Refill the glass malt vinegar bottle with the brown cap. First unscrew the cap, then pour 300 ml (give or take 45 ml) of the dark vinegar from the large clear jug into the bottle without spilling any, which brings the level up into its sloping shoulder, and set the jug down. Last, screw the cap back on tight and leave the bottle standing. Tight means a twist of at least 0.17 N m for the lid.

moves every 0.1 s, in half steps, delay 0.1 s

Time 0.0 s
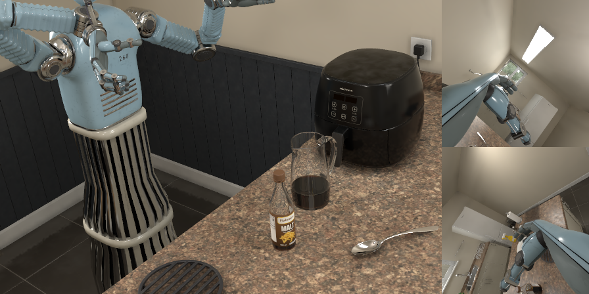C529 R432649639597502476477539411108t516523626i525655627m507655627r489656622l472656603e332618662 L509645737475504403408529525108t516477626i525345627m507345627r489344622l472344603e464715832

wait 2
R497506497506502500500
R493516493513502498500
R488526492520504499500e485504502
R485534492530506497500e483502507
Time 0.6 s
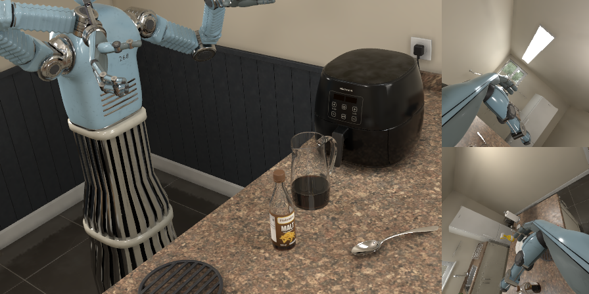C529 R431651638597502475476544413108t516523626i525655627m507655627r489656622l472656603e331619661 L509645737475504403408529525108t516477626i525345627m507345627r489344622l472344603e464715832

R484540494538506494500e476508503
R484550497545508492500e473512500
R486554504555510487500e473516500
R488554513564510482500e469520499
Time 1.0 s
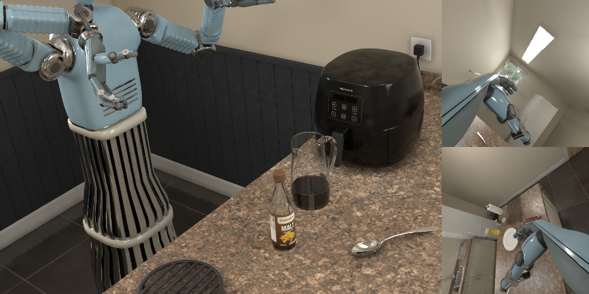C529 R428661637596506471475567430108t516523626i525655627m507655627r489656622l472656603e326620662 L509645737475504403408529525108t516477626i525345627m507345627r489344622l472344603e464715832

R496548526570510476500e466524496
R506538538575512470500e468528493
R517526547583512464500e470534492
R530506551588514458500e472536489
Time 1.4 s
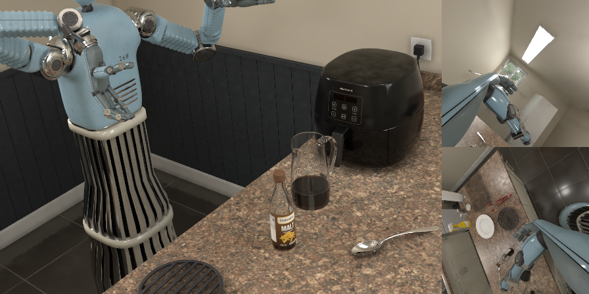C529 R427671642594505465487597477108t516523626i525655627m507655627r489656622l472656603e319626661 L509645737475504403408529525108t516477626i525345627m507345627r489344622l472344603e464715832

R540482552592516454500e476540484
R545458546595516451500e480544480
R549436533598518448500e489546477
R549422514601522448500e494548473
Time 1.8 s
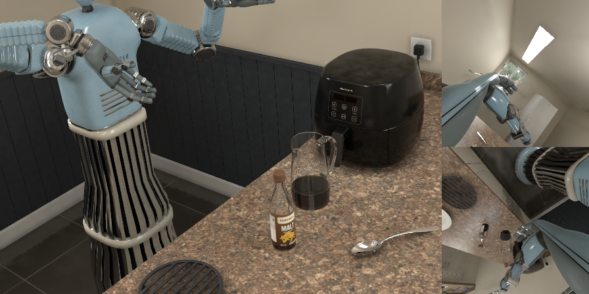C529 R434669651590501457518591538108t516523626i525655627m506655627r489656622l472656603e314634658 L509645737475504403408529525108t516477626i525345627m507345627r489344622l472344603e464715832

R548414492601524451500e503546470
R545414471601526456500e512542468
R541424448600528461500e518540468
R540440434597530466500e525534469
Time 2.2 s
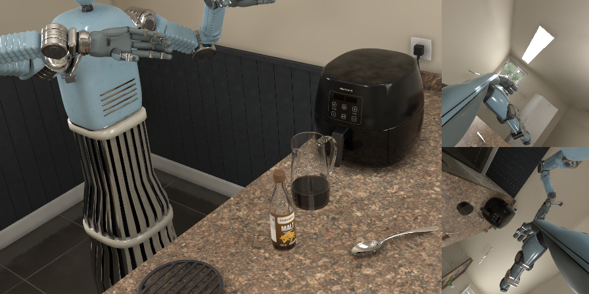C529 R445650651580510441557516581108t516523626i525655627m506655627r489656622l472656603e314643652 L509645737475504403408529525108t516477626i525345627m507345627r489344622l472344603e464715832

R537462423595530475500
R537484420590530484500
R534506423584528490500
R533522433576526496500e535516475
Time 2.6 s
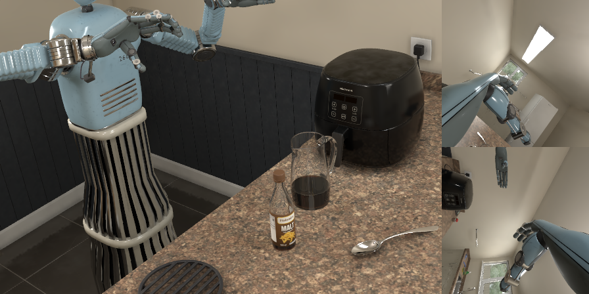C529 R453643634570541442571451551108t516523626i525655627m506655627r489656622l472656603e320649646 L509645737475504403408529525108t516477626i525345627m507345627r489344622l472344603e464715832

R532540440571526502500e536510478
R527550452563524508500e534504483
R522550463554520508500e532504486
R520550475546518509500e526498489
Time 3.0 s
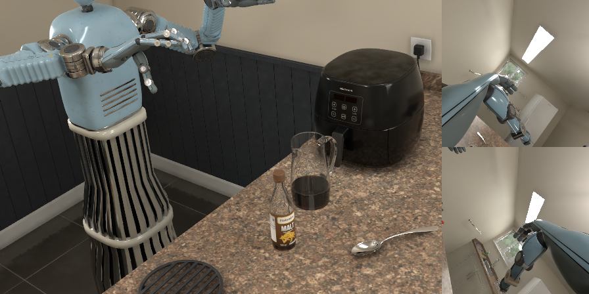C529 R459652621560570460577436503108t516523626i525655627m506655627r489656622l472656603e328651641 L509645737475504403408529525108t516477626i525345627m507345627r489344622l472344603e464715832

R513546482539516511500e526494491
R509540490530512511500
R505532494522508509500
R504520498514506505500
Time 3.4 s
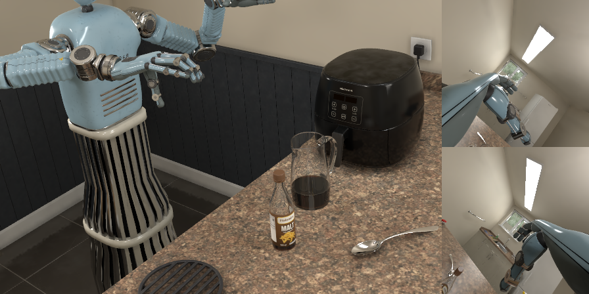C529 R462662618551583476580445477108t516523626i525655627m506655627r489656622l472656603e334651639 L509645737475504403408529525108t516477626i525345627m507345627r489344622l472344603e464715832

R501510499
R500502500501500501500
hold
hold
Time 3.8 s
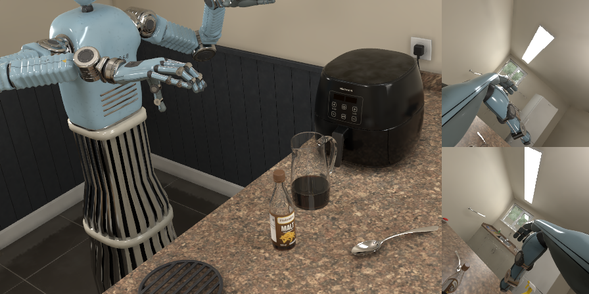C529 R463667618547587483581450469108t516523626i525655627m506655627r489656622l472656603e335651638 L509645737475504403408529525108t516477626i525345627m507345627r489344622l472344603e464715832

hold
R500504500 L500504500
R500516500e501528496 L500516500e503520494
R500530500e503552494 L500530500e505538491
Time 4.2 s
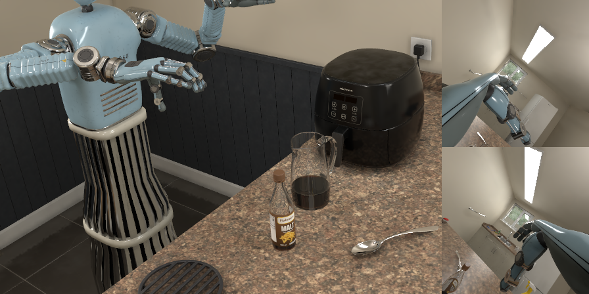C529 R463667618547587483581450469108t516523626i525655627m506655627r489656622l472656603e335651638 L509645737475504403408529525108t516477626i525345627m507345627r489344622l472344603e464715832

R501546499e503562494 L500542500e502548491
R501552499e503566494 L500550500e495554493
R499548501e503564494 L500548500e497552495
R499544501e501558496 L499544499e498546496
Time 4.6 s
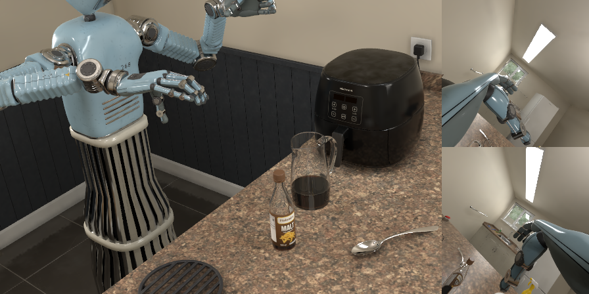C529 R463677618547587483581450469108t516523626i525655627m506655627r489656622l472656603e336664637 L509654737475504403408529525108t516477626i525345627m507345627r489344622l472344603e464725831

R500542500e501552496 L500542500e500542497
R500540500e503550497 L500540500e503542497
R500540500e503552497 L500540500e503544497
R500542500e504554496 L500540500e501544496
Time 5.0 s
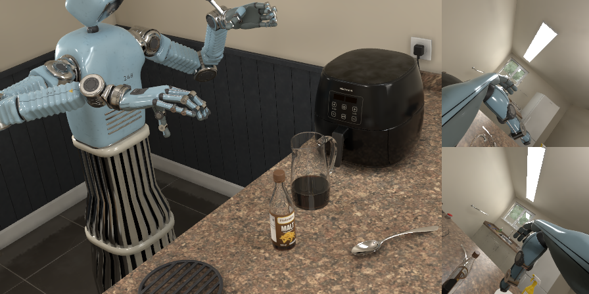C529 R463686618547587482581450470108t516523626i525655627m506655627r489656622l472656603e336677636 L509664737475504403408529525108t516477626i525345627m507345627r489344622l472344603e464736830

R500536500e504550496 L499536501e503540497
R500536500e504550496 L499538501e503540497
R499538501e504554496 L499538501e505540497
R499530501e504552496 L497528500e511536497
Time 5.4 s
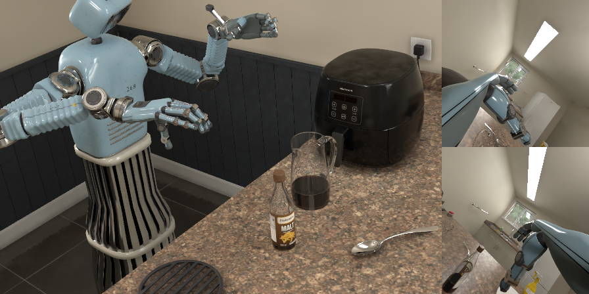C529 R463695618547587483581450470108t516523626i525655627m506655627r489656622l472656603e336688635 L509673737475504403408529525108t516477626i525345627m507345627r489344622l472344603e464745829

R499514501e504540496 L497514500e511522497
Re503520497
hold
hold
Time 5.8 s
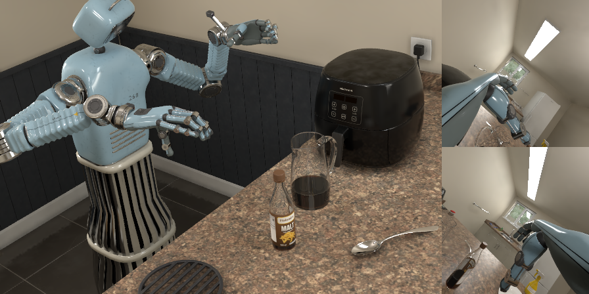C529 R463699618547587483581450470108t516523626i525655627m506655627r489656622l472656603e337697634 L509677737475504403408529525108t516477626i525345627m507345627r489344622l472344603e466750828

hold
hold
L501506484
L504512463501500501500
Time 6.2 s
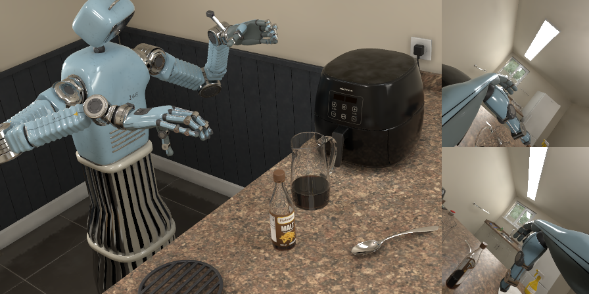C529 R463699618547587482581450470108t516523626i525655627m506655627r489656622l472656603e337697634 L509677737475504403408529525108t516477626i525345627m507345627r489344622l472344603e466750828

L508520437504500501500
L510528417504502501500
L509530409504502501500
L511530407506500503500
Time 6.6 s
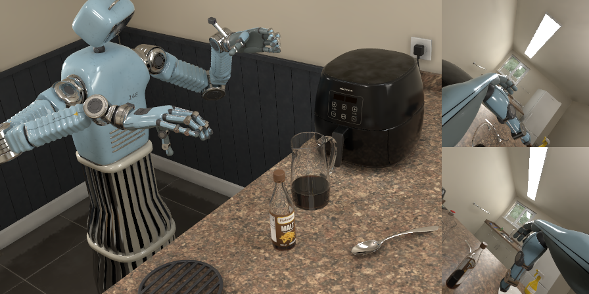C529 R463699618547587482581450470108t516523626i525655627m506655627r489656622l472656603e337697634 L510682724474506404408528527108t516477626i525345627m507345627r489344622l472344603e471752820

L512530406507500501500
L510530405
L509532406504500501500
L511532407506500503500
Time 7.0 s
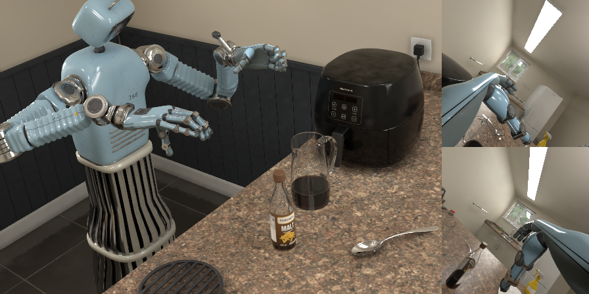C529 R463699618547587482581450469108t516523626i525655627m506655627r489656622l472656603e337697634 L513689703473509404408526528108t516477626i525345627m507345627r489344622l472344603e478755803

L512530406506500503500
L510530405506502503500
L510532405507502501500
L511532407507500501500
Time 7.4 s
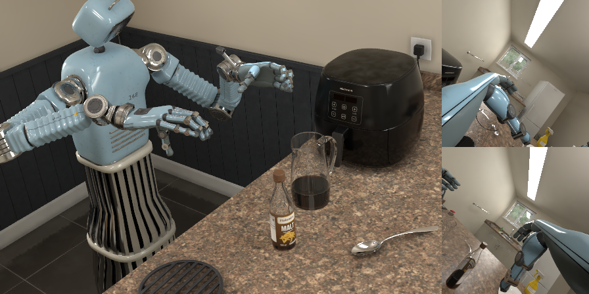C529 R463699618547587482581450470108t516523626i525655627m506655627r489656622l472656603e337697634 L515696682472512405408524531108t516477626i525345627m507345627r489344622l472344603e480757785

L511532407506500503500
L512530406
L512532406504500501500e495490431
L512532406506500503500e496484432
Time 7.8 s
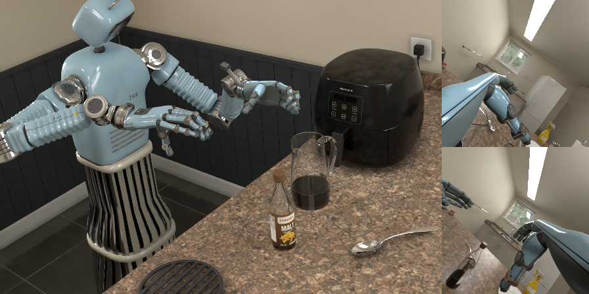C529 R463699618547587482581450470108t516523626i525655627m506655627r489656622l472656603e337697634 L517703661471516406408522532108t516477626i525345627m507345627r489344622l472344603e480756769

L512532406506500503500e493482430
L511532407506500503500
L511530410504500501500
L510526417504500501500
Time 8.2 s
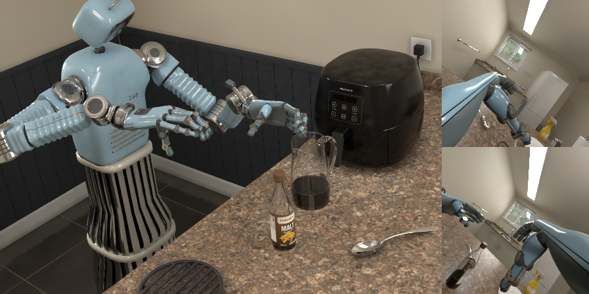C529 R463699618547587482581450469108t516523626i525655627m506655627r489656622l472656603e337697634 L519709642470519407408519534108t516477626i525345627m507345627r489344622l472344603e479752754

L509520439504498501500
L506514463
L503506484
R499500501
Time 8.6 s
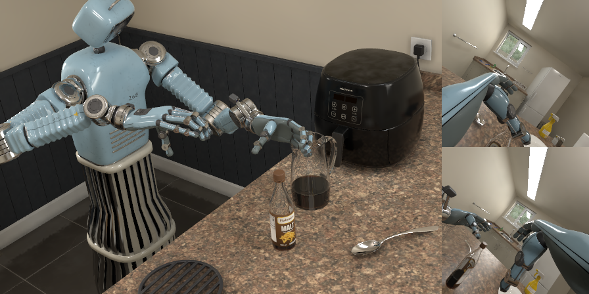C529 R463699618547587482581450469108t516523626i525655627m506655627r489656622l472656603e337697634 L521715625469522408408518535108t516477626i525345627m507345627r489344622l472344603e476747743

L501500501
hold
hold
hold
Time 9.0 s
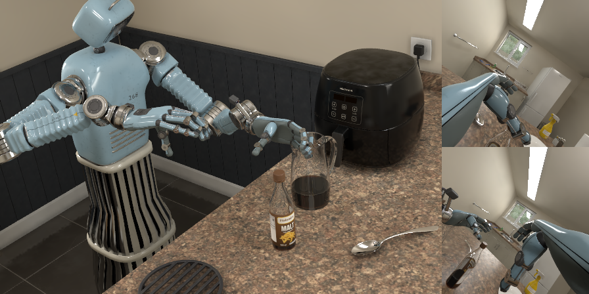C529 R463699618547587483581450470108t516523626i525655627m506655627r489656622l472656603e337697634 L521715625470522407408518534108t516477626i525345627m507345627r489344622l472344603e476747743

L499512499t500495500i500505500m500505500r500505500l500503502
L498530496
L497552492t500495500i500505500m500505500r500505500l500503502
L494568489t500498500i500501500m500501500
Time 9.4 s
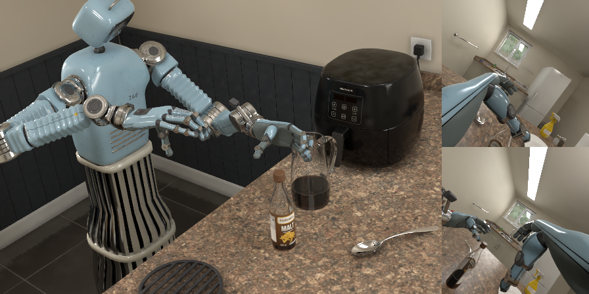C529 R463699618547587483581450470108t516523626i525655627m506655627r489656622l472656603e337697634 L521718624470522407408518534108t516473626i525349627m506349627r489348622l472347605e475749743

L495578488t500494501i500504501m500503500
L495578488t500498500i500502500m500501500
L495578488t500495501i500505501m500503501
L492578488t500502499i500499499m500500501
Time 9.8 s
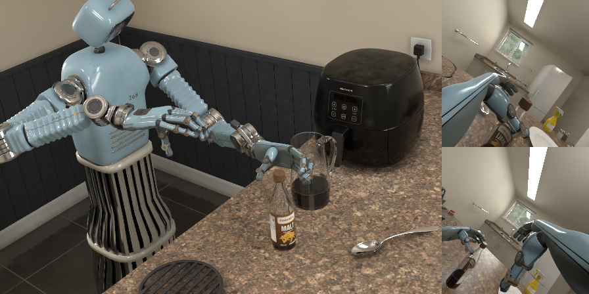C529 R463699618547587482581450470108t516523626i525655627m506655627r489656622l472656603e337697634 L520735621470522407408518534100t516468627i525353628m506352627r489350622l472348606e469754742

L494574486501500501500m500499500
L495566485m500499499
L493556483t500501500i500499500
L493544483
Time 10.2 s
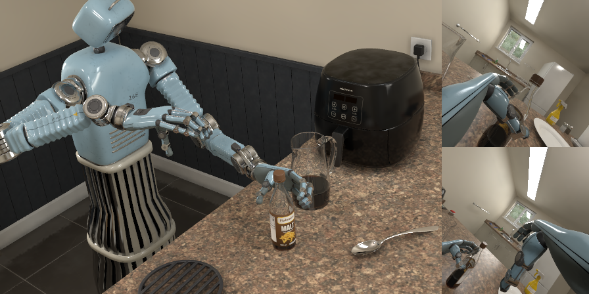C529 R463699618547587482581450470108t516523626i525655627m506655627r489656622l472656603e337697634 L519751618469522407408517535101t516470626i525352627m506352627r489350622l472348606e463756739

L495530488
L495520493
hold
hold
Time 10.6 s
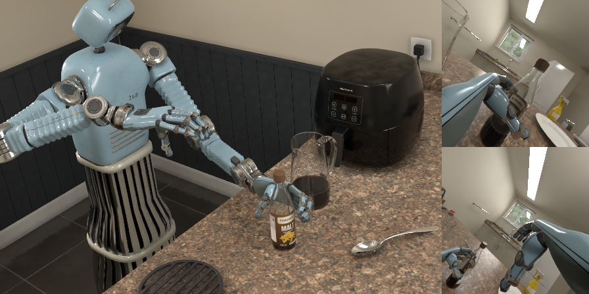C529 R463699618547587482581450470108t516523626i525655627m506655627r489656622l472656603e337697634 L518759615469522407408517535102t516470626i525352627m506352627r489350622l472348606e461755735

L500500500
hold
hold
hold
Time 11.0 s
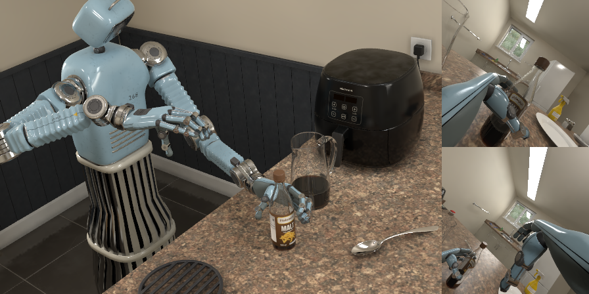C529 R463699618547587483581450470108t516523626i525655627m506655627r489656622l472656603e337697634 L517759615469522407408517535102t516470626i525352627m506352627r489350622l472348606e460755735

hold
L500498503
hold
L501498501
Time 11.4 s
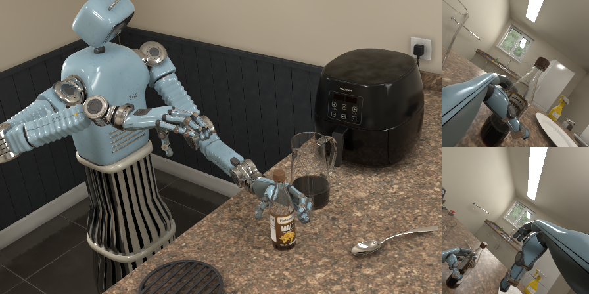C529 R463699618547587483581450470108t516523626i525655627m506655627r489656622l472656603e337697634 L517759615469522407408517535102t516470626i525352627m506352627r489350622l472348606e460755735

hold
hold
hold
Lt500497503i500512500m500512500r500512500l500512500
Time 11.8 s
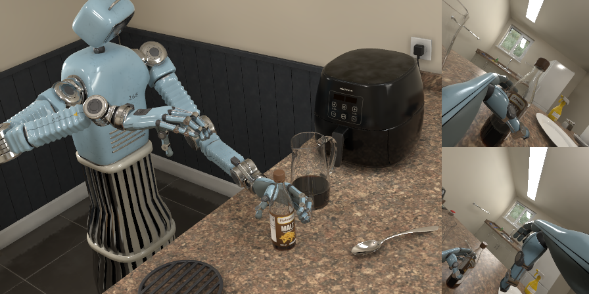C529 R463699618547587483581450470108t516523626i525655627m506655627r489656622l472656603e337697634 L518759615469522407408517535102t516470626i525352627m506352627r489350622l472348606e461755735

Lt500489501
Lt500487500i500512500m500512500r500512500l500510499
Li500512500m500512500r500512500l500511499
Li500512500m500512500r500512500l500512500
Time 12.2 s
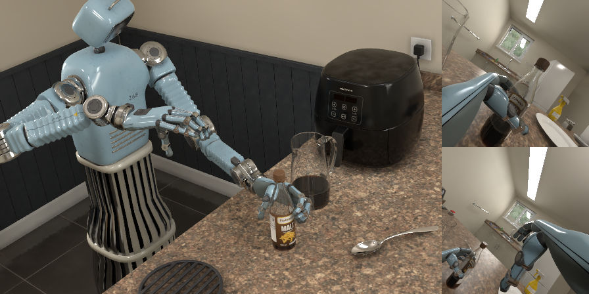C529 R463699618547587483581450470108t516523626i525655627m506655627r489656622l472656603e337697634 L518759615469522407408517535081t516462630i525364627m506364627r489363622l472361606e461755735

Lt500496499i500499500m500512500r500512500l500511500
Lt500502500i500504500m500503500
Lt500496501i499509500m500504500r500501500
Lt500489502i499513500m500505500r500501500
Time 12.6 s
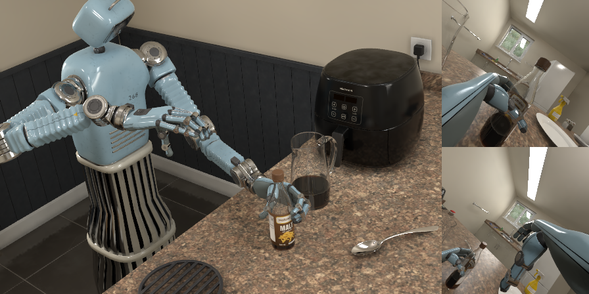C529 R463699618547587483581450470108t516523626i525655627m506655627r489656622l472656603e337697634 L518759615469522407408517535071t516460628i525370627m506373627r489376623l473375607e461755735

Lt500486502i499511500m500506500r500502500
Lt500487501i499512500m500507500l500502500
Lm500507499
Lr500503500
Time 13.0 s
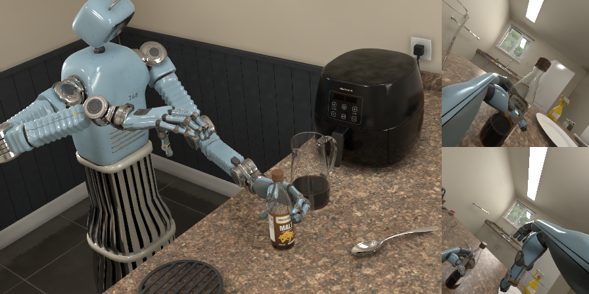C529 R463699618547587483581450470108t516523626i525655627m506655627r489656622l472656603e337697634 L518759615469522407408517535066t516456629i525373627m506374628r489376622l473376607e461755735

hold
hold
R503502508501506501500t500508501i500488500m500488500r500488500l500494503 L499492501
R507504517504512504500t500510502l500491503 L496482504
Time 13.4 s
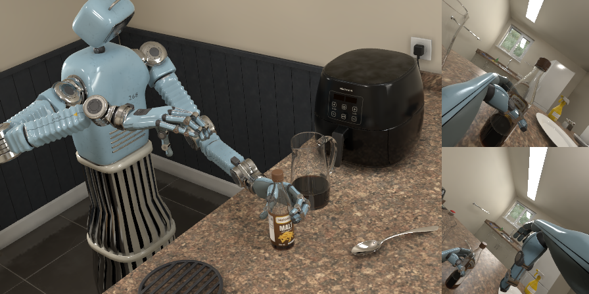C529 R463699618547587483581450470108t516523626i525655627m506655627r489656622l472656603e337697634 L518759615469522408408517535066t516456629i525373628m506374627r489376623l473378607e461755735

R510508528507520507500t500511500i500488500m500488500r500488500l500487501 L476474521499506499500
R510510536509528508500t500512500i500488500m500488500r500488500l500488500 L450474541499514499500
R512510540508532509500t500510500i500488500m500488500r500488500l500489499 L429484555499518499500e522540587
R514510542508532509500t500508499i500495500m500495500r500495500l500496500 L420490560497522500500
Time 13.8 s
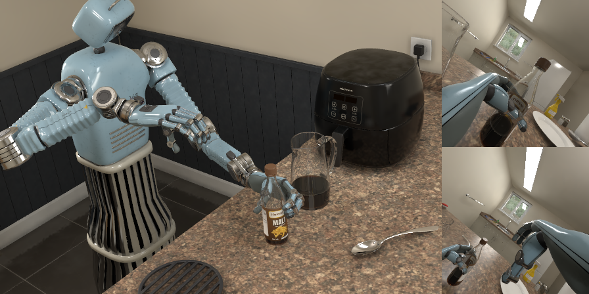C529 R464702622540590481577456455087t516535629i525638627m506639627r489639622l472640606e345700632 L512756620465523409409517539066t515456629i524374628m506374627r489376623l473378607e462760743

R515512540510532509500t500506499i500495500m500495500r500496500l500496500 L416496561499524501500
R515512540510532509500i500497500r500497500 L413498561500524500500
R514512542509532511500t500503500 L413498561499522499500
R512512540509532511500t500504500 L414496563499522499500
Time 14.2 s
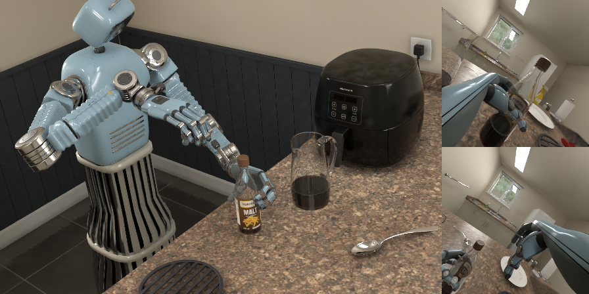C529 R467704630531593479568463436071t516543628i525630627m506631627r489632622l473634606e366701630 L496755631453523414415517550066t515456629i524374628m506374627r489376623l473378607e465767763

R513514539509532511500t500504500 L414496563500524500500
R515514540509532511500t500502500i500498500m500499500e591466525 L421498558500524500500
R515514543511532512500t500502500i500499500m501500500e574430529 L450508538497516500500
R515512540509532511500m500501500e559398536 L480518517e504498520
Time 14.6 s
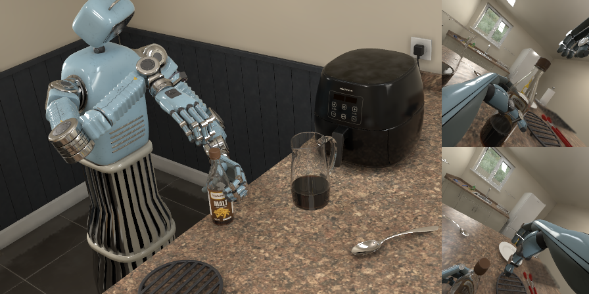C529 R470708640517597481550474417065t516548628i525629627m506629627r489630622l472632606e387697634 L474756647439523424425517565066t515456629i524374628m506374627r489376623l473378607e466769779

R512512535509530511500i500501500e549392544 L495516503e506502505
R509510529510528509500e544414547 L500510500e504502501
R506504524507522507500e533442538 Le503498500
R504504517504512504500e521470524
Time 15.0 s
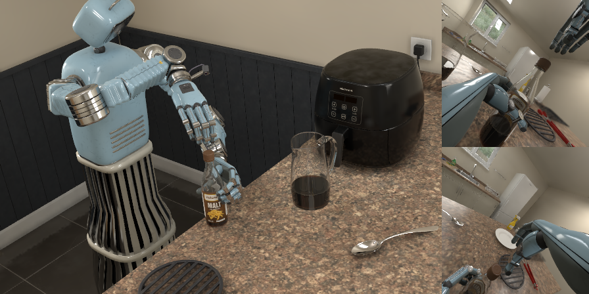C529 R472711647507599484532483407064t516549628i525629627m506630627r489630622l472632606e399676643 L472759649437522425427517566066t516456629i524374628m506374627r489376623l473378607e466769781

R502502507501504501500m500499500e509488511 L500502500
hold
R500498500500500500500
hold
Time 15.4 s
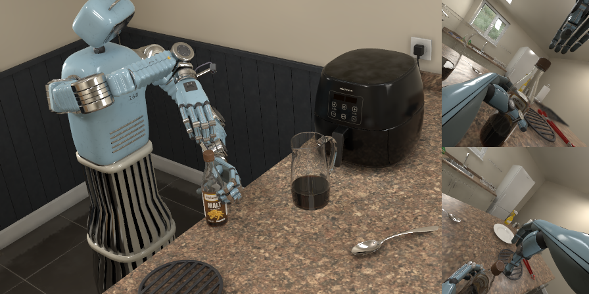C529 R472711650503599486524486404064t516549628i525629627m506629627r489630622l472632606e402672646 L472759649437522426428518567066t516456629i524374628m506374627r489376623l473378607e466769781

R500502503t500505500i500495500m500495500r500495500l500495500
R499510504e499500499
R497522503t500505500i500495500m500495500r500495500l500495500e499494501
R497540506t500501500i500499500m500499500r500497500e502492504
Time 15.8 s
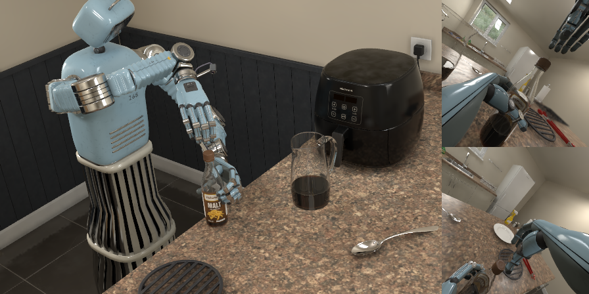C529 R472712650503599486524486404058t516551628i525626627m506626627r489627622l473629606e402672646 L472759649437522426427518567066t516456629i525374628m506374627r489376623l473378607e466769781

R498554509t500506500i500496500m500498500e505490507
R497552506t500501500i500498500m500499500e506490508
R499540501t500505500i500496500m500497500e505492507
R500526500t500499500i500501500m500499500e503494505
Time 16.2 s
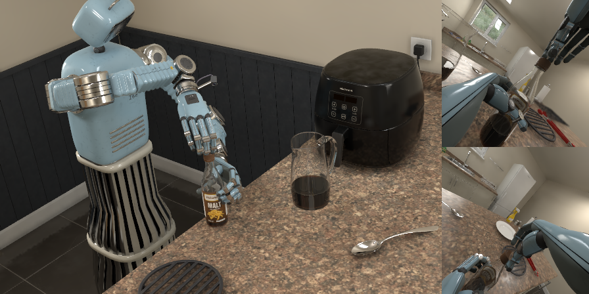C529 R472723651503599486524486404049t516557628i525621627m506623627r489623622l472626606e403670648 L472759649437522426427518567066t516456629i525374628m506374627r489376623l473378607e466769781

R500516500e502494504
Rm500501500e500494503
hold
hold
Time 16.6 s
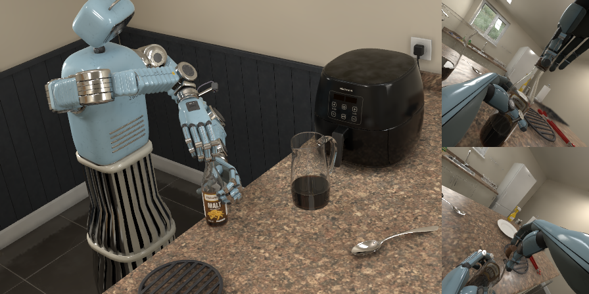C529 R472727651503599486524486404049t516556628i525622627m506622627r489623622l472626606e404669649 L472759649437522426427517567066t516456629i525374628m506374627r489376623l473378607e466769781

hold
Rt500511498i500488500m500488500r500488500l500488500
hold
Rt500510500i500488500m500488500r500488500l500489500
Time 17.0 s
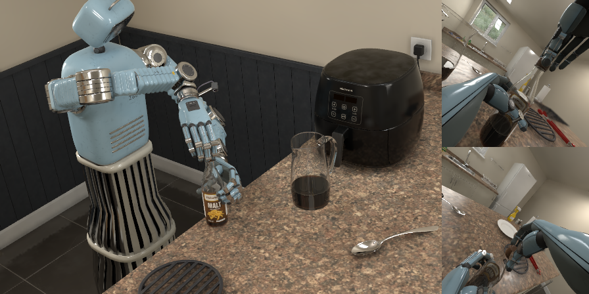C529 R472727651503599486524486404049t516557628i525622627m506622627r489623622l472625606e404669649 L472759649437522426427517567066t516456629i525374628m506374627r489376623l473378607e466769781

Rt500510500i500502500m500501500 L500500500
Rt500507500i500497499m500500499l500497500
Rt501512497i499491498m500496498
Rt501518495i498483497m500490498
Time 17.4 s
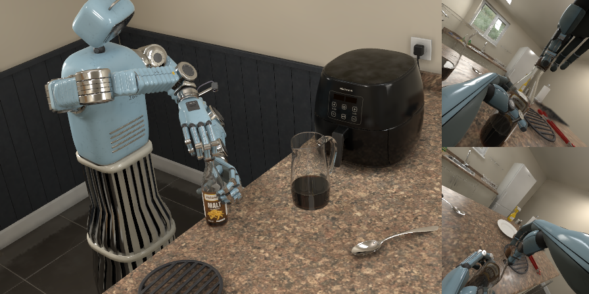C529 R472727651503599486524486404026t516571627i525614627m506613627r489608623l472611606e404669649 L472759649437522425427518567066t516456629i525374628m506374627r489376623l473378607e466769781

Rt501518495i498484497
Rt502520494i498482496m500490498r500497500l500497500
hold
Lt499489500i500512499
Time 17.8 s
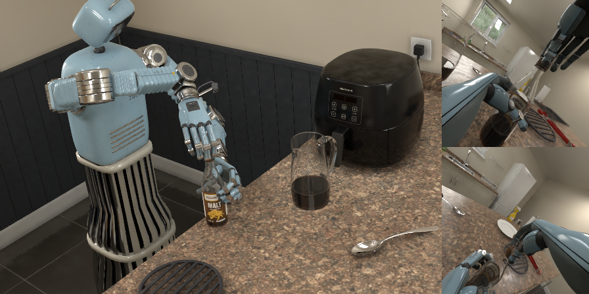C529 R472727651503599486524486404023t516572626i525613627m506611627r489607623l472610606e404669649 L472759649437522425427517567066t516456629i525374628m506374627r489376623l473378607e466769781

hold
hold
hold
hold
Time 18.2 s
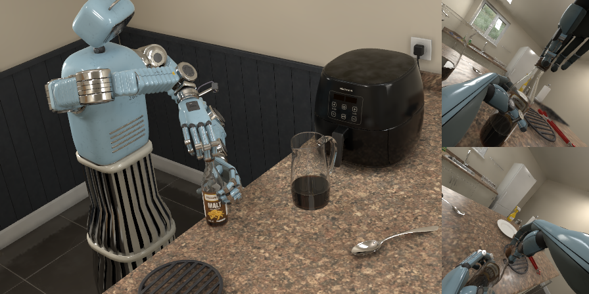C529 R472727651503599486524486404022t516573627i525613627m506611627r489605623l472608606e404669649 L472759649437522425427517566066t516457629i525374628m506374627r489376623l473378607e466769781

R499498501t502516495i498483497
R499498501t502513495i498485497m500492498
Rt502509496i499488498m500494499
Ri499489498
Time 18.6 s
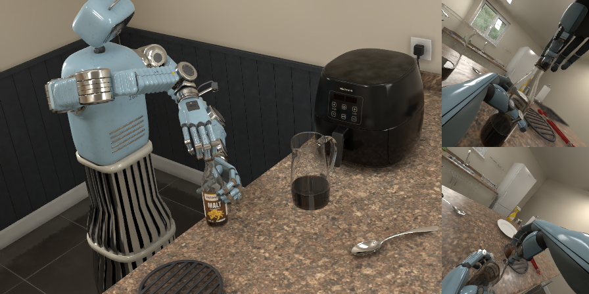C529 R472727651503599486524486404023t515572628i525612627m506610627r489605623l472608606e404669649 L472759649437522425427518567066t516457628i525374628m506374627r489376623l473378607e466769781

Rt502509497i499490499
R499498501500496500500t502512496i498490498
R499498501500474500500t502514496i498488498e464480486
R497498497500450500500t502515497i498484498m500491499r500496500l500496500
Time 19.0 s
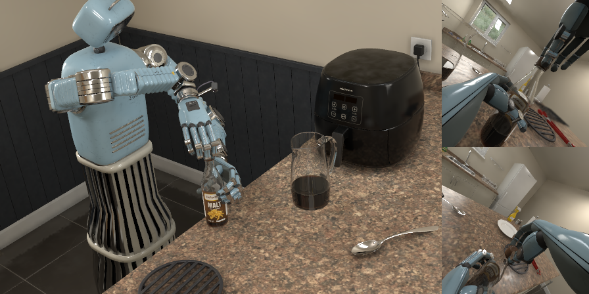C529 R472727651503599486525486404023t516570627i525611627m506609627r489605623l472608606e404669649 L472759649437522425427518566066t515457628i525374628m507374627r489376623l473378607e466769781

R494498497501440499500t502518493i499483497
R494498497503438500500t501521489i499483496m500491498
R499500499501436501500t499524488i498481496m500491498e395510462
R499498499500436500500t499524488i498480495
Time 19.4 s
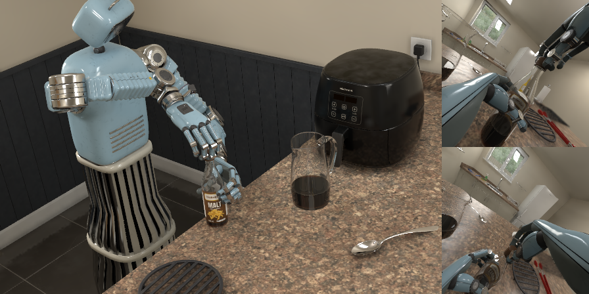C529 R472727651508599489562486422022t520570628i525610628m506608627r489602623l472604606e386667640 L472759649437522425427518566067t516457628i525374628m507374627r489376623l473378607e466770781

R497498500501436499500t499523489
R496498499501436499500e406512488
R497500497500436500500
R499500499501438501500
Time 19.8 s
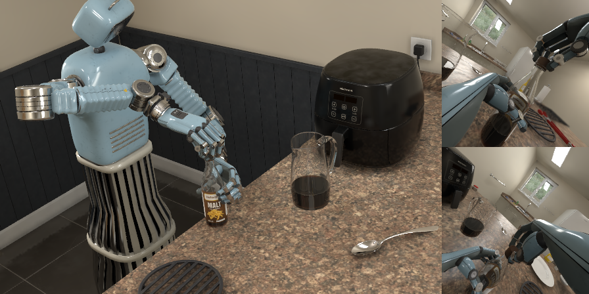C529 R472727651512599494591487460022t516571626i527610628m506609628r489602623l472604606e364670636 L472759649437522425427518566066t516457628i525374628m507374627r489376623l473378607e466769781

R499498499503450500500
R500498497503462500500
R500498497501466499500
R501498496501468499500
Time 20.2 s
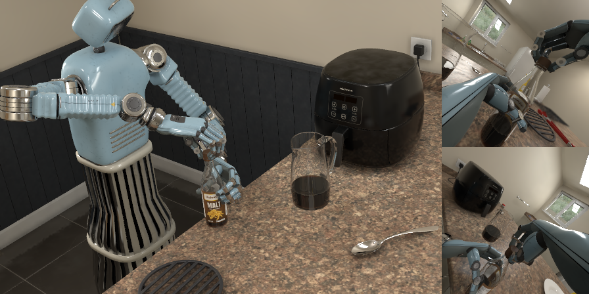C529 R471727650513599500599487498022t515572626i527610628m506609628r489602623l472604606e356669636 L471759649437522425427518566066t515457628i526374628m507374627r489376623l473378607e466769781

R501498496500466500500e501542484
R501498499500464500500
R500498500500460500500e513568479
R501498501500452500500
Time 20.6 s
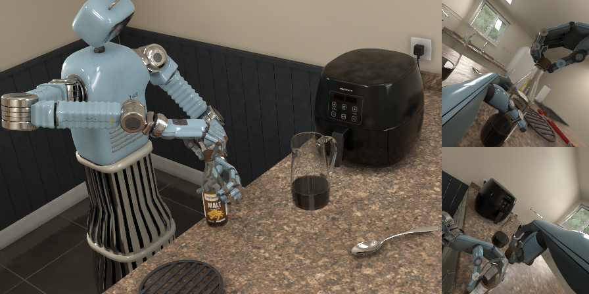C529 R472727650513599503596486523021t515572626i527610628m506609628r489602623l472604606e357677634 L472759649437522425427517566066t516457628i525374628m507374627r489376623l473378607e466769781

R503498500500442500500
R504498498500438500500t505522490m500488497
R503496500501438499500
R504496501500438500500
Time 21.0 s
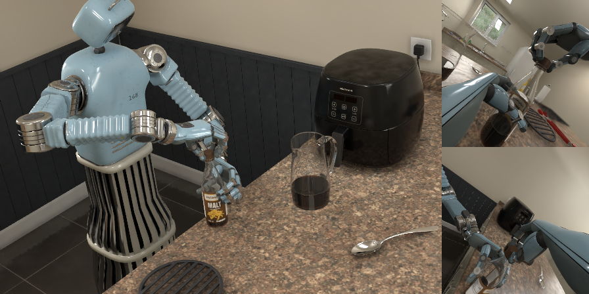C529 R472727650511599508582487556021t515572626i527610628m506609628r489602623l472604606e367690631 L472759649437522425427517566066t516457628i525374628m507374627r489376623l473378607e466769781

R504496501499440501500
R504498501499440501500 Lt501489500
R503498503499444501500
R502496504499464501500
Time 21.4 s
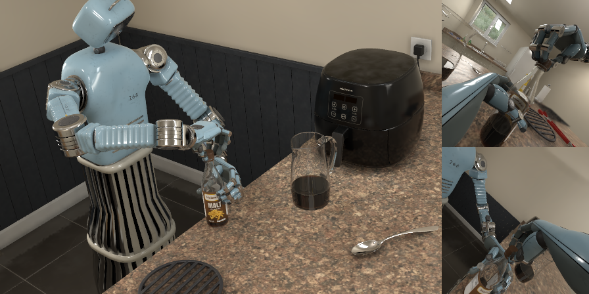C529 R473727649507599514542485589022t516571626i527610628m507609628r489602623l472604606e391696635 L472759649437522425427518566067t516457628i525374628m507374627r489376623l473378607e466769781

hold
hold
hold
R500500500500500500500
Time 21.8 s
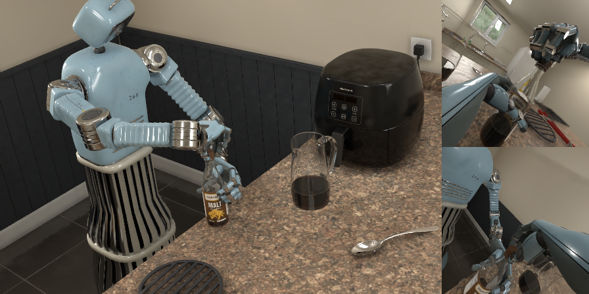C529 R473727650504599514527485595022t516571626i527610628m506609628r489602623l472604606e402695640 L472759649437522425427518566067t516458628i526374628m507374627r489376623l473378607e466769781

hold
hold
hold
Rt503520492i496482495m500490497
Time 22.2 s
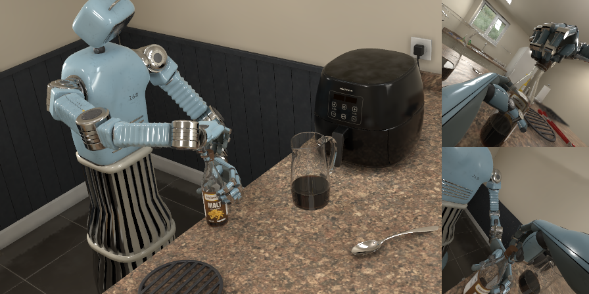C529 R473727649504599514527485595022t516571626i527610628m507609628r489602623l472604606e402695640 L472759649437522425427518566067t516458628i526374628m507374627r489376623l473378607e466769781

R500498503t502509497i498492499m500496499
R500496503499500501500t500499500i501500500m500501500
Rt500498499i501502500m500503500r500503500l500503500
Rt500498502i500504500m500504500r500505500l500505500
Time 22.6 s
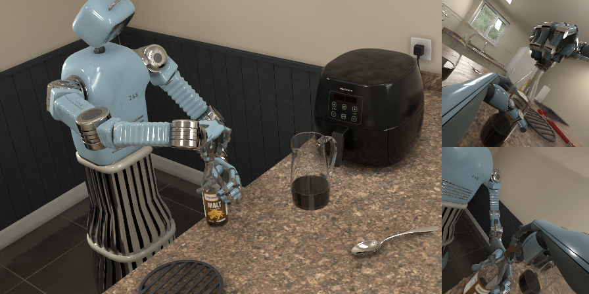C529 R473726649504599513528486595024t517569627i527611628m506609628r489602623l472604606e402695640 L472759649437522425427518567067t516458628i526374628m507374627r489376623l473378607e466769781

Rt500489501i500511499m500512499r500517500l500516500
Rt500490498i499509499m500510499r500514500l500515500
Rt500495499i498503500m500504500r500510500
Rt500496500m500499500
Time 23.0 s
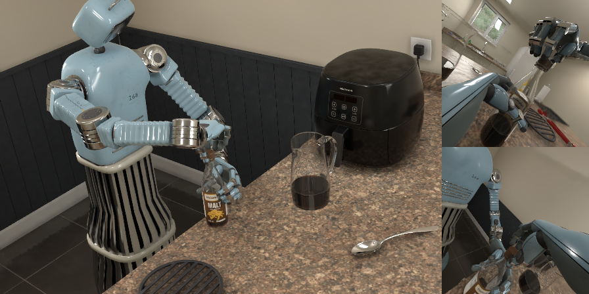C529 R473726650504599513527486595043t516560627i527620627m507620627r489616623l472619607e402695640 L472759649437522426427518567067t516457628i525373628m507374627r489376623l473378607e466769781

Rt500502499i499498500
hold
hold
hold
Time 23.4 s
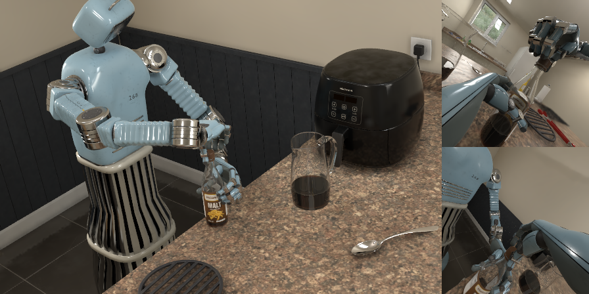C529 R473726650504599513528486595044t516558628i525619627m506619627r489619623l472622607e402695640 L472759649437522426427517567067t516457628i525373628m507374627r489376623l473378607e466769781

hold
hold
R499500501500516500500
R497500500500540500500e408518455
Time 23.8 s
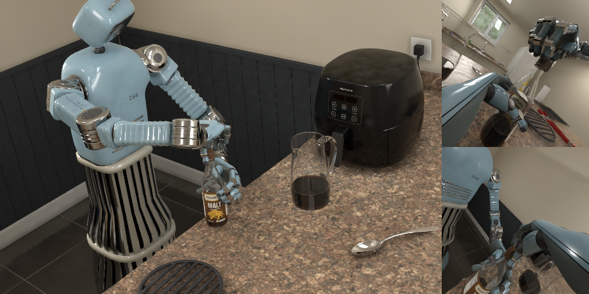C529 R473726650504599513528486595043t516559628i525619627m506619627r489619623l472622607e402695640 L472759649437522426427517567067t516457628i525373628m507374627r489376623l473378607e466769781

R493500499500554500500
R494498500501564499500
R496498504500578497500 L500500503500500500500
R495498506499584499500
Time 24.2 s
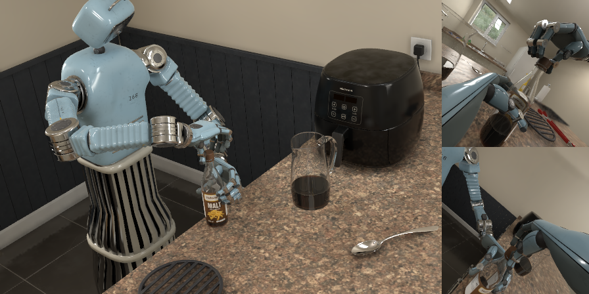C529 R473727649507599511561487578043t516559628i525619627m506619627r489619623l472622606e379697632 L472759649437522426428517567067t516457628i525373628m507374627r489376623l473378607e466769781

R493496505501572499500e407450502 L499500501
R496498504503558497500e438444509
R499500504501552499500
R497496506500550497500
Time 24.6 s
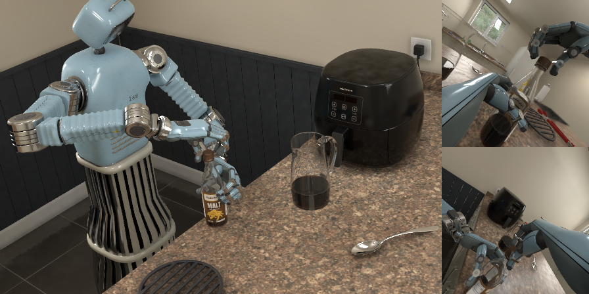C529 R472727650512599505593488534043t516559628i525619627m507619627r489619623l472622606e358687631 L472759649437522426428517567067t517457628i525373628m507374627r489376623l473378607e467770781

R496498507500546497500
R499498507500544500500e499482504
R500500506500544500500
R502500504500552500500
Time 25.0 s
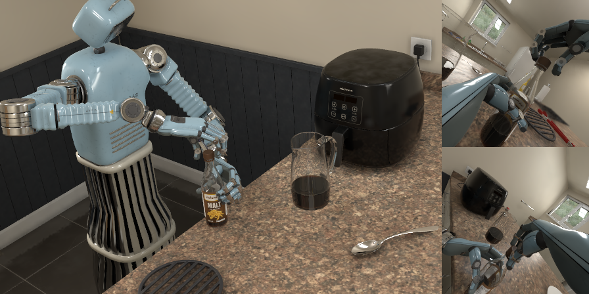C529 R471727651513599500599487498043t516559628i525619627m507619627r489619623l472622606e355678633 L472759649437522426428517567067t517457628i525373628m506374627r489376623l473378607e466769781

R502500504500572500500
R504498504500590500500
R506496505499596499500e651486523
R505498507497596500500e664484542
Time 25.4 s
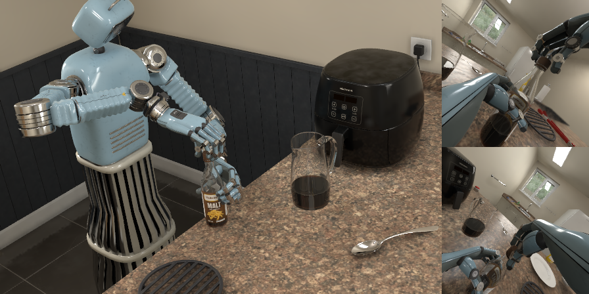C529 R472727651512599494584487448043t516559628i525619627m507619627r489619623l472622606e369679633 L471759649437522426428517567067t517457628i525373628m506374627r489376623l473378607e466769781

R503498508497596503500e661468569
R502500507499586504500e632456581
R500496506497548503500
Re522488520
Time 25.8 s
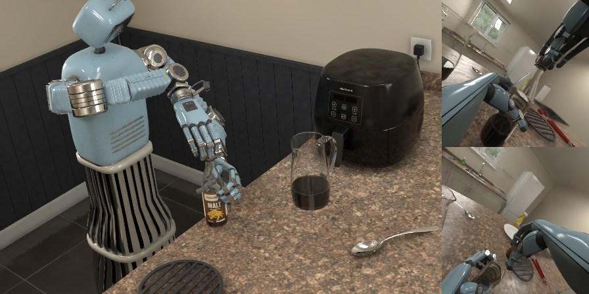C529 R472727652506599488537487408043t516559628i525619627m507619627r489619623l472622606e402673646 L472759649437522426427517567067t517457628i525373628m507374627r489376623l473378607e466770781

R496502499500502503500
L500500500
R501500501
Rt500504499i500495500m500495500r500495500l500495500
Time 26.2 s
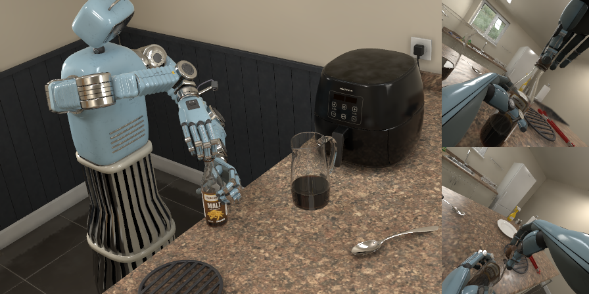C529 R472726652503599487524486404043t516559628i525619627m507619627r489619623l472622606e405671648 L472759649437522426428517567067t517457628i525373628m506374627r489376623l473378607e466769781

Re499490504
Rt500504499i500495500m500495500r500495499l500495500
Rt500505499i500501500m500495500r500495500l500495500
Rt500505500m500495500r500495500l500495500 L499500499
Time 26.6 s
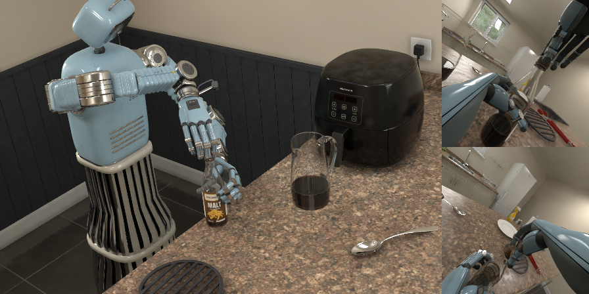C529 R472726652503599487524486404034t516564627i525615627m506614627r489614623l472617606e404670649 L472759649437522426428518567067t516457628i525373628m507374627r489376623l473378607e466769781

Rt500505501m500501500r500495500l500495500 L499500499
Rt500505500m500501500r500495500l500495500
Rt500505501i500499500m500499500r500499500l500500499
Rt500506498i499495499m500495499r500501500l500501500
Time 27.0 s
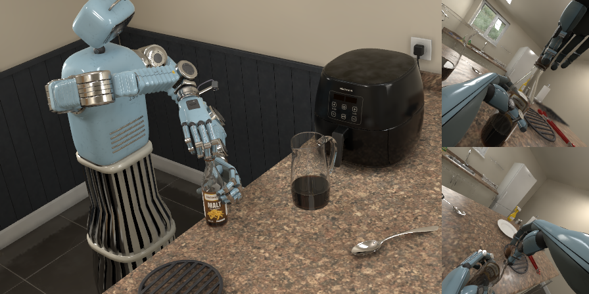C529 R472726652503599487524486404028t516570627i525617627m507614627r489608623l472610606e404670649 L472759649437522426428518567067t516457628i525373628m507374627r489376623l473378607e466770781

Rt501508497i499492499m500494499l500502500
Rt501509496i499492499m500494499
Rt501512497i499492499m500494499
Rt501513497i499491499m500493499
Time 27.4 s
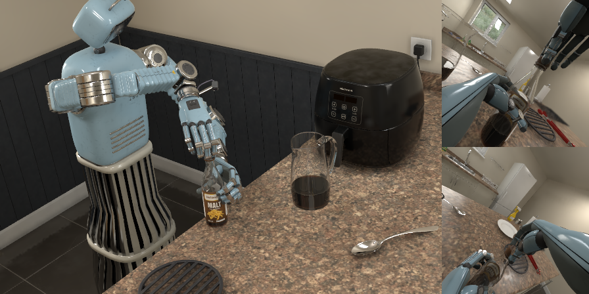C529 R472726652503599487524486404025t516573626i525615627m507613627r489609622l472612606e404670649 L472759649437522426428518567067t516457628i525373628m507374627r489376623l473378607e466769781

Rm500493498
Ri499490499m500492498
Rt501512498
R500498500500490500500
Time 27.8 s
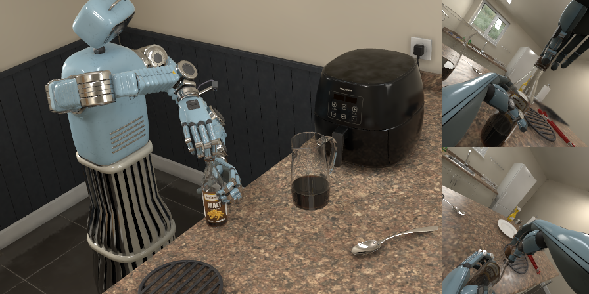C529 R472726652503599487524486404023t516574626i525615627m507613627r489609622l472612606e404670649 L472759649437522426427517567067t516457628i525373628m507374627r489376623l473378607e466769781

R499498499500462500500e446490470
R494500497501436499500
R491500498501426499500t501514496i499489498m500492498
R494500497500424500500t501517495i499487498m500491498e373510453
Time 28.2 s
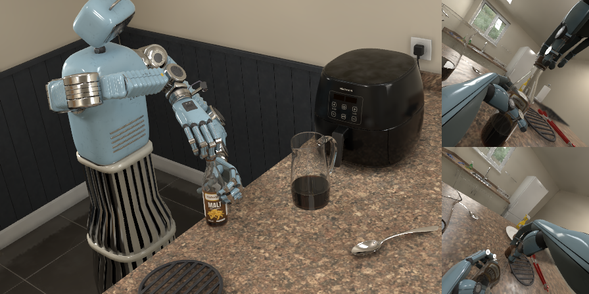C529 R473726652505599487543486411023t516574627i525614627m507613627r489609622l472612606e394669643 L472759649437522426427517567067t517457628i525373628m507374627r489376623l473378607e466769781

R497500497500424500500t502519494i499486498m500490498
R497500497503424500500
R496502496503424500500i498486497
R496502496501428499500e424502501
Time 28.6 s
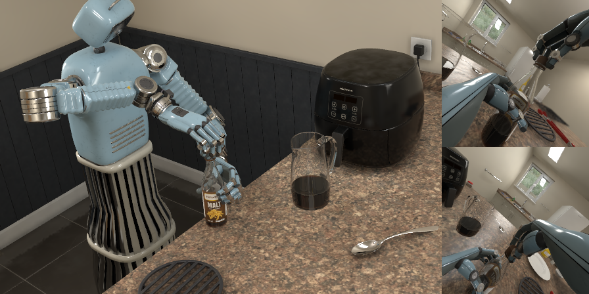C529 R472726651511599494588488455022t516575627i525614627m507613627r489609622l472612606e367672635 L472759649437522426428518567067t516457628i525373628m507374627r489376623l473378607e466769781

R497500497500444497500
R501500499500456497500
R503500497501462499500
R501500496501464499500e498520493
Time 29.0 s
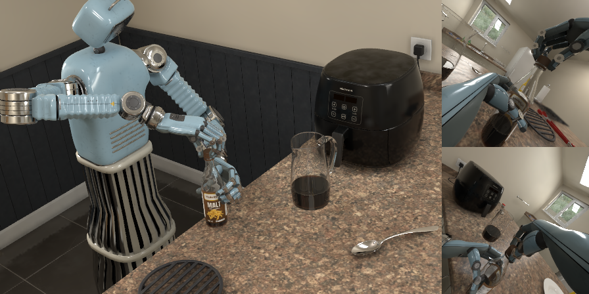C529 R471726651513599499599487498022t516575627i525614627m507613627r489609622l472612606e356671636 L471759649437522425428518566067t516457628i526373628m507374627r489376623l473378607e466770781

R501500496501462499500
R501500496501458499500e509570478
R501500499500456497500
R501500499501446499500
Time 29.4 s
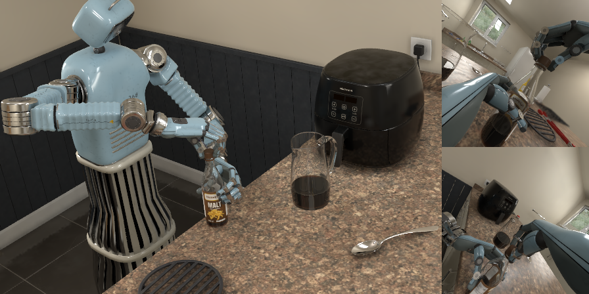C529 R471726650512599504595488527022t516575627i525614627m507613627r489609622l472612606e357680633 L472759649437522425427518566067t516457628i526373628m507374627r489376623l473378607e466769781

R503500500501432499500
R504498501501426499500
R504498501501424499500
R506498503501428499500
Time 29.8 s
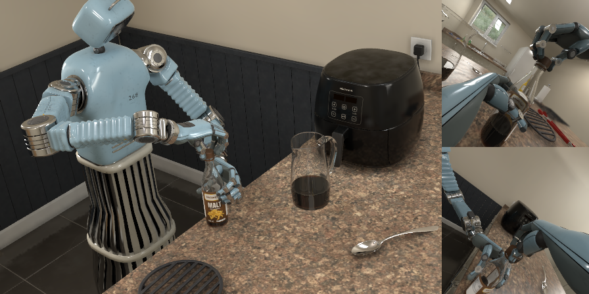C529 R472726649509599509572487568022t516575627i525614627m507613628r489609622l472612606e371693631 L472759649437522425427518566067t516457628i526373628m507374627r489376623l473378607e466769781

R506500503500436500500
R503500503499446501500 Lt500488501i498512499m500508499r501503500
R500500503497468503500
R499500504497490503500
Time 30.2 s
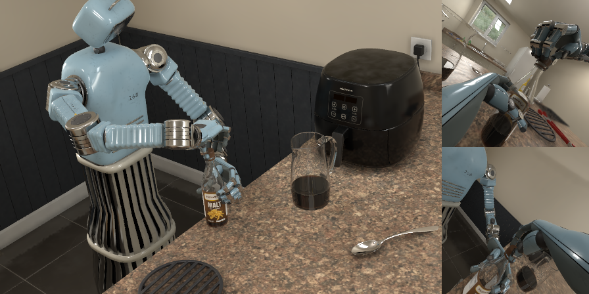C529 R472726649506599514531484594022t516575627i525614627m507613628r489609622l472612606e398696638 L472759649437522425427518566067t516457628i525373628m507374627r489376623l473378607e466769781

hold
L500502500
hold
R500494503
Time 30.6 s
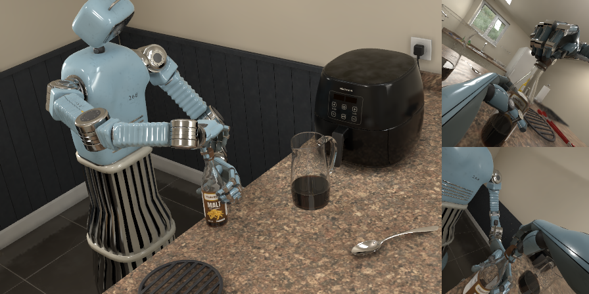C529 R472726649505599514527485595022t516575627i525614627m507613627r489609622l472612606e401696640 L471759649437522425428518567067t515457628i525374627m507374627r489376623l473378607e466769781

R499490501
R500490500
R500490500t503514495i499489498m500491497
Rt502512496i499491499m500492498 L500500500
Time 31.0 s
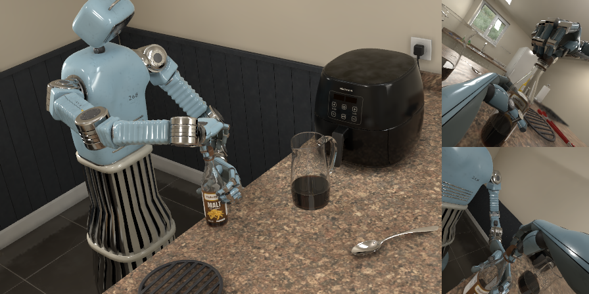C529 R472724649504599514527486595022t516575627i525614627m507613627r489609622l472612606e402695640 L472759649437522426428518567067t515457628i525374627m507374627r489376623l473378607e466769781

hold
hold
L500498500500500500500
hold
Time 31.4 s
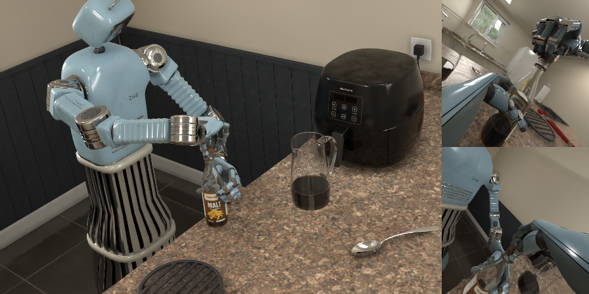C529 R472724649504599514527486595023t516574627i525614627m507613627r489609622l472612606e402694641 L472759649437522426428518567067t516457628i525374627m507374627r489376623l473378607e466769781

hold
Lt502488501
hold
hold
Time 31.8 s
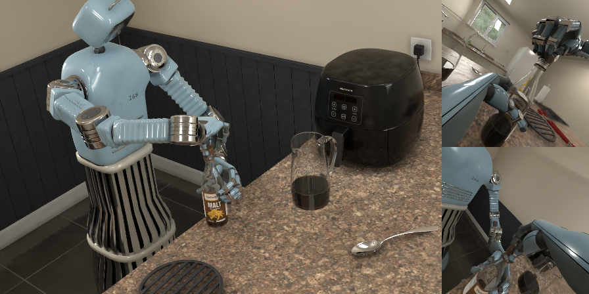C529 R472724649504599514527486595023t516574627i525614627m507613627r489609622l472612606e402694640 L472759649437522425428518566066t516457628i525374627m507374627r489376623l473378607e466769781

hold
hold
L499498501500500500500
hold
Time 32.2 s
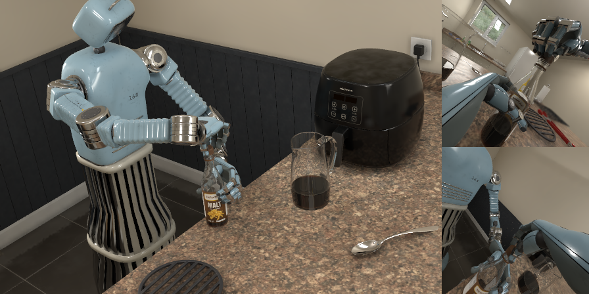C529 R472724649504599513527486595023t516574627i525614627m507613627r489609622l472612606e402694641 L472759649437522425428518566066t516456629i525374627m507374627r489376623l473378607e466769781

hold
hold
hold
R499488501 L500500500501500501500t500494500i499506500m500504499r500501500
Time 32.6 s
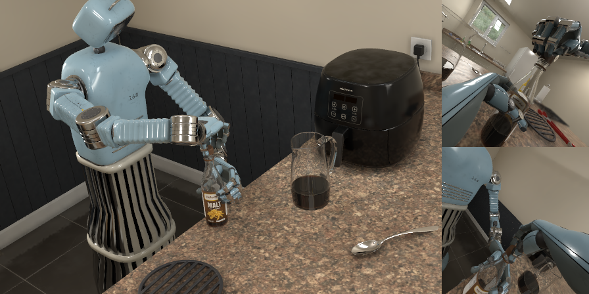C529 R472724649504599514527486595023t516574627i525614627m507613627r489609622l472612606e402694640 L472759649437522425428518566066t516456629i525374627m507374627r489376623l473378607e466770781

R499476501500502500500 L500502500t499500500i500500501m500501500r500500501
R500462497500508500500 Lt500501502i500498500m500498500r500498500l500498500
R501456487501514499500 Lt500503500i500497500m500496500r500496500l500495500
R500470479501522499500 Lt500513498i500484499m500484499r500484499l500483500
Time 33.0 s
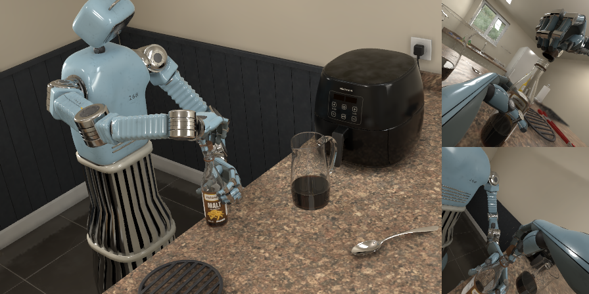C529 R472719649504599513530486594023t516574626i525614627m507613627r489609622l472612606e401692640 L472759649437522425427518567068t516457629i525372628m507373627r489375623l473377607e466769781

R500488473501530499500 Lt500516497i500473498m500474499r500470499l500471498
R500498470503534497500 Lt500513498i500476498m500478500
R500500470503534497500t502515496i499489498m499491498 Lt500508499i500489499l500488496
R500500470503534497500t502517496i499487498e441500479 Li500499500r499498500l500498499
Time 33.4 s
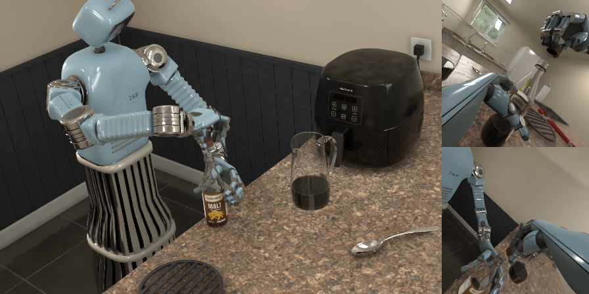C529 R473715643508599513549484586023t516574626i525614627m507613627r489609622l472612606e392692636 L472759649437522426427518567108t516472627i525345627m507347627r489346623l472347605e466769781

R501498472501534496500t502519494i498486497m500490497 Lt500502499i500502501l500499499
R500500473501534496500 Lt500502499
R498500472503532497500t502521491i498480496m500484497r500494500l500494500 L501498501
R500500470503532497500t503523488 L503490505
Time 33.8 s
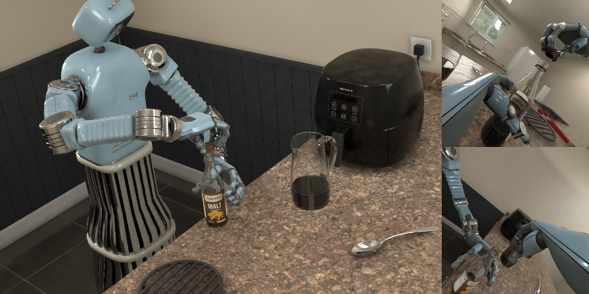C529 R473715637514598512569482570022t516574628i525614627m506612627r489609622l472612606e379692632 L472759649437522426427518567108t516476627i525344627m507345627r488344623l472346604e466769781

R501498472500534497500 L505478512
R500498473501534499500t503521490i498484497m500486497 L508458521
R500498473503532497500t503523490i497482497 L513438525
R501500472501532496500e459486501 L515420522e519488509
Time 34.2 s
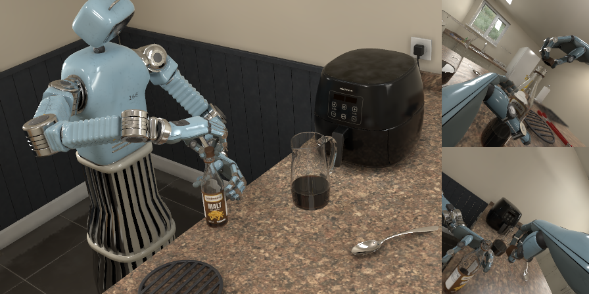C529 R474714630518598509585480549021t516574626i526613627m506611628r489603623l472606606e368692631 L473754651437522425427517566108t516477626i525345627m507345627r488344623l473346605e468768784

R501502472500534497500 L515408519e548460506
R500500473501534499500 L512402516e564444504
R503498473503534497500 L518400516
R503500473503532497500 L531408517499498501500
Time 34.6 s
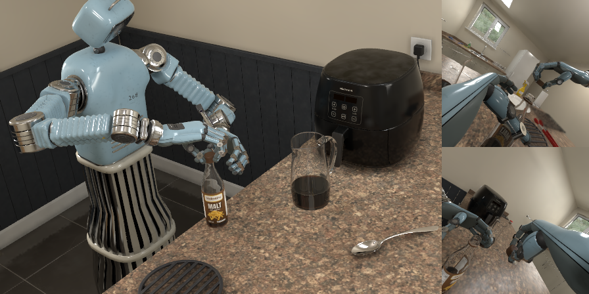C529 R474715623521598505594478526022t516574627i525613627m506611628r489603623l472606606e360688631 L476735656437522425427517566108t516477626i525345627m507344627r488344623l473346605e478759785

R500498476500528497500 L546418517499496504500
R500498482500522497500 L568438518497494506500
R501498490501514499500 L586458518496492504500
R500498494500506500500 L596476519497490506500
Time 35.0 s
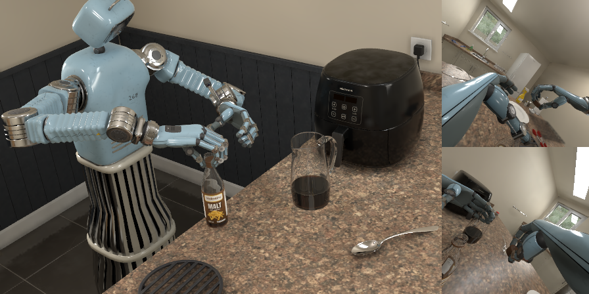C529 R475715618524597502597476504022t516574627i525613627m506611628r489603623l472606606e356685632 L487717659439520424425516564108t516477626i525345627m507344627r488344623l473346605e487748786

Rt502519492i498484498m500487497 L597488517496488507500
Rt502516493i499486498m500488497 L597492517496488507500e514470518
L597494517496488507500e516464515
Rt502517493 L599496516496486507500e513468509
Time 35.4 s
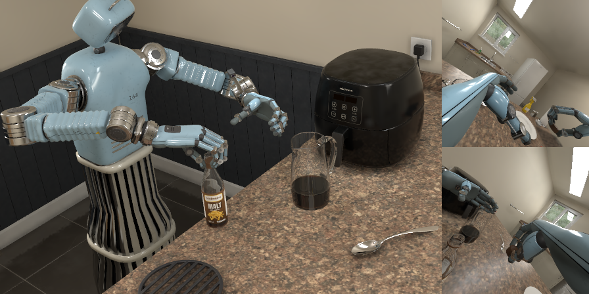C529 R475714617524597501597476502022t516574627i525613627m506611628r489603623l472606606e355684632 L506713662443516419420513559108t516477626i525345627m507344627r488344623l473346605e492739791

L599498516498486509500
L597502515496486510500
L597508515496484510500
L597514515496484510500
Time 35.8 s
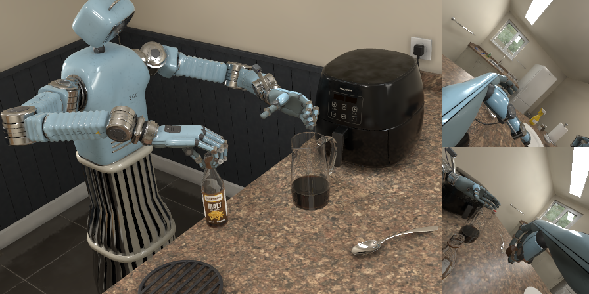C529 R475714617524597501597476502022t516573627i526612627m506611627r489603623l472606606e355684632 L531712666451509413414509549108t516477626i525345627m507344627r488344623l473346605e495731793

L596516513496482510500
L593518511496482510500
L584518508496484510500
L564512506498488509500
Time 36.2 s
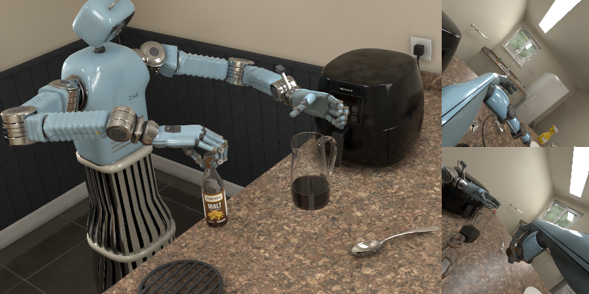C529 R475714617524597501597476502022t516573627i526612627m506611627r489603623l472606606e355684632 L553715669462503408408503538108t516477626i525345627m507344627r488344623l473346605e498726789

L541508505500492506500
L520504502
hold
hold
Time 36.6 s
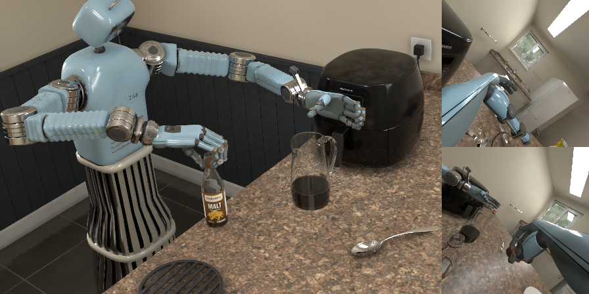C529 R475714617524597501597476502022t516573627i526612627m506611627r489603623l472606606e355684632 L563717670467500405405500533108t516477626i525345627m507344627r488344623l473346605e499721786

hold
hold
hold
R500500500 L497502500
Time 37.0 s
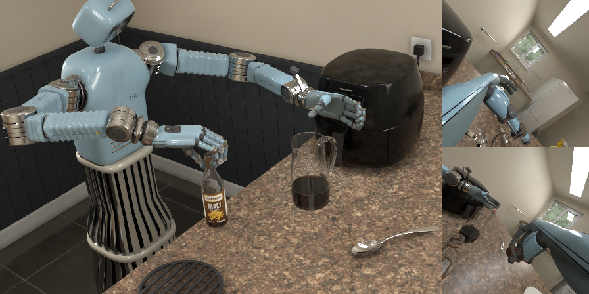C529 R475714617524597501597476502022t516573627i526612627m506611627r489603623l472606606e355684632 L564717670468500405405500532108t516477626i525345627m507344627r488344623l473346605e499721786

R500502500
L499500499
hold
hold
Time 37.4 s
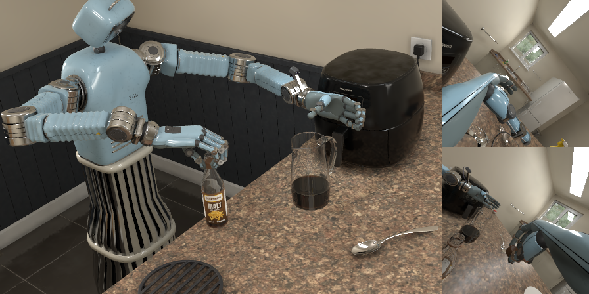C529 R475715617524597501597476502022t516573627i526612627m506611627r489603623l472606606e355684632 L563718670468500405405500532108t516477626i525345627m507344627r488344623l473346605e499722786

hold
Lt505497501i500497499
Lt532477501i501486493m500489499r500496499
Lt558445485i502473485m499466491r498484495l496493494
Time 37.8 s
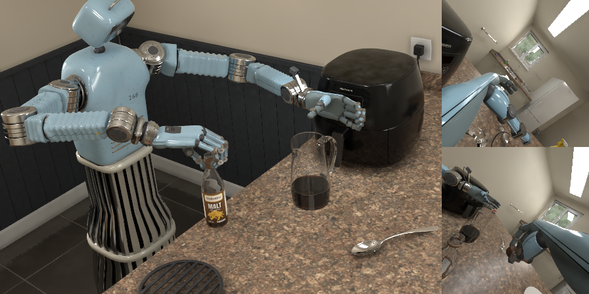C529 R475715617524597501597476502022t516573627i526612627m506611627r489603623l472606606e355684632 L563717670468500405405500532108t516477626i525345627m507344627r488344623l473346605e499722786

Lt555420459i503464473m498453480r495463481l490485485
Lt516414440i502472474m498460475r494463475l487485482
Lt483437450i501486484m499477479r495473476l488488483
Lt474467474i501491487m499490487r497488486
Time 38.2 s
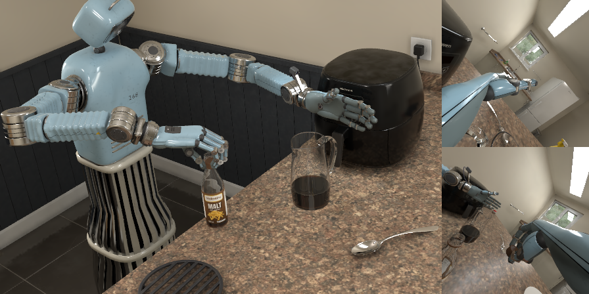C529 R475715617524597501597476502022t516573627i526612627m506611627r489603623l472606606e355684632 L563717670468500405405500532077t585393587i528305600m505295608r484308605l463334593e499722786

Lt486490493i501497496m500497495
Li499517515m500509509r500504504l498497495
Lt499500501i497550528m500540527r502524521l501508507
Lt505504503i496563517m500567525r504554527l505531518
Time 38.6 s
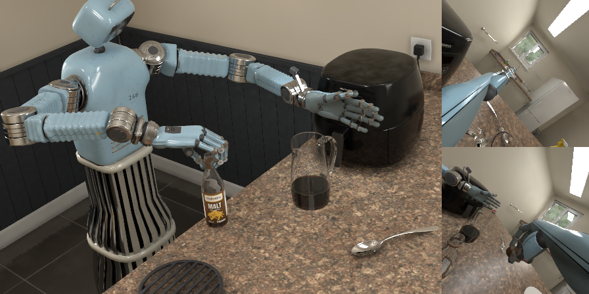C529 R475715617524597501597476502022t516573627i526612627m506611627r489603623l472606606e355684632 L563717670468500405405500532049t560361562i528303597m505288600r481297593l457329586e499722786

Lt505504503i497551502m500565509r504568516l508554514
Lt505504504i499525498m500538499r503553500l507550501
Lt502502503i500511498
Lm500506498
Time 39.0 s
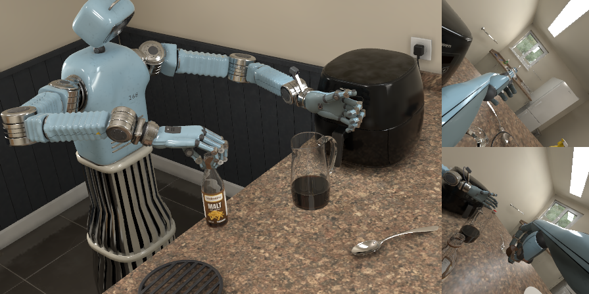C529 R475715617524597501597476502022t516573627i526612627m506611627r489603623l472606606e355684632 L563717670468500405405500532000t565365565i524372614m505364622r486371617l465384602e499722786

Ll501503498
L499506501
L499518501
L499536499
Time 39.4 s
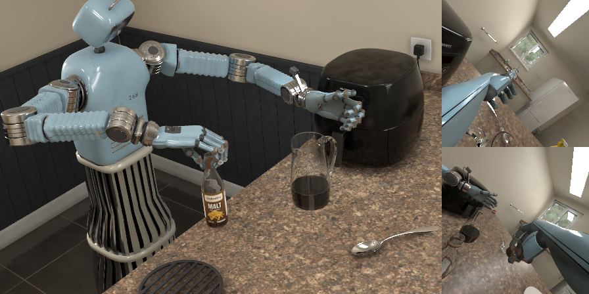C529 R475715617524597501597476502022t516573627i526612627m506611627r489603623l472606606e355684632 L563718670468500405405500532000t566366567i525376613m505370620r486379615l467394598e499722786

L499556499
Rt503517493i497486497m501489497 L497568500
L497570500
L497572497
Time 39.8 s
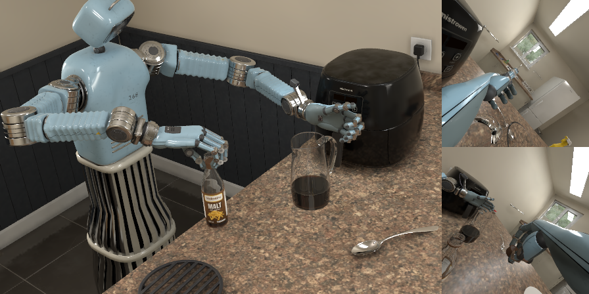C529 R475715617524597501597476502022t516573627i526612627m506611627r489603623l472606606e355684632 L563727669468500405405500532000t566366567i525376613m505370620r486379615l466394597e498725785

L497570497
L493558496
L488540492
L485522489
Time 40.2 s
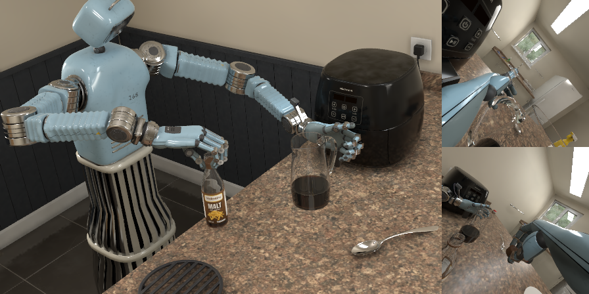C529 R475715617524597501597476502022t517572627i525612627m507611627r489603623l472606606e355684632 L562744669468500405405500532000t566366567i525376613m505370620r486379615l466394597e497730781

L490512493
L494506495
L499500499t500501500
hold
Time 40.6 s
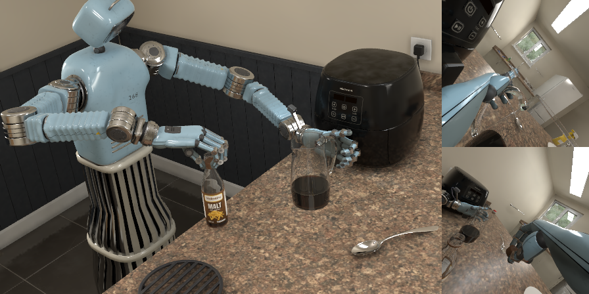C529 R475715617524597501597476502022t517572627i525612627m507611627r489603623l472606606e355684632 L560748667468500405405500532000t566366567i525376613m505370620r486379615l466394597e496733780

hold
hold
Lt499499500
hold
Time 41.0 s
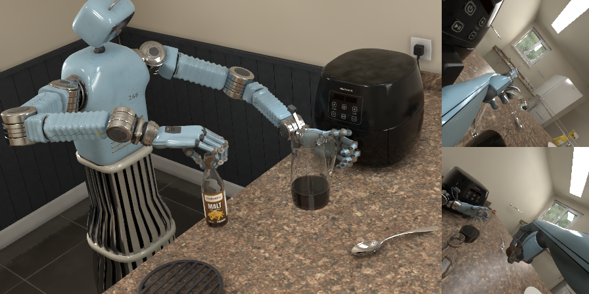C529 R475715617524597501597476502022t517572627i525612627m507611627r489603623l472606606e355684632 L560748667468500405405500532000t566367567i525376613m505370620r486379615l466394597e496733780

L500498500t500499500
L500498500t501500500
hold
Lt501501501
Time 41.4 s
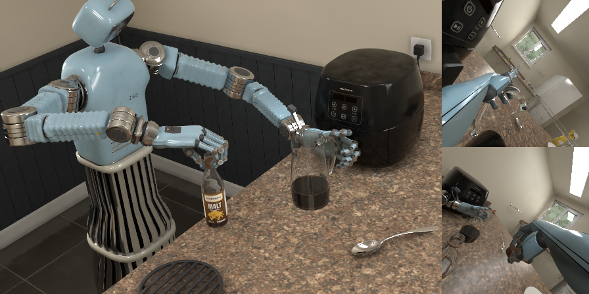C529 R475715617524597501597476502022t517572627i525612627m507611627r489603623l472606606e355684632 L560748667468500405405500532000t566366567i525376613m505370620r486379615l466394597e496733780

Lt500501500
Li499519494m500521493r501519493l502515494
hold
Li499517492m501519492r501518492l502515493
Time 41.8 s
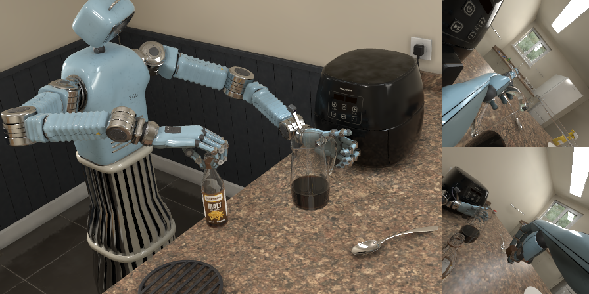C529 R475715617524597501597476502022t517572627i525612627m507611627r489603623l472606606e355684632 L560748667468500405405500532000t566367567i524382611m505377618r487385613l467399596e496733780

Lt500499500i500515490m501517489r500516490l501512491
Li500514489m500515488r500514489l501511490
Li500512489m500513487r500512488l500509489
Li500510488m500511487r500510487l500507489
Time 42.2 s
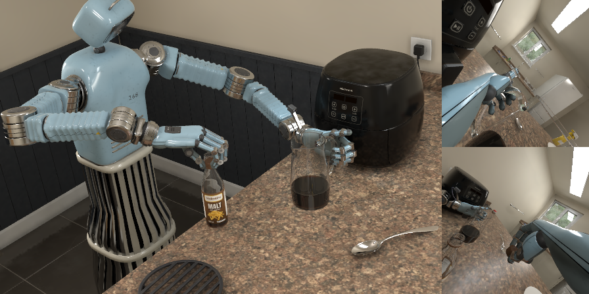C529 R475715617524597501597476502022t517572627i525612627m507611627r489603623l472606606e355684632 L560748667468500405405500532000t566367567i524406598m505404604r487410599l469418583e496733780

Li500510488m500511486r500510487l500507489
Li500510487m500511486r500510486l500505494
Li500509487m500511485r500510486l500498503
Li500502497m500503497r500502497l500499500
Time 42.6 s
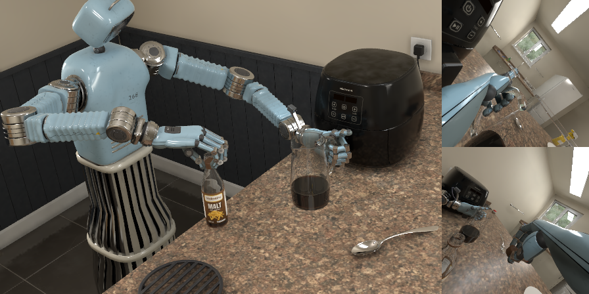C529 R475715617524597501597476502022t517572627i525612627m507611627r489603623l472606606e355684632 L560748667468500405405500532000t566366567i524420582m506419586r488423581l469428571e496733780

Li500499500m500500501r500500501l500500499
Li500499500m500499500r500499500l500500499
Li500500499m500500499r500500499l500500499
Li500500498m500500498r500500499
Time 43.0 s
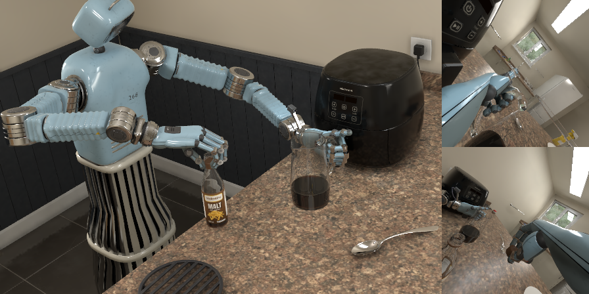C529 R475715617524597501597476502022t517572627i525612627m507611627r489603623l472606606e355684632 L560748667468500405405500532000t566366567i524422577m506422581r487427577l470427572e496733780

Li500500498m500500498r500500499
hold
Li500501497m500501497r500501498l500501499
Lm500501497r500501498
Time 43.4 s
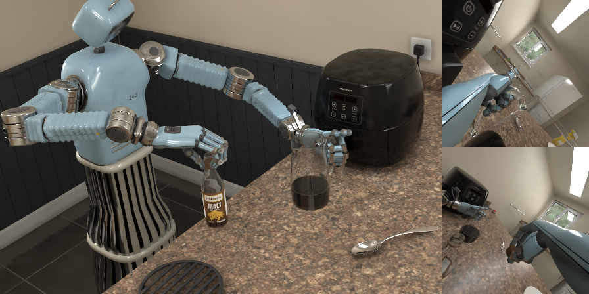C529 R475715617524597501597476502022t517572627i525612627m507611627r489603623l472606606e355684632 L560748667468500405405500532000t566366567i524422574m505423578r487427575l470427572e496734780

Li500501497m500501497r500501498
Li500501497m500501497r500501498l500501499
Lm500501497r500501498
L501494501496500504500i500500497m500500497r500500498
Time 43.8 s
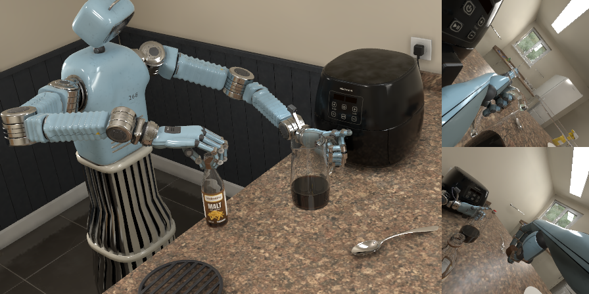C529 R475715617524597501597476502022t517572627i525612627m507611627r489603623l472606606e355684632 L560748667468500405405500532000t566366567i524424571m506424574r487428573l470428571e496734780

L503490500492500509500i501500497m500500497r500500498l500501499
L504482498489502515500m500500497r500500498
L504472496487502518500i500500497m500500497r500500498l500501499
L503454497491502513500m500500497r500500498
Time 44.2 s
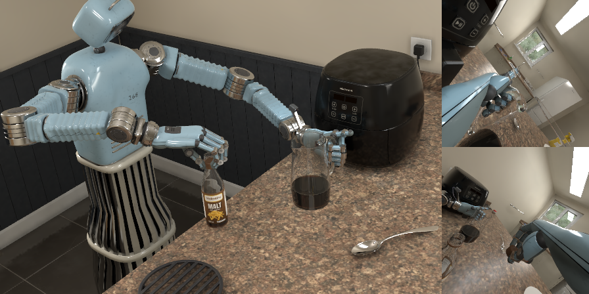C529 R475715617524597501597476502022t517572627i525612627m507611627r489603623l472606606e355684632 L560747666468495405405496532000t566366567i524424569m506424571r487428570l470429570e496733779

L499436499i500500497m500500497r500500498
L491422498500504500500t499500500i501499496m500500497r500500498l500501499
L480424495507506495500r500500498
L471436493512506489500t498499500i501499496m500500497r500500498
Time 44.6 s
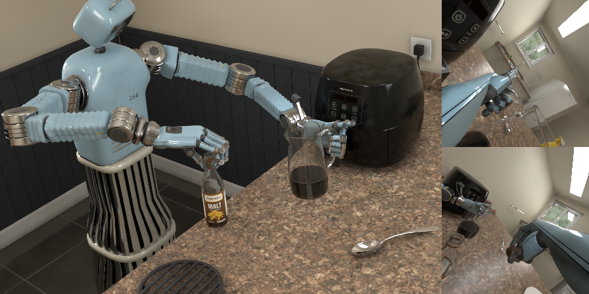C529 R475715617524597501597476502022t517572627i525612627m507611627r489603623l472606606e356684632 L560736666467489406406493534000t566366567i523428568m506425567r487428567l470429570e497729781

Rt501518493i499487498 L463452491518508483500t496498499r500500498
L458462490519510482500i501499496m500500497r500500498l500501499
L458464490519510482500t499500500m500500497r500500498
L457466488522510482500i501498496r500500498
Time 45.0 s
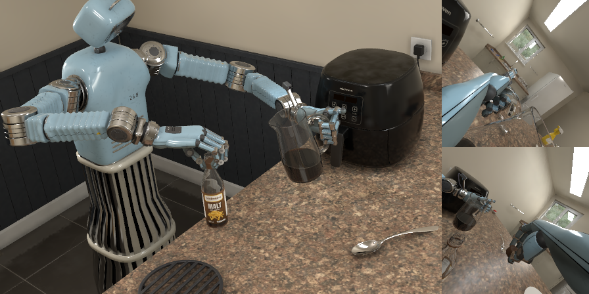C529 R475715617524597501597476502022t516572627i526612627m507611627r489603623l472606606e355684632 L553726664461503408408502539000t562364567i523430566m506426566r487428565l470429569e497728784

R497498503 L456466490522510482500t503502501i501499496m500500497r500500498l500500499
L454464491522510482500t504502501r500500498
L454466491523510480500m500500497r500500498e513450509
L453466490522510479500i501499496m500500497r500500498l500501499e513448506
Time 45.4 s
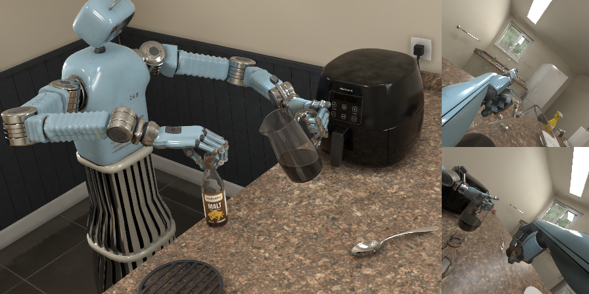C529 R475715617524597501597476502022t516572627i526612627m507611627r489603623l472606606e355684632 L544721661457522413412512546000t565366567i524431565m506427564r487428563l470429568e499724786

L454468491522510479500r500500498e510454504
L451470491522508479500m500500497e508458500
L450468490520508478500i500498496r500500498l500500499e507458501
L450470490523508478500m500500497e507460495
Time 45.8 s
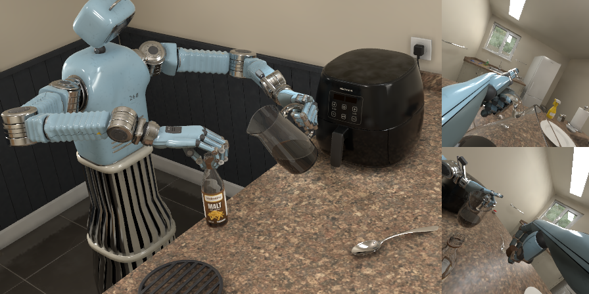C529 R475715617524597501597476502022t516572627i526612627m507611627r489603623l472606606e355684632 L534716659457541420418520554000t567367568i524432564m506429562r487429562l470430568e500718787

L450470490524508476500m500500497r500500498e507458495
L449470491521508476500i501499496l500500499e507456493
R496498502 L449472491520506475500m500500497r499500498e505458491
L449470491521506473500e505458486
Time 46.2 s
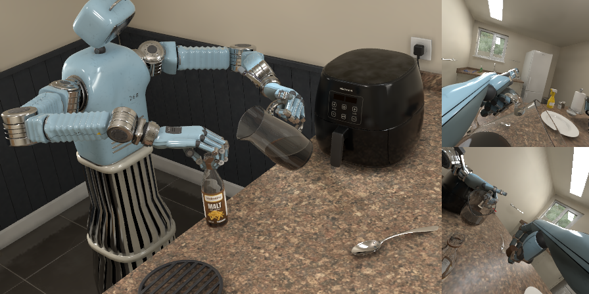C529 R475715617524597501597476502022t516572627i526612627m507611627r489603623l472606606e355684632 L524712656462559429426527561000t566367568i523432564m506430561r488430561l470429567e501712786

L449472491523508475500m500500497r500500498l500500499e504460487
L450472490521508476500r500500498e503456484
L451472491520506475500m500499497r500500498l500500499e502456483
L456476493519506476500m500499497r500500498e502462483
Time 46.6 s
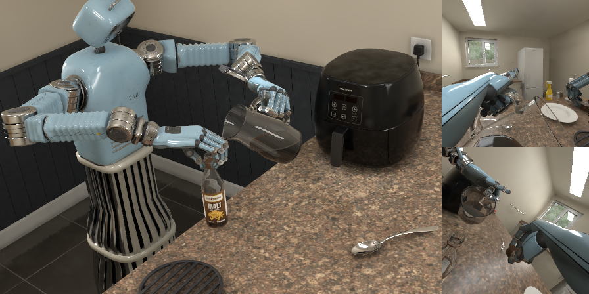C529 R475715617524597501597476502022t516572627i526612627m507611627r489603623l472606606e355684632 L513708654472574438435532569000t566367568i523432563m506432559r487431560l470430566e502705782

L461474492516506479500r500500498l500500499e501462484
L469482496515504484500m500499497r500500498e501470487
Rt503518493 L476480497511502485500m500499497r500500498e499470489
L483490501511502491500r500500498e500480494
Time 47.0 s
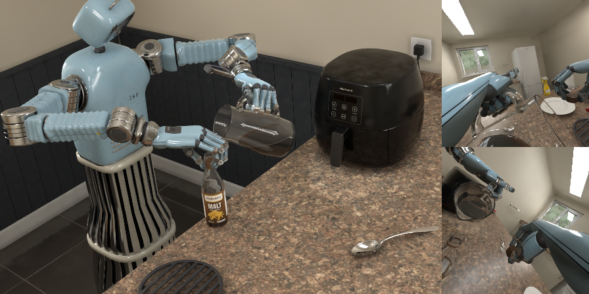C529 R475715617524597501597476502022t516572627i526612627m507611627r489603623l472606606e355684632 L505705652481582446442535574000t566367568i524432563m506432557r487432559l470430566e502700778

L489484501508502494500m500499497r500500498e500484497
Lm500499497r500500498e500486497
Lm500499497r500500498e499486501
Lr500500498l499500498e500488503
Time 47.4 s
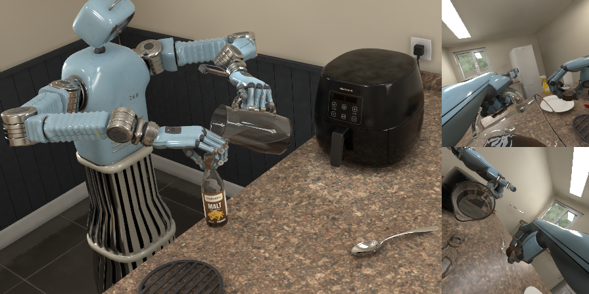C529 R475715617524597501597476502022t516572627i526612627m507611627r489603623l472606606e355684632 L503704652484584449444535575000t566367568i524432563m506434555r487433557l470430566e502698777

L497490503504500496500r500500498e500490503
Lr500500498e500490500
Ll500500498e499488501
Lr500500498e499488501
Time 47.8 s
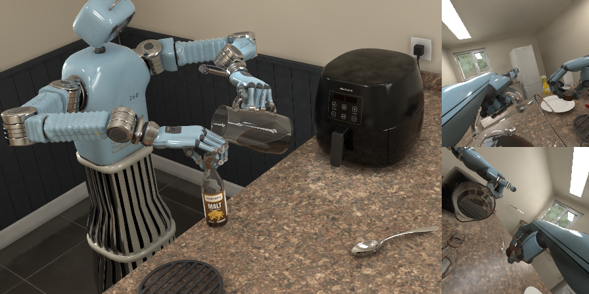C529 R475715617524597501597476502022t516572627i526612627m507611627r489603623l472606606e355684632 L504704652484584449444536575000t566367568i524432563m506434554r487434556l470431566e502698777

Le499486501
Lr500500498e499488501
Le499488501
Lr500499498e499488501
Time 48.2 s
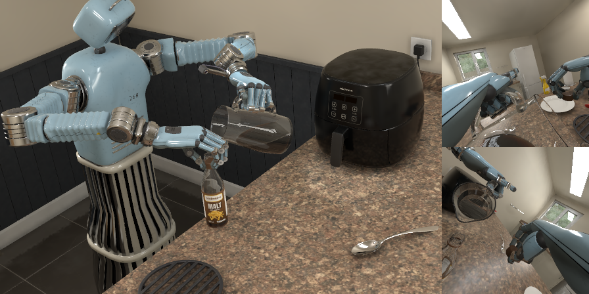C529 R475715617524597501597476502022t516572627i526612627m507611627r489603623l472606606e355684632 L503704652484584449444536575000t566367568i524432563m506434554r487435555l470431565e502698777

Le499488501
Ll500500498e499488501
Lr500500498e499488501
Le499488501
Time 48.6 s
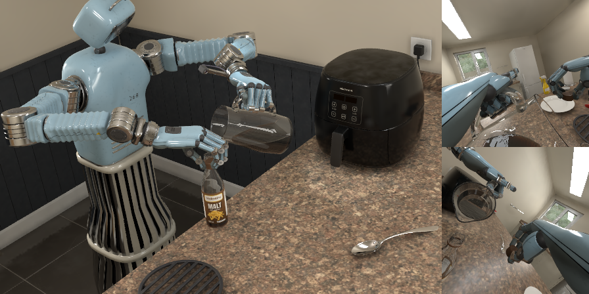C529 R475715617524597501597476502022t516572627i526612627m507611627r489603623l472606606e355684632 L503704652484584449444535575000t566367568i524432563m506434554r487435555l470432565e502698777

Le499488501
Lr500499498l499500498e499488501
Le499486501
Le499486501
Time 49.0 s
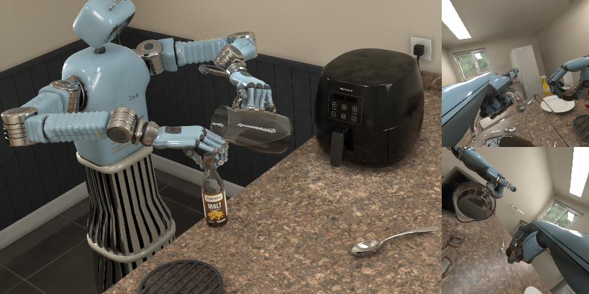C529 R475715617524597501597476502022t516572627i526612627m507611627r489603623l472606606e355684632 L503704652484584449444535575000t566367568i524432563m506434554r487435554l470432565e502698777

Lr499499498l500500498e499488501
Le499488501
Le499488501
Lr500499498e499488501
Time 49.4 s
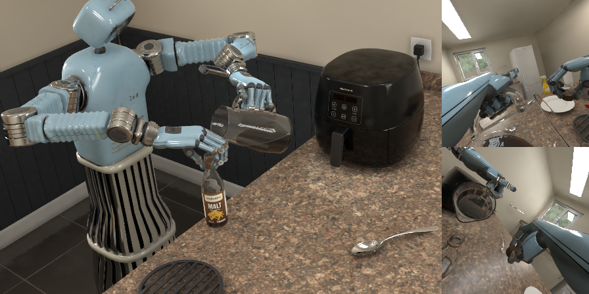C529 R475715617524597501597476502022t516572627i526612627m507611627r489603623l472606606e355684632 L503704652484584449444536575000t566367568i524432563m506434554r487436553l470433564e502698777

Le499488501
Le499488501
Lr500499498e499488501
Le499488501
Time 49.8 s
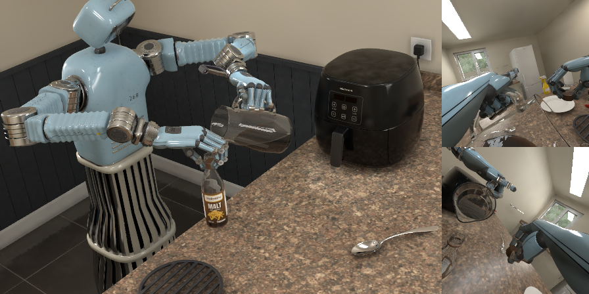C529 R475715617524597501597476502022t516572627i526612627m507611627r489603623l472606606e355684632 L503704652484584449444536575000t566367568i524432563m506434554r487436553l470433564e502698777

Le499488501
Lr500499498e499488501
Le499488501
Le499488501
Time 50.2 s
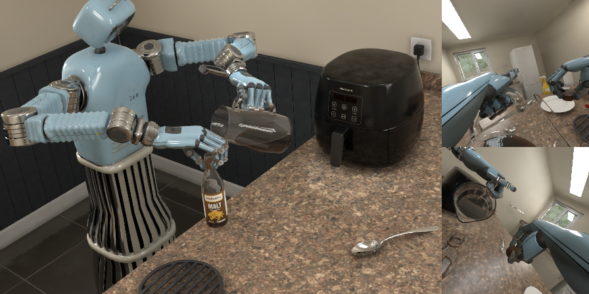C529 R475715617524597501597476502022t516572627i526612627m507611627r489603623l472606606e355684632 L503704652484584449444536575000t566367568i524432563m506434554r487436552l470433564e502698777

Lr500499498e499488501
Le499488501
Le499488501
Lr500499498e499488501
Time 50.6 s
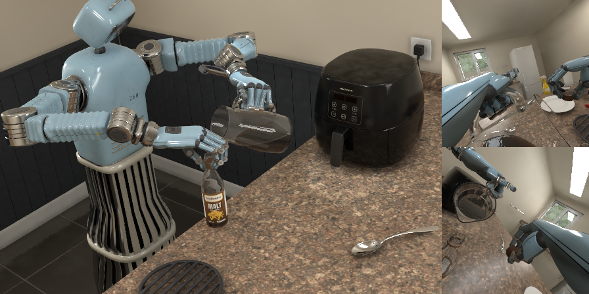C529 R475715617524597501597476502022t516572627i526612627m507611627r489603623l472606606e355684632 L503704652484584449444536575000t566367568i524432563m506434554r487436552l470433564e502698777

Le499488501
Le499488501
Lr500499498e499488501
Le499488501
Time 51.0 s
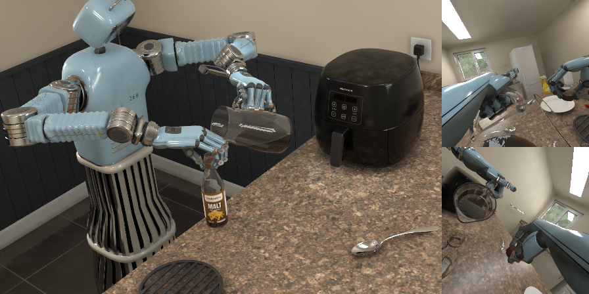C529 R475715617524597501597476502022t516572627i526612627m507611627r489603623l472606606e355684632 L503704652484584449444536575000t566367568i524432563m506434554r487436552l470433564e502698777

Le499488501
Le499488501
Lr500499498e499488501
Le499488501
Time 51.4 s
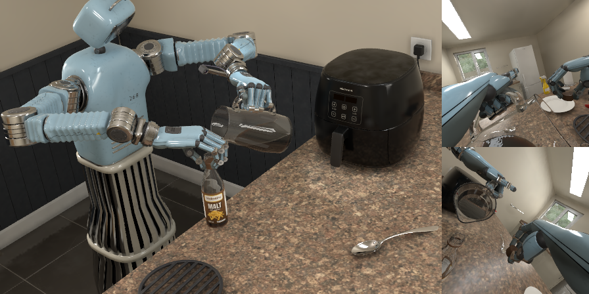C529 R475715617524597501597476502022t516572627i526612627m507611627r489603623l472606606e355684632 L503704652484584449444536575000t566367568i524432563m506434554r487436552l470433564e502698777

Le499488501
Le499488501
Le499488501
Le499488501
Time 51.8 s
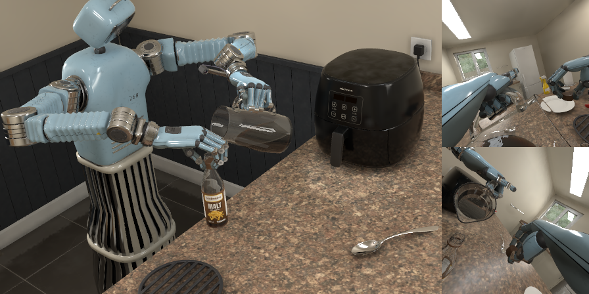C529 R475715617524597501597476502022t516572627i526612627m507611627r489603623l472606606e355684632 L503704652484584449444536575000t566367568i524432563m506434554r487437551l470434564e502698777

Le499488501
Le499488501
Le499488501
Le499488501
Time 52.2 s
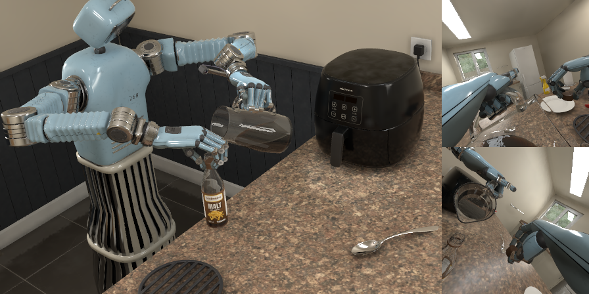C529 R475715617524597501597476502022t516572627i526612627m507611627r489603623l472606606e355684632 L503704652484584449444536575000t566367568i524432563m506434554r487437551l470434564e502698777

Rt504518493 Le499488501
Le499488501
Le499488501
Le499488501
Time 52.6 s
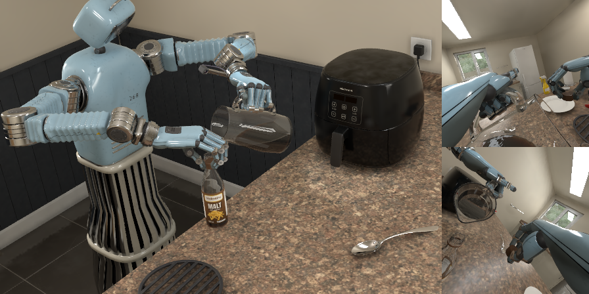C529 R475715617524597501597476502022t518572627i526612627m507610627r489603623l472606606e355684632 L503704652484584449444536575000t566367568i524432563m506434554r487437551l470434564e502698777

Le499488501
Le499488501
Le499488501
Le499488501
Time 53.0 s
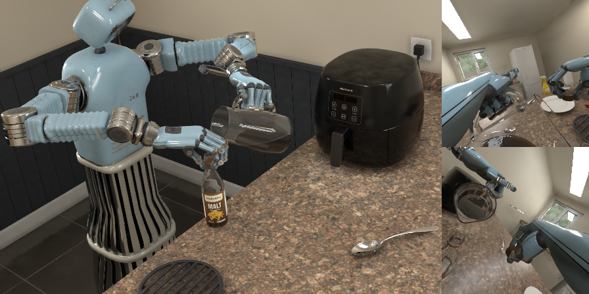C529 R475715617524597501597476502022t518572627i526612627m507610627r489603623l472606606e355684632 L503704652484584449444536575000t566367568i524432563m506434554r487437551l470434564e502698777

Rt501518493 Le499488501
Le499488501
Le499488501
Le499488501
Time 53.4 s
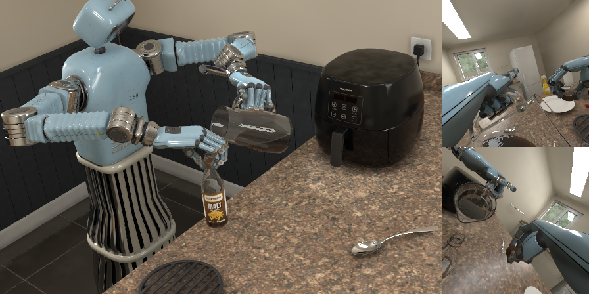C529 R475715617524597501597476502022t518572627i526612627m507610627r489603623l472606606e355684632 L503704652484584449444536575000t566367568i524432563m506434554r487437551l470434564e502698777

Le499488501
Le499488501
Le499488501
Le499488501
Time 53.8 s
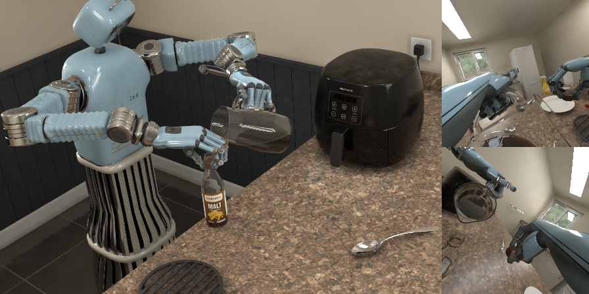C529 R475715617524597501597476502022t518572627i526612627m507610627r489603623l472606606e355684632 L503704652484584449444536575000t566367568i524432563m506434554r487437551l470434564e502698777

Le499488501
Le499488501
Le499488501
Le499488501
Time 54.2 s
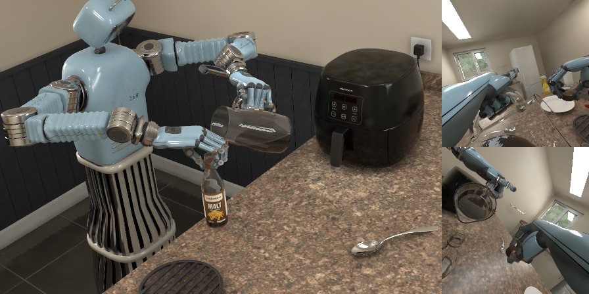C529 R475715617524597501597476502022t518572627i526612627m507610627r489603623l472606606e355684632 L503704652484584449444536575000t566367568i524432563m506434554r487437551l470434564e502698777

Le499488501
Le499488501
Le499488501
Le499488501
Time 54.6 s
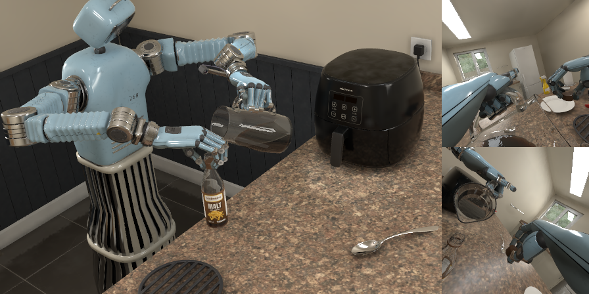C529 R475715617524597501597476502022t518572627i526612627m507610627r489603623l472606606e355684632 L503704652484584449444536575000t566367568i524432563m506434554r487437551l470434564e502698777

Le499488501
Le499488501
Le499488501
Le499488501
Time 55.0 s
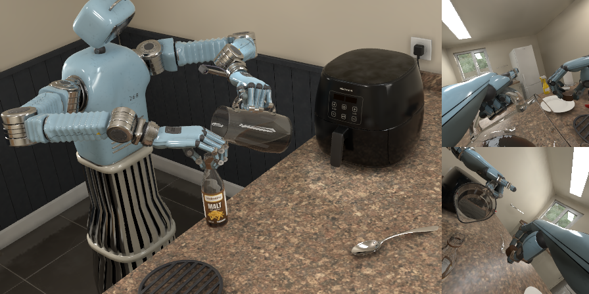C529 R475715617524597501597476502022t518572627i526612627m507610627r489603623l472606606e355684632 L503704652484584449444536575000t566367568i524432563m506434554r487437551l470434564e502698777

Le499488501
Le499488501
Le499488501
Le499488501
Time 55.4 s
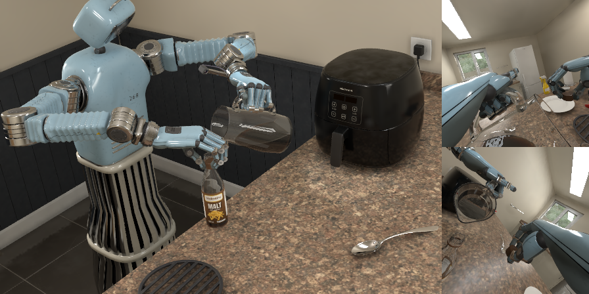C529 R475715617524597501597476502022t518572627i526612627m507610627r489603623l472606606e355684632 L503704652484584449444536575000t566367568i524432563m506434554r487437551l470434564e502698777

Le499488501
Rt500518493 Le499488501
Le499488501
Le499488501
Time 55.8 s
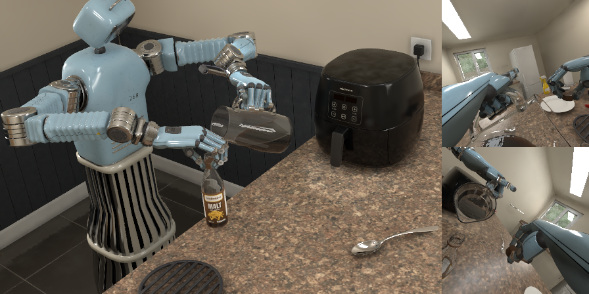C529 R475715617524597501597476502022t517572627i526612627m507610627r489603623l472606606e355684632 L503704652484584449444536575000t566367568i524432563m506434554r487437551l470434564e502698777

Le499488501
Le499488501
Le499488501
Le499488501
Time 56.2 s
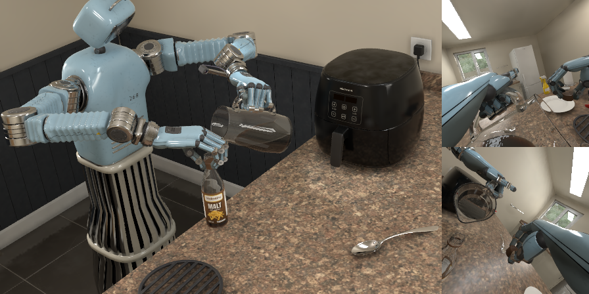C529 R475715617524597501597476502022t516572627i526612627m507610627r489603623l472606606e355684632 L503704652484584449444536575000t566367568i524432563m506434554r487437551l470434564e502698777

Le499488501
Le499488501
Le499488501
Le499488501
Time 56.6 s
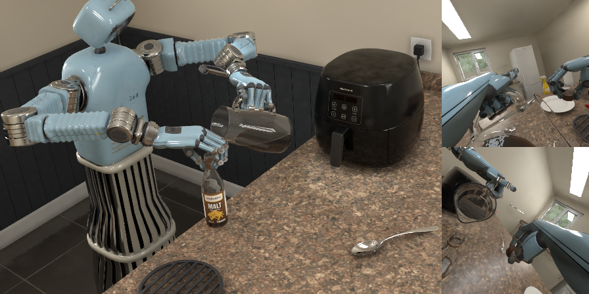C529 R475715617524597501597476502022t516572627i526612627m507610627r489603623l472606606e355684632 L503704652484584449444536575000t566367568i524432563m506434554r487437551l470434564e502698777

Le499488501
Le499488501
Le499488501
Le499488501
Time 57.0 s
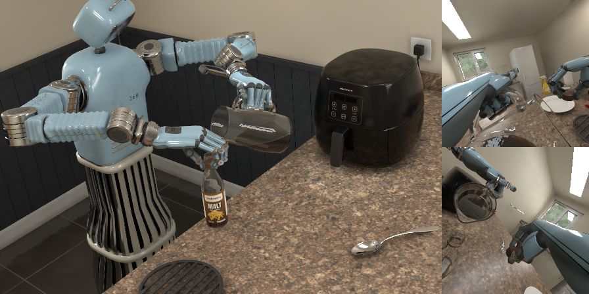C529 R475715617524597501597476502022t516572627i526612627m507610627r489603623l472606606e355684632 L503704652484584449444536575000t566367568i524432563m506434554r487437551l470434564e502698777

Le499488501
Le499488501
Rt503518493 Le499488501
Le499488501
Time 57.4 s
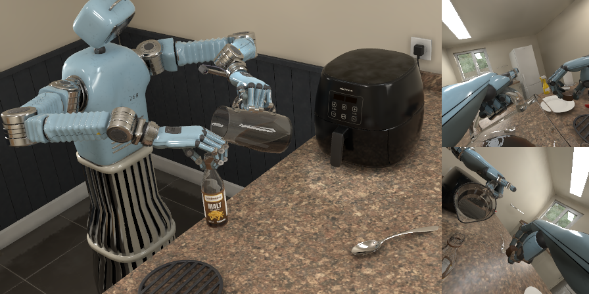C529 R475715617524597501597476502022t516572627i526612627m507610627r489603623l472606606e355684632 L503704652484584449444536575000t566367568i524432563m506434554r487437551l470434564e502698777

Le499488501
Le499488501
Le499488501
Le499488501
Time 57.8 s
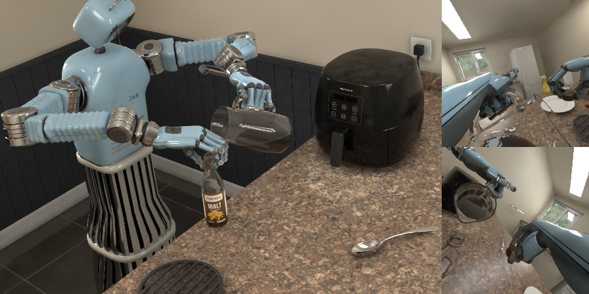C529 R475715617524597501597476502022t517572627i526612627m507610627r489603623l472606606e355684632 L503704652484584449444536575000t566367568i524432563m506434554r487437551l470434564e502698777

Le499488501
Le499488501
Le499488501
L497490503507500495500e500488503
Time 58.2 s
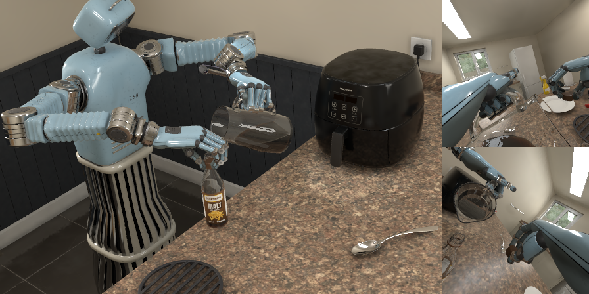C529 R475715617524597501597476502022t517572627i526612627m507610627r489603623l472606606e355684632 L503704652484584449444536575000t566367568i524432563m506434554r487437551l470434564e502698777

L495490503505500494500e500488503
L492488500504500493500e500490497
L491488498504500490500e500492492
L490488496502500489500e500492492
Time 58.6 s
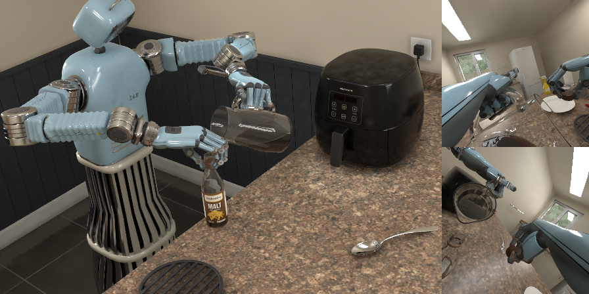C529 R475715617524597501597476502022t517572627i526612627m507610627r489603623l472606606e355684632 L503704652486585449445536575000t566367568i524432563m506434554r487437551l470434564e502699777

L487492496502500489500l500500498e500494492
L487494496502500489500e500496492
L487494496502502489500e500496494
L489498498504502490500e500496494
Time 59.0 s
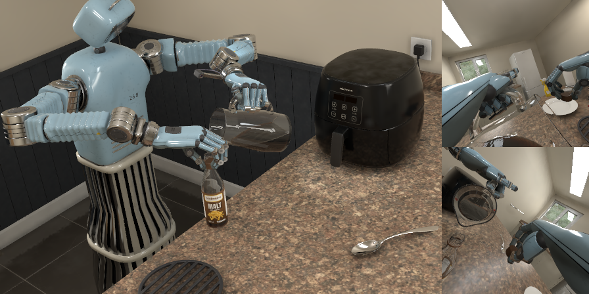C529 R475715617524597501597476502022t517572627i526612627m507610627r489603623l472606606e355684632 L501703650492584447448542574000t566367568i524432563m506434554r487437551l471434564e502700775

L490496499504500490500r500499498l499500498e501498499
L492496500e501496499
L494494500505500494500e501492501
Le500486500
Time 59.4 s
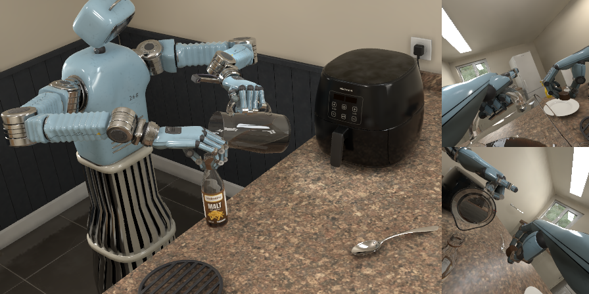C529 R475715617524597501597476502022t517572627i526612627m507610627r489603623l472606606e355684632 L500705649496584446451545574000t566367568i524432563m506434554r487437551l470435563e502702774

Lr499499498e499484504
Ll500499498e502486504
Le502486504
Lr500499498e502486504
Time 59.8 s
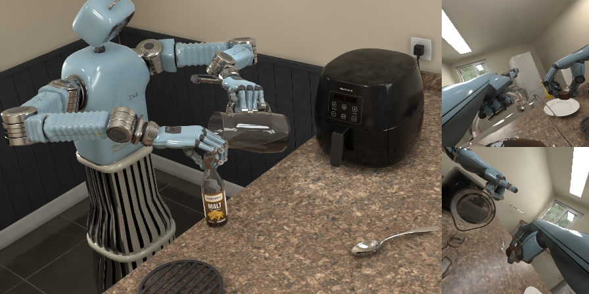C529 R475715617524597501597476502022t517572627i526612627m507610627r489603623l472606606e355684632 L500705649496584446451546574000t566367568i524432563m506434554r487437551l470435563e502702774

L496492504e502486504
L495492506e502488504
Lr500499498e500486506
L496490504e502484507
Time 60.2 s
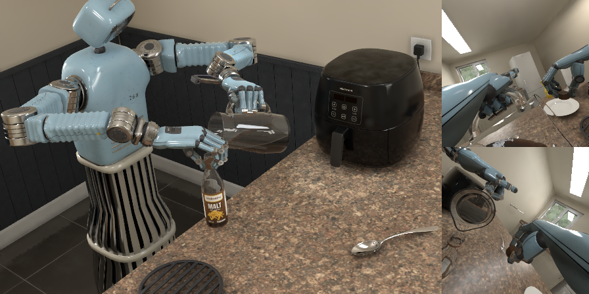C529 R475715617524597501597476502022t517572627i526612627m507610627r489603623l472606606e355684632 L500705649496584446451546574000t566367568i524432563m506434554r487437550l470435563e502702774

Le502486504
Lr500499498e500486500
Le500484500
Le500484503
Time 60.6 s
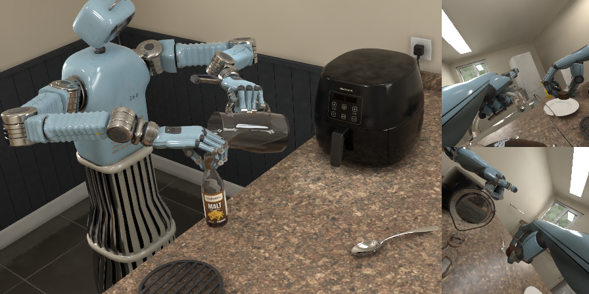C529 R475715617524597501597476502022t517572627i526612627m507610627r489603623l472606606e355684632 L499705649496584446451546574000t566367568i524432563m506434554r487437550l470435563e502702774

Lr500499498e502486504
Le500486503
Le500486503
Lr500499498e500486503
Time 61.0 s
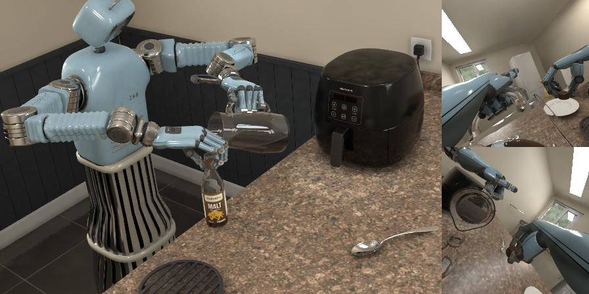C529 R475715617524597501597476502022t517572627i526612627m507610627r489603623l472606606e355684632 L499705649496584446451546574000t566367568i524432563m506435554r487437550l470435563e502702774

Le500486503
Le500486503
Le500486503
Lr500499498e500486503
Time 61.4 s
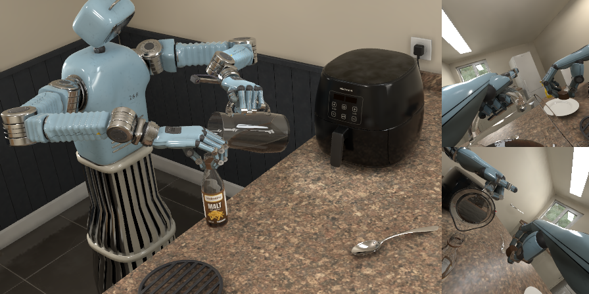C529 R475715617524597501597476502022t517572627i526612627m507610627r489603623l472606606e355684632 L499705649496584446451546574000t566367568i524432563m506435554r487438549l470435563e502702774

Le500486503
Le500486503
Le500486503
Le500486503
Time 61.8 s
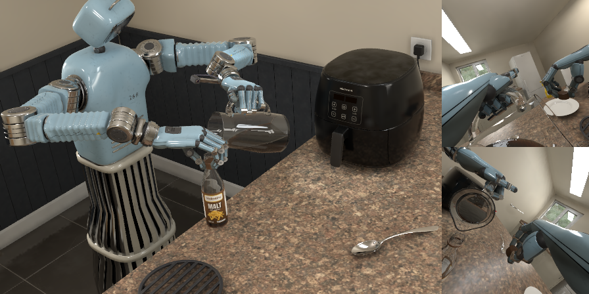C529 R475715617524597501597476502022t517572627i526612627m507610627r489603623l472606606e355684632 L499705649496584446451546574000t566367568i524432563m506435554r487438549l470435563e502702774

Le500486503
Le500486503
Le500486503
Le500486503
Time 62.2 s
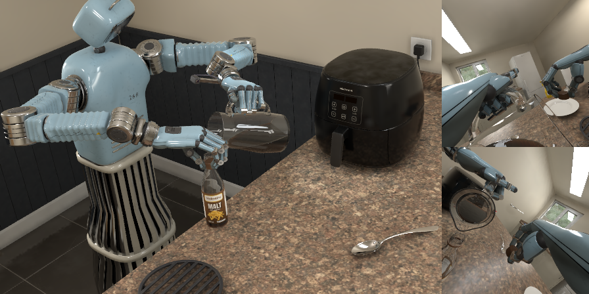C529 R475715617524597501597476502022t517572627i526612627m507610627r489603623l472606606e355684632 L499705649496584446451546574000t566367568i524432563m506435554r487438549l470435563e502702774

Le500486503
Le500486503
Le500486503
Le500486503
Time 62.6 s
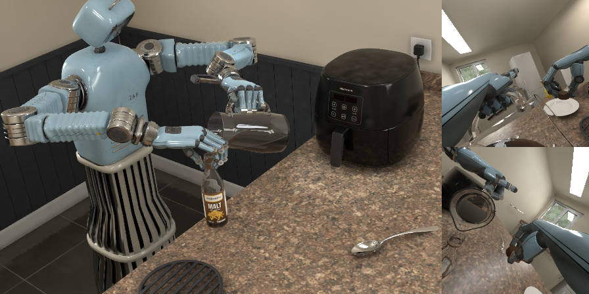C529 R475715617524597501597476502022t517572627i526612627m507610627r489603623l472606606e355684632 L499705649496584446451546574000t566367568i524432563m506435554r487438549l470435563e502702774

Le500486503
Le500486503
Le500486503
Le500486503
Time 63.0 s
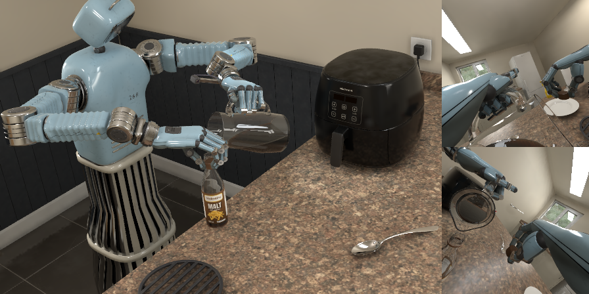C529 R475715617524597501597476502022t517572627i526612627m507610627r489603623l472606606e355684632 L499705649496584446451546574000t566367568i524432563m506435554r487438549l470435563e502702774

L497492503e502484504
L496492502505500494500e501486501
L497492500e501490501
L496492499e500488494
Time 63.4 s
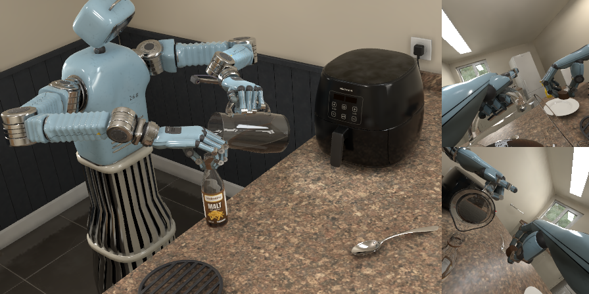C529 R475715617524597501597476502022t517572627i526612627m507610627r489603623l472606606e355684632 L499705649497584446451546574000t566367568i524432563m506435554r487438549l470435563e502702774

L496494499507500495500e500486494
L494494497l500499498e501488499
L494492497505500494500e501488499
L496494499e500482497
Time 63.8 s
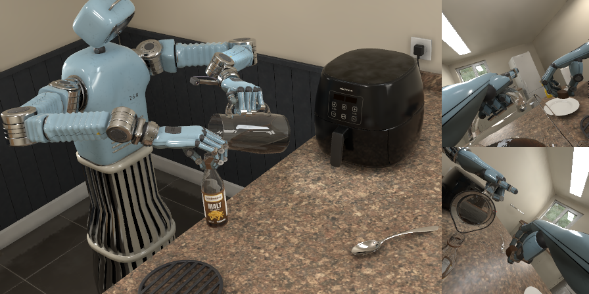C529 R475715617524597501597476502022t517572627i526612627m507610627r489603623l472606606e355684632 L499705648497584446452546575000t566367568i524432563m506435554r487438549l471435563e502702773

L496492502507500495500e500484497
L495492503e500486497
Ll499500498e500486497
Le500486503
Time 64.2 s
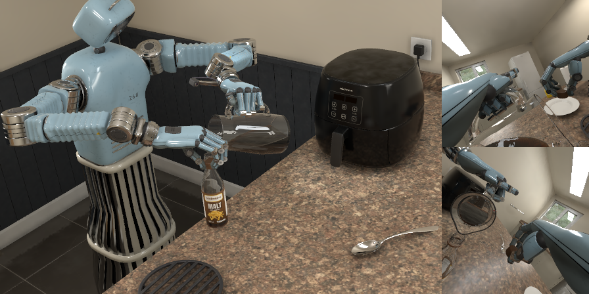C529 R475715617524597501597476502022t517572627i526612627m507610627r489603623l472606606e355684632 L499706647498585447453546575000t566367568i524432563m506435554r487438549l471436563e502702772

Lr500499498e500486503
Ll500499498e500486503
Le500486503
Le500486503
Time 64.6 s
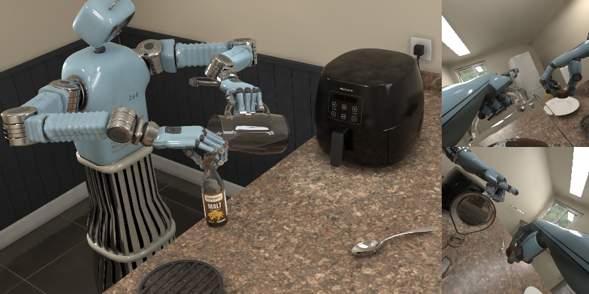C529 R475715617524597501597476502022t517572627i526612627m507610627r489603623l472606606e355684632 L499706647498585447453546575000t566367568i524432563m506435554r487438549l470436562e502702772

Le500486503
Le500486503
Le500486503
Le501486501
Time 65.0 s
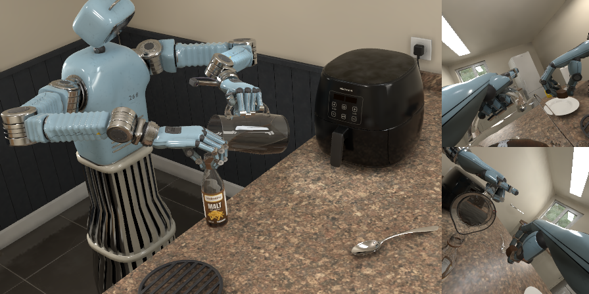C529 R475715617524597501597476502022t517572627i526612627m507610627r489603623l472606606e355684632 L499706647498585447453546575000t566367568i524432563m506435554r487438549l471436562e502702772

L499490501e501488501
L497490500e501486501
Le500484497
Le500484497
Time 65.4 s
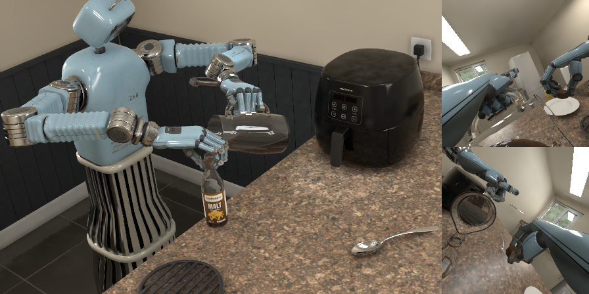C529 R475715617524597501597476502022t517572627i526612627m507610627r489603623l472606606e355684632 L499705647498585447453546575000t566367568i524432563m506435554r487438549l471436562e502702771

L497492503e501488501
Le500486503
Le500484500
Le500482503
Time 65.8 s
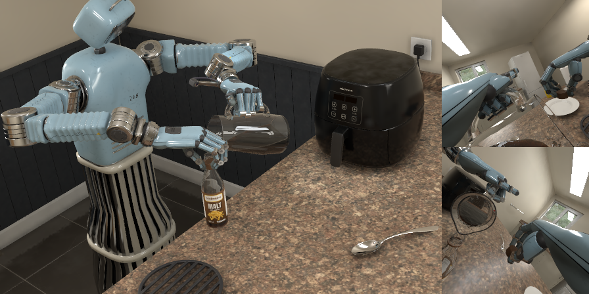C529 R475715617524597501597476502022t517572627i526612627m507610627r489603623l472606606e355685632 L499706647498585447453546575000t566367568i524432563m506435554r487438549l471436562e502703771

Le500484503
Le500486503
R499498501 Le500486503
Le500486503
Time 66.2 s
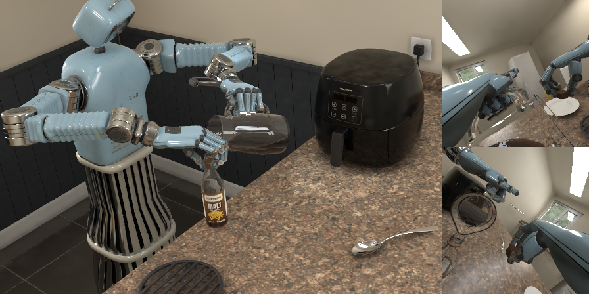C529 R475715617524597501597476502022t517572627i526612627m507610627r489603623l472606606e355684632 L499705647498585447453546575000t566367568i524432563m506435554r487438549l471436562e502702771

Le500486503
L497492503e502486504
Le500486500
Le500486500
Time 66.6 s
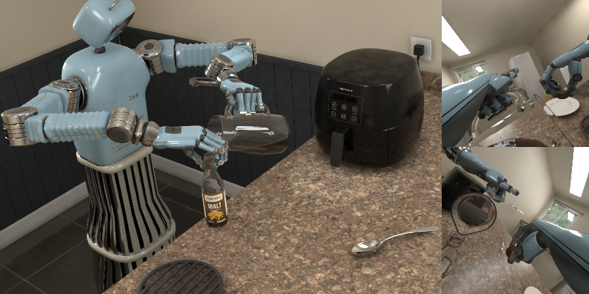C529 R475715617524597501597476502022t517572627i526612627m507610627r489603623l472606606e355684632 L499705647498585447453546575000t566367568i524432563m506435554r487438549l471436562e502702771

Le500486503
Le500486503
Lr500499498e500484503
Le500484503
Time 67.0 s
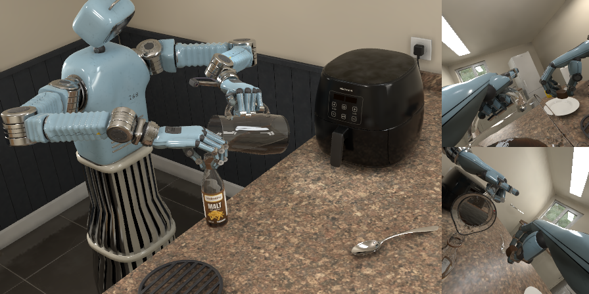C529 R475715617524597501597476502022t517572627i526612627m507610627r489603623l472606606e355684632 L499706647498585447453546575000t566367568i524432563m506435554r487438549l471436562e502702771

Le500484503
Le500484503
Le500486503
Le500486503
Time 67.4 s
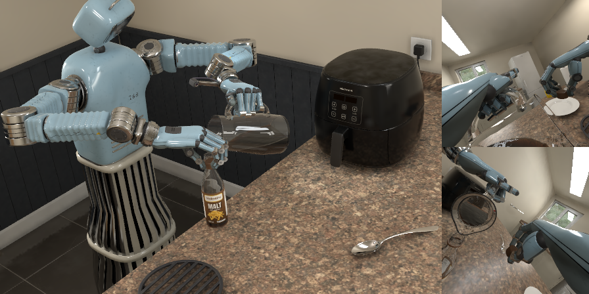C529 R475715617524597501597476502022t517572627i526612627m507610627r489603623l472606606e355684632 L499705647498585447453546575000t566367568i524432563m506435554r487438548l471436562e502702771

Le500486503
Le500486503
Le500486503
Le500486503
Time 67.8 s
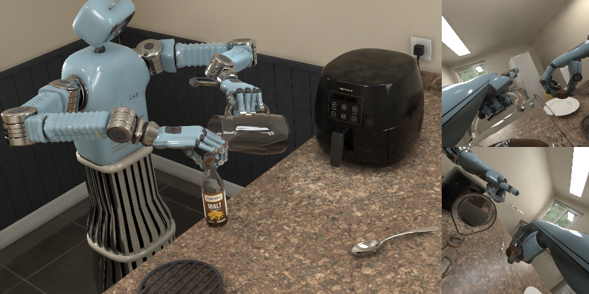C529 R475715617524597501597476502022t517572627i526612627m507610627r489603623l472606606e355684632 L499705647498585447453546575000t566367568i524432563m506435554r487438548l471436562e502702771

Le500486503
Le500486503
Le500486503
Le500486503
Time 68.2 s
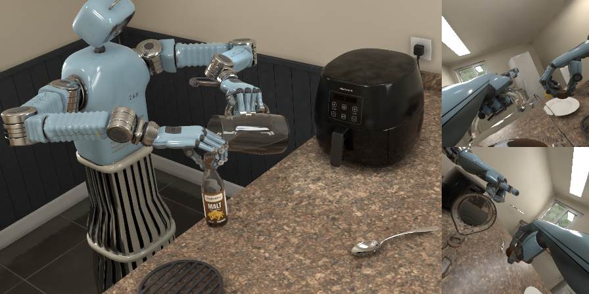C529 R475715617524597501597476502022t517572627i526612627m507610627r489603623l472606606e355684632 L499705647498585447453546575000t566367568i524432563m506435554r487438548l471436562e502702771

Le500486503
Le500486503
Le500486503
Le500486503
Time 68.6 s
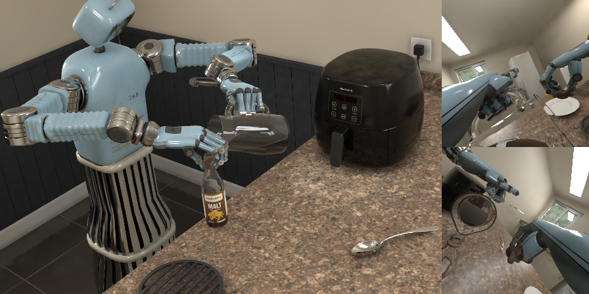C529 R475715617524597501597476502022t517572627i526612627m507610627r489603623l472606606e355684632 L499705647498585447453546575000t566367568i524432563m506435554r487438548l471436562e502702771

Le500486503
Le500486503
Le500486503
Le500486503
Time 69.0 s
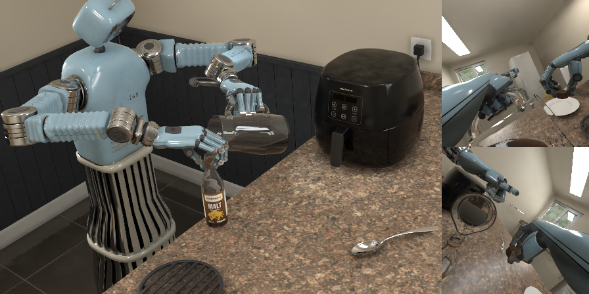C529 R475715617524597501597476502022t517572627i526612627m507610627r489603623l472606606e355684632 L499705647498585447453546575000t566367568i524432563m506435554r487438548l471436562e502702771

Le500486503
Le500486503
Le500486503
Le500486503
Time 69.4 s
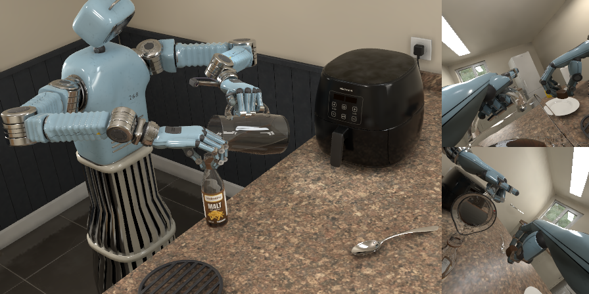C529 R475715617524597501597476502022t517572627i526612627m507610627r489603623l472606606e355684632 L499705647498585447453546575000t566367568i524432563m506435554r487438548l471436562e502702771

Le500486503
Le500486503
Le500486503
Le500486503
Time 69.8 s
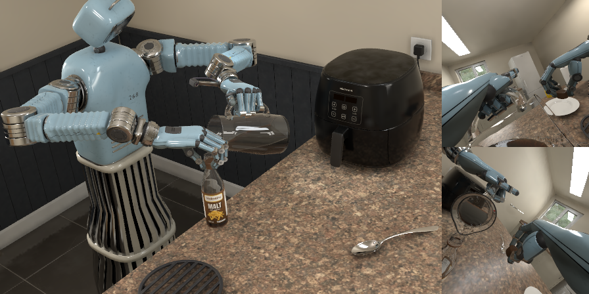C529 R475715617524597501597476502022t517572627i526612627m507610627r489603623l472606606e355684632 L499705647498585447453546575000t566367568i524432563m506435554r487438548l471436562e502702771

Le500486503
Le500486503
Le500484503
L496490504507500495500e502482504
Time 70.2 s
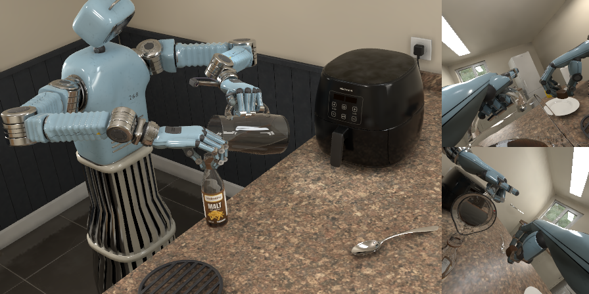C529 R475715617524597501597476502022t517572627i526612627m507610627r489603623l472606606e355684632 L499705647498585447453546575000t566367568i524432563m506435554r487438548l471436562e502702771

L493490505e501482501
L493490505507500493500e500484497
L495490503e500484497
L495490503507500495500e500482497
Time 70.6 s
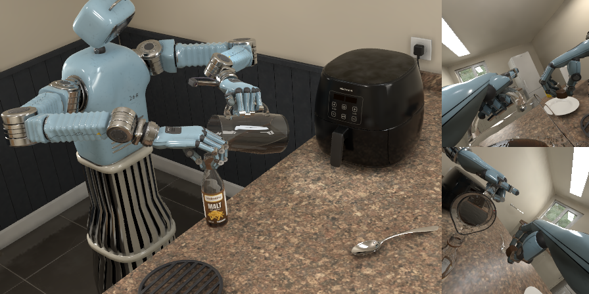C529 R475715617524597501597476502022t517572627i526612627m507610627r489603623l472606606e355684632 L498705647500585447453547575000t566367568i524432563m506435554r487438548l471436562e502702771

L495492503507500495500e500482497
L496490502507500493500e500480497
L497490503e500478500
L496490504507500495500e500482500
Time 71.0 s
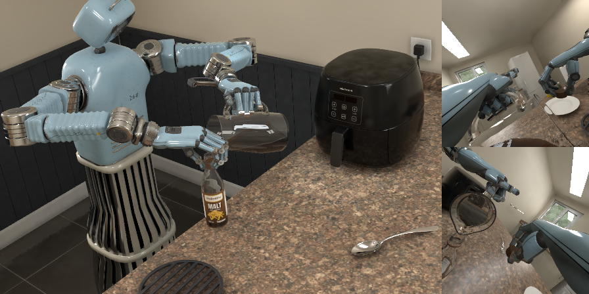C529 R475715617524597501597476502022t517572627i526612627m507610627r489603623l472606606e355684632 L498705647501585448454547576000t566367568i524432563m506435554r487438548l471436562e502701771

L496488504508500494500e500484497
L496490502e501486501
L496488502505500494500e500480500
L495490503508500494500e500480500
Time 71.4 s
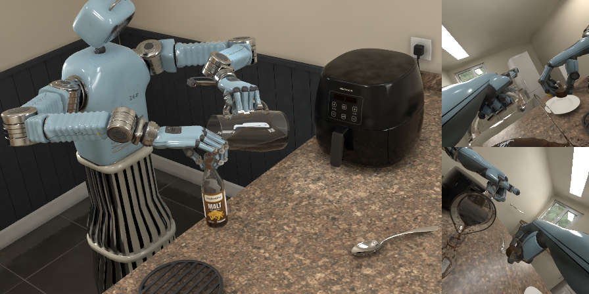C529 R475715617524597501597476502022t517572627i526612627m507610627r489603623l472606606e355684632 L498704647503586449455547576000t566367568i524432563m506435554r487438548l471436562e502700770

Le500482500
L495490503507500495500e500482500
L496490502505500494500e500482500
Le500486503
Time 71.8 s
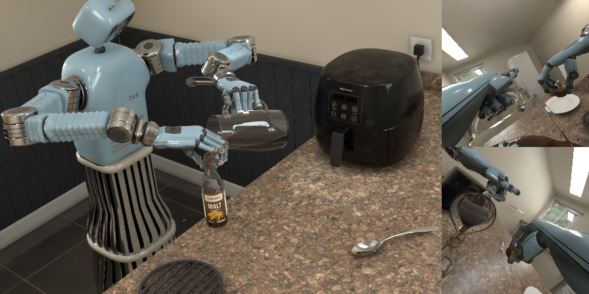C529 R475715617524597501597476502022t517572627i526612627m507610627r489603623l472606606e355684632 L498704647504587450456546577000t566367567i524432563m506435554r487438548l471436562e502699770

Le500488503
Le500488503
Le500488503
Le500488503
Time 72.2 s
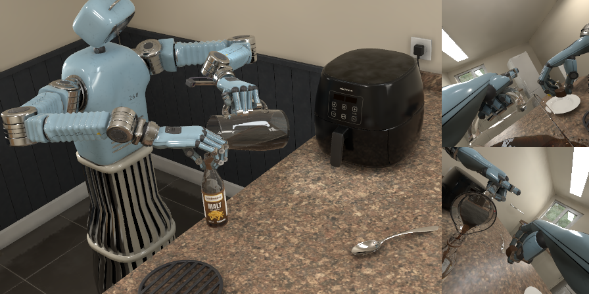C529 R475715617524597501597476502022t517572627i526612627m507610627r489603623l472606606e355684632 L498704646505586450456547577000t566367567i524432563m506435554r487438548l471436562e502699770

Le500488503
Le500488503
Le500488503
Le500488503
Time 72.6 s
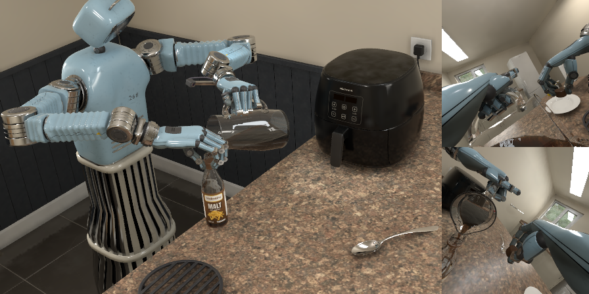C529 R475715617524597501597476502022t517572627i526612627m507610627r489603623l472606606e355684632 L498704646505586450456547577000t566367567i524432563m506435554r487438548l471436562e502699770

Le499488501
L496490502507500495500e500486497
L494490500e500484497
L494490500507500495500e500484497
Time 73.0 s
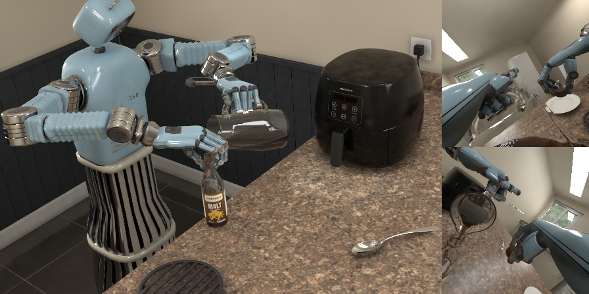C529 R475715617524597501597476502022t517572627i526612627m507610627r489603623l472606606e355684632 L498704646505586450456547577000t566367567i524432563m506435554r487438548l471436562e502699770

L495490503e500484500
L496490504505500494500e500482503
L497490503e500486500
L496490502507500495500e500484500
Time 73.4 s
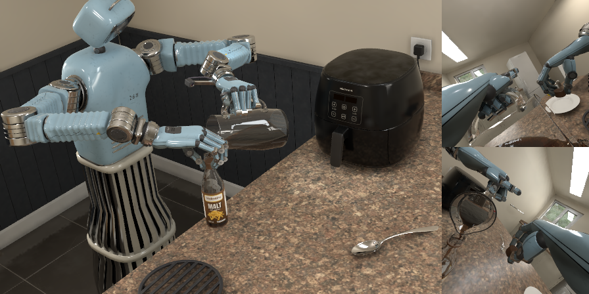C529 R475715617524597501597476502022t517572627i526612627m507610627r489603623l472606606e355684632 L497704646506587450457547577000t566367567i524432563m506435554r487438548l471436562e501698769

L496492502508500494500e500484500
L495490503e500484500
Le500486500
L497490503507500495500e500484500
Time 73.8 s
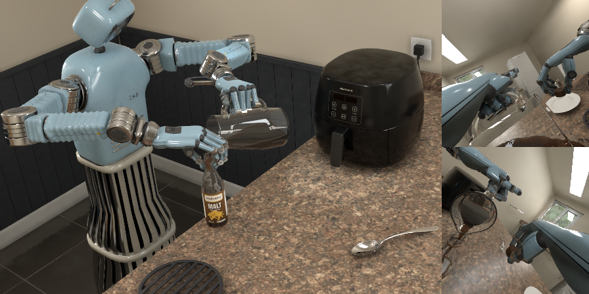C529 R475715617524597501597476502022t517572627i526612627m507610627r489603623l472606606e355684632 L497703646507587451458547578000t566367567i524432563m506435554r487438548l471436562e501698769

Le500484500
L495490503505500494500e500486500
Le500486500
Le499484501
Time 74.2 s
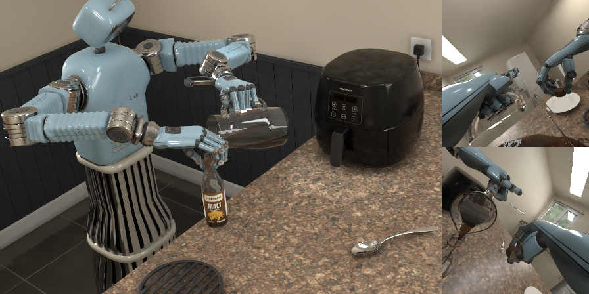C529 R475715617524597501597476502022t517572627i526612627m507610627r489603623l472606606e355684632 L497703646508587452459547578000t566367567i524432563m506435554r487438548l471436562e501698769

Le499486501
Le499486501
Le499486501
L497492503e500484503
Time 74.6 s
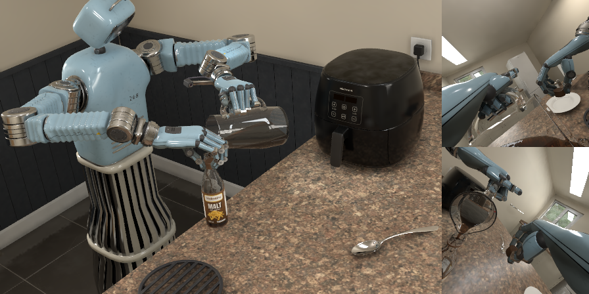C529 R475715617524597501597476502022t517572627i526612627m507610627r489603623l472606606e355684632 L496703646508587452459547578000t566367567i524432563m506435554r487438548l471436562e501697769

Le500488500
Le499488501
Le499486501
Le499484499
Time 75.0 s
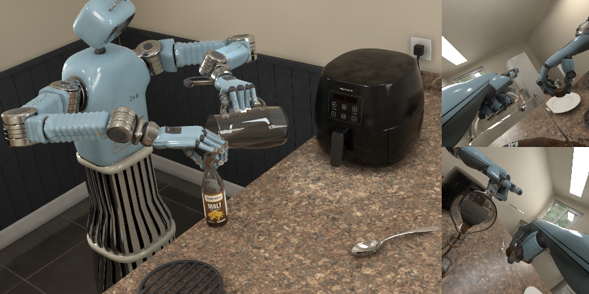C529 R475715617524597501597476502022t517572627i526612627m507610627r489603623l472606606e355685632 L497703646508587452459547578000t566367567i524432563m506435554r487438548l471436562e501698768

L496492504507500495500e499484499
Le499486501
L496494502e500486500
L496492502e500486500
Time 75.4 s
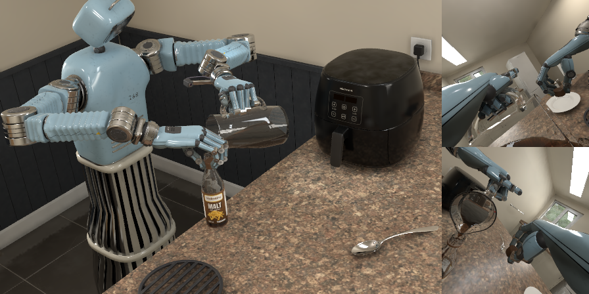C529 R475715617524597501597476502022t517572627i526612627m507610627r489603623l472606606e355684632 L496703646509587452459547578000t566367567i524432563m506435554r487438548l471436562e501697768

Le500486500
L495490503507500495500e500486500
Le500486500
Le499486501
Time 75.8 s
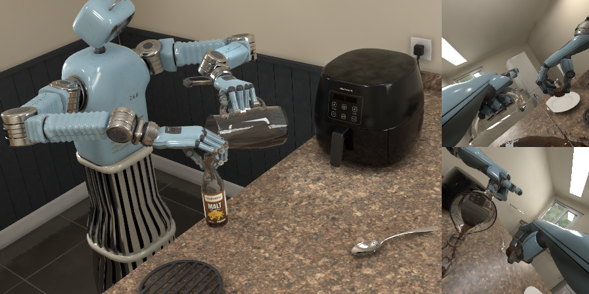C529 R475715617524597501597476502022t517572627i526612627m507610627r489603623l472606606e355684632 L496703646509588453459547579000t566367567i524432563m506435554r487438548l471436562e501697768

Le500488500
L495492503505500494500e500488500
Le499484501
Le499484501
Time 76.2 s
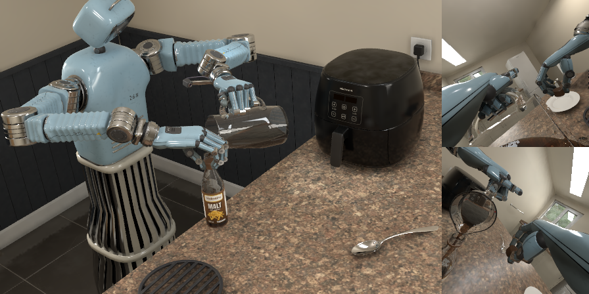C529 R475715617524597501597476502022t517572627i526612627m507610627r489603623l472606606e355684632 L496703646510588453460547579000t566367567i524432563m506435554r487438548l471436562e501697768

Le500486500
Le500486497
L499496501e500486500
Ll499499497e499484501
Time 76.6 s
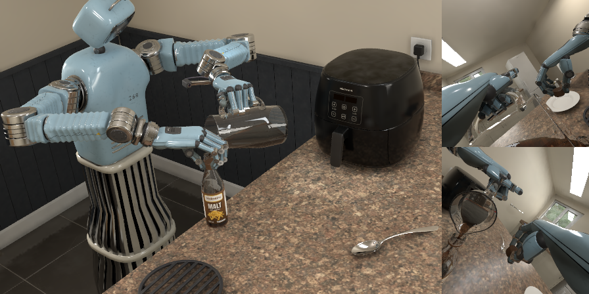C529 R475716617524597501597476502022t517572627i526612627m507610627r489603623l472606606e355685632 L496703646510588453460547579000t566367567i524432563m506435554r487438548l471437563e501697768

Le500490500
L496492504e500486500
Le500488500
Le499486501
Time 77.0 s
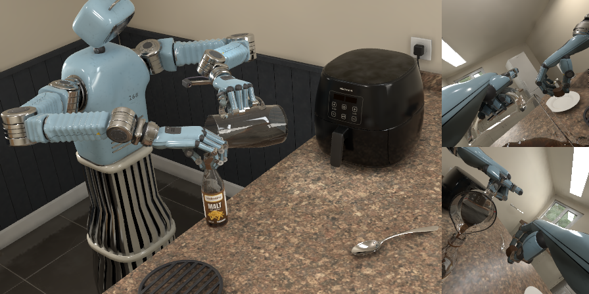C529 R475715617524597501597476502022t517572627i526612627m507610627r489603623l472606606e355684632 L496703646510588453460547579000t566367567i524432563m506435554r487438548l471437562e501696768

Le500488500
Le500488497
Le500488500
Rt503520492i498487497 Le499484499
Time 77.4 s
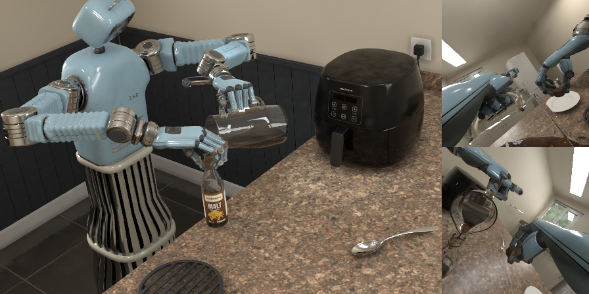C529 R475715617524597501597476502022t517572627i526612627m507610627r489603623l472606606e355685632 L496703646510588453460547579000t566367567i524432563m506435554r487438548l471437562e501697768

Rt503518493 L496492504507500495500e500488500
L495494503e500488500
Le500488500
L496492502e500488500
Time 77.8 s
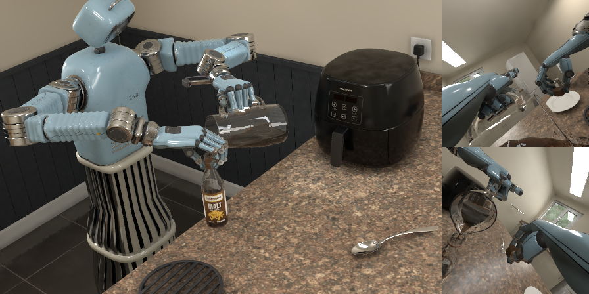C529 R475715617524597501597476502022t517572627i525612627m507610627r489603623l472606606e355684632 L496703646511588453460547579000t566367567i524432563m506435554r487438548l471437562e501696768

L496490502505498494500e500484500
Le498484496
L495492503507500495500e500488500
Le500488503
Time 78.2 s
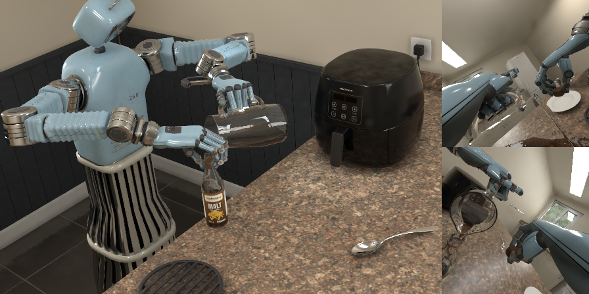C529 R475715617524597501597476502022t517572627i525612627m507610627r489603623l472606606e355684632 L495702645512588453461547579000t566367567i524432563m506435554r487438548l471437562e501696767

L497492503e500484503
L496490502e500488500
L495492503505500494500e500490500
L496494502e500484503
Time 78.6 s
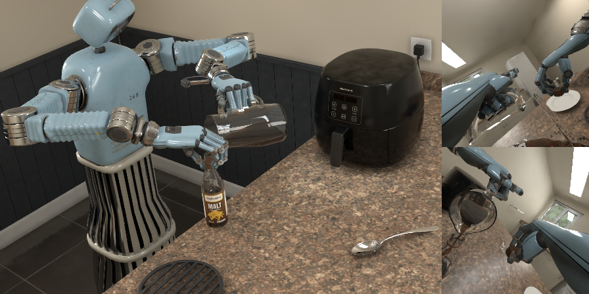C529 R475715617524597501597476502022t517572627i525612627m507610627r489603623l472606606e355684632 L495702645512588454461547579000t566367567i524432563m506435554r487438548l471437562e501696767

L497490503e500486503
Le500490500
L496492502507500495500e500486500
Le500486500
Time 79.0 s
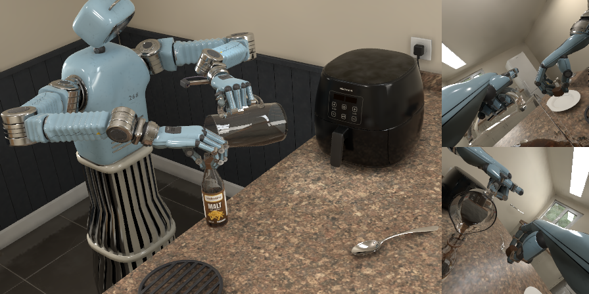C529 R475715617524597501597476502022t517572627i525612627m507610627r489603623l472606606e355684632 L495702646513588454461547579000t566367567i524432563m506435554r487438548l471437562e501696767

Le500490500
L496494504e500488503
Le500488503
Le500490503
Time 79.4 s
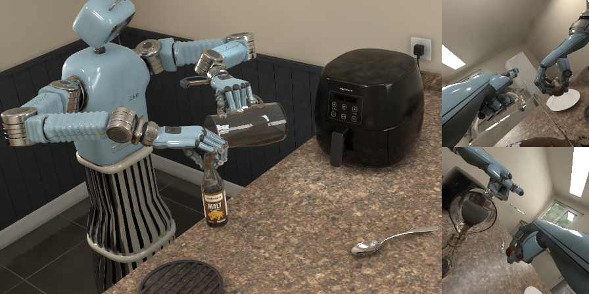C529 R475715617524597501597476502022t517572627i525612627m507610627r489603623l472606606e355684632 L495702645513588455462547580000t566367567i524432563m506435554r487438548l471437562e501695767

Rt501519493i498488498 Le499492501
Le499490501
Le499490501
Le499490501
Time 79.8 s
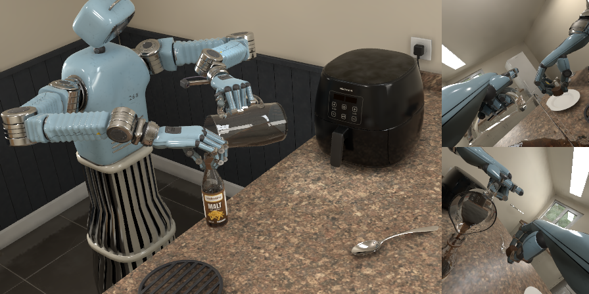C529 R475715617524597501597476502022t517572627i525612627m507610627r489603623l472606606e355684632 L495702645513588455462547580000t566367567i524432563m506435554r487438548l471437562e501695767

Le499490501
L496492502e500490500
Le498490496
L496490502e500490500
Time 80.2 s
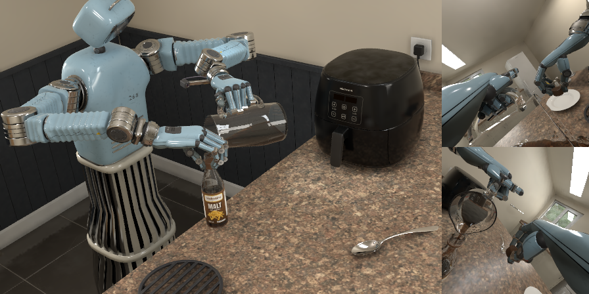C529 R475715617524597501597476502022t517572627i525612627m507610627r489603623l472606606e355684632 L495702645513588455462547580000t566367567i524432563m506435554r487438548l471437562e501695767

L496490502505500494500e500486500
L496492502e500486500
Le500488500
L495492503e500486503
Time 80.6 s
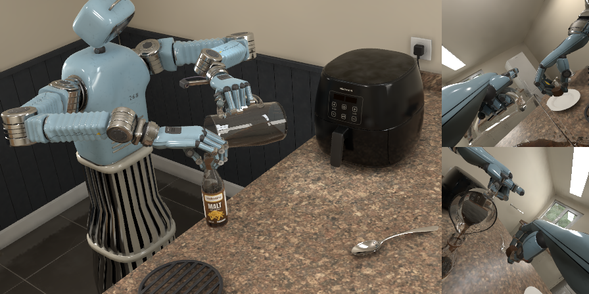C529 R475715617524597501597476502022t517572627i525612627m507610627r489603623l472606606e355684632 L495702645514588455462547580000t566367567i524432563m506435554r487438548l471437562e501695766

Le499486499
L496492502505500494500e498488496
L496494502e500488500
Le500488500
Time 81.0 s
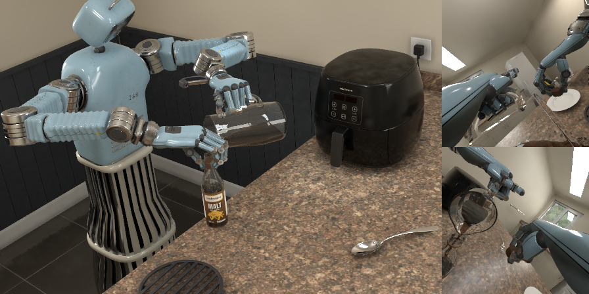C529 R475715617524597501597476502022t517572627i525612627m507610627r489603623l472606606e355684632 L494702645515588455463547580000t566367567i524432563m506435554r487438548l471437562e501695766

L496490504e500488503
L496490504507498495500e499484499
L495490503e500488500
Le500490500
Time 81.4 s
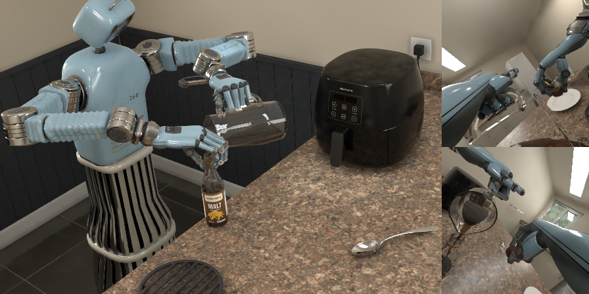C529 R475715617524597501597476502022t517572627i525612627m507610627r489603623l472606606e355684632 L494701645516588456463547580000t566367567i524432563m506435554r487438548l471437562e501694765

Le500488503
L499492501504500496500e500486503
L497492503e500486503
Le500490503
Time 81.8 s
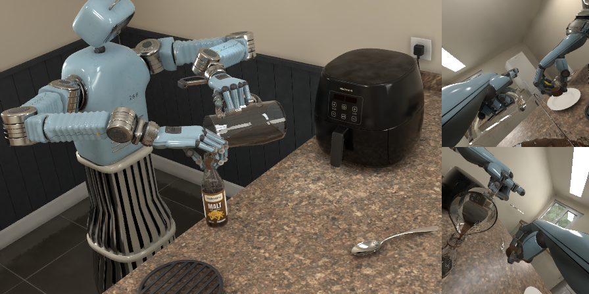C529 R475715617524597501597476502022t517572627i525612627m507610627r489603623l472606606e355684632 L494702645516588456463547580000t566367567i524432563m506435554r487438548l471437562e501694765

Le500490503
Le499492501
Le499492501
Le499492501
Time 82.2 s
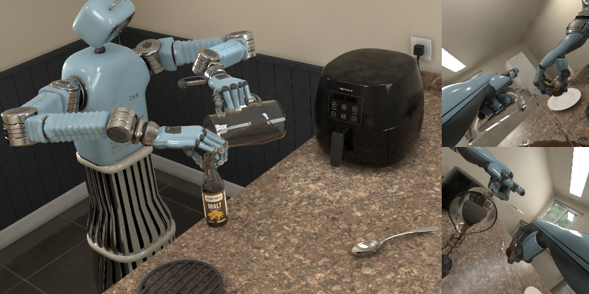C529 R475715617524597501597476502022t517572627i525612627m507610627r489603623l472606606e355684632 L494701645516588456463547580000t566367567i524432563m506435554r487438548l471437562e501694765

Le499492501
Le499492501
L496492502e500492500
Le500490500
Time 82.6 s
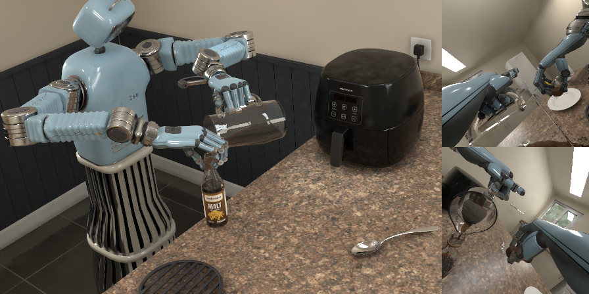C529 R475715617524597501597476502022t517572627i525612627m507610627r489603623l472606606e355684632 L494701645516588456463547580000t566367567i524432563m506435554r487438548l471437562e501694765

L496492502507500495500e500490500
Le499488501
L496492502e500484503
L496492502504500496500e500486503
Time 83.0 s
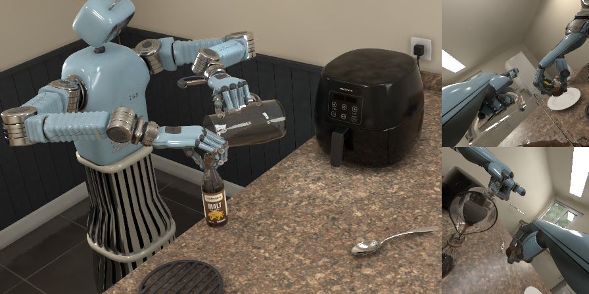C529 R475715617524597501597476502022t517572627i525612627m507610627r489603623l472606606e355684632 L494701645517589457463547581000t566367567i524432563m506435554r487438548l471437562e501694765

L496492502505500494500e500490500
Le499488501
L496492502e500486503
Le499486499
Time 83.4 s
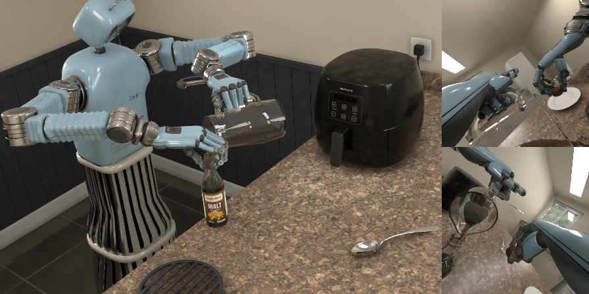C529 R475715617524597501597476502022t517572627i525612627m507610627r489603623l472606606e355684632 L494701644518588457464547581000t566367567i524432563m506435554r487438548l471437562e500694764

L496492504505500494500e500488503
L495494503e500492500
L496492502e499486499
Le499486499
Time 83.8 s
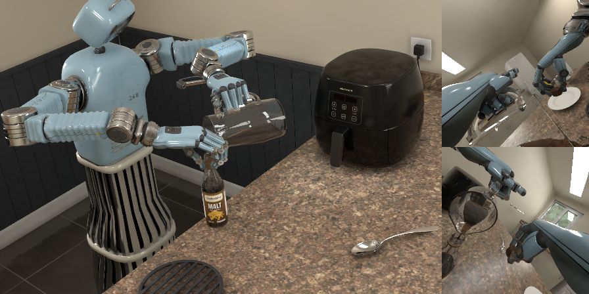C529 R475715617524597501597476502022t517572627i525612627m507610627r489603623l472606606e355684632 L493701645519588457465547581000t566367567i524432563m506435554r487438548l471437562e500693764

Le499490501
Le499490501
Le499490501
Le499490501
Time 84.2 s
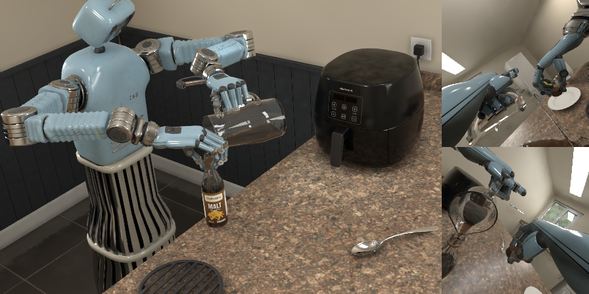C529 R475715617524597501597476502022t517572627i525612627m507610627r489603623l472606606e355684632 L493701644519588457465547581000t566367567i524432563m506435554r487438548l471437562e500693764

Le499490501
Le499490501
Le499490501
Le500492503
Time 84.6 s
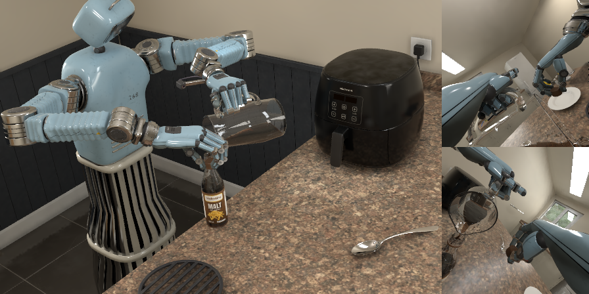C529 R475715617524597501597476502022t517572627i525612627m507610627r489603623l472606606e355684632 L493701644519588457465547581000t566367567i524432563m506435554r487438548l471437562e500693764

L499494504503500500500e502494507
L503496505502500504500e502500507
L506498505502498504500e502498507
L503496505500500506500e502496510
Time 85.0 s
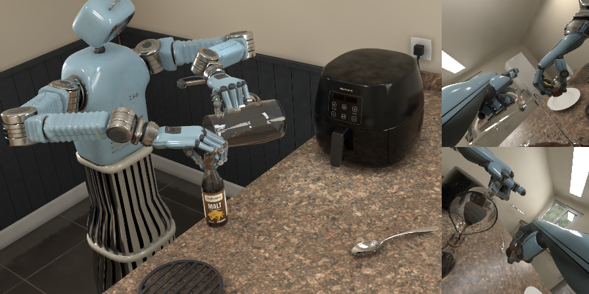C529 R475715617524597501597476502022t517572627i525612627m507610627r489603623l472606606e355684632 L494701645517588456464547581000t566367567i524432563m506435554r487438548l471437562e501694765

L503498505500500506500e502496510
L505498507500500506500e502498510
L505500507500500506500e502500510
L505498507500500506500e502502510
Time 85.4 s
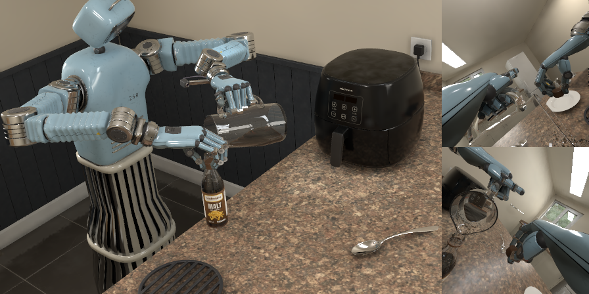C529 R475715617524597501597476502022t517572627i525612627m507610627r489603623l472606606e355684632 L495702645511588454461547579000t566367567i524432563m506435554r487438548l471437562e501695767

L505498507500498506500e502504507
L507500507498498509500e502506510
L510502507496500513500e502508513
L513504509495500514500e502512515
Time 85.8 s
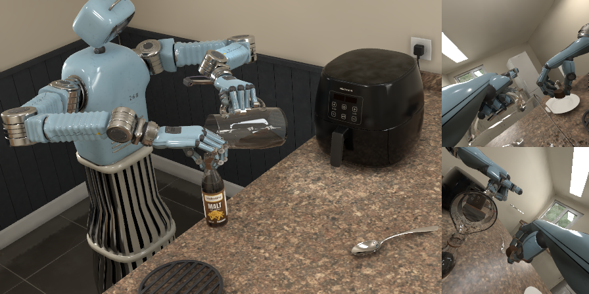C529 R475715617524597501597476502022t517572627i525612627m507610627r489603623l472606606e355684632 L496703646506587451457547577000t566367567i524432563m506435554r487438548l471437562e501699769

L515504511492498517500e502514518
L513504509495498517500e502512518
L510502509496498513500e501508511
L505500507498498509500e500504508
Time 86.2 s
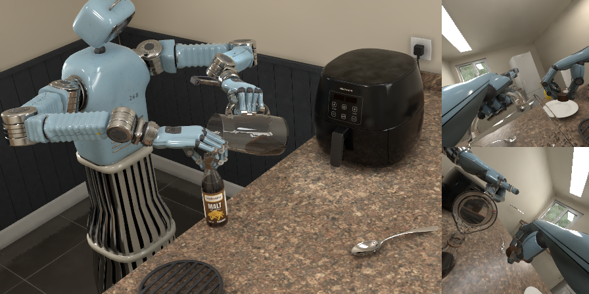C529 R475715617524597501597476502022t517572627i525612627m507610627r489603623l472606606e355684632 L499705647493583444449545573000t566367567i524433563m506435554r487438548l471437561e502704772

Le500496506
Ll500500498e500490503
Le501488501
Le500488503
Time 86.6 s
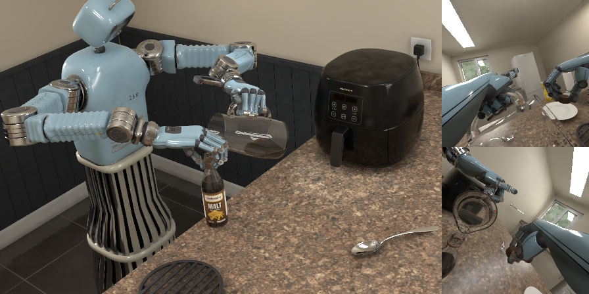C529 R475715617524597501597476502022t517572627i525612627m507610627r489603623l472606606e355684632 L500706647489580442447545572000t566367567i524433563m506435554r487438548l471437561e502706773

Lr500499498e500488503
Ll499500498e500488503
Le500488503
Le500488503
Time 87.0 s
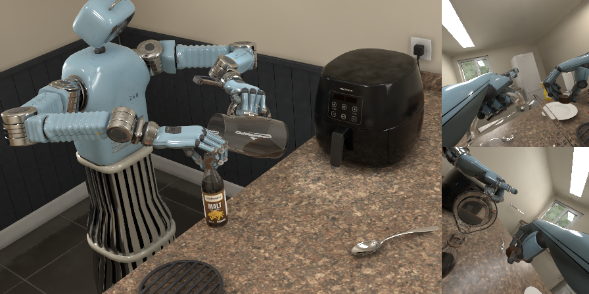C529 R475715617524597501597476502022t517572627i525612627m507610627r489603623l472606606e355684632 L500706647489581442447545572000t566367567i524433563m506435554r487438548l471438560e502706773

Lr499499498e500488503
Li501499496l500499498e500488503
L504492504504500501500e502490507
L512494508500500506500r500499498e500494508
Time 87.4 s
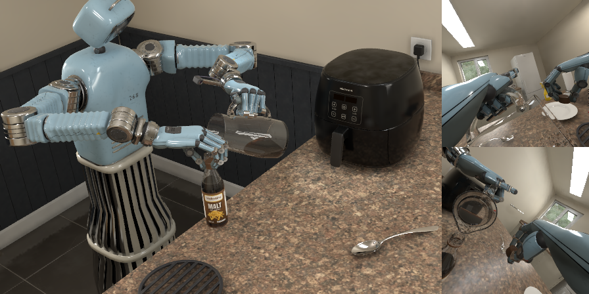C529 R475715617524597501597476502022t517572627i525612627m507610627r489603623l472606606e355684632 L500706647489581442447545572000t566367567i524433563m506435554r487438547l471438560e502706773

L525496514496500513500e501498523
L536496519494498519500r500499498l499500498e502502531
L547500523490496523500e500510533
L551508524489496528500e499518531
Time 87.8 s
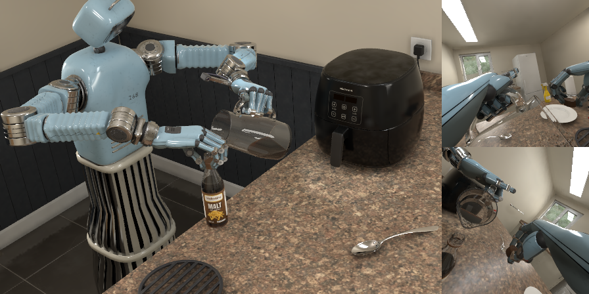C529 R475715617524597501597476502022t517572627i525612627m507610627r489603623l472606606e355684632 L504706649483577439443543570000t566367568i524433562m506435554r487439547l471438559e502707777

L552512523489496528500e497522527
L552516520487494526500e496526526
L549516520487492526500e495524520
L549518520487492526500l500500499e495522517
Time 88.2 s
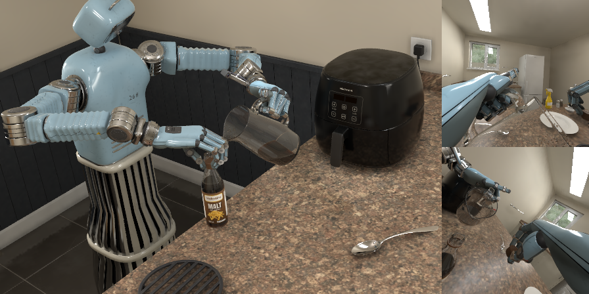C529 R475715617524597501597476502022t517572627i525612627m507610627r489603623l472606606e355684632 L515708653470564430432537563000t567367568i524434562m506435554r487439547l470439558e501714783

L551518518487494526500e495520514
L551518518487494529500l500500499e495518512
L549518520487492529500l500500499e495518509
L549518520487492526500l500500499e495516509
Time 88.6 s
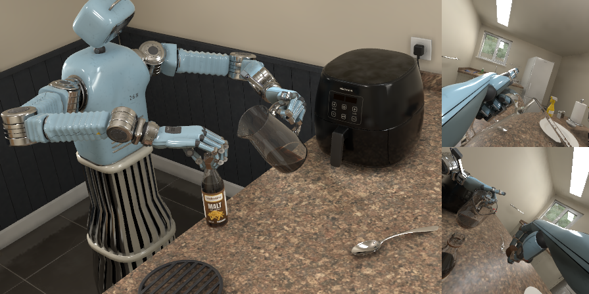C529 R475715617524597501597476502022t517572627i525612627m507610627r489603623l472606606e355684632 L528714657460545420421528555000t567367568i524434562m506434554r487439546l470439557e500721786

L548520519486492528500i501498496l500500499e495516506
L546516517486492528500l500500499e494516500
L546518514486492528500i501498496l500500499e494518497
L546520514486490528500l500500499e495518493
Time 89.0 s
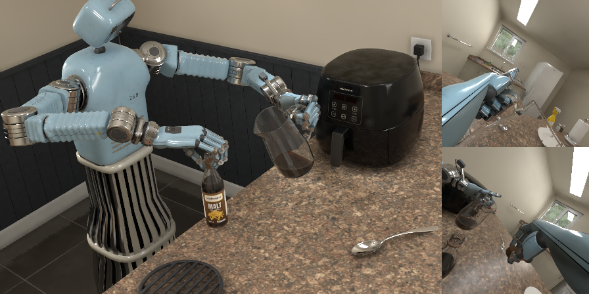C529 R475715617524597501597476502022t517572627i525612627m507610627r489603623l472606606e355684632 L539718660458526413414517547000t567367568i523434562m506434554r487439546l470439556e498726787

L545520513486490528500i501498496e494520492
L543516515484490526500l500500499e494520489
L542518513483490528500e494520486
L543518512485490529500l500500499e493516483
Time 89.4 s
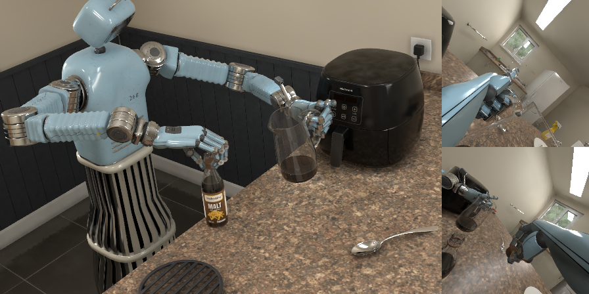C529 R475715617524597501597476502022t517572627i525612627m507610627r489603623l472606606e355684632 L550722663461505408408506540000t567367568i523435561m506434554r487439546l470439555e497731785

L537528509487492526500
L530538508490492520500l500500499
L519540503495496514500e492518485
L507532501e495512490
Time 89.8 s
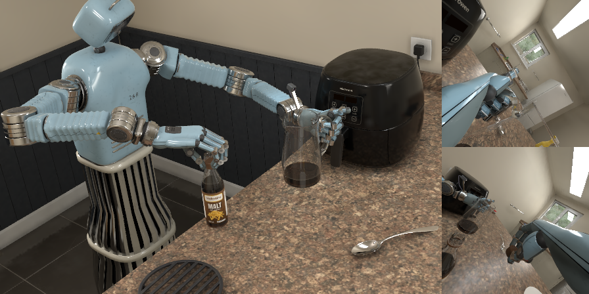C529 R475715617524597501597476502022t517572627i525612627m507610627r489603623l472606606e355684632 L559729665467488406406495534000t567367568i523435561m506434554r487439546l470439554e495733782

L500520500l500500499e498506496
L496510502e501498501
L496504502e504494501
Ll500500499e503494503
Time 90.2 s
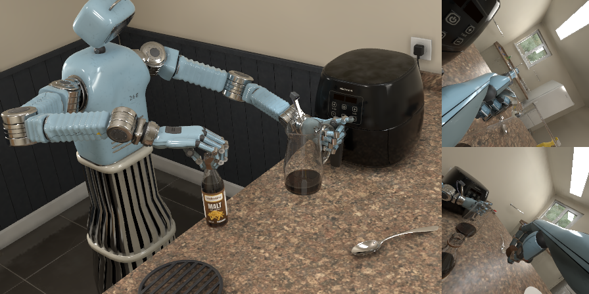C529 R475715617524597501597476502022t517572627i525612627m507610627r489603623l472606606e355684632 L560735665467486407406493534000t567367568i523435561m506434554r487439546l470439553e495736780

Le504494501
Le504494501
Ll499500499
hold
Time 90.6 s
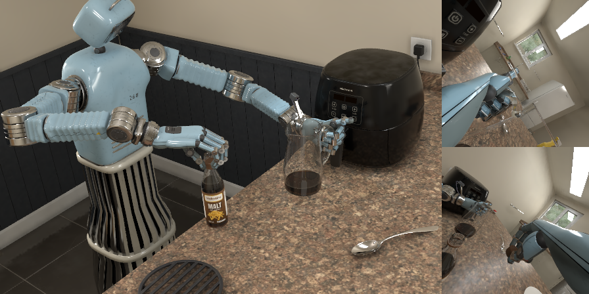C529 R475715617524597501597476502022t517572627i525612627m507610627r489603623l472606606e355684632 L560735665467486406406493534000t567367568i523435561m506434554r487439546l470439552e494736780

hold
L500496500502496504500l500500499
L501500501500492503500
L501506501499486501500
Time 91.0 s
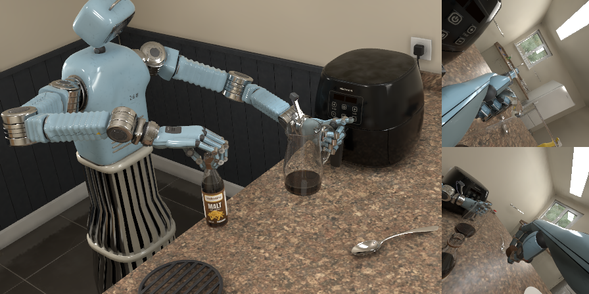C529 R475715617524597501597476502022t517572627i525612627m507610627r489603623l472606606e355684632 L560735665468486406406493533000t567367568i523435561m506434554r487439546l469438551e494737780

L504510504496480499500l500500499
L505516507494478500500
L505518507496478502500
Rt501519492m499490498 L502516504496482502500l500500499
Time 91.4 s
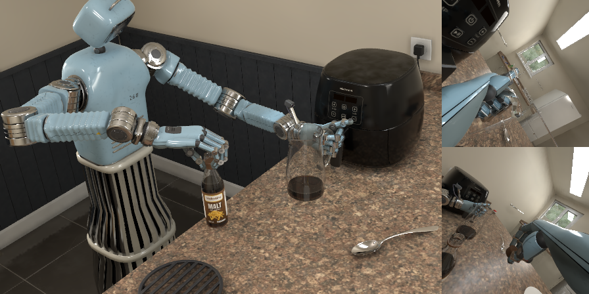C529 R475715617524597501597476502022t517572627i525612627m507610627r489603623l472606606e355684632 L562738666480484403402497520000t567367568i523435561m506434554r487439546l470438550e485752773

L499510501497490503500
L499502499
Ll500500499
hold
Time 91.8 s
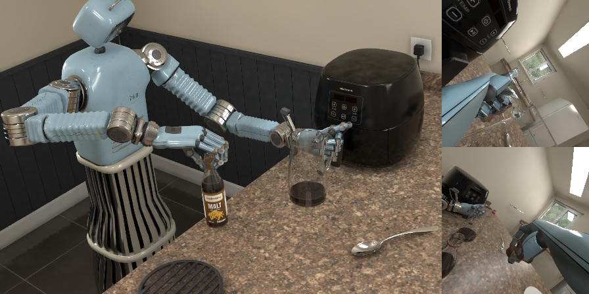C529 R475715617524597501597476502022t516573627i525612627m506611628r489603623l472606606e355684632 L563742667488482402401499512000t567367568i523435561m506434554r487439546l470438550e478758768

hold
hold
L497498500502498504500l500500499
L499500501
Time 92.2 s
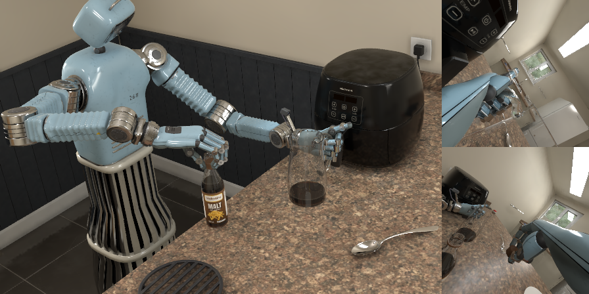C529 R475715617524597501597476502022t516573627i525612627m506611628r489603623l472606606e355684632 L563742666488482402401499512000t567367568i523436561m506434554r487439546l470438549e478758768

L499502501
L499502501
L499504501
L499502499
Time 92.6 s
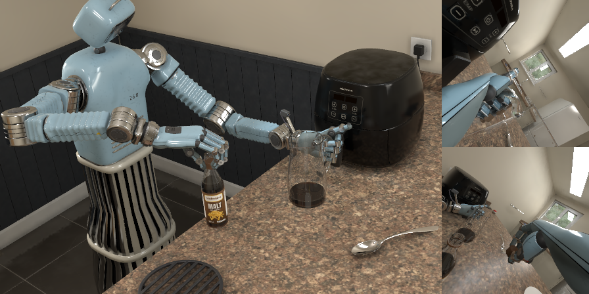C529 R475715617524597501597476502022t516573627i525612627m506611628r489603623l472606606e355684632 L563743667489482402401499511000t567367568i523436560m506434554r487439546l470438549e477759767

L499504499
L499494499505500497500
hold
hold
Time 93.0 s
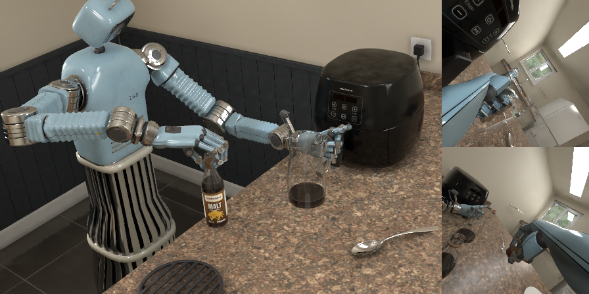C529 R475715617524597501597476502022t516573627i525612627m506611628r489603623l472606606e355684632 L562743667488484402401501512000t567367568i523436560m506434554r487439546l470438549e477759767

L500498503
hold
hold
L499494499505500497500
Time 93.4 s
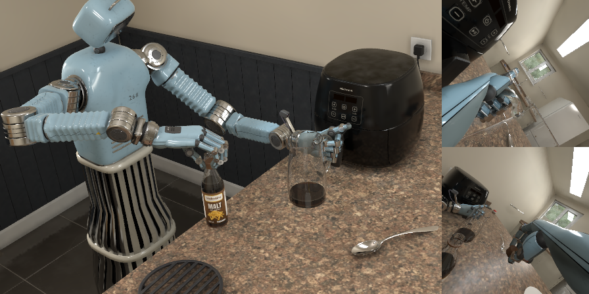C529 R475715617524597501597476502022t516573627i525612627m506611628r489603623l472606606e355684632 L562743667488484402401502511000t567367568i523436560m506434554r487439546l470438549e477759767

hold
L499496501
Ll500499499
hold
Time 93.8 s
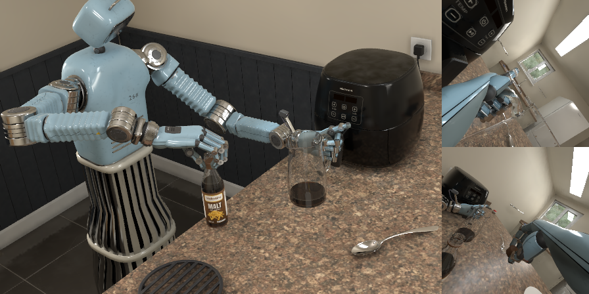C529 R475715617524597501597476502022t516573627i525612627m506611628r489603623l472606606e355684632 L562743667488486402401504512000t567367568i523436560m506434554r487439546l470439549e478758768

hold
Li501498496m500499497r500499498
L500502500496500504500i501498503m500501504r501501505l500500504
Li500488530m500494534r501497533l501495527
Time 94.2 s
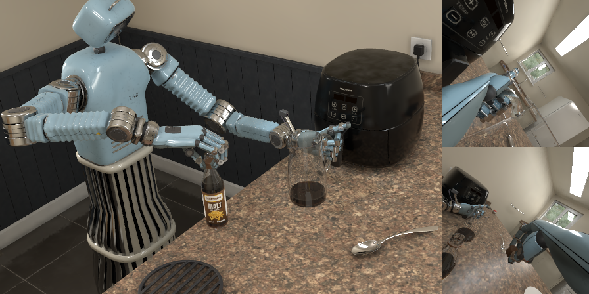C529 R475715617524597501597476502022t516573627i525612627m506611628r489603623l472606606e355684632 L562743667488486402401503512000t567367568i523436560m506434554r487439546l470438549e478758768

Li501455550m500462561r501472559l498469545
Li501444543m500436555r499444557l496456539
Lm500444528l496463519
Li501481503m500472506r498473507l498484503
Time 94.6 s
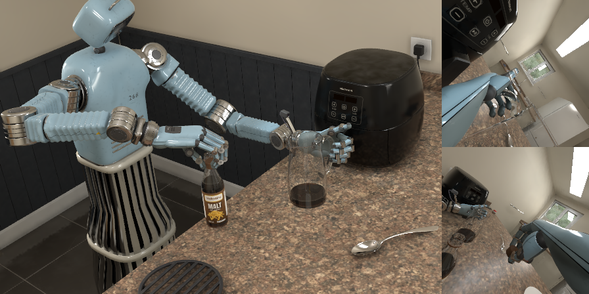C529 R475715617524597501597476502022t516573627i525612627m506611628r489603623l472606606e355684632 L562743667488484402401502512000t566367568i523397610m505401614r488413606l469412594e478758768

Li500494500m500491500r499486501l499495500
hold
hold
hold
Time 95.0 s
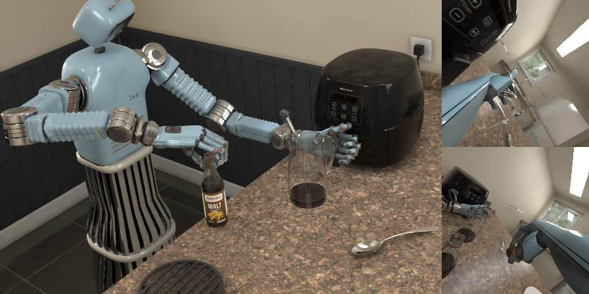C529 R475715617524597501597476502022t516573627i525612627m506611628r489603623l472606606e355684632 L562743667488484402401502512000t566367568i524378613m506371620r486380614l466395597e478758768

L503500500504502504500
L507498501509504505500
L512486505517506502500
L516470509524508500500
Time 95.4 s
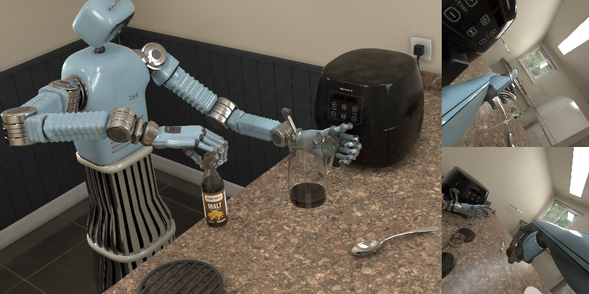C529 R475715617524597501597476502022t516573627i525612627m506611628r489603623l472606606e355684632 L563743667486486402401499514000t566367568i524377613m506371620r486379614l466394597e480756770

L515438511517506499500
L509410508
L500398503501502499500
L490398502501506496500
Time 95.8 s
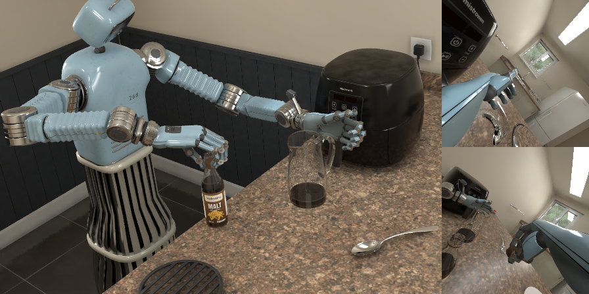C529 R475715617524597501597476502022t516573627i525612627m506611628r489603623l472606606e355684632 L566731668482498402402498518000t566367568i524377613m506371620r486379614l466394597e489746776

L469420499504518490500
L447448493506528487500e537420555
L436472491506530484500e533410556
L429486490506532484500e527402551
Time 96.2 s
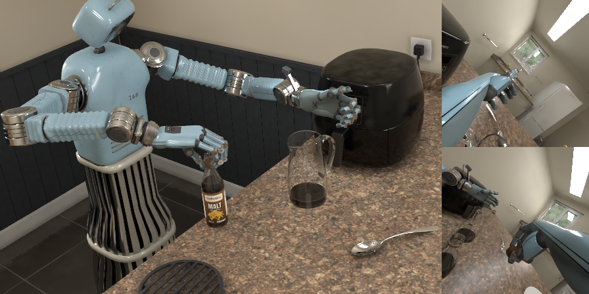C529 R475715617524597501597476502022t516573627i525612627m506611628r489603623l472606606e355684632 L561714668473501404404502527000t566367568i524377613m506371620r486379614l466394597e496733783

L419494492506530487500e519412541
L410498492506526487500
L400500488505524488500
L397502486504522490500
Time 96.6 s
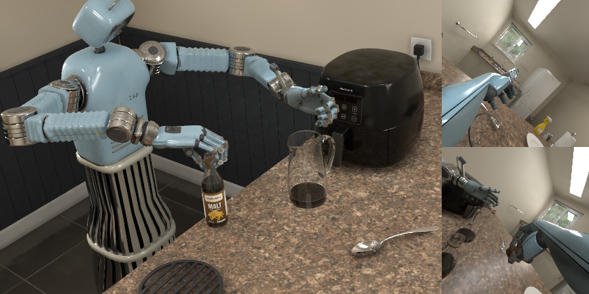C529 R475715617524597501597476502022t516573627i525612627m506611628r489603623l472606606e355684632 L540712666452510413414511549000t566367568i524377613m506371620r486379614l466394597e500717792

L396502484502518491500
L396500484504516493500
L396498484503514494500
L397496483501512496500
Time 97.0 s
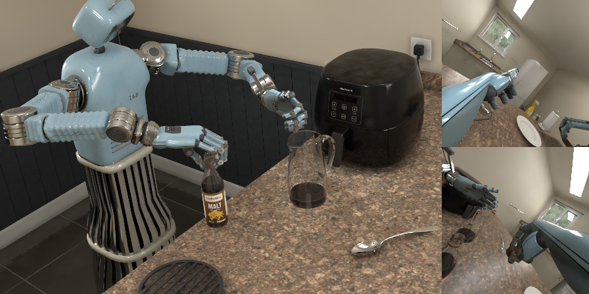C529 R475715617524597501597476502022t516573627i525612627m506611628r489603623l472606606e355684632 L517712663441516421422515561000t566367568i524377613m506371620r486379614l466394597e498723794

L397500483501508496500
L397502483500506497500
L403502483
L411502485
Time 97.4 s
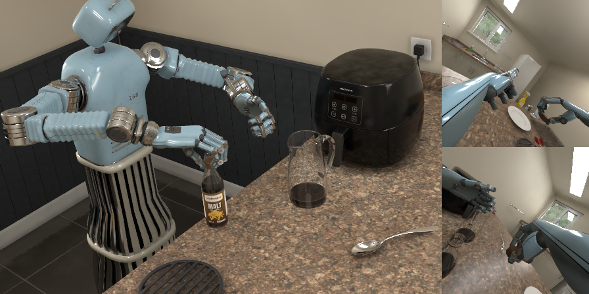C529 R475715617524597501597476502022t516573627i525612627m506611628r489603623l472606606e355684632 L494712659437519425426516566000t566367568i524377613m506371620r486379614l466394597e493738789

L434504489500502500500
L457502494
L479502497
hold
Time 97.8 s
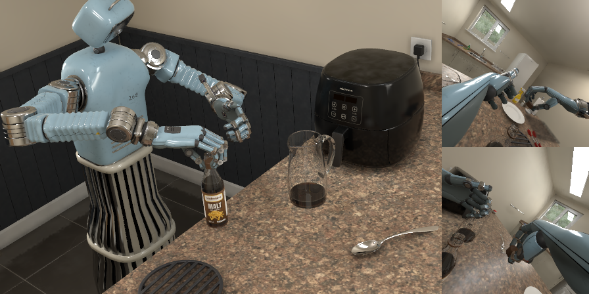C529 R475715617524597501597476502022t516573627i525612627m506611628r489603623l472606606e355684632 L480713657437519425427517566000t566367568i524377613m506371620r486379614l466394597e488748782

hold
hold
hold
hold
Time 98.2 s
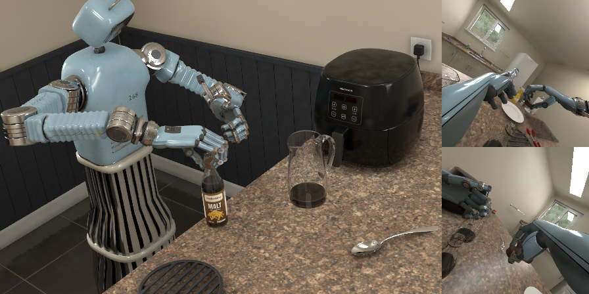C529 R475715617524597501597476502022t516573627i525612627m506611628r489603623l472606606e355684632 L478713656436519425427517566000t566367568i524377613m506371620r486379614l466394597e487748781

L503500500
hold
hold
hold
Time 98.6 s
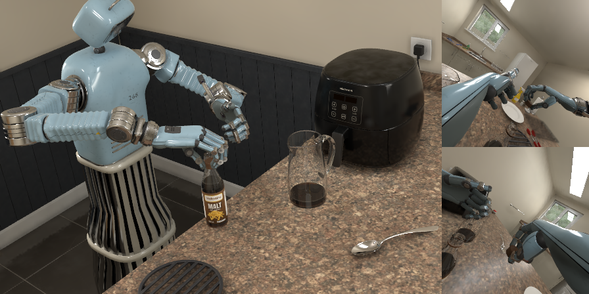C529 R475715617524597501597476502022t516573627i525612627m506611628r489603623l472606606e355684632 L479713656436519425427517566000t566367568i524377613m506371620r486379614l466394597e488748781

Lt502502501i500498501
Lt513520518i500491507m500496502r500498501l500499501
Lt508551543i501483511m500491504r500490505l501492508
Lt477579555i501478511m501480506r501477508l504473513
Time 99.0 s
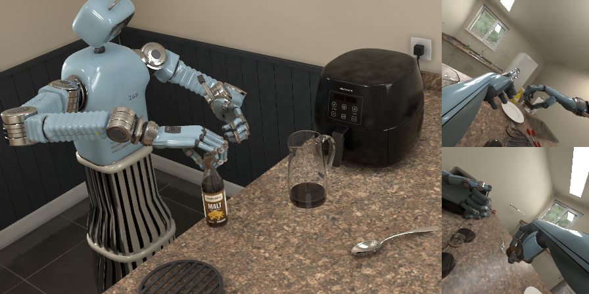C529 R475715617524597501597476502022t516573627i525612627m506611628r489603623l472606606e355684632 L479713656436519425427517566000t568369569i524376614m506370620r486379615l466394597e488748781

Lt440585539i501482507m501484504r502475506l505460507
Lt446560516m501489502r502478502l504463495
Lt473530500i500494501m500493501l503482494
Lt489511497i500496500l502496499
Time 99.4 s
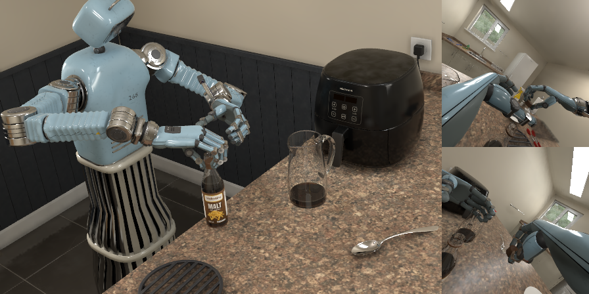C529 R475715617524597501597476502022t516573627i525612627m506611628r489603623l472606606e355684632 L479713656436519425427517566101t527466629i525349628m507350627r488349623l470351607e488748781

Lt495504498l502500500
Ll500498499
hold
L500504500t499495500i500505500m500505500r500505500l500503502
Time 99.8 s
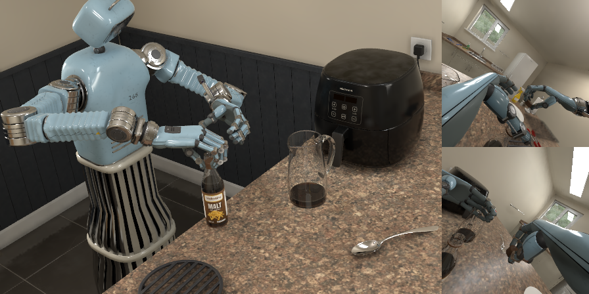C529 R475715617524597501597476502022t516573627i525612627m506611628r489603623l472606606e355684632 L479713656436519425427517566108t517477626i525345628m506345627r488344623l472345604e488748781

L497518497
L493538496501500499500t500495500i500504500m500505500r500504500
L488566492t500498500i500501500m500501500r500502500
L487590488501500499500t500494501i500504501m500502500
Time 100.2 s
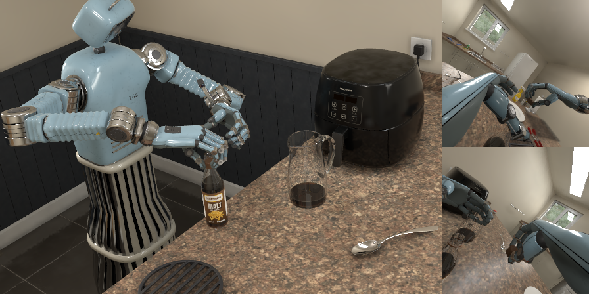C529 R475715617524597501597476502022t516573627i525612627m506611628r489603623l472606606e355684632 L478718656437520425427517566106t516472626i525350628m506350627r488349623l473352609e486751782

L485600487t500498500i500501500m500501500r500501500
L485602487501500499500t500493501i500505501m500504501
R499498510500494500500 L485598487503500497500t500502499i500500499m500501500
R497500521499486501500 L484592485i500499499
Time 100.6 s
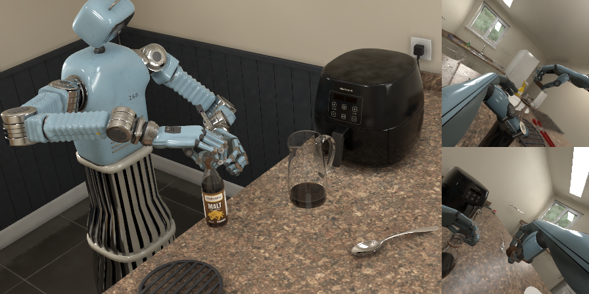C529 R475715617524597501597476502022t516573627i525612627m506611628r489603623l472606606e355684632 L475739653437521426427517567099t516468627i525353628m506352628r488351623l473352609e476762783

R495500536499476504500 L484574485m500498499
R495498547499470504500t503518493m500489497 L485554487t500501500m500499500
R494500551499466504500t503519492i498487498 L488536489
R494498551499466504500t503521491i498485498m500488497 L493522493
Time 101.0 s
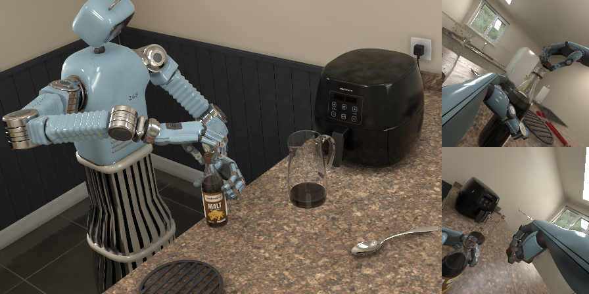C529 R474715623522598503596478515022t516573627i525612627m506611628r489603623l472606606e357687631 L472755650437522426428518567102t516470626i525352627m506352627r488351623l473352609e468768782

R496498531499480504500t503524490i498483497m500487496 L497510497
Rt503524489
Rt503523490
R500500500t502518493i498486498m500488497
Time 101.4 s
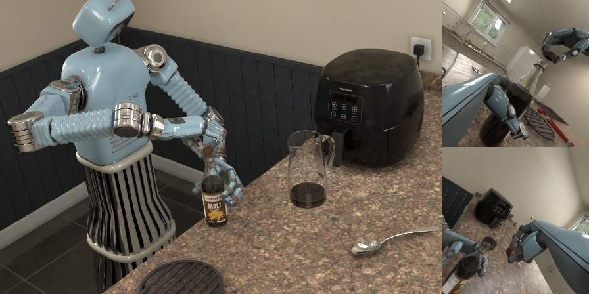C529 R473715632518598506592481534022t516573627i525612627m506611627r489603623l472606606e360688631 L471759648437522426428517567102t516470626i525352627m506352627r488351623l473352609e466770781

R499500504500496500500t502517494i498487498m501489497 Lt500499502i500506500m500506500r500506500l499500497
R497498524499484501500t502516494i499488498 Lt500493503i500512500m500512500r500512500l499507497
R495498544499472504500t502515494i499489498m500490497 Lt500487501i500512500m500512500r500512500l500508498
R494500554499466504500e533498500 Li500512500m500512500r500512500l500509498
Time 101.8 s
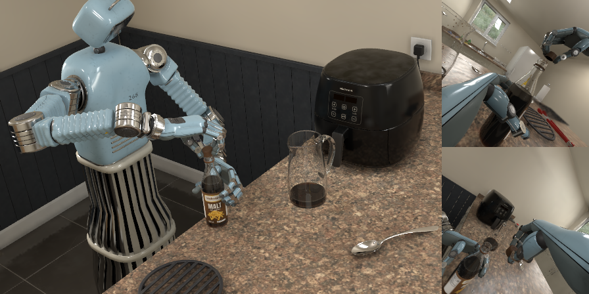C529 R472715634517598507590481539023t516572627i525612628m507610627r489603623l472606606e361689631 L471759648437522426428517567093t516468628i525359627m506358627r489357623l473355608e466769781

R496502553499466504500e535502499 Li500512500m500512500r500512500l500510499
R497512545499472504500t501514495i498490499m500491498e530510500 Lt500497498i500512500m500512500r500512500l500511499
R496524534499478504500t501516494e521512500 Lt500496498i500498500m500499500r500512500l500511500
R498526517500488503500t501514495i499491499 Lt500505499i500501500m500499500r500503500l500505500
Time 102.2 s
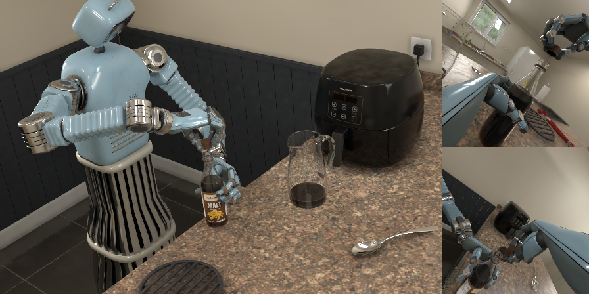C529 R471716645512599509579485560023t517572627i525612627m506610627r489603623l472606606e368690631 L471759648437522426428517567070t516459628i525373627m506373627r489374622l473369606e466769781

R500518506 Lt500499501i499506500m500502500
R499508501 Lt500493502i499512500m500506500
R497502500 Lt500489501m500506499r500502500
Li499510500m500505499l500501500
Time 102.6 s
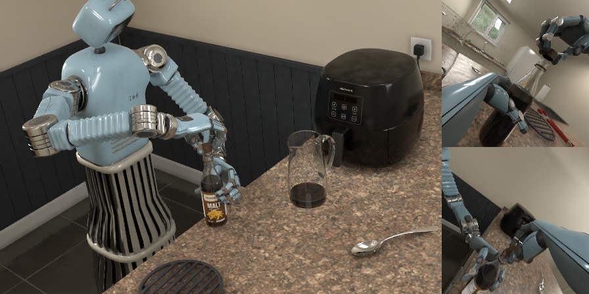C529 R471720647510599510576486564023t516572627i525612628m506610627r489603623l472606606e369692631 L471759648437522426428517567069t516459628i525374627m506373628r489376622l473375606e466770781

Lr500502500
Lt500488501i499514499m500509499l500505500
hold
hold
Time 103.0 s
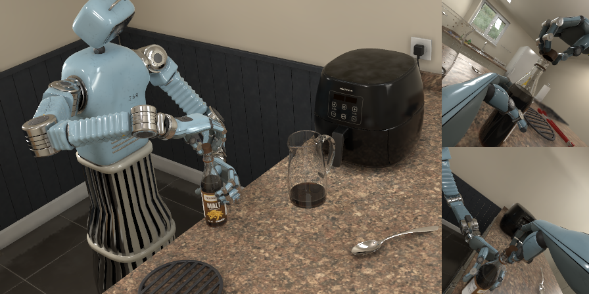C529 R471720647511599510576486564023t516572627i525612628m506610627r489603623l472606606e369692631 L471759648437522426428517567067t516457628i525374628m506374627r488376623l473377606e466770781

R502502504
R503504505
R502506504
R502508504
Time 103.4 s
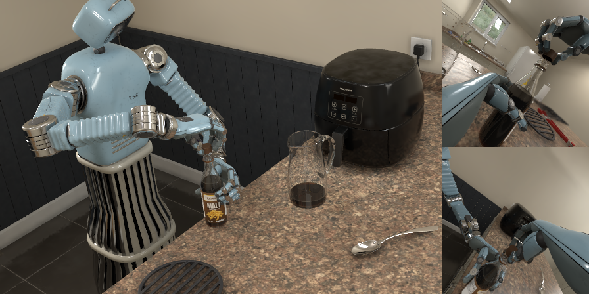C529 R471721647510599510576486564023t516572627i525612628m506610627r489603623l472606606e369692631 L471759648437522426428517567065t516456629i525374628m506374627r488376623l473380606e466770781

R500508503
R500508503500498500500
R500504500500484500500
R500502500500468500500
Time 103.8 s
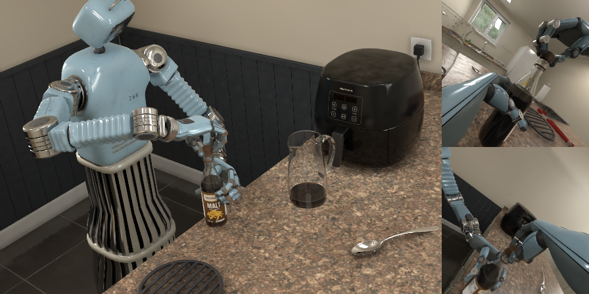C529 R471723648510599510575486564023t516572627i525612628m506610627r489603623l472606606e369693630 L471759648437522426428517567065t516456629i525374628m506374627r488376623l473380606e466770781

R503502500500462500500
R503502500500462500500t501516494i498489498
R503502500500462500500t502517493i498488498m500490497
R504502501499462501500t502518493
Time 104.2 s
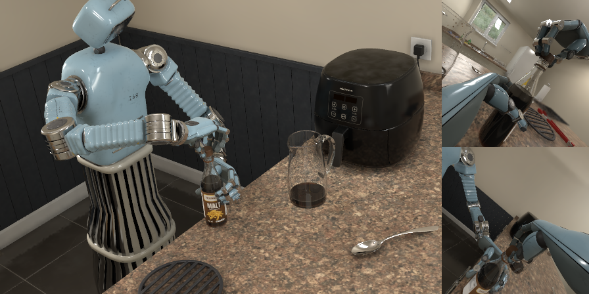C529 R472723648508599512556485582023t516572627i525612628m506610627r489603623l472606606e382696632 L471759648437522426428517567065t516456629i525374628m506374627r488376623l473380606e466770781

R504502501499462501500
R501502501499464501500
R500502503499478501500
hold
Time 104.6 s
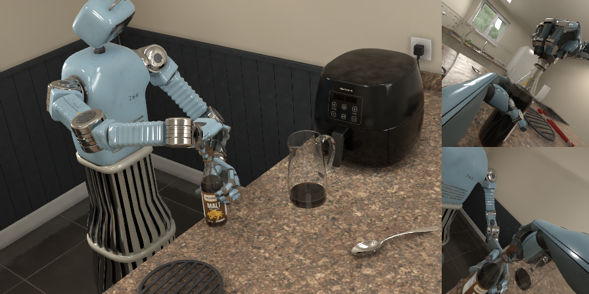C529 R472724648505599515530485594022t516572627i525612628m506610627r489603623l472606606e401696640 L471759648437522426427517567065t516456629i525374628m506374627r488376623l473380606e466770781

R499500499t501516494i499489498
Rt501513496i499491499m500491498 L500498500
hold
hold
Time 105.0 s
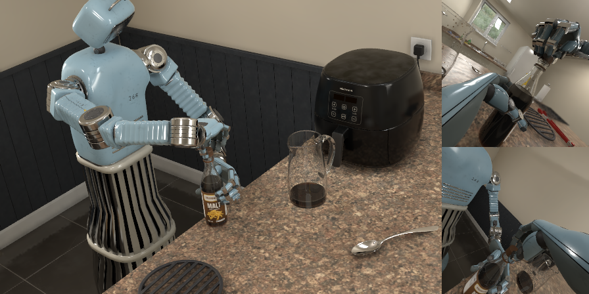C529 R472724648504599514527485595023t516572627i525612628m506610627r489603623l472606606e404695642 L471759648437522426428517567065t516456629i525374628m506374627r488376623l473380606e466770781

hold
R500504500
R499508501
R499510501
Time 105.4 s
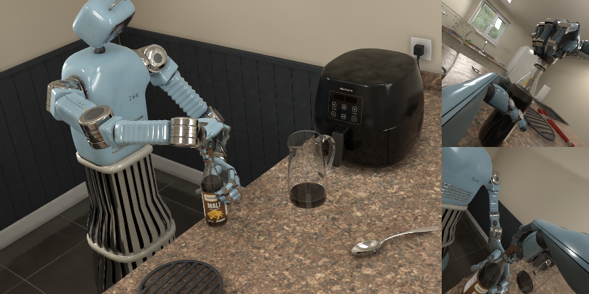C529 R472724648503599514527485595023t516572627i525612628m506610627r489603623l472606606e404695642 L471759648437522426428517567065t516456629i525374628m506374627r488376623l473380606e466770781

R499508499
R500510500
Lt499490500i500514499r500503500
hold
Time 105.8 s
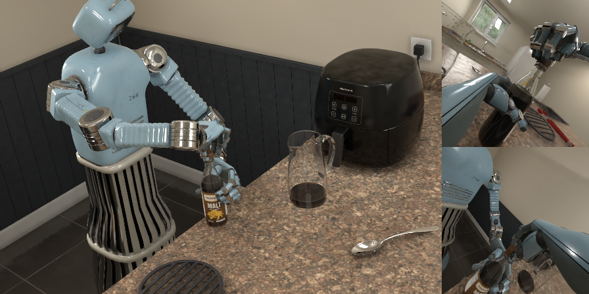C529 R472726648504599514527485595023t516572627i525613628m506610627r489603623l472606606e403696641 L471759648437522426428517567065t516456629i525374628m506374627r488376623l473380606e466770781

R499504499t501515494i499489498
Rt501516494i498488498m500490497
R499504499500500500500t502517493i498487498m500489497
R499504499500512500500e469498480
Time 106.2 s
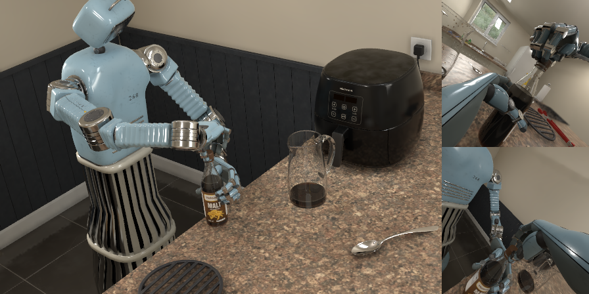C529 R472726648504599514527486595022t516573627i525613628m506611628r489603623l472606606e403696641 L471759649437523426427517567066t516457628i525375628m506374627r488376623l473380606e466769781

R497504500500532500500
R493504499500548500500e391520451
R493504499500560500500
R494504500501570499500
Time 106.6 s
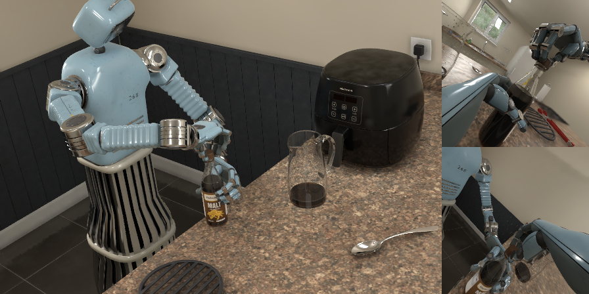C529 R472726648505599512542487590022t516573627i525613628m507611628r489603623l472606606e389698634 L471759649437523426428516567066t516457628i525375628m506374627r488376623l473380606e466769781

R493504502501574499500
R494504500500576500500
R496504502501570499500
R496504504501558499500e438448509
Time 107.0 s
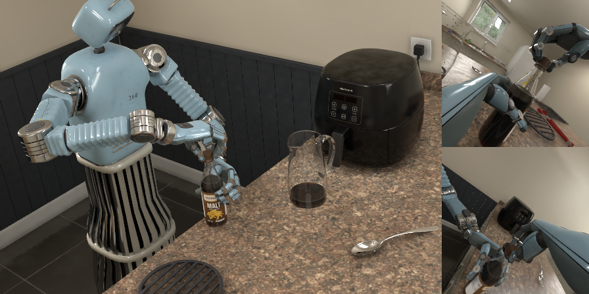C529 R471726648510599506586488550022t517573627i525613628m507611628r489603623l472606606e363694630 L471759648436523426428516567066t516457628i525375628m506374627r488376623l473380606e467769781

R497504503501552499500 L500500500
R497504503500550500500
R496506504500548500500e491458510 L499500501499500499500
R497506503500546500500
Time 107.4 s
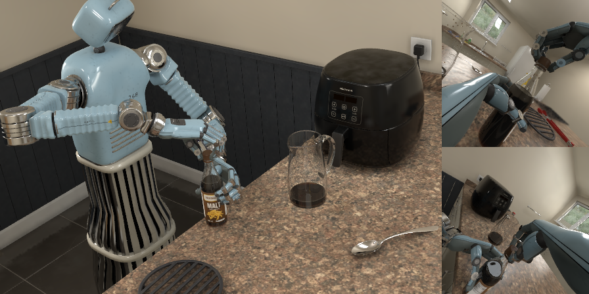C529 R471726649513599502599487511022t516573627i525613628m507611628r489603623l472606606e354683632 L471759648437522426428516567066t516457628i525375628m506375627r488376623l473380606e466769781

R499506504500552500500
R500506503500564500500
R503504503500574500500
R503504503500578500500e608494505 L500500500
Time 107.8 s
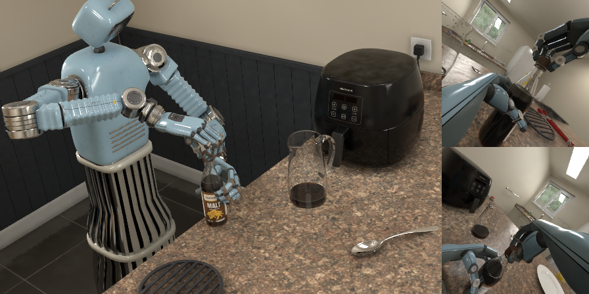C529 R471727649513599497594487470022t516573627i525613628m507611628r489603623l472606606e359680632 L471759649437523426428517567066t515457628i525375628m506374627r488376623l473380606e466769781

R502504504499576501500
R503502503499576501500
R503504503499576501500e634490545
R504504504497576503500e624464563
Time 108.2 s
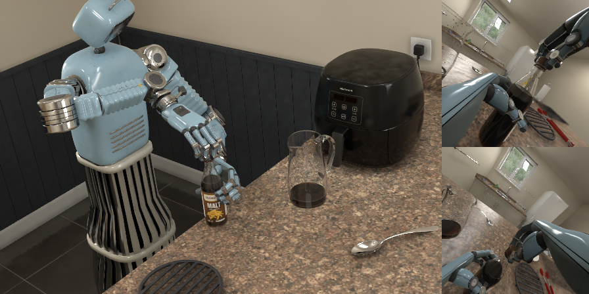C529 R471727650509599491562487423022t516573627i525613628m507611628r489603623l472606606e384679636 L471759648437523426428517567066t516457628i525375628m506374627r488376623l473380606e466769781

R503502503497562503500e593458562
R501502501497532500500
hold
hold
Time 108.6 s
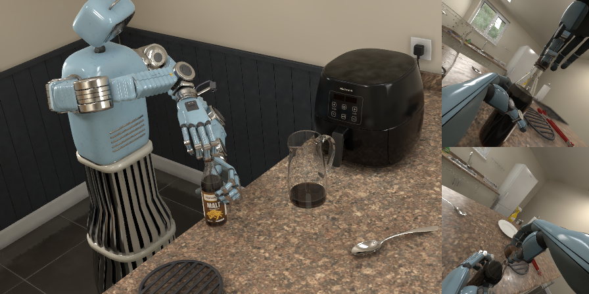C529 R472727651504599487525486404022t516573627i525613628m507611628r489603623l472606606e403673646 L471759649436522426428517567066t516457628i525375628m506374628r488376623l473380606e466769781

hold
Rt501509497i499493499m500494499e500494503
Rt500501500i500499500m500499500
R499502499t500498500i500502500m500502500r500502500l500502500e500488506
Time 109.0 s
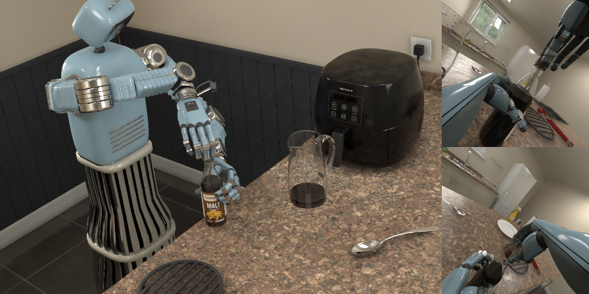C529 R471727651504599487525486404023t516572627i525613628m507611628r489603623l472606606e403673647 L471759648436522426428517567066t516457628i525375628m506374628r488376623l473380606e466769781

Rt500497501i500504500m500504500r500505500l500505500
Rt500493501i500509500m500509500r500513500l500513500
Rt501489499i500510500m500510500r500514500l500513499
Rt501494499i500503500m500503500r500510500l500510500
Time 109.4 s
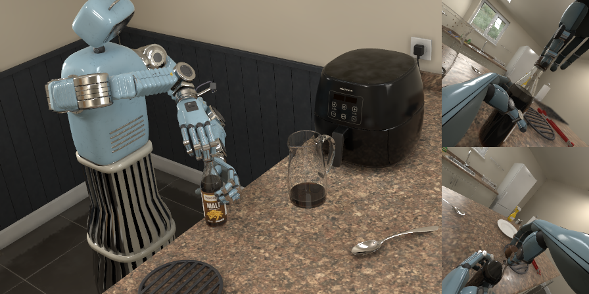C529 R471727650504599487525486404030t516569628i525616628m507614628r489607623l472610606e403671647 L471759648437523426428517567066t516457628i525375628m506374627r488376623l473380606e466769781

Rt500497499i500497499
Rt500497499
Rt500500499
hold
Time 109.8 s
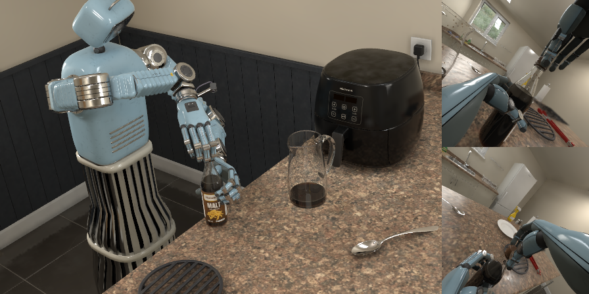C529 R471727650504599487525486404044t516559628i525620627m507619628r489619623l472622606e403671647 L471759648437522426428517567066t515457628i525375628m506374627r488376623l473380606e466769781

hold
R500500500
hold
R499500499501482501500
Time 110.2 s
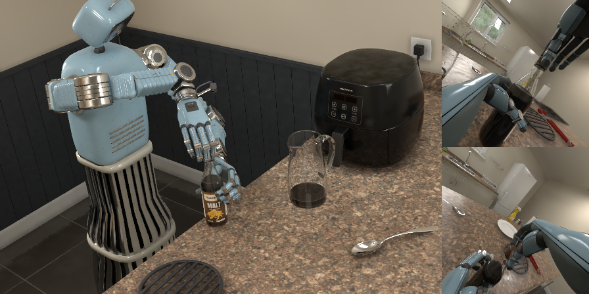C529 R471727650504599487525486404043t516559628i525619627m507619628r489619623l472622606e403671647 L471759648437522426428517567066t515457628i525375628m506374627r488376623l473380606e466769781

R497500497501442501500
R493498496501414499500
R488498495501404499500e338510446
R493500496501402499500e335512465 Lt501488500
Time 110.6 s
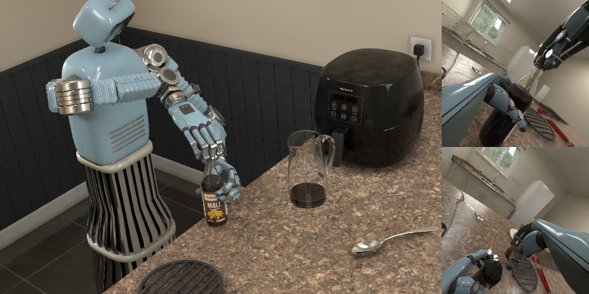C529 R471727650508599490559487420043t516559628i525619627m507619628r489619623l472622606e387672639 L471759649437522426428517567066t515457628i525375628m506374627r488376623l473380606e466769781

R497500497501404499500
R496498496501416499500
R497494495501438496500
R500494497501456496500
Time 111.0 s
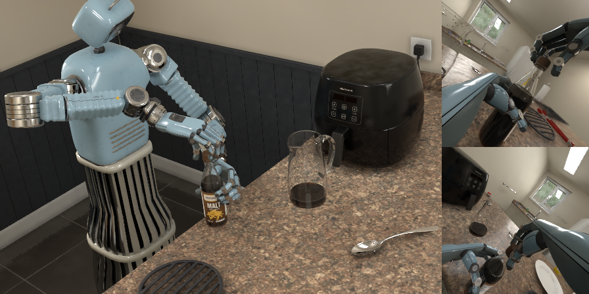C529 R470728649511599497597488477043t516559628i525619627m507619628r489619623l472622606e358674635 L471759648437523426428517567067t516457628i526374628m506374628r488376623l473380606e466769781

R500496497501464499500
R501498496501464499500 L500498500
R503496494499462499500e502534489
R503498497499456499500e510566480
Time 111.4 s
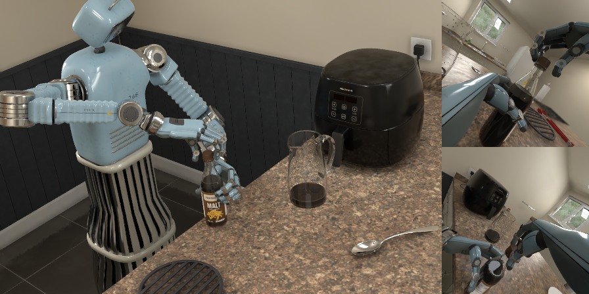C529 R470727649513599502599487509043t516559628i525619627m507619628r489619623l472622606e354674635 L471759648437523426428517567067t516457628i525374628m506374628r488376623l473380606e466769781

R501500499500450500500
R501500499501448499500
R503498500501440499500 L500498503
R504500498500426500500
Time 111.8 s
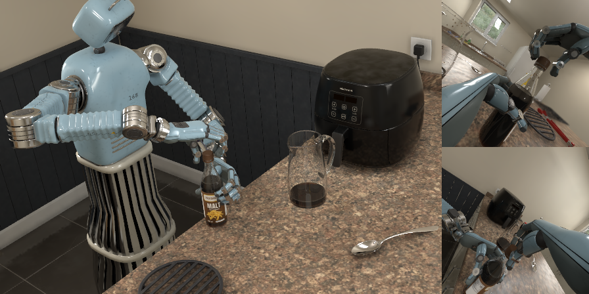C529 R471727648512599506589486543043t516559628i525619627m507619628r489619623l472622606e359687631 L471759648437523426428517567067t516457628i525374628m506374628r488376623l473380606e466769781

R504500498500420500500
R504500501500430500500
R504500504499442501500
R503500503497446503500
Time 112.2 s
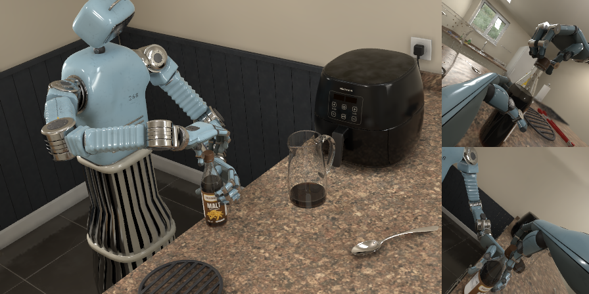C529 R472727647508599513552484584043t516559628i525619627m507619628r489619623l472622606e383697633 L471759648437522426428517567067t516457628i525374628m506374628r488376623l473380606e466769781

R503500503497460503500
R502500504496482502500
R497498503
hold
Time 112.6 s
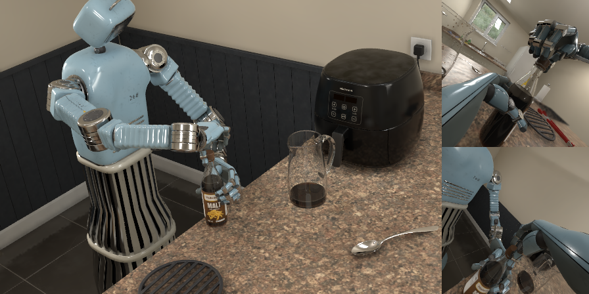C529 R472727648505599515526484595043t516559628i525619627m507619628r489619623l472622606e402696641 L471759648437522426428517567067t516457628i525374628m506374628r488376623l473380606e466769781

Ri500499500m500499499r500499500l500499500
Rt500503499i500495500m500495499r500495500l500495500
hold
Rt500504499i500495500m500495500r500495500l500495500
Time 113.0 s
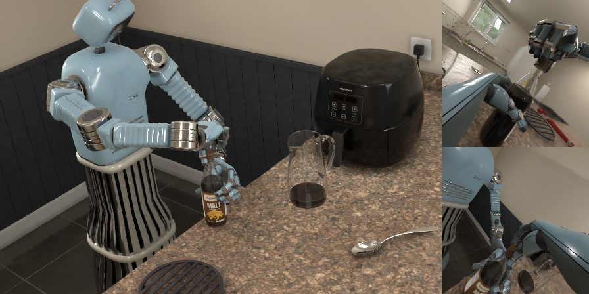C529 R472727648504599514527485595042t516559628i525618627m507618627r489618623l472622606e402696641 L471759648437522426428517567067t516457628i525374628m506374628r488376623l473380606e466769781

Rt500505499i500500501m500495500r500495500l500495500
Rt500505499i500501500m500495500r500495500l500495500
Rt500505502m500501500r500495500l500495500
Rt500505500r500495500l500495500
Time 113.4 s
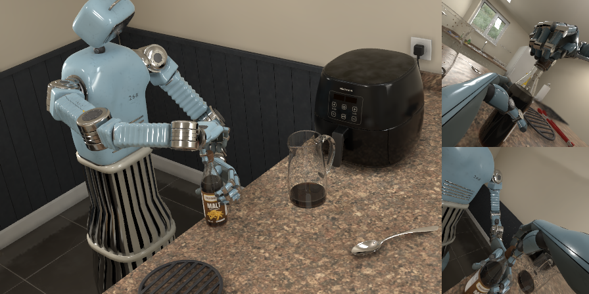C529 R472726648504599514527486595031t516566626i525615628m507612627r489611623l472614606e402696641 L471759648437522426428517567067t516457628i525374628m506374628r488376623l473380606e466769781

Rt500504501i499497500m500498500r500499500l501499500 Lt500488501i498513498r501502500
Rt500506497i499493499m500494499
Rt500510497i499490499m500492499l500501500
Rt501507497i500494499m500494499
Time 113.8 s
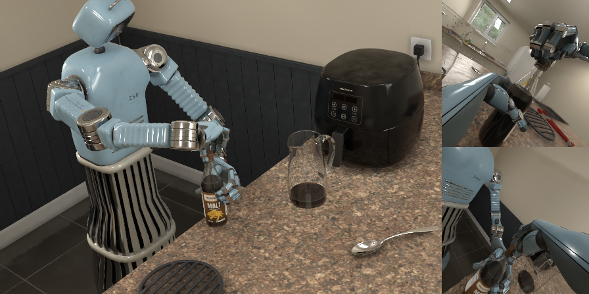C529 R472727648504599514527486595026t516571628i525614627m507613627r489607623l473611606e402696641 L471759648437523426428517567066t516457628i524374628m506374628r489376623l473380606e466769781

Rt501509498i500493499m500494499r500499500l500499500
hold
hold
Rm500493499l500499500
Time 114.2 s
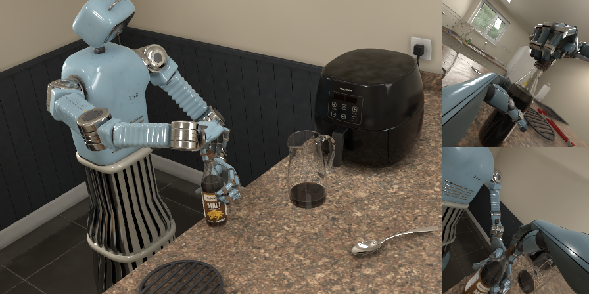C529 R472727648504599514527486595024t516572626i525613627m507612627r489607623l473610606e402696641 L471759648437523426428517567066t516457628i524374627m506374628r489376623l473380606e466769781

hold
hold
hold
hold
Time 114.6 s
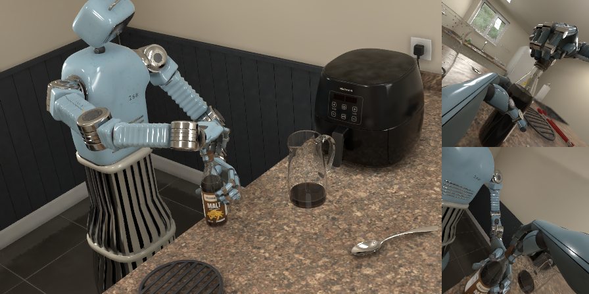C529 R472727648504599514527486595024t516572626i526613627m507612627r489607623l472609606e402696641 L471759648437523426428517567066t516457628i524374627m506374628r489376623l473380606e466769781

hold
R499500499500514500500
R497500500499536501500
R494500500500548500500
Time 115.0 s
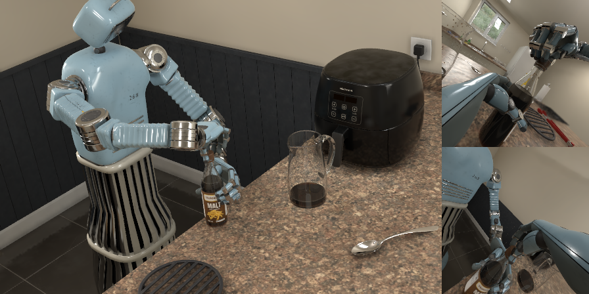C529 R472727648505599514531486594024t516572627i526613627m507612628r489607623l472609606e399696639 L471759648437522426428517567066t516457628i524374627m506374628r489376623l473380606e466769781

R494500500501552499500t501510497i498492499m499492498
R496500502500554500500t501512497i498491499
R497500503500554500500i499490499m500491498
R497500503501554499500t501512497
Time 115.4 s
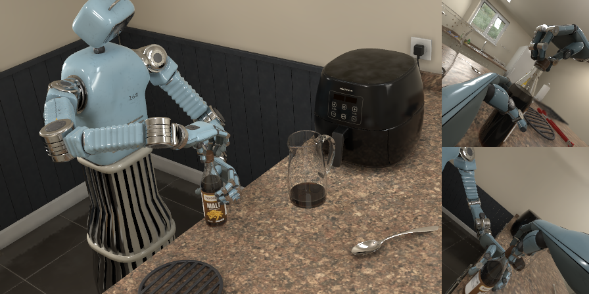C529 R471727648508599510564487576024t516572626i525613627m506612627r489607623l472609606e376697631 L471759648436523426428517567066t516457628i524374627m506374628r489376623l473380606e466769781

R497500503501552499500
R497500503500552500500
R497500503500552500500
R497500503500550500500
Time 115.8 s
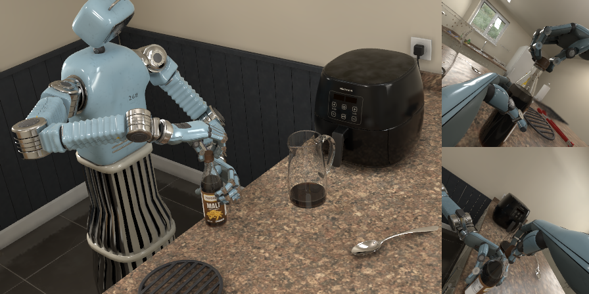C529 R471727648512599506589486544023t516572626i526613627m507612627r489607623l472609606e360692630 L471759648436523426428517567066t516457628i524374627m506374628r489376623l473380606e466769781

R499500504500548500500e477440514
R499500504500546500500
R497500506500544500500e498458511
R499502504500544500500
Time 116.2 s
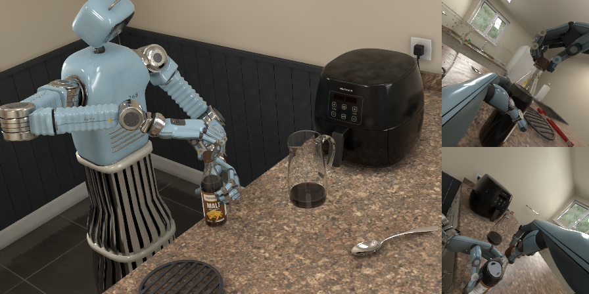C529 R471727649514599502599486509023t516572626i526613627m507612627r489607623l472609606e354680633 L471759648437523426428517567066t516457628i524374627m506374628r489376623l473380606e466769781

R502500504500548500500
R503500503500552500500
R503500503500552500500
R503500503500552503500e568494502
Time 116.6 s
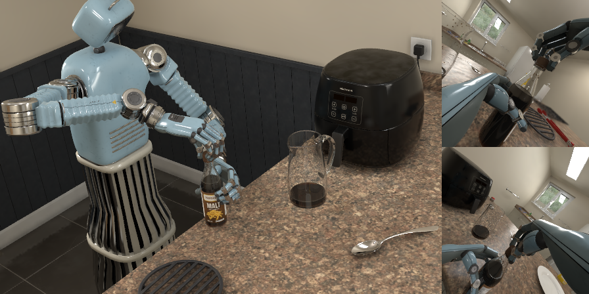C529 R471727649514599497595486473023t516572626i526613627m507612627r489607623l472609606e358678633 L471759648437523426428517567066t516457628i524374627m506374628r489376623l473380606e466769781

R503500503500554503500
R503500503499554501500 Lt499488501i500513498
R503500503499552501500
R503500500501554501500e591488525
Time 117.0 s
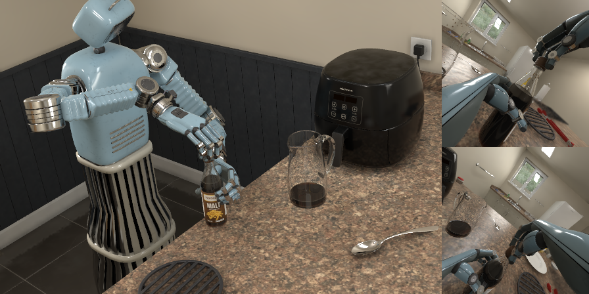C529 R471727650511599492577486438023t515572626i526612628m507612628r489607623l472609606e374677634 L471759648436523426428517567066t516456628i524374627m506374628r489376623l473380606e466769781

R503500500501554501500
R501500501500554503500t505512497i498491498m499491498
R501500501500554503500e585480546
R501500501500550503500e574466553
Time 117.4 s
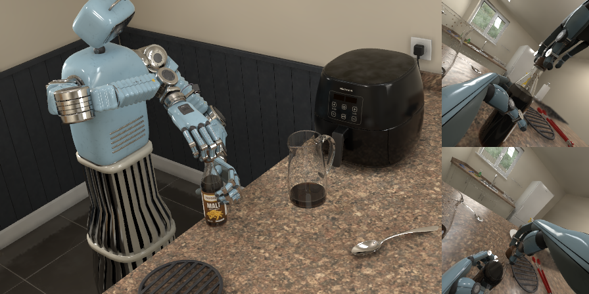C529 R472727650508599489547486413023t513572626i526611627m507612628r489607623l472609606e393676640 L471759648436523427428516568065t516456629i525374627m506374628r489376623l473380606e467769781

R501498501499532501500
R500498500499512501500
hold
R497498497501502501500
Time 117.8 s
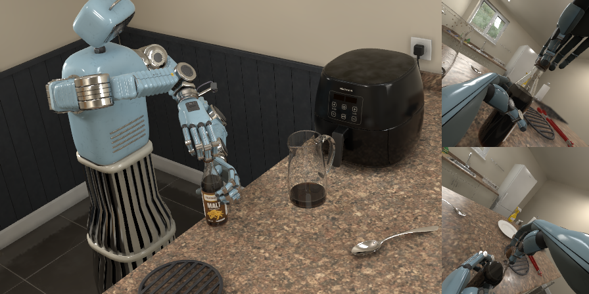C529 R472727650504599486525486404023t514572626i526610627m506613628r489607623l472609606e403672647 L471759648436523427428516568065t516456629i525374627m506374628r489376623l473380606e467768781

hold
Rt504510498i498495499m500493498
Rt501503500i499498500m500497500e502488507
Rt500499500i500501500m500501500r500501500l500501500
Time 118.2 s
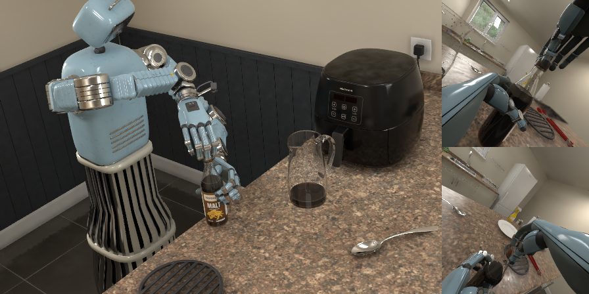C529 R472727650504599487525486404023t514572626i526610627m506613628r489607623l472609606e403672647 L471759648436523427428517568065t516456629i525374627m506374628r489376623l473380606e468768781

Rt500497500i500503500m500503500r500504500l500504500
Rt501496500i500505500m500505500r500506500l500506500
Rt502482501i500517499m500515499r500516501l500517500
Rt503474501i500526500m500522500r500524500l500525500
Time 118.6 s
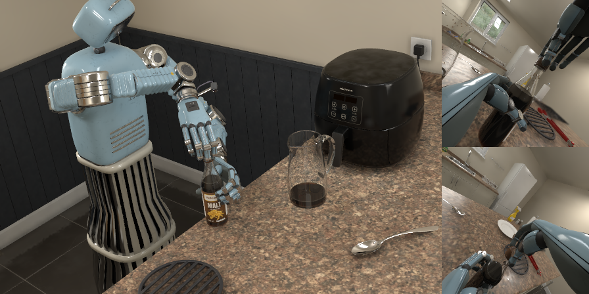C529 R472727650504599487525486404030t514568626i526613627m506615628r489609623l472612606e403670648 L471759649436523426428517567065t516456629i525374627m506374628r489376623l473380606e467769781

Rt502473500i499519500m500517499r500521499
Rt500486499r500514499
Rt500496500l500505499
Rm500501500
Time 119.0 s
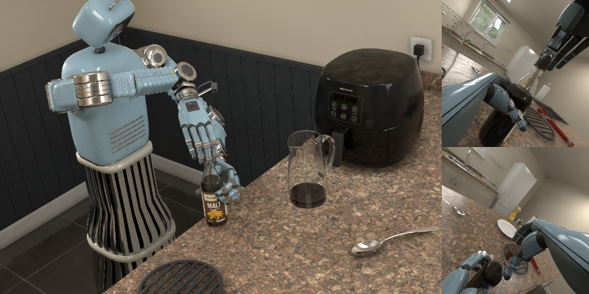C529 R472727650503599487524487404082t516539627i525638627m507637627r489636623l472638607e403670648 L471759648437523426428517567065t515456629i525374627m506374628r489376623l473380606e466769781

hold
hold
hold
hold
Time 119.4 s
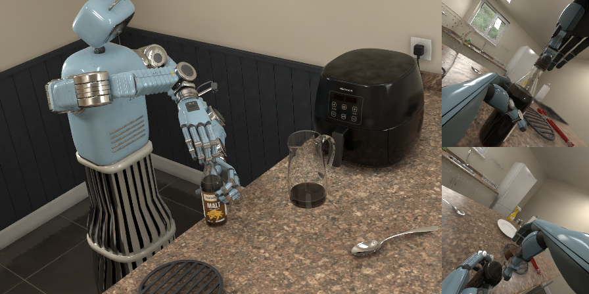C529 R472727650503599487524487404081t516540628i525638627m507638627r489639623l472641606e403670648 L471759648437523426428517567065t515456629i525374627m506374628r489376623l473380606e466769781

R499492501500494500500
R497480500500486500500
R497466497500478500500
R497456495499470499500
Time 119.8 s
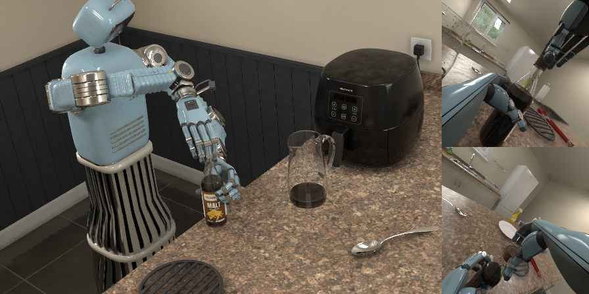C529 R472725650504599487529487405082t516540628i525638627m507638627r489639623l472641606e400669647 L471759648437522426428517567065t515456629i525374627m506374628r489376623l473380606e466769781

R492456482493468493500e428480476
R487464464488470489500e418490472
R482476449482476484500e415506469
R480484439479480481500e416518471 Lt501489500r499503499
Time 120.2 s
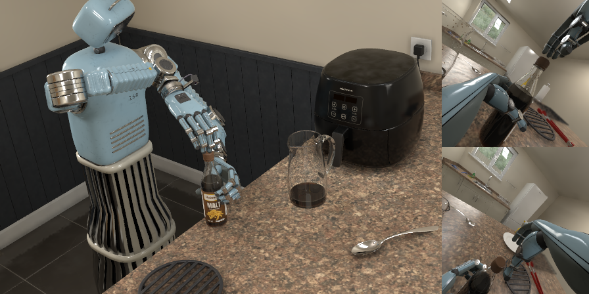C529 R471716645511598484550480416082t516540628i525638627m507638627r489639623l472641606e385665641 L471759649437522426428517567065t515456629i525375627m506374628r489376623l473380606e466769781

R481488434478482480500e412524472
R479488433476482479500
R479488433478482477500
R479488433479482478500
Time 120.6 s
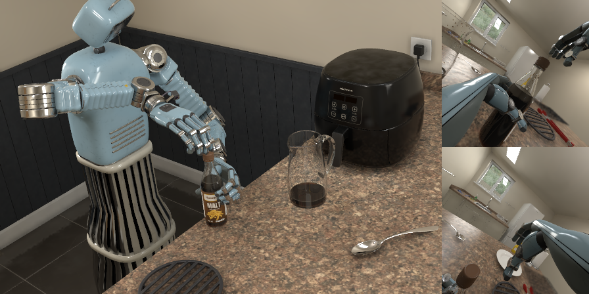C529 R467712630529591470557458429082t516540628i525638627m507638627r489639623l472641606e366670636 L471759648437522426428517567066t516457628i525374627m506374627r488376622l473380606e466769781

R479488433476484479500
R479490433478484477500
R479490433479482478500
R480490439479484481500e452522505
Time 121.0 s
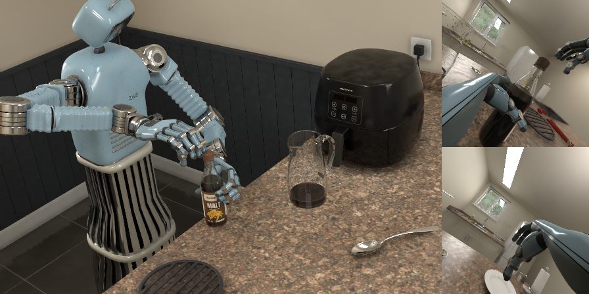C529 R464709617545580461558440444082t516540628i525638627m507638627r489639623l472641606e348678634 L471759648437523426428517567066t516457628i525374627m506374627r488376622l473380606e466769781

R486492455484488485500e472512504
R494496473491492489500
R498498487
R498498496499500499500
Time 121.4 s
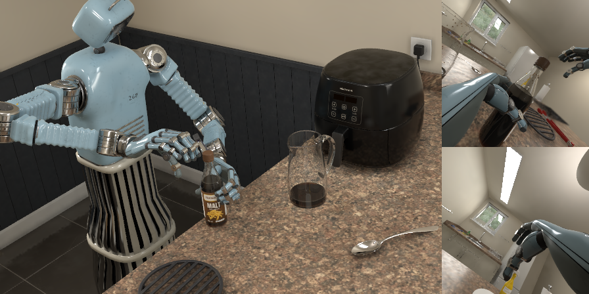C529 R461707604560568457555426460082t516540628i525638627m507638627r489639623l472641606e341682635 L471759648437523426428517567066t516457628i525374627m506374627r488376622l473380606e466769781

R499498501
R500498503
hold
L500492500
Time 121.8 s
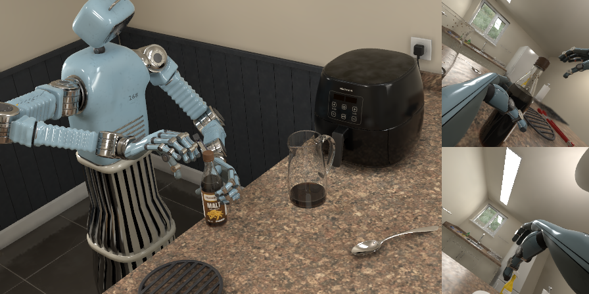C529 R461707604560567457554426461082t516540628i525638627m507638627r489639623l472641606e341682635 L471759648437522426428517567066t516457628i525374627m506374627r488376622l473380606e466769781

L503484500
L511472494499498499500e514490491
L522464485499494499500e513488479
L542472471500490500500
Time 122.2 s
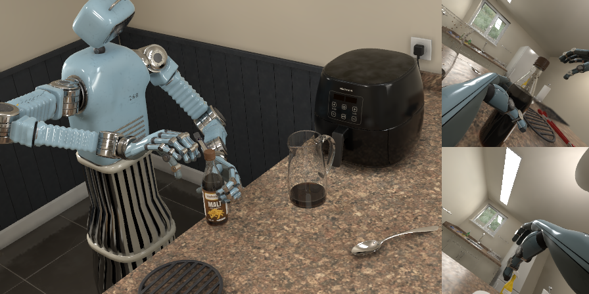C529 R461707604560567457554426461082t516540628i525638627m507638627r489639623l472641606e341682635 L472758648437523426427517567066t515457628i525375627m506374627r488376622l473380606e467768780

L560486457500486500500
L568494451499482499500
L568494451499482499500
L567494452500482500500
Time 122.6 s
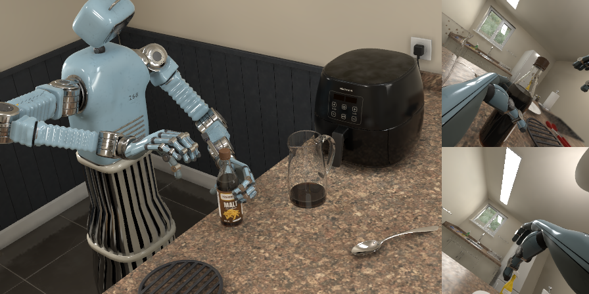C529 R461707604560567457554426461082t516540628i525638627m507638627r489639623l472641606e341682635 L485754638445522419421517559066t515457628i525375627m506374627r488376622l473380606e468767770

L568494454500482500500
L568496451500482500500
L568494451500482497500
L568494451500480497500
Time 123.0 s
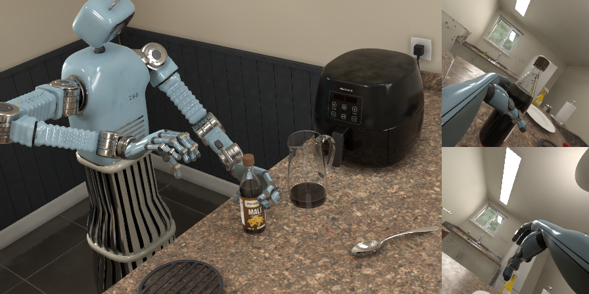C529 R461707604560567457554426461082t516540628i525638627m507638627r489639623l472641606e341682635 L501754627456522413414517548066t515457628i525375627m506374627r488376622l473380606e466764755

L564496453500480500500
L550506462500486500500
L534516474500490500500
L516518488
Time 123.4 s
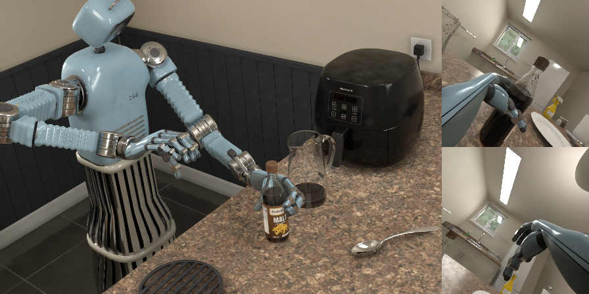C529 R461707604560567457554426461082t516540628i525638627m507638627r489639623l472641606e341682635 L515755616466522408409518538066t515457628i525375627m506374627r488376622l473380606e463756739

L503514497t503488501
L499508501501498499500
L499502501
hold
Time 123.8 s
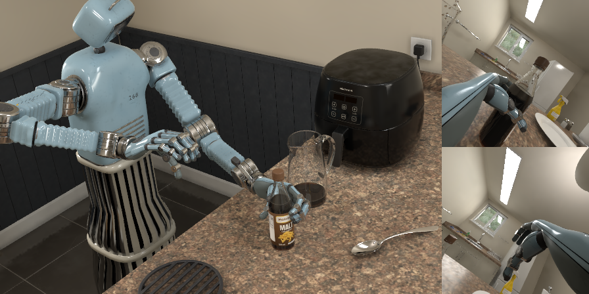C529 R461707604560567457554426461082t516540628i525638627m507638627r489639623l472641606e341682635 L518759615469522408408518535066t516457628i525375627m506375627r488376622l473380606e461755735

hold
L499500501t500494501i500507500m500504500r500501500
Lt499500500i500501500m500500501r500499500
L500500503t500502500i500498500m500498500r500498500l500498500
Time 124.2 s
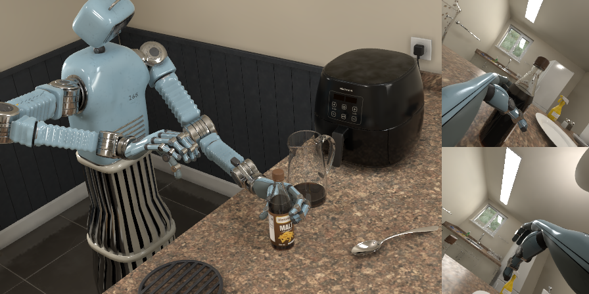C529 R461707604560567457554426461082t516540628i525638627m507638627r489639623l472641606e341682635 L517759614469522408408518535066t517457629i525374627m506374627r488376622l473380606e461755735

Lt500504500i500496500m500496500r500496500l500495500
Lt500507500i500484500m500484499r500485500l500483500
Lt500519497i500472499m500472499r500473500l500471499
Li499479499r500479500l499472495
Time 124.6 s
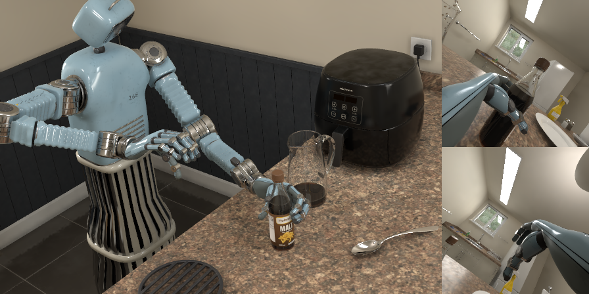C529 R461707604560567457554426461082t516540628i525638627m507638627r489639623l472641606e341682635 L518759615469522408408518535079t516462629i525366628m506367628r488369622l473371607e461755735

Lt500511498i500489499m500489499l500486495
Lr501494500l501500501
Li500499501l501502502
hold
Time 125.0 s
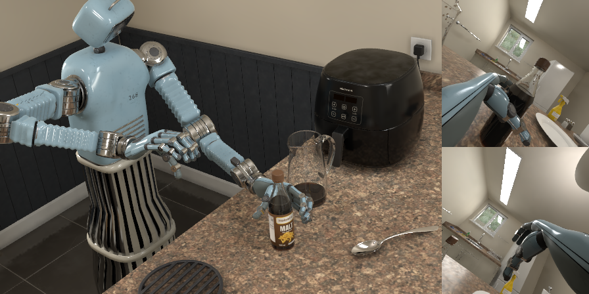C529 R461707604560567457554426461082t516540628i525638627m507638627r489639623l472641606e341682635 L518759615469523408408518535108t516478627i525344627m506345627r488347622l472345603e461755735

Lt500499500l500498499
Lt500499500i500501500
hold
hold
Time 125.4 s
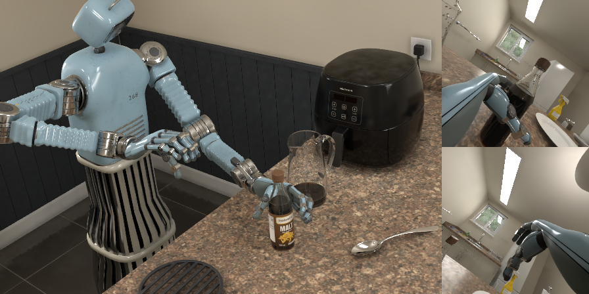C529 R461707604560567457554426461082t516540628i525638627m507638627r489639623l472641606e341682635 L518759615469523408408518535108t516477626i525344628m506345627r489344622l473345604e461755735

hold
hold
hold
hold
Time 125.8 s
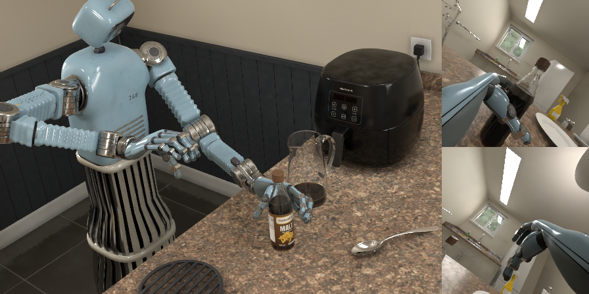C529 R461707604560567457554426461082t516540628i525638627m507638627r489639623l472641606e341682635 L518759615469523408408518535108t516477626i525345627m506345627r489344622l473346605e461755735

hold
hold
hold
hold
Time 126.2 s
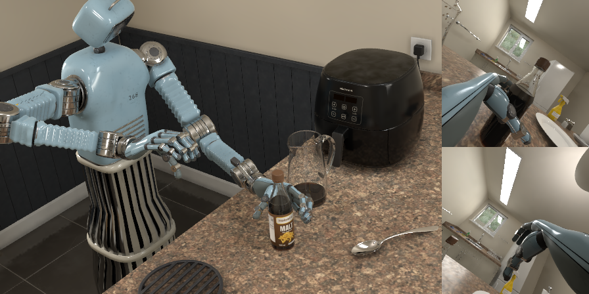C529 R461707604560567457554426461082t516540628i525638627m507638627r489639623l472641606e341682635 L518759615469523408408518535108t516477626i525345627m506345627r489344622l473346605e461755735

hold
hold
hold
L500494503
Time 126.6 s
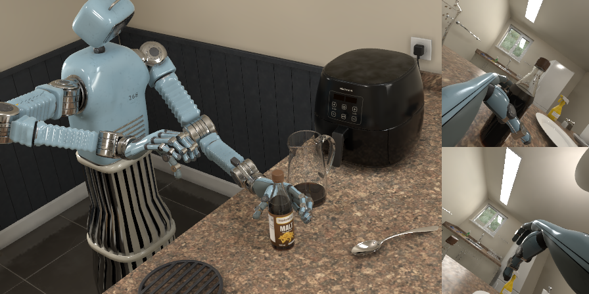C529 R461707604560567457554426461082t516540628i525638627m507638627r489639623l472641606e341682635 L518759615469523408408518535108t516477626i525345627m506345627r489344622l473346605e461755735

L502484507
L506466514
L508446521
L506430524e533500532
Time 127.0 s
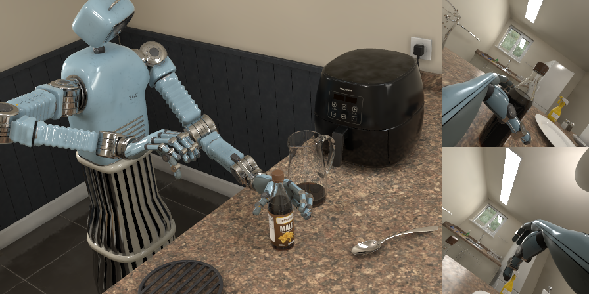C529 R461707604560567457554426461082t516540628i525638627m507638627r489639623l472641606e341682635 L518755616469523408408518535108t516477626i525345627m506345627r489344622l473346605e462755737

L504418522e538492529
L501410520e537484522
L500408518
L500408521
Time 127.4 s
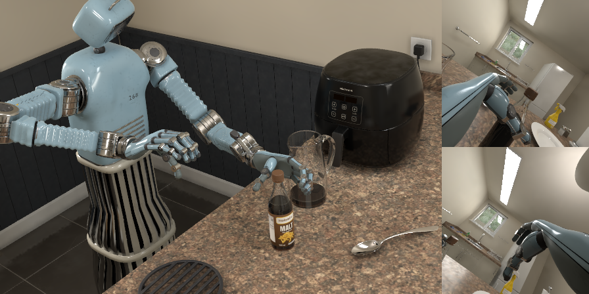C529 R461707604560567457554426461082t516540628i525638627m507638627r489639623l472641606e341682635 L519740620469523408408517535108t516477626i525345627m506345627r489344622l473346605e470754743

L497410524501500501500
L491416535503498503500
L483424549507498504500e531482522
L475434561512496505500e530484527
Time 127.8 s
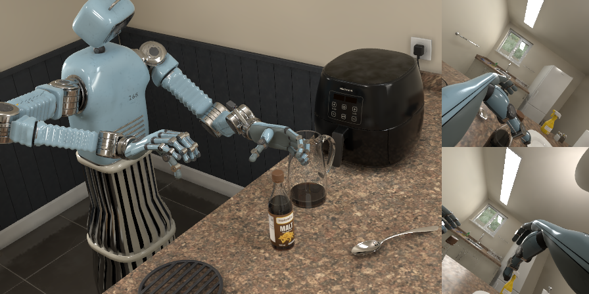C529 R461707604560567457554426461082t516540628i525638627m507638627r489639623l472641606e341682635 L518718627470524408407515534108t516477626i525345627m506345627r489344622l473346605e476749745

L467446570515494508500e524486524
L463456571516494509500
L463462571516496509500
L471470560513496506500
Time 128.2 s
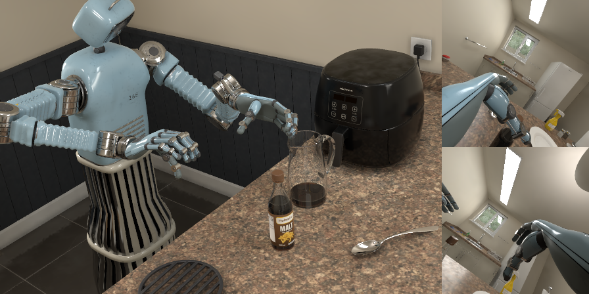C529 R461707604560567457554426461082t516540628i525638627m507638627r489639623l472641606e341682635 L512706642473532409405506531108t516477626i525345627m506345627r489344622l473346605e481746751

L480480541509498505500
L488488522506500503500
hold
hold
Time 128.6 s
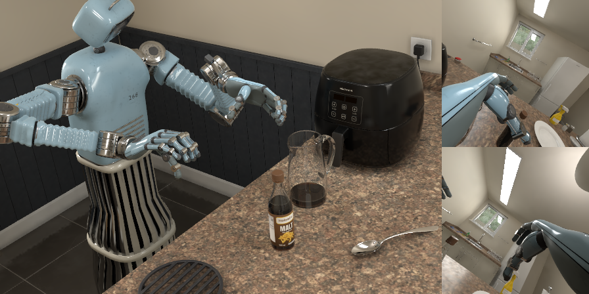C529 R461707604560567457554426461082t516540628i525638627m507638627r489639623l472641606e341682635 L507702652474537411404500529108t516477626i525345627m506345627r489344622l473346605e484744752

hold
hold
hold
hold
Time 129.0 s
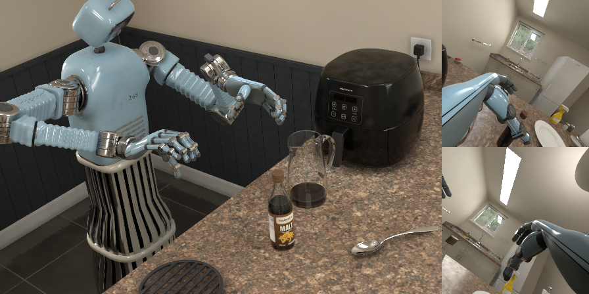C529 R461707604560567457554426461082t516540628i525638627m507638627r489639623l472641606e341682635 L507701652473538411404501529108t516477626i525345627m506345627r489344622l473346605e484743752

hold
hold
hold
hold
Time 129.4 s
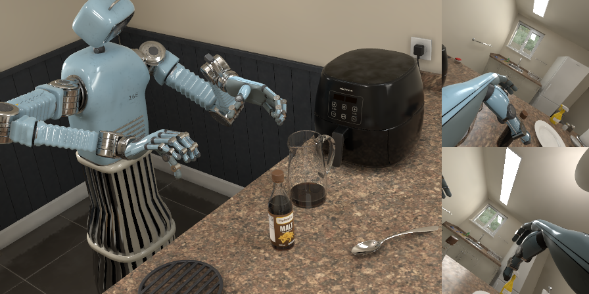C529 R461707604560567457554426461082t516540628i525638627m507638627r489639623l472641606e341682635 L507701652473538411404501529108t516477626i525345627m506345627r489344622l473346605e484743752

hold
hold
hold
hold
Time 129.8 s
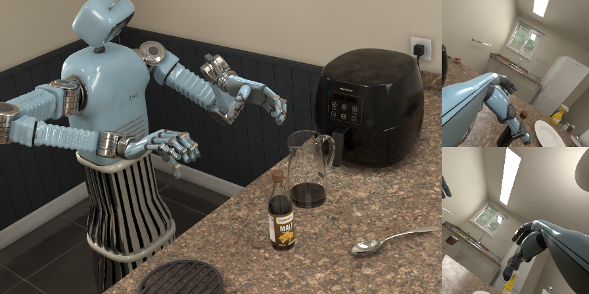C529 R461707604560567457554426461082t516540628i525638627m507638627r489639623l472641606e341682635 L507702652473538411404501529108t516477626i525345627m506345627r489344622l473346605e484743752

hold
hold
hold
hold
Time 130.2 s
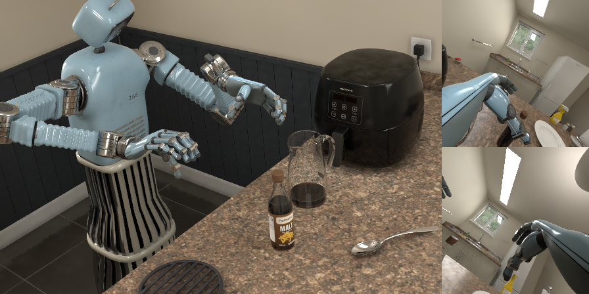C529 R461707604560567457554426461082t516540628i525638627m507638627r489639623l472641606e341682635 L507702652473538411404501529108t516477626i525345627m506345627r489344622l473346605e484743752

done
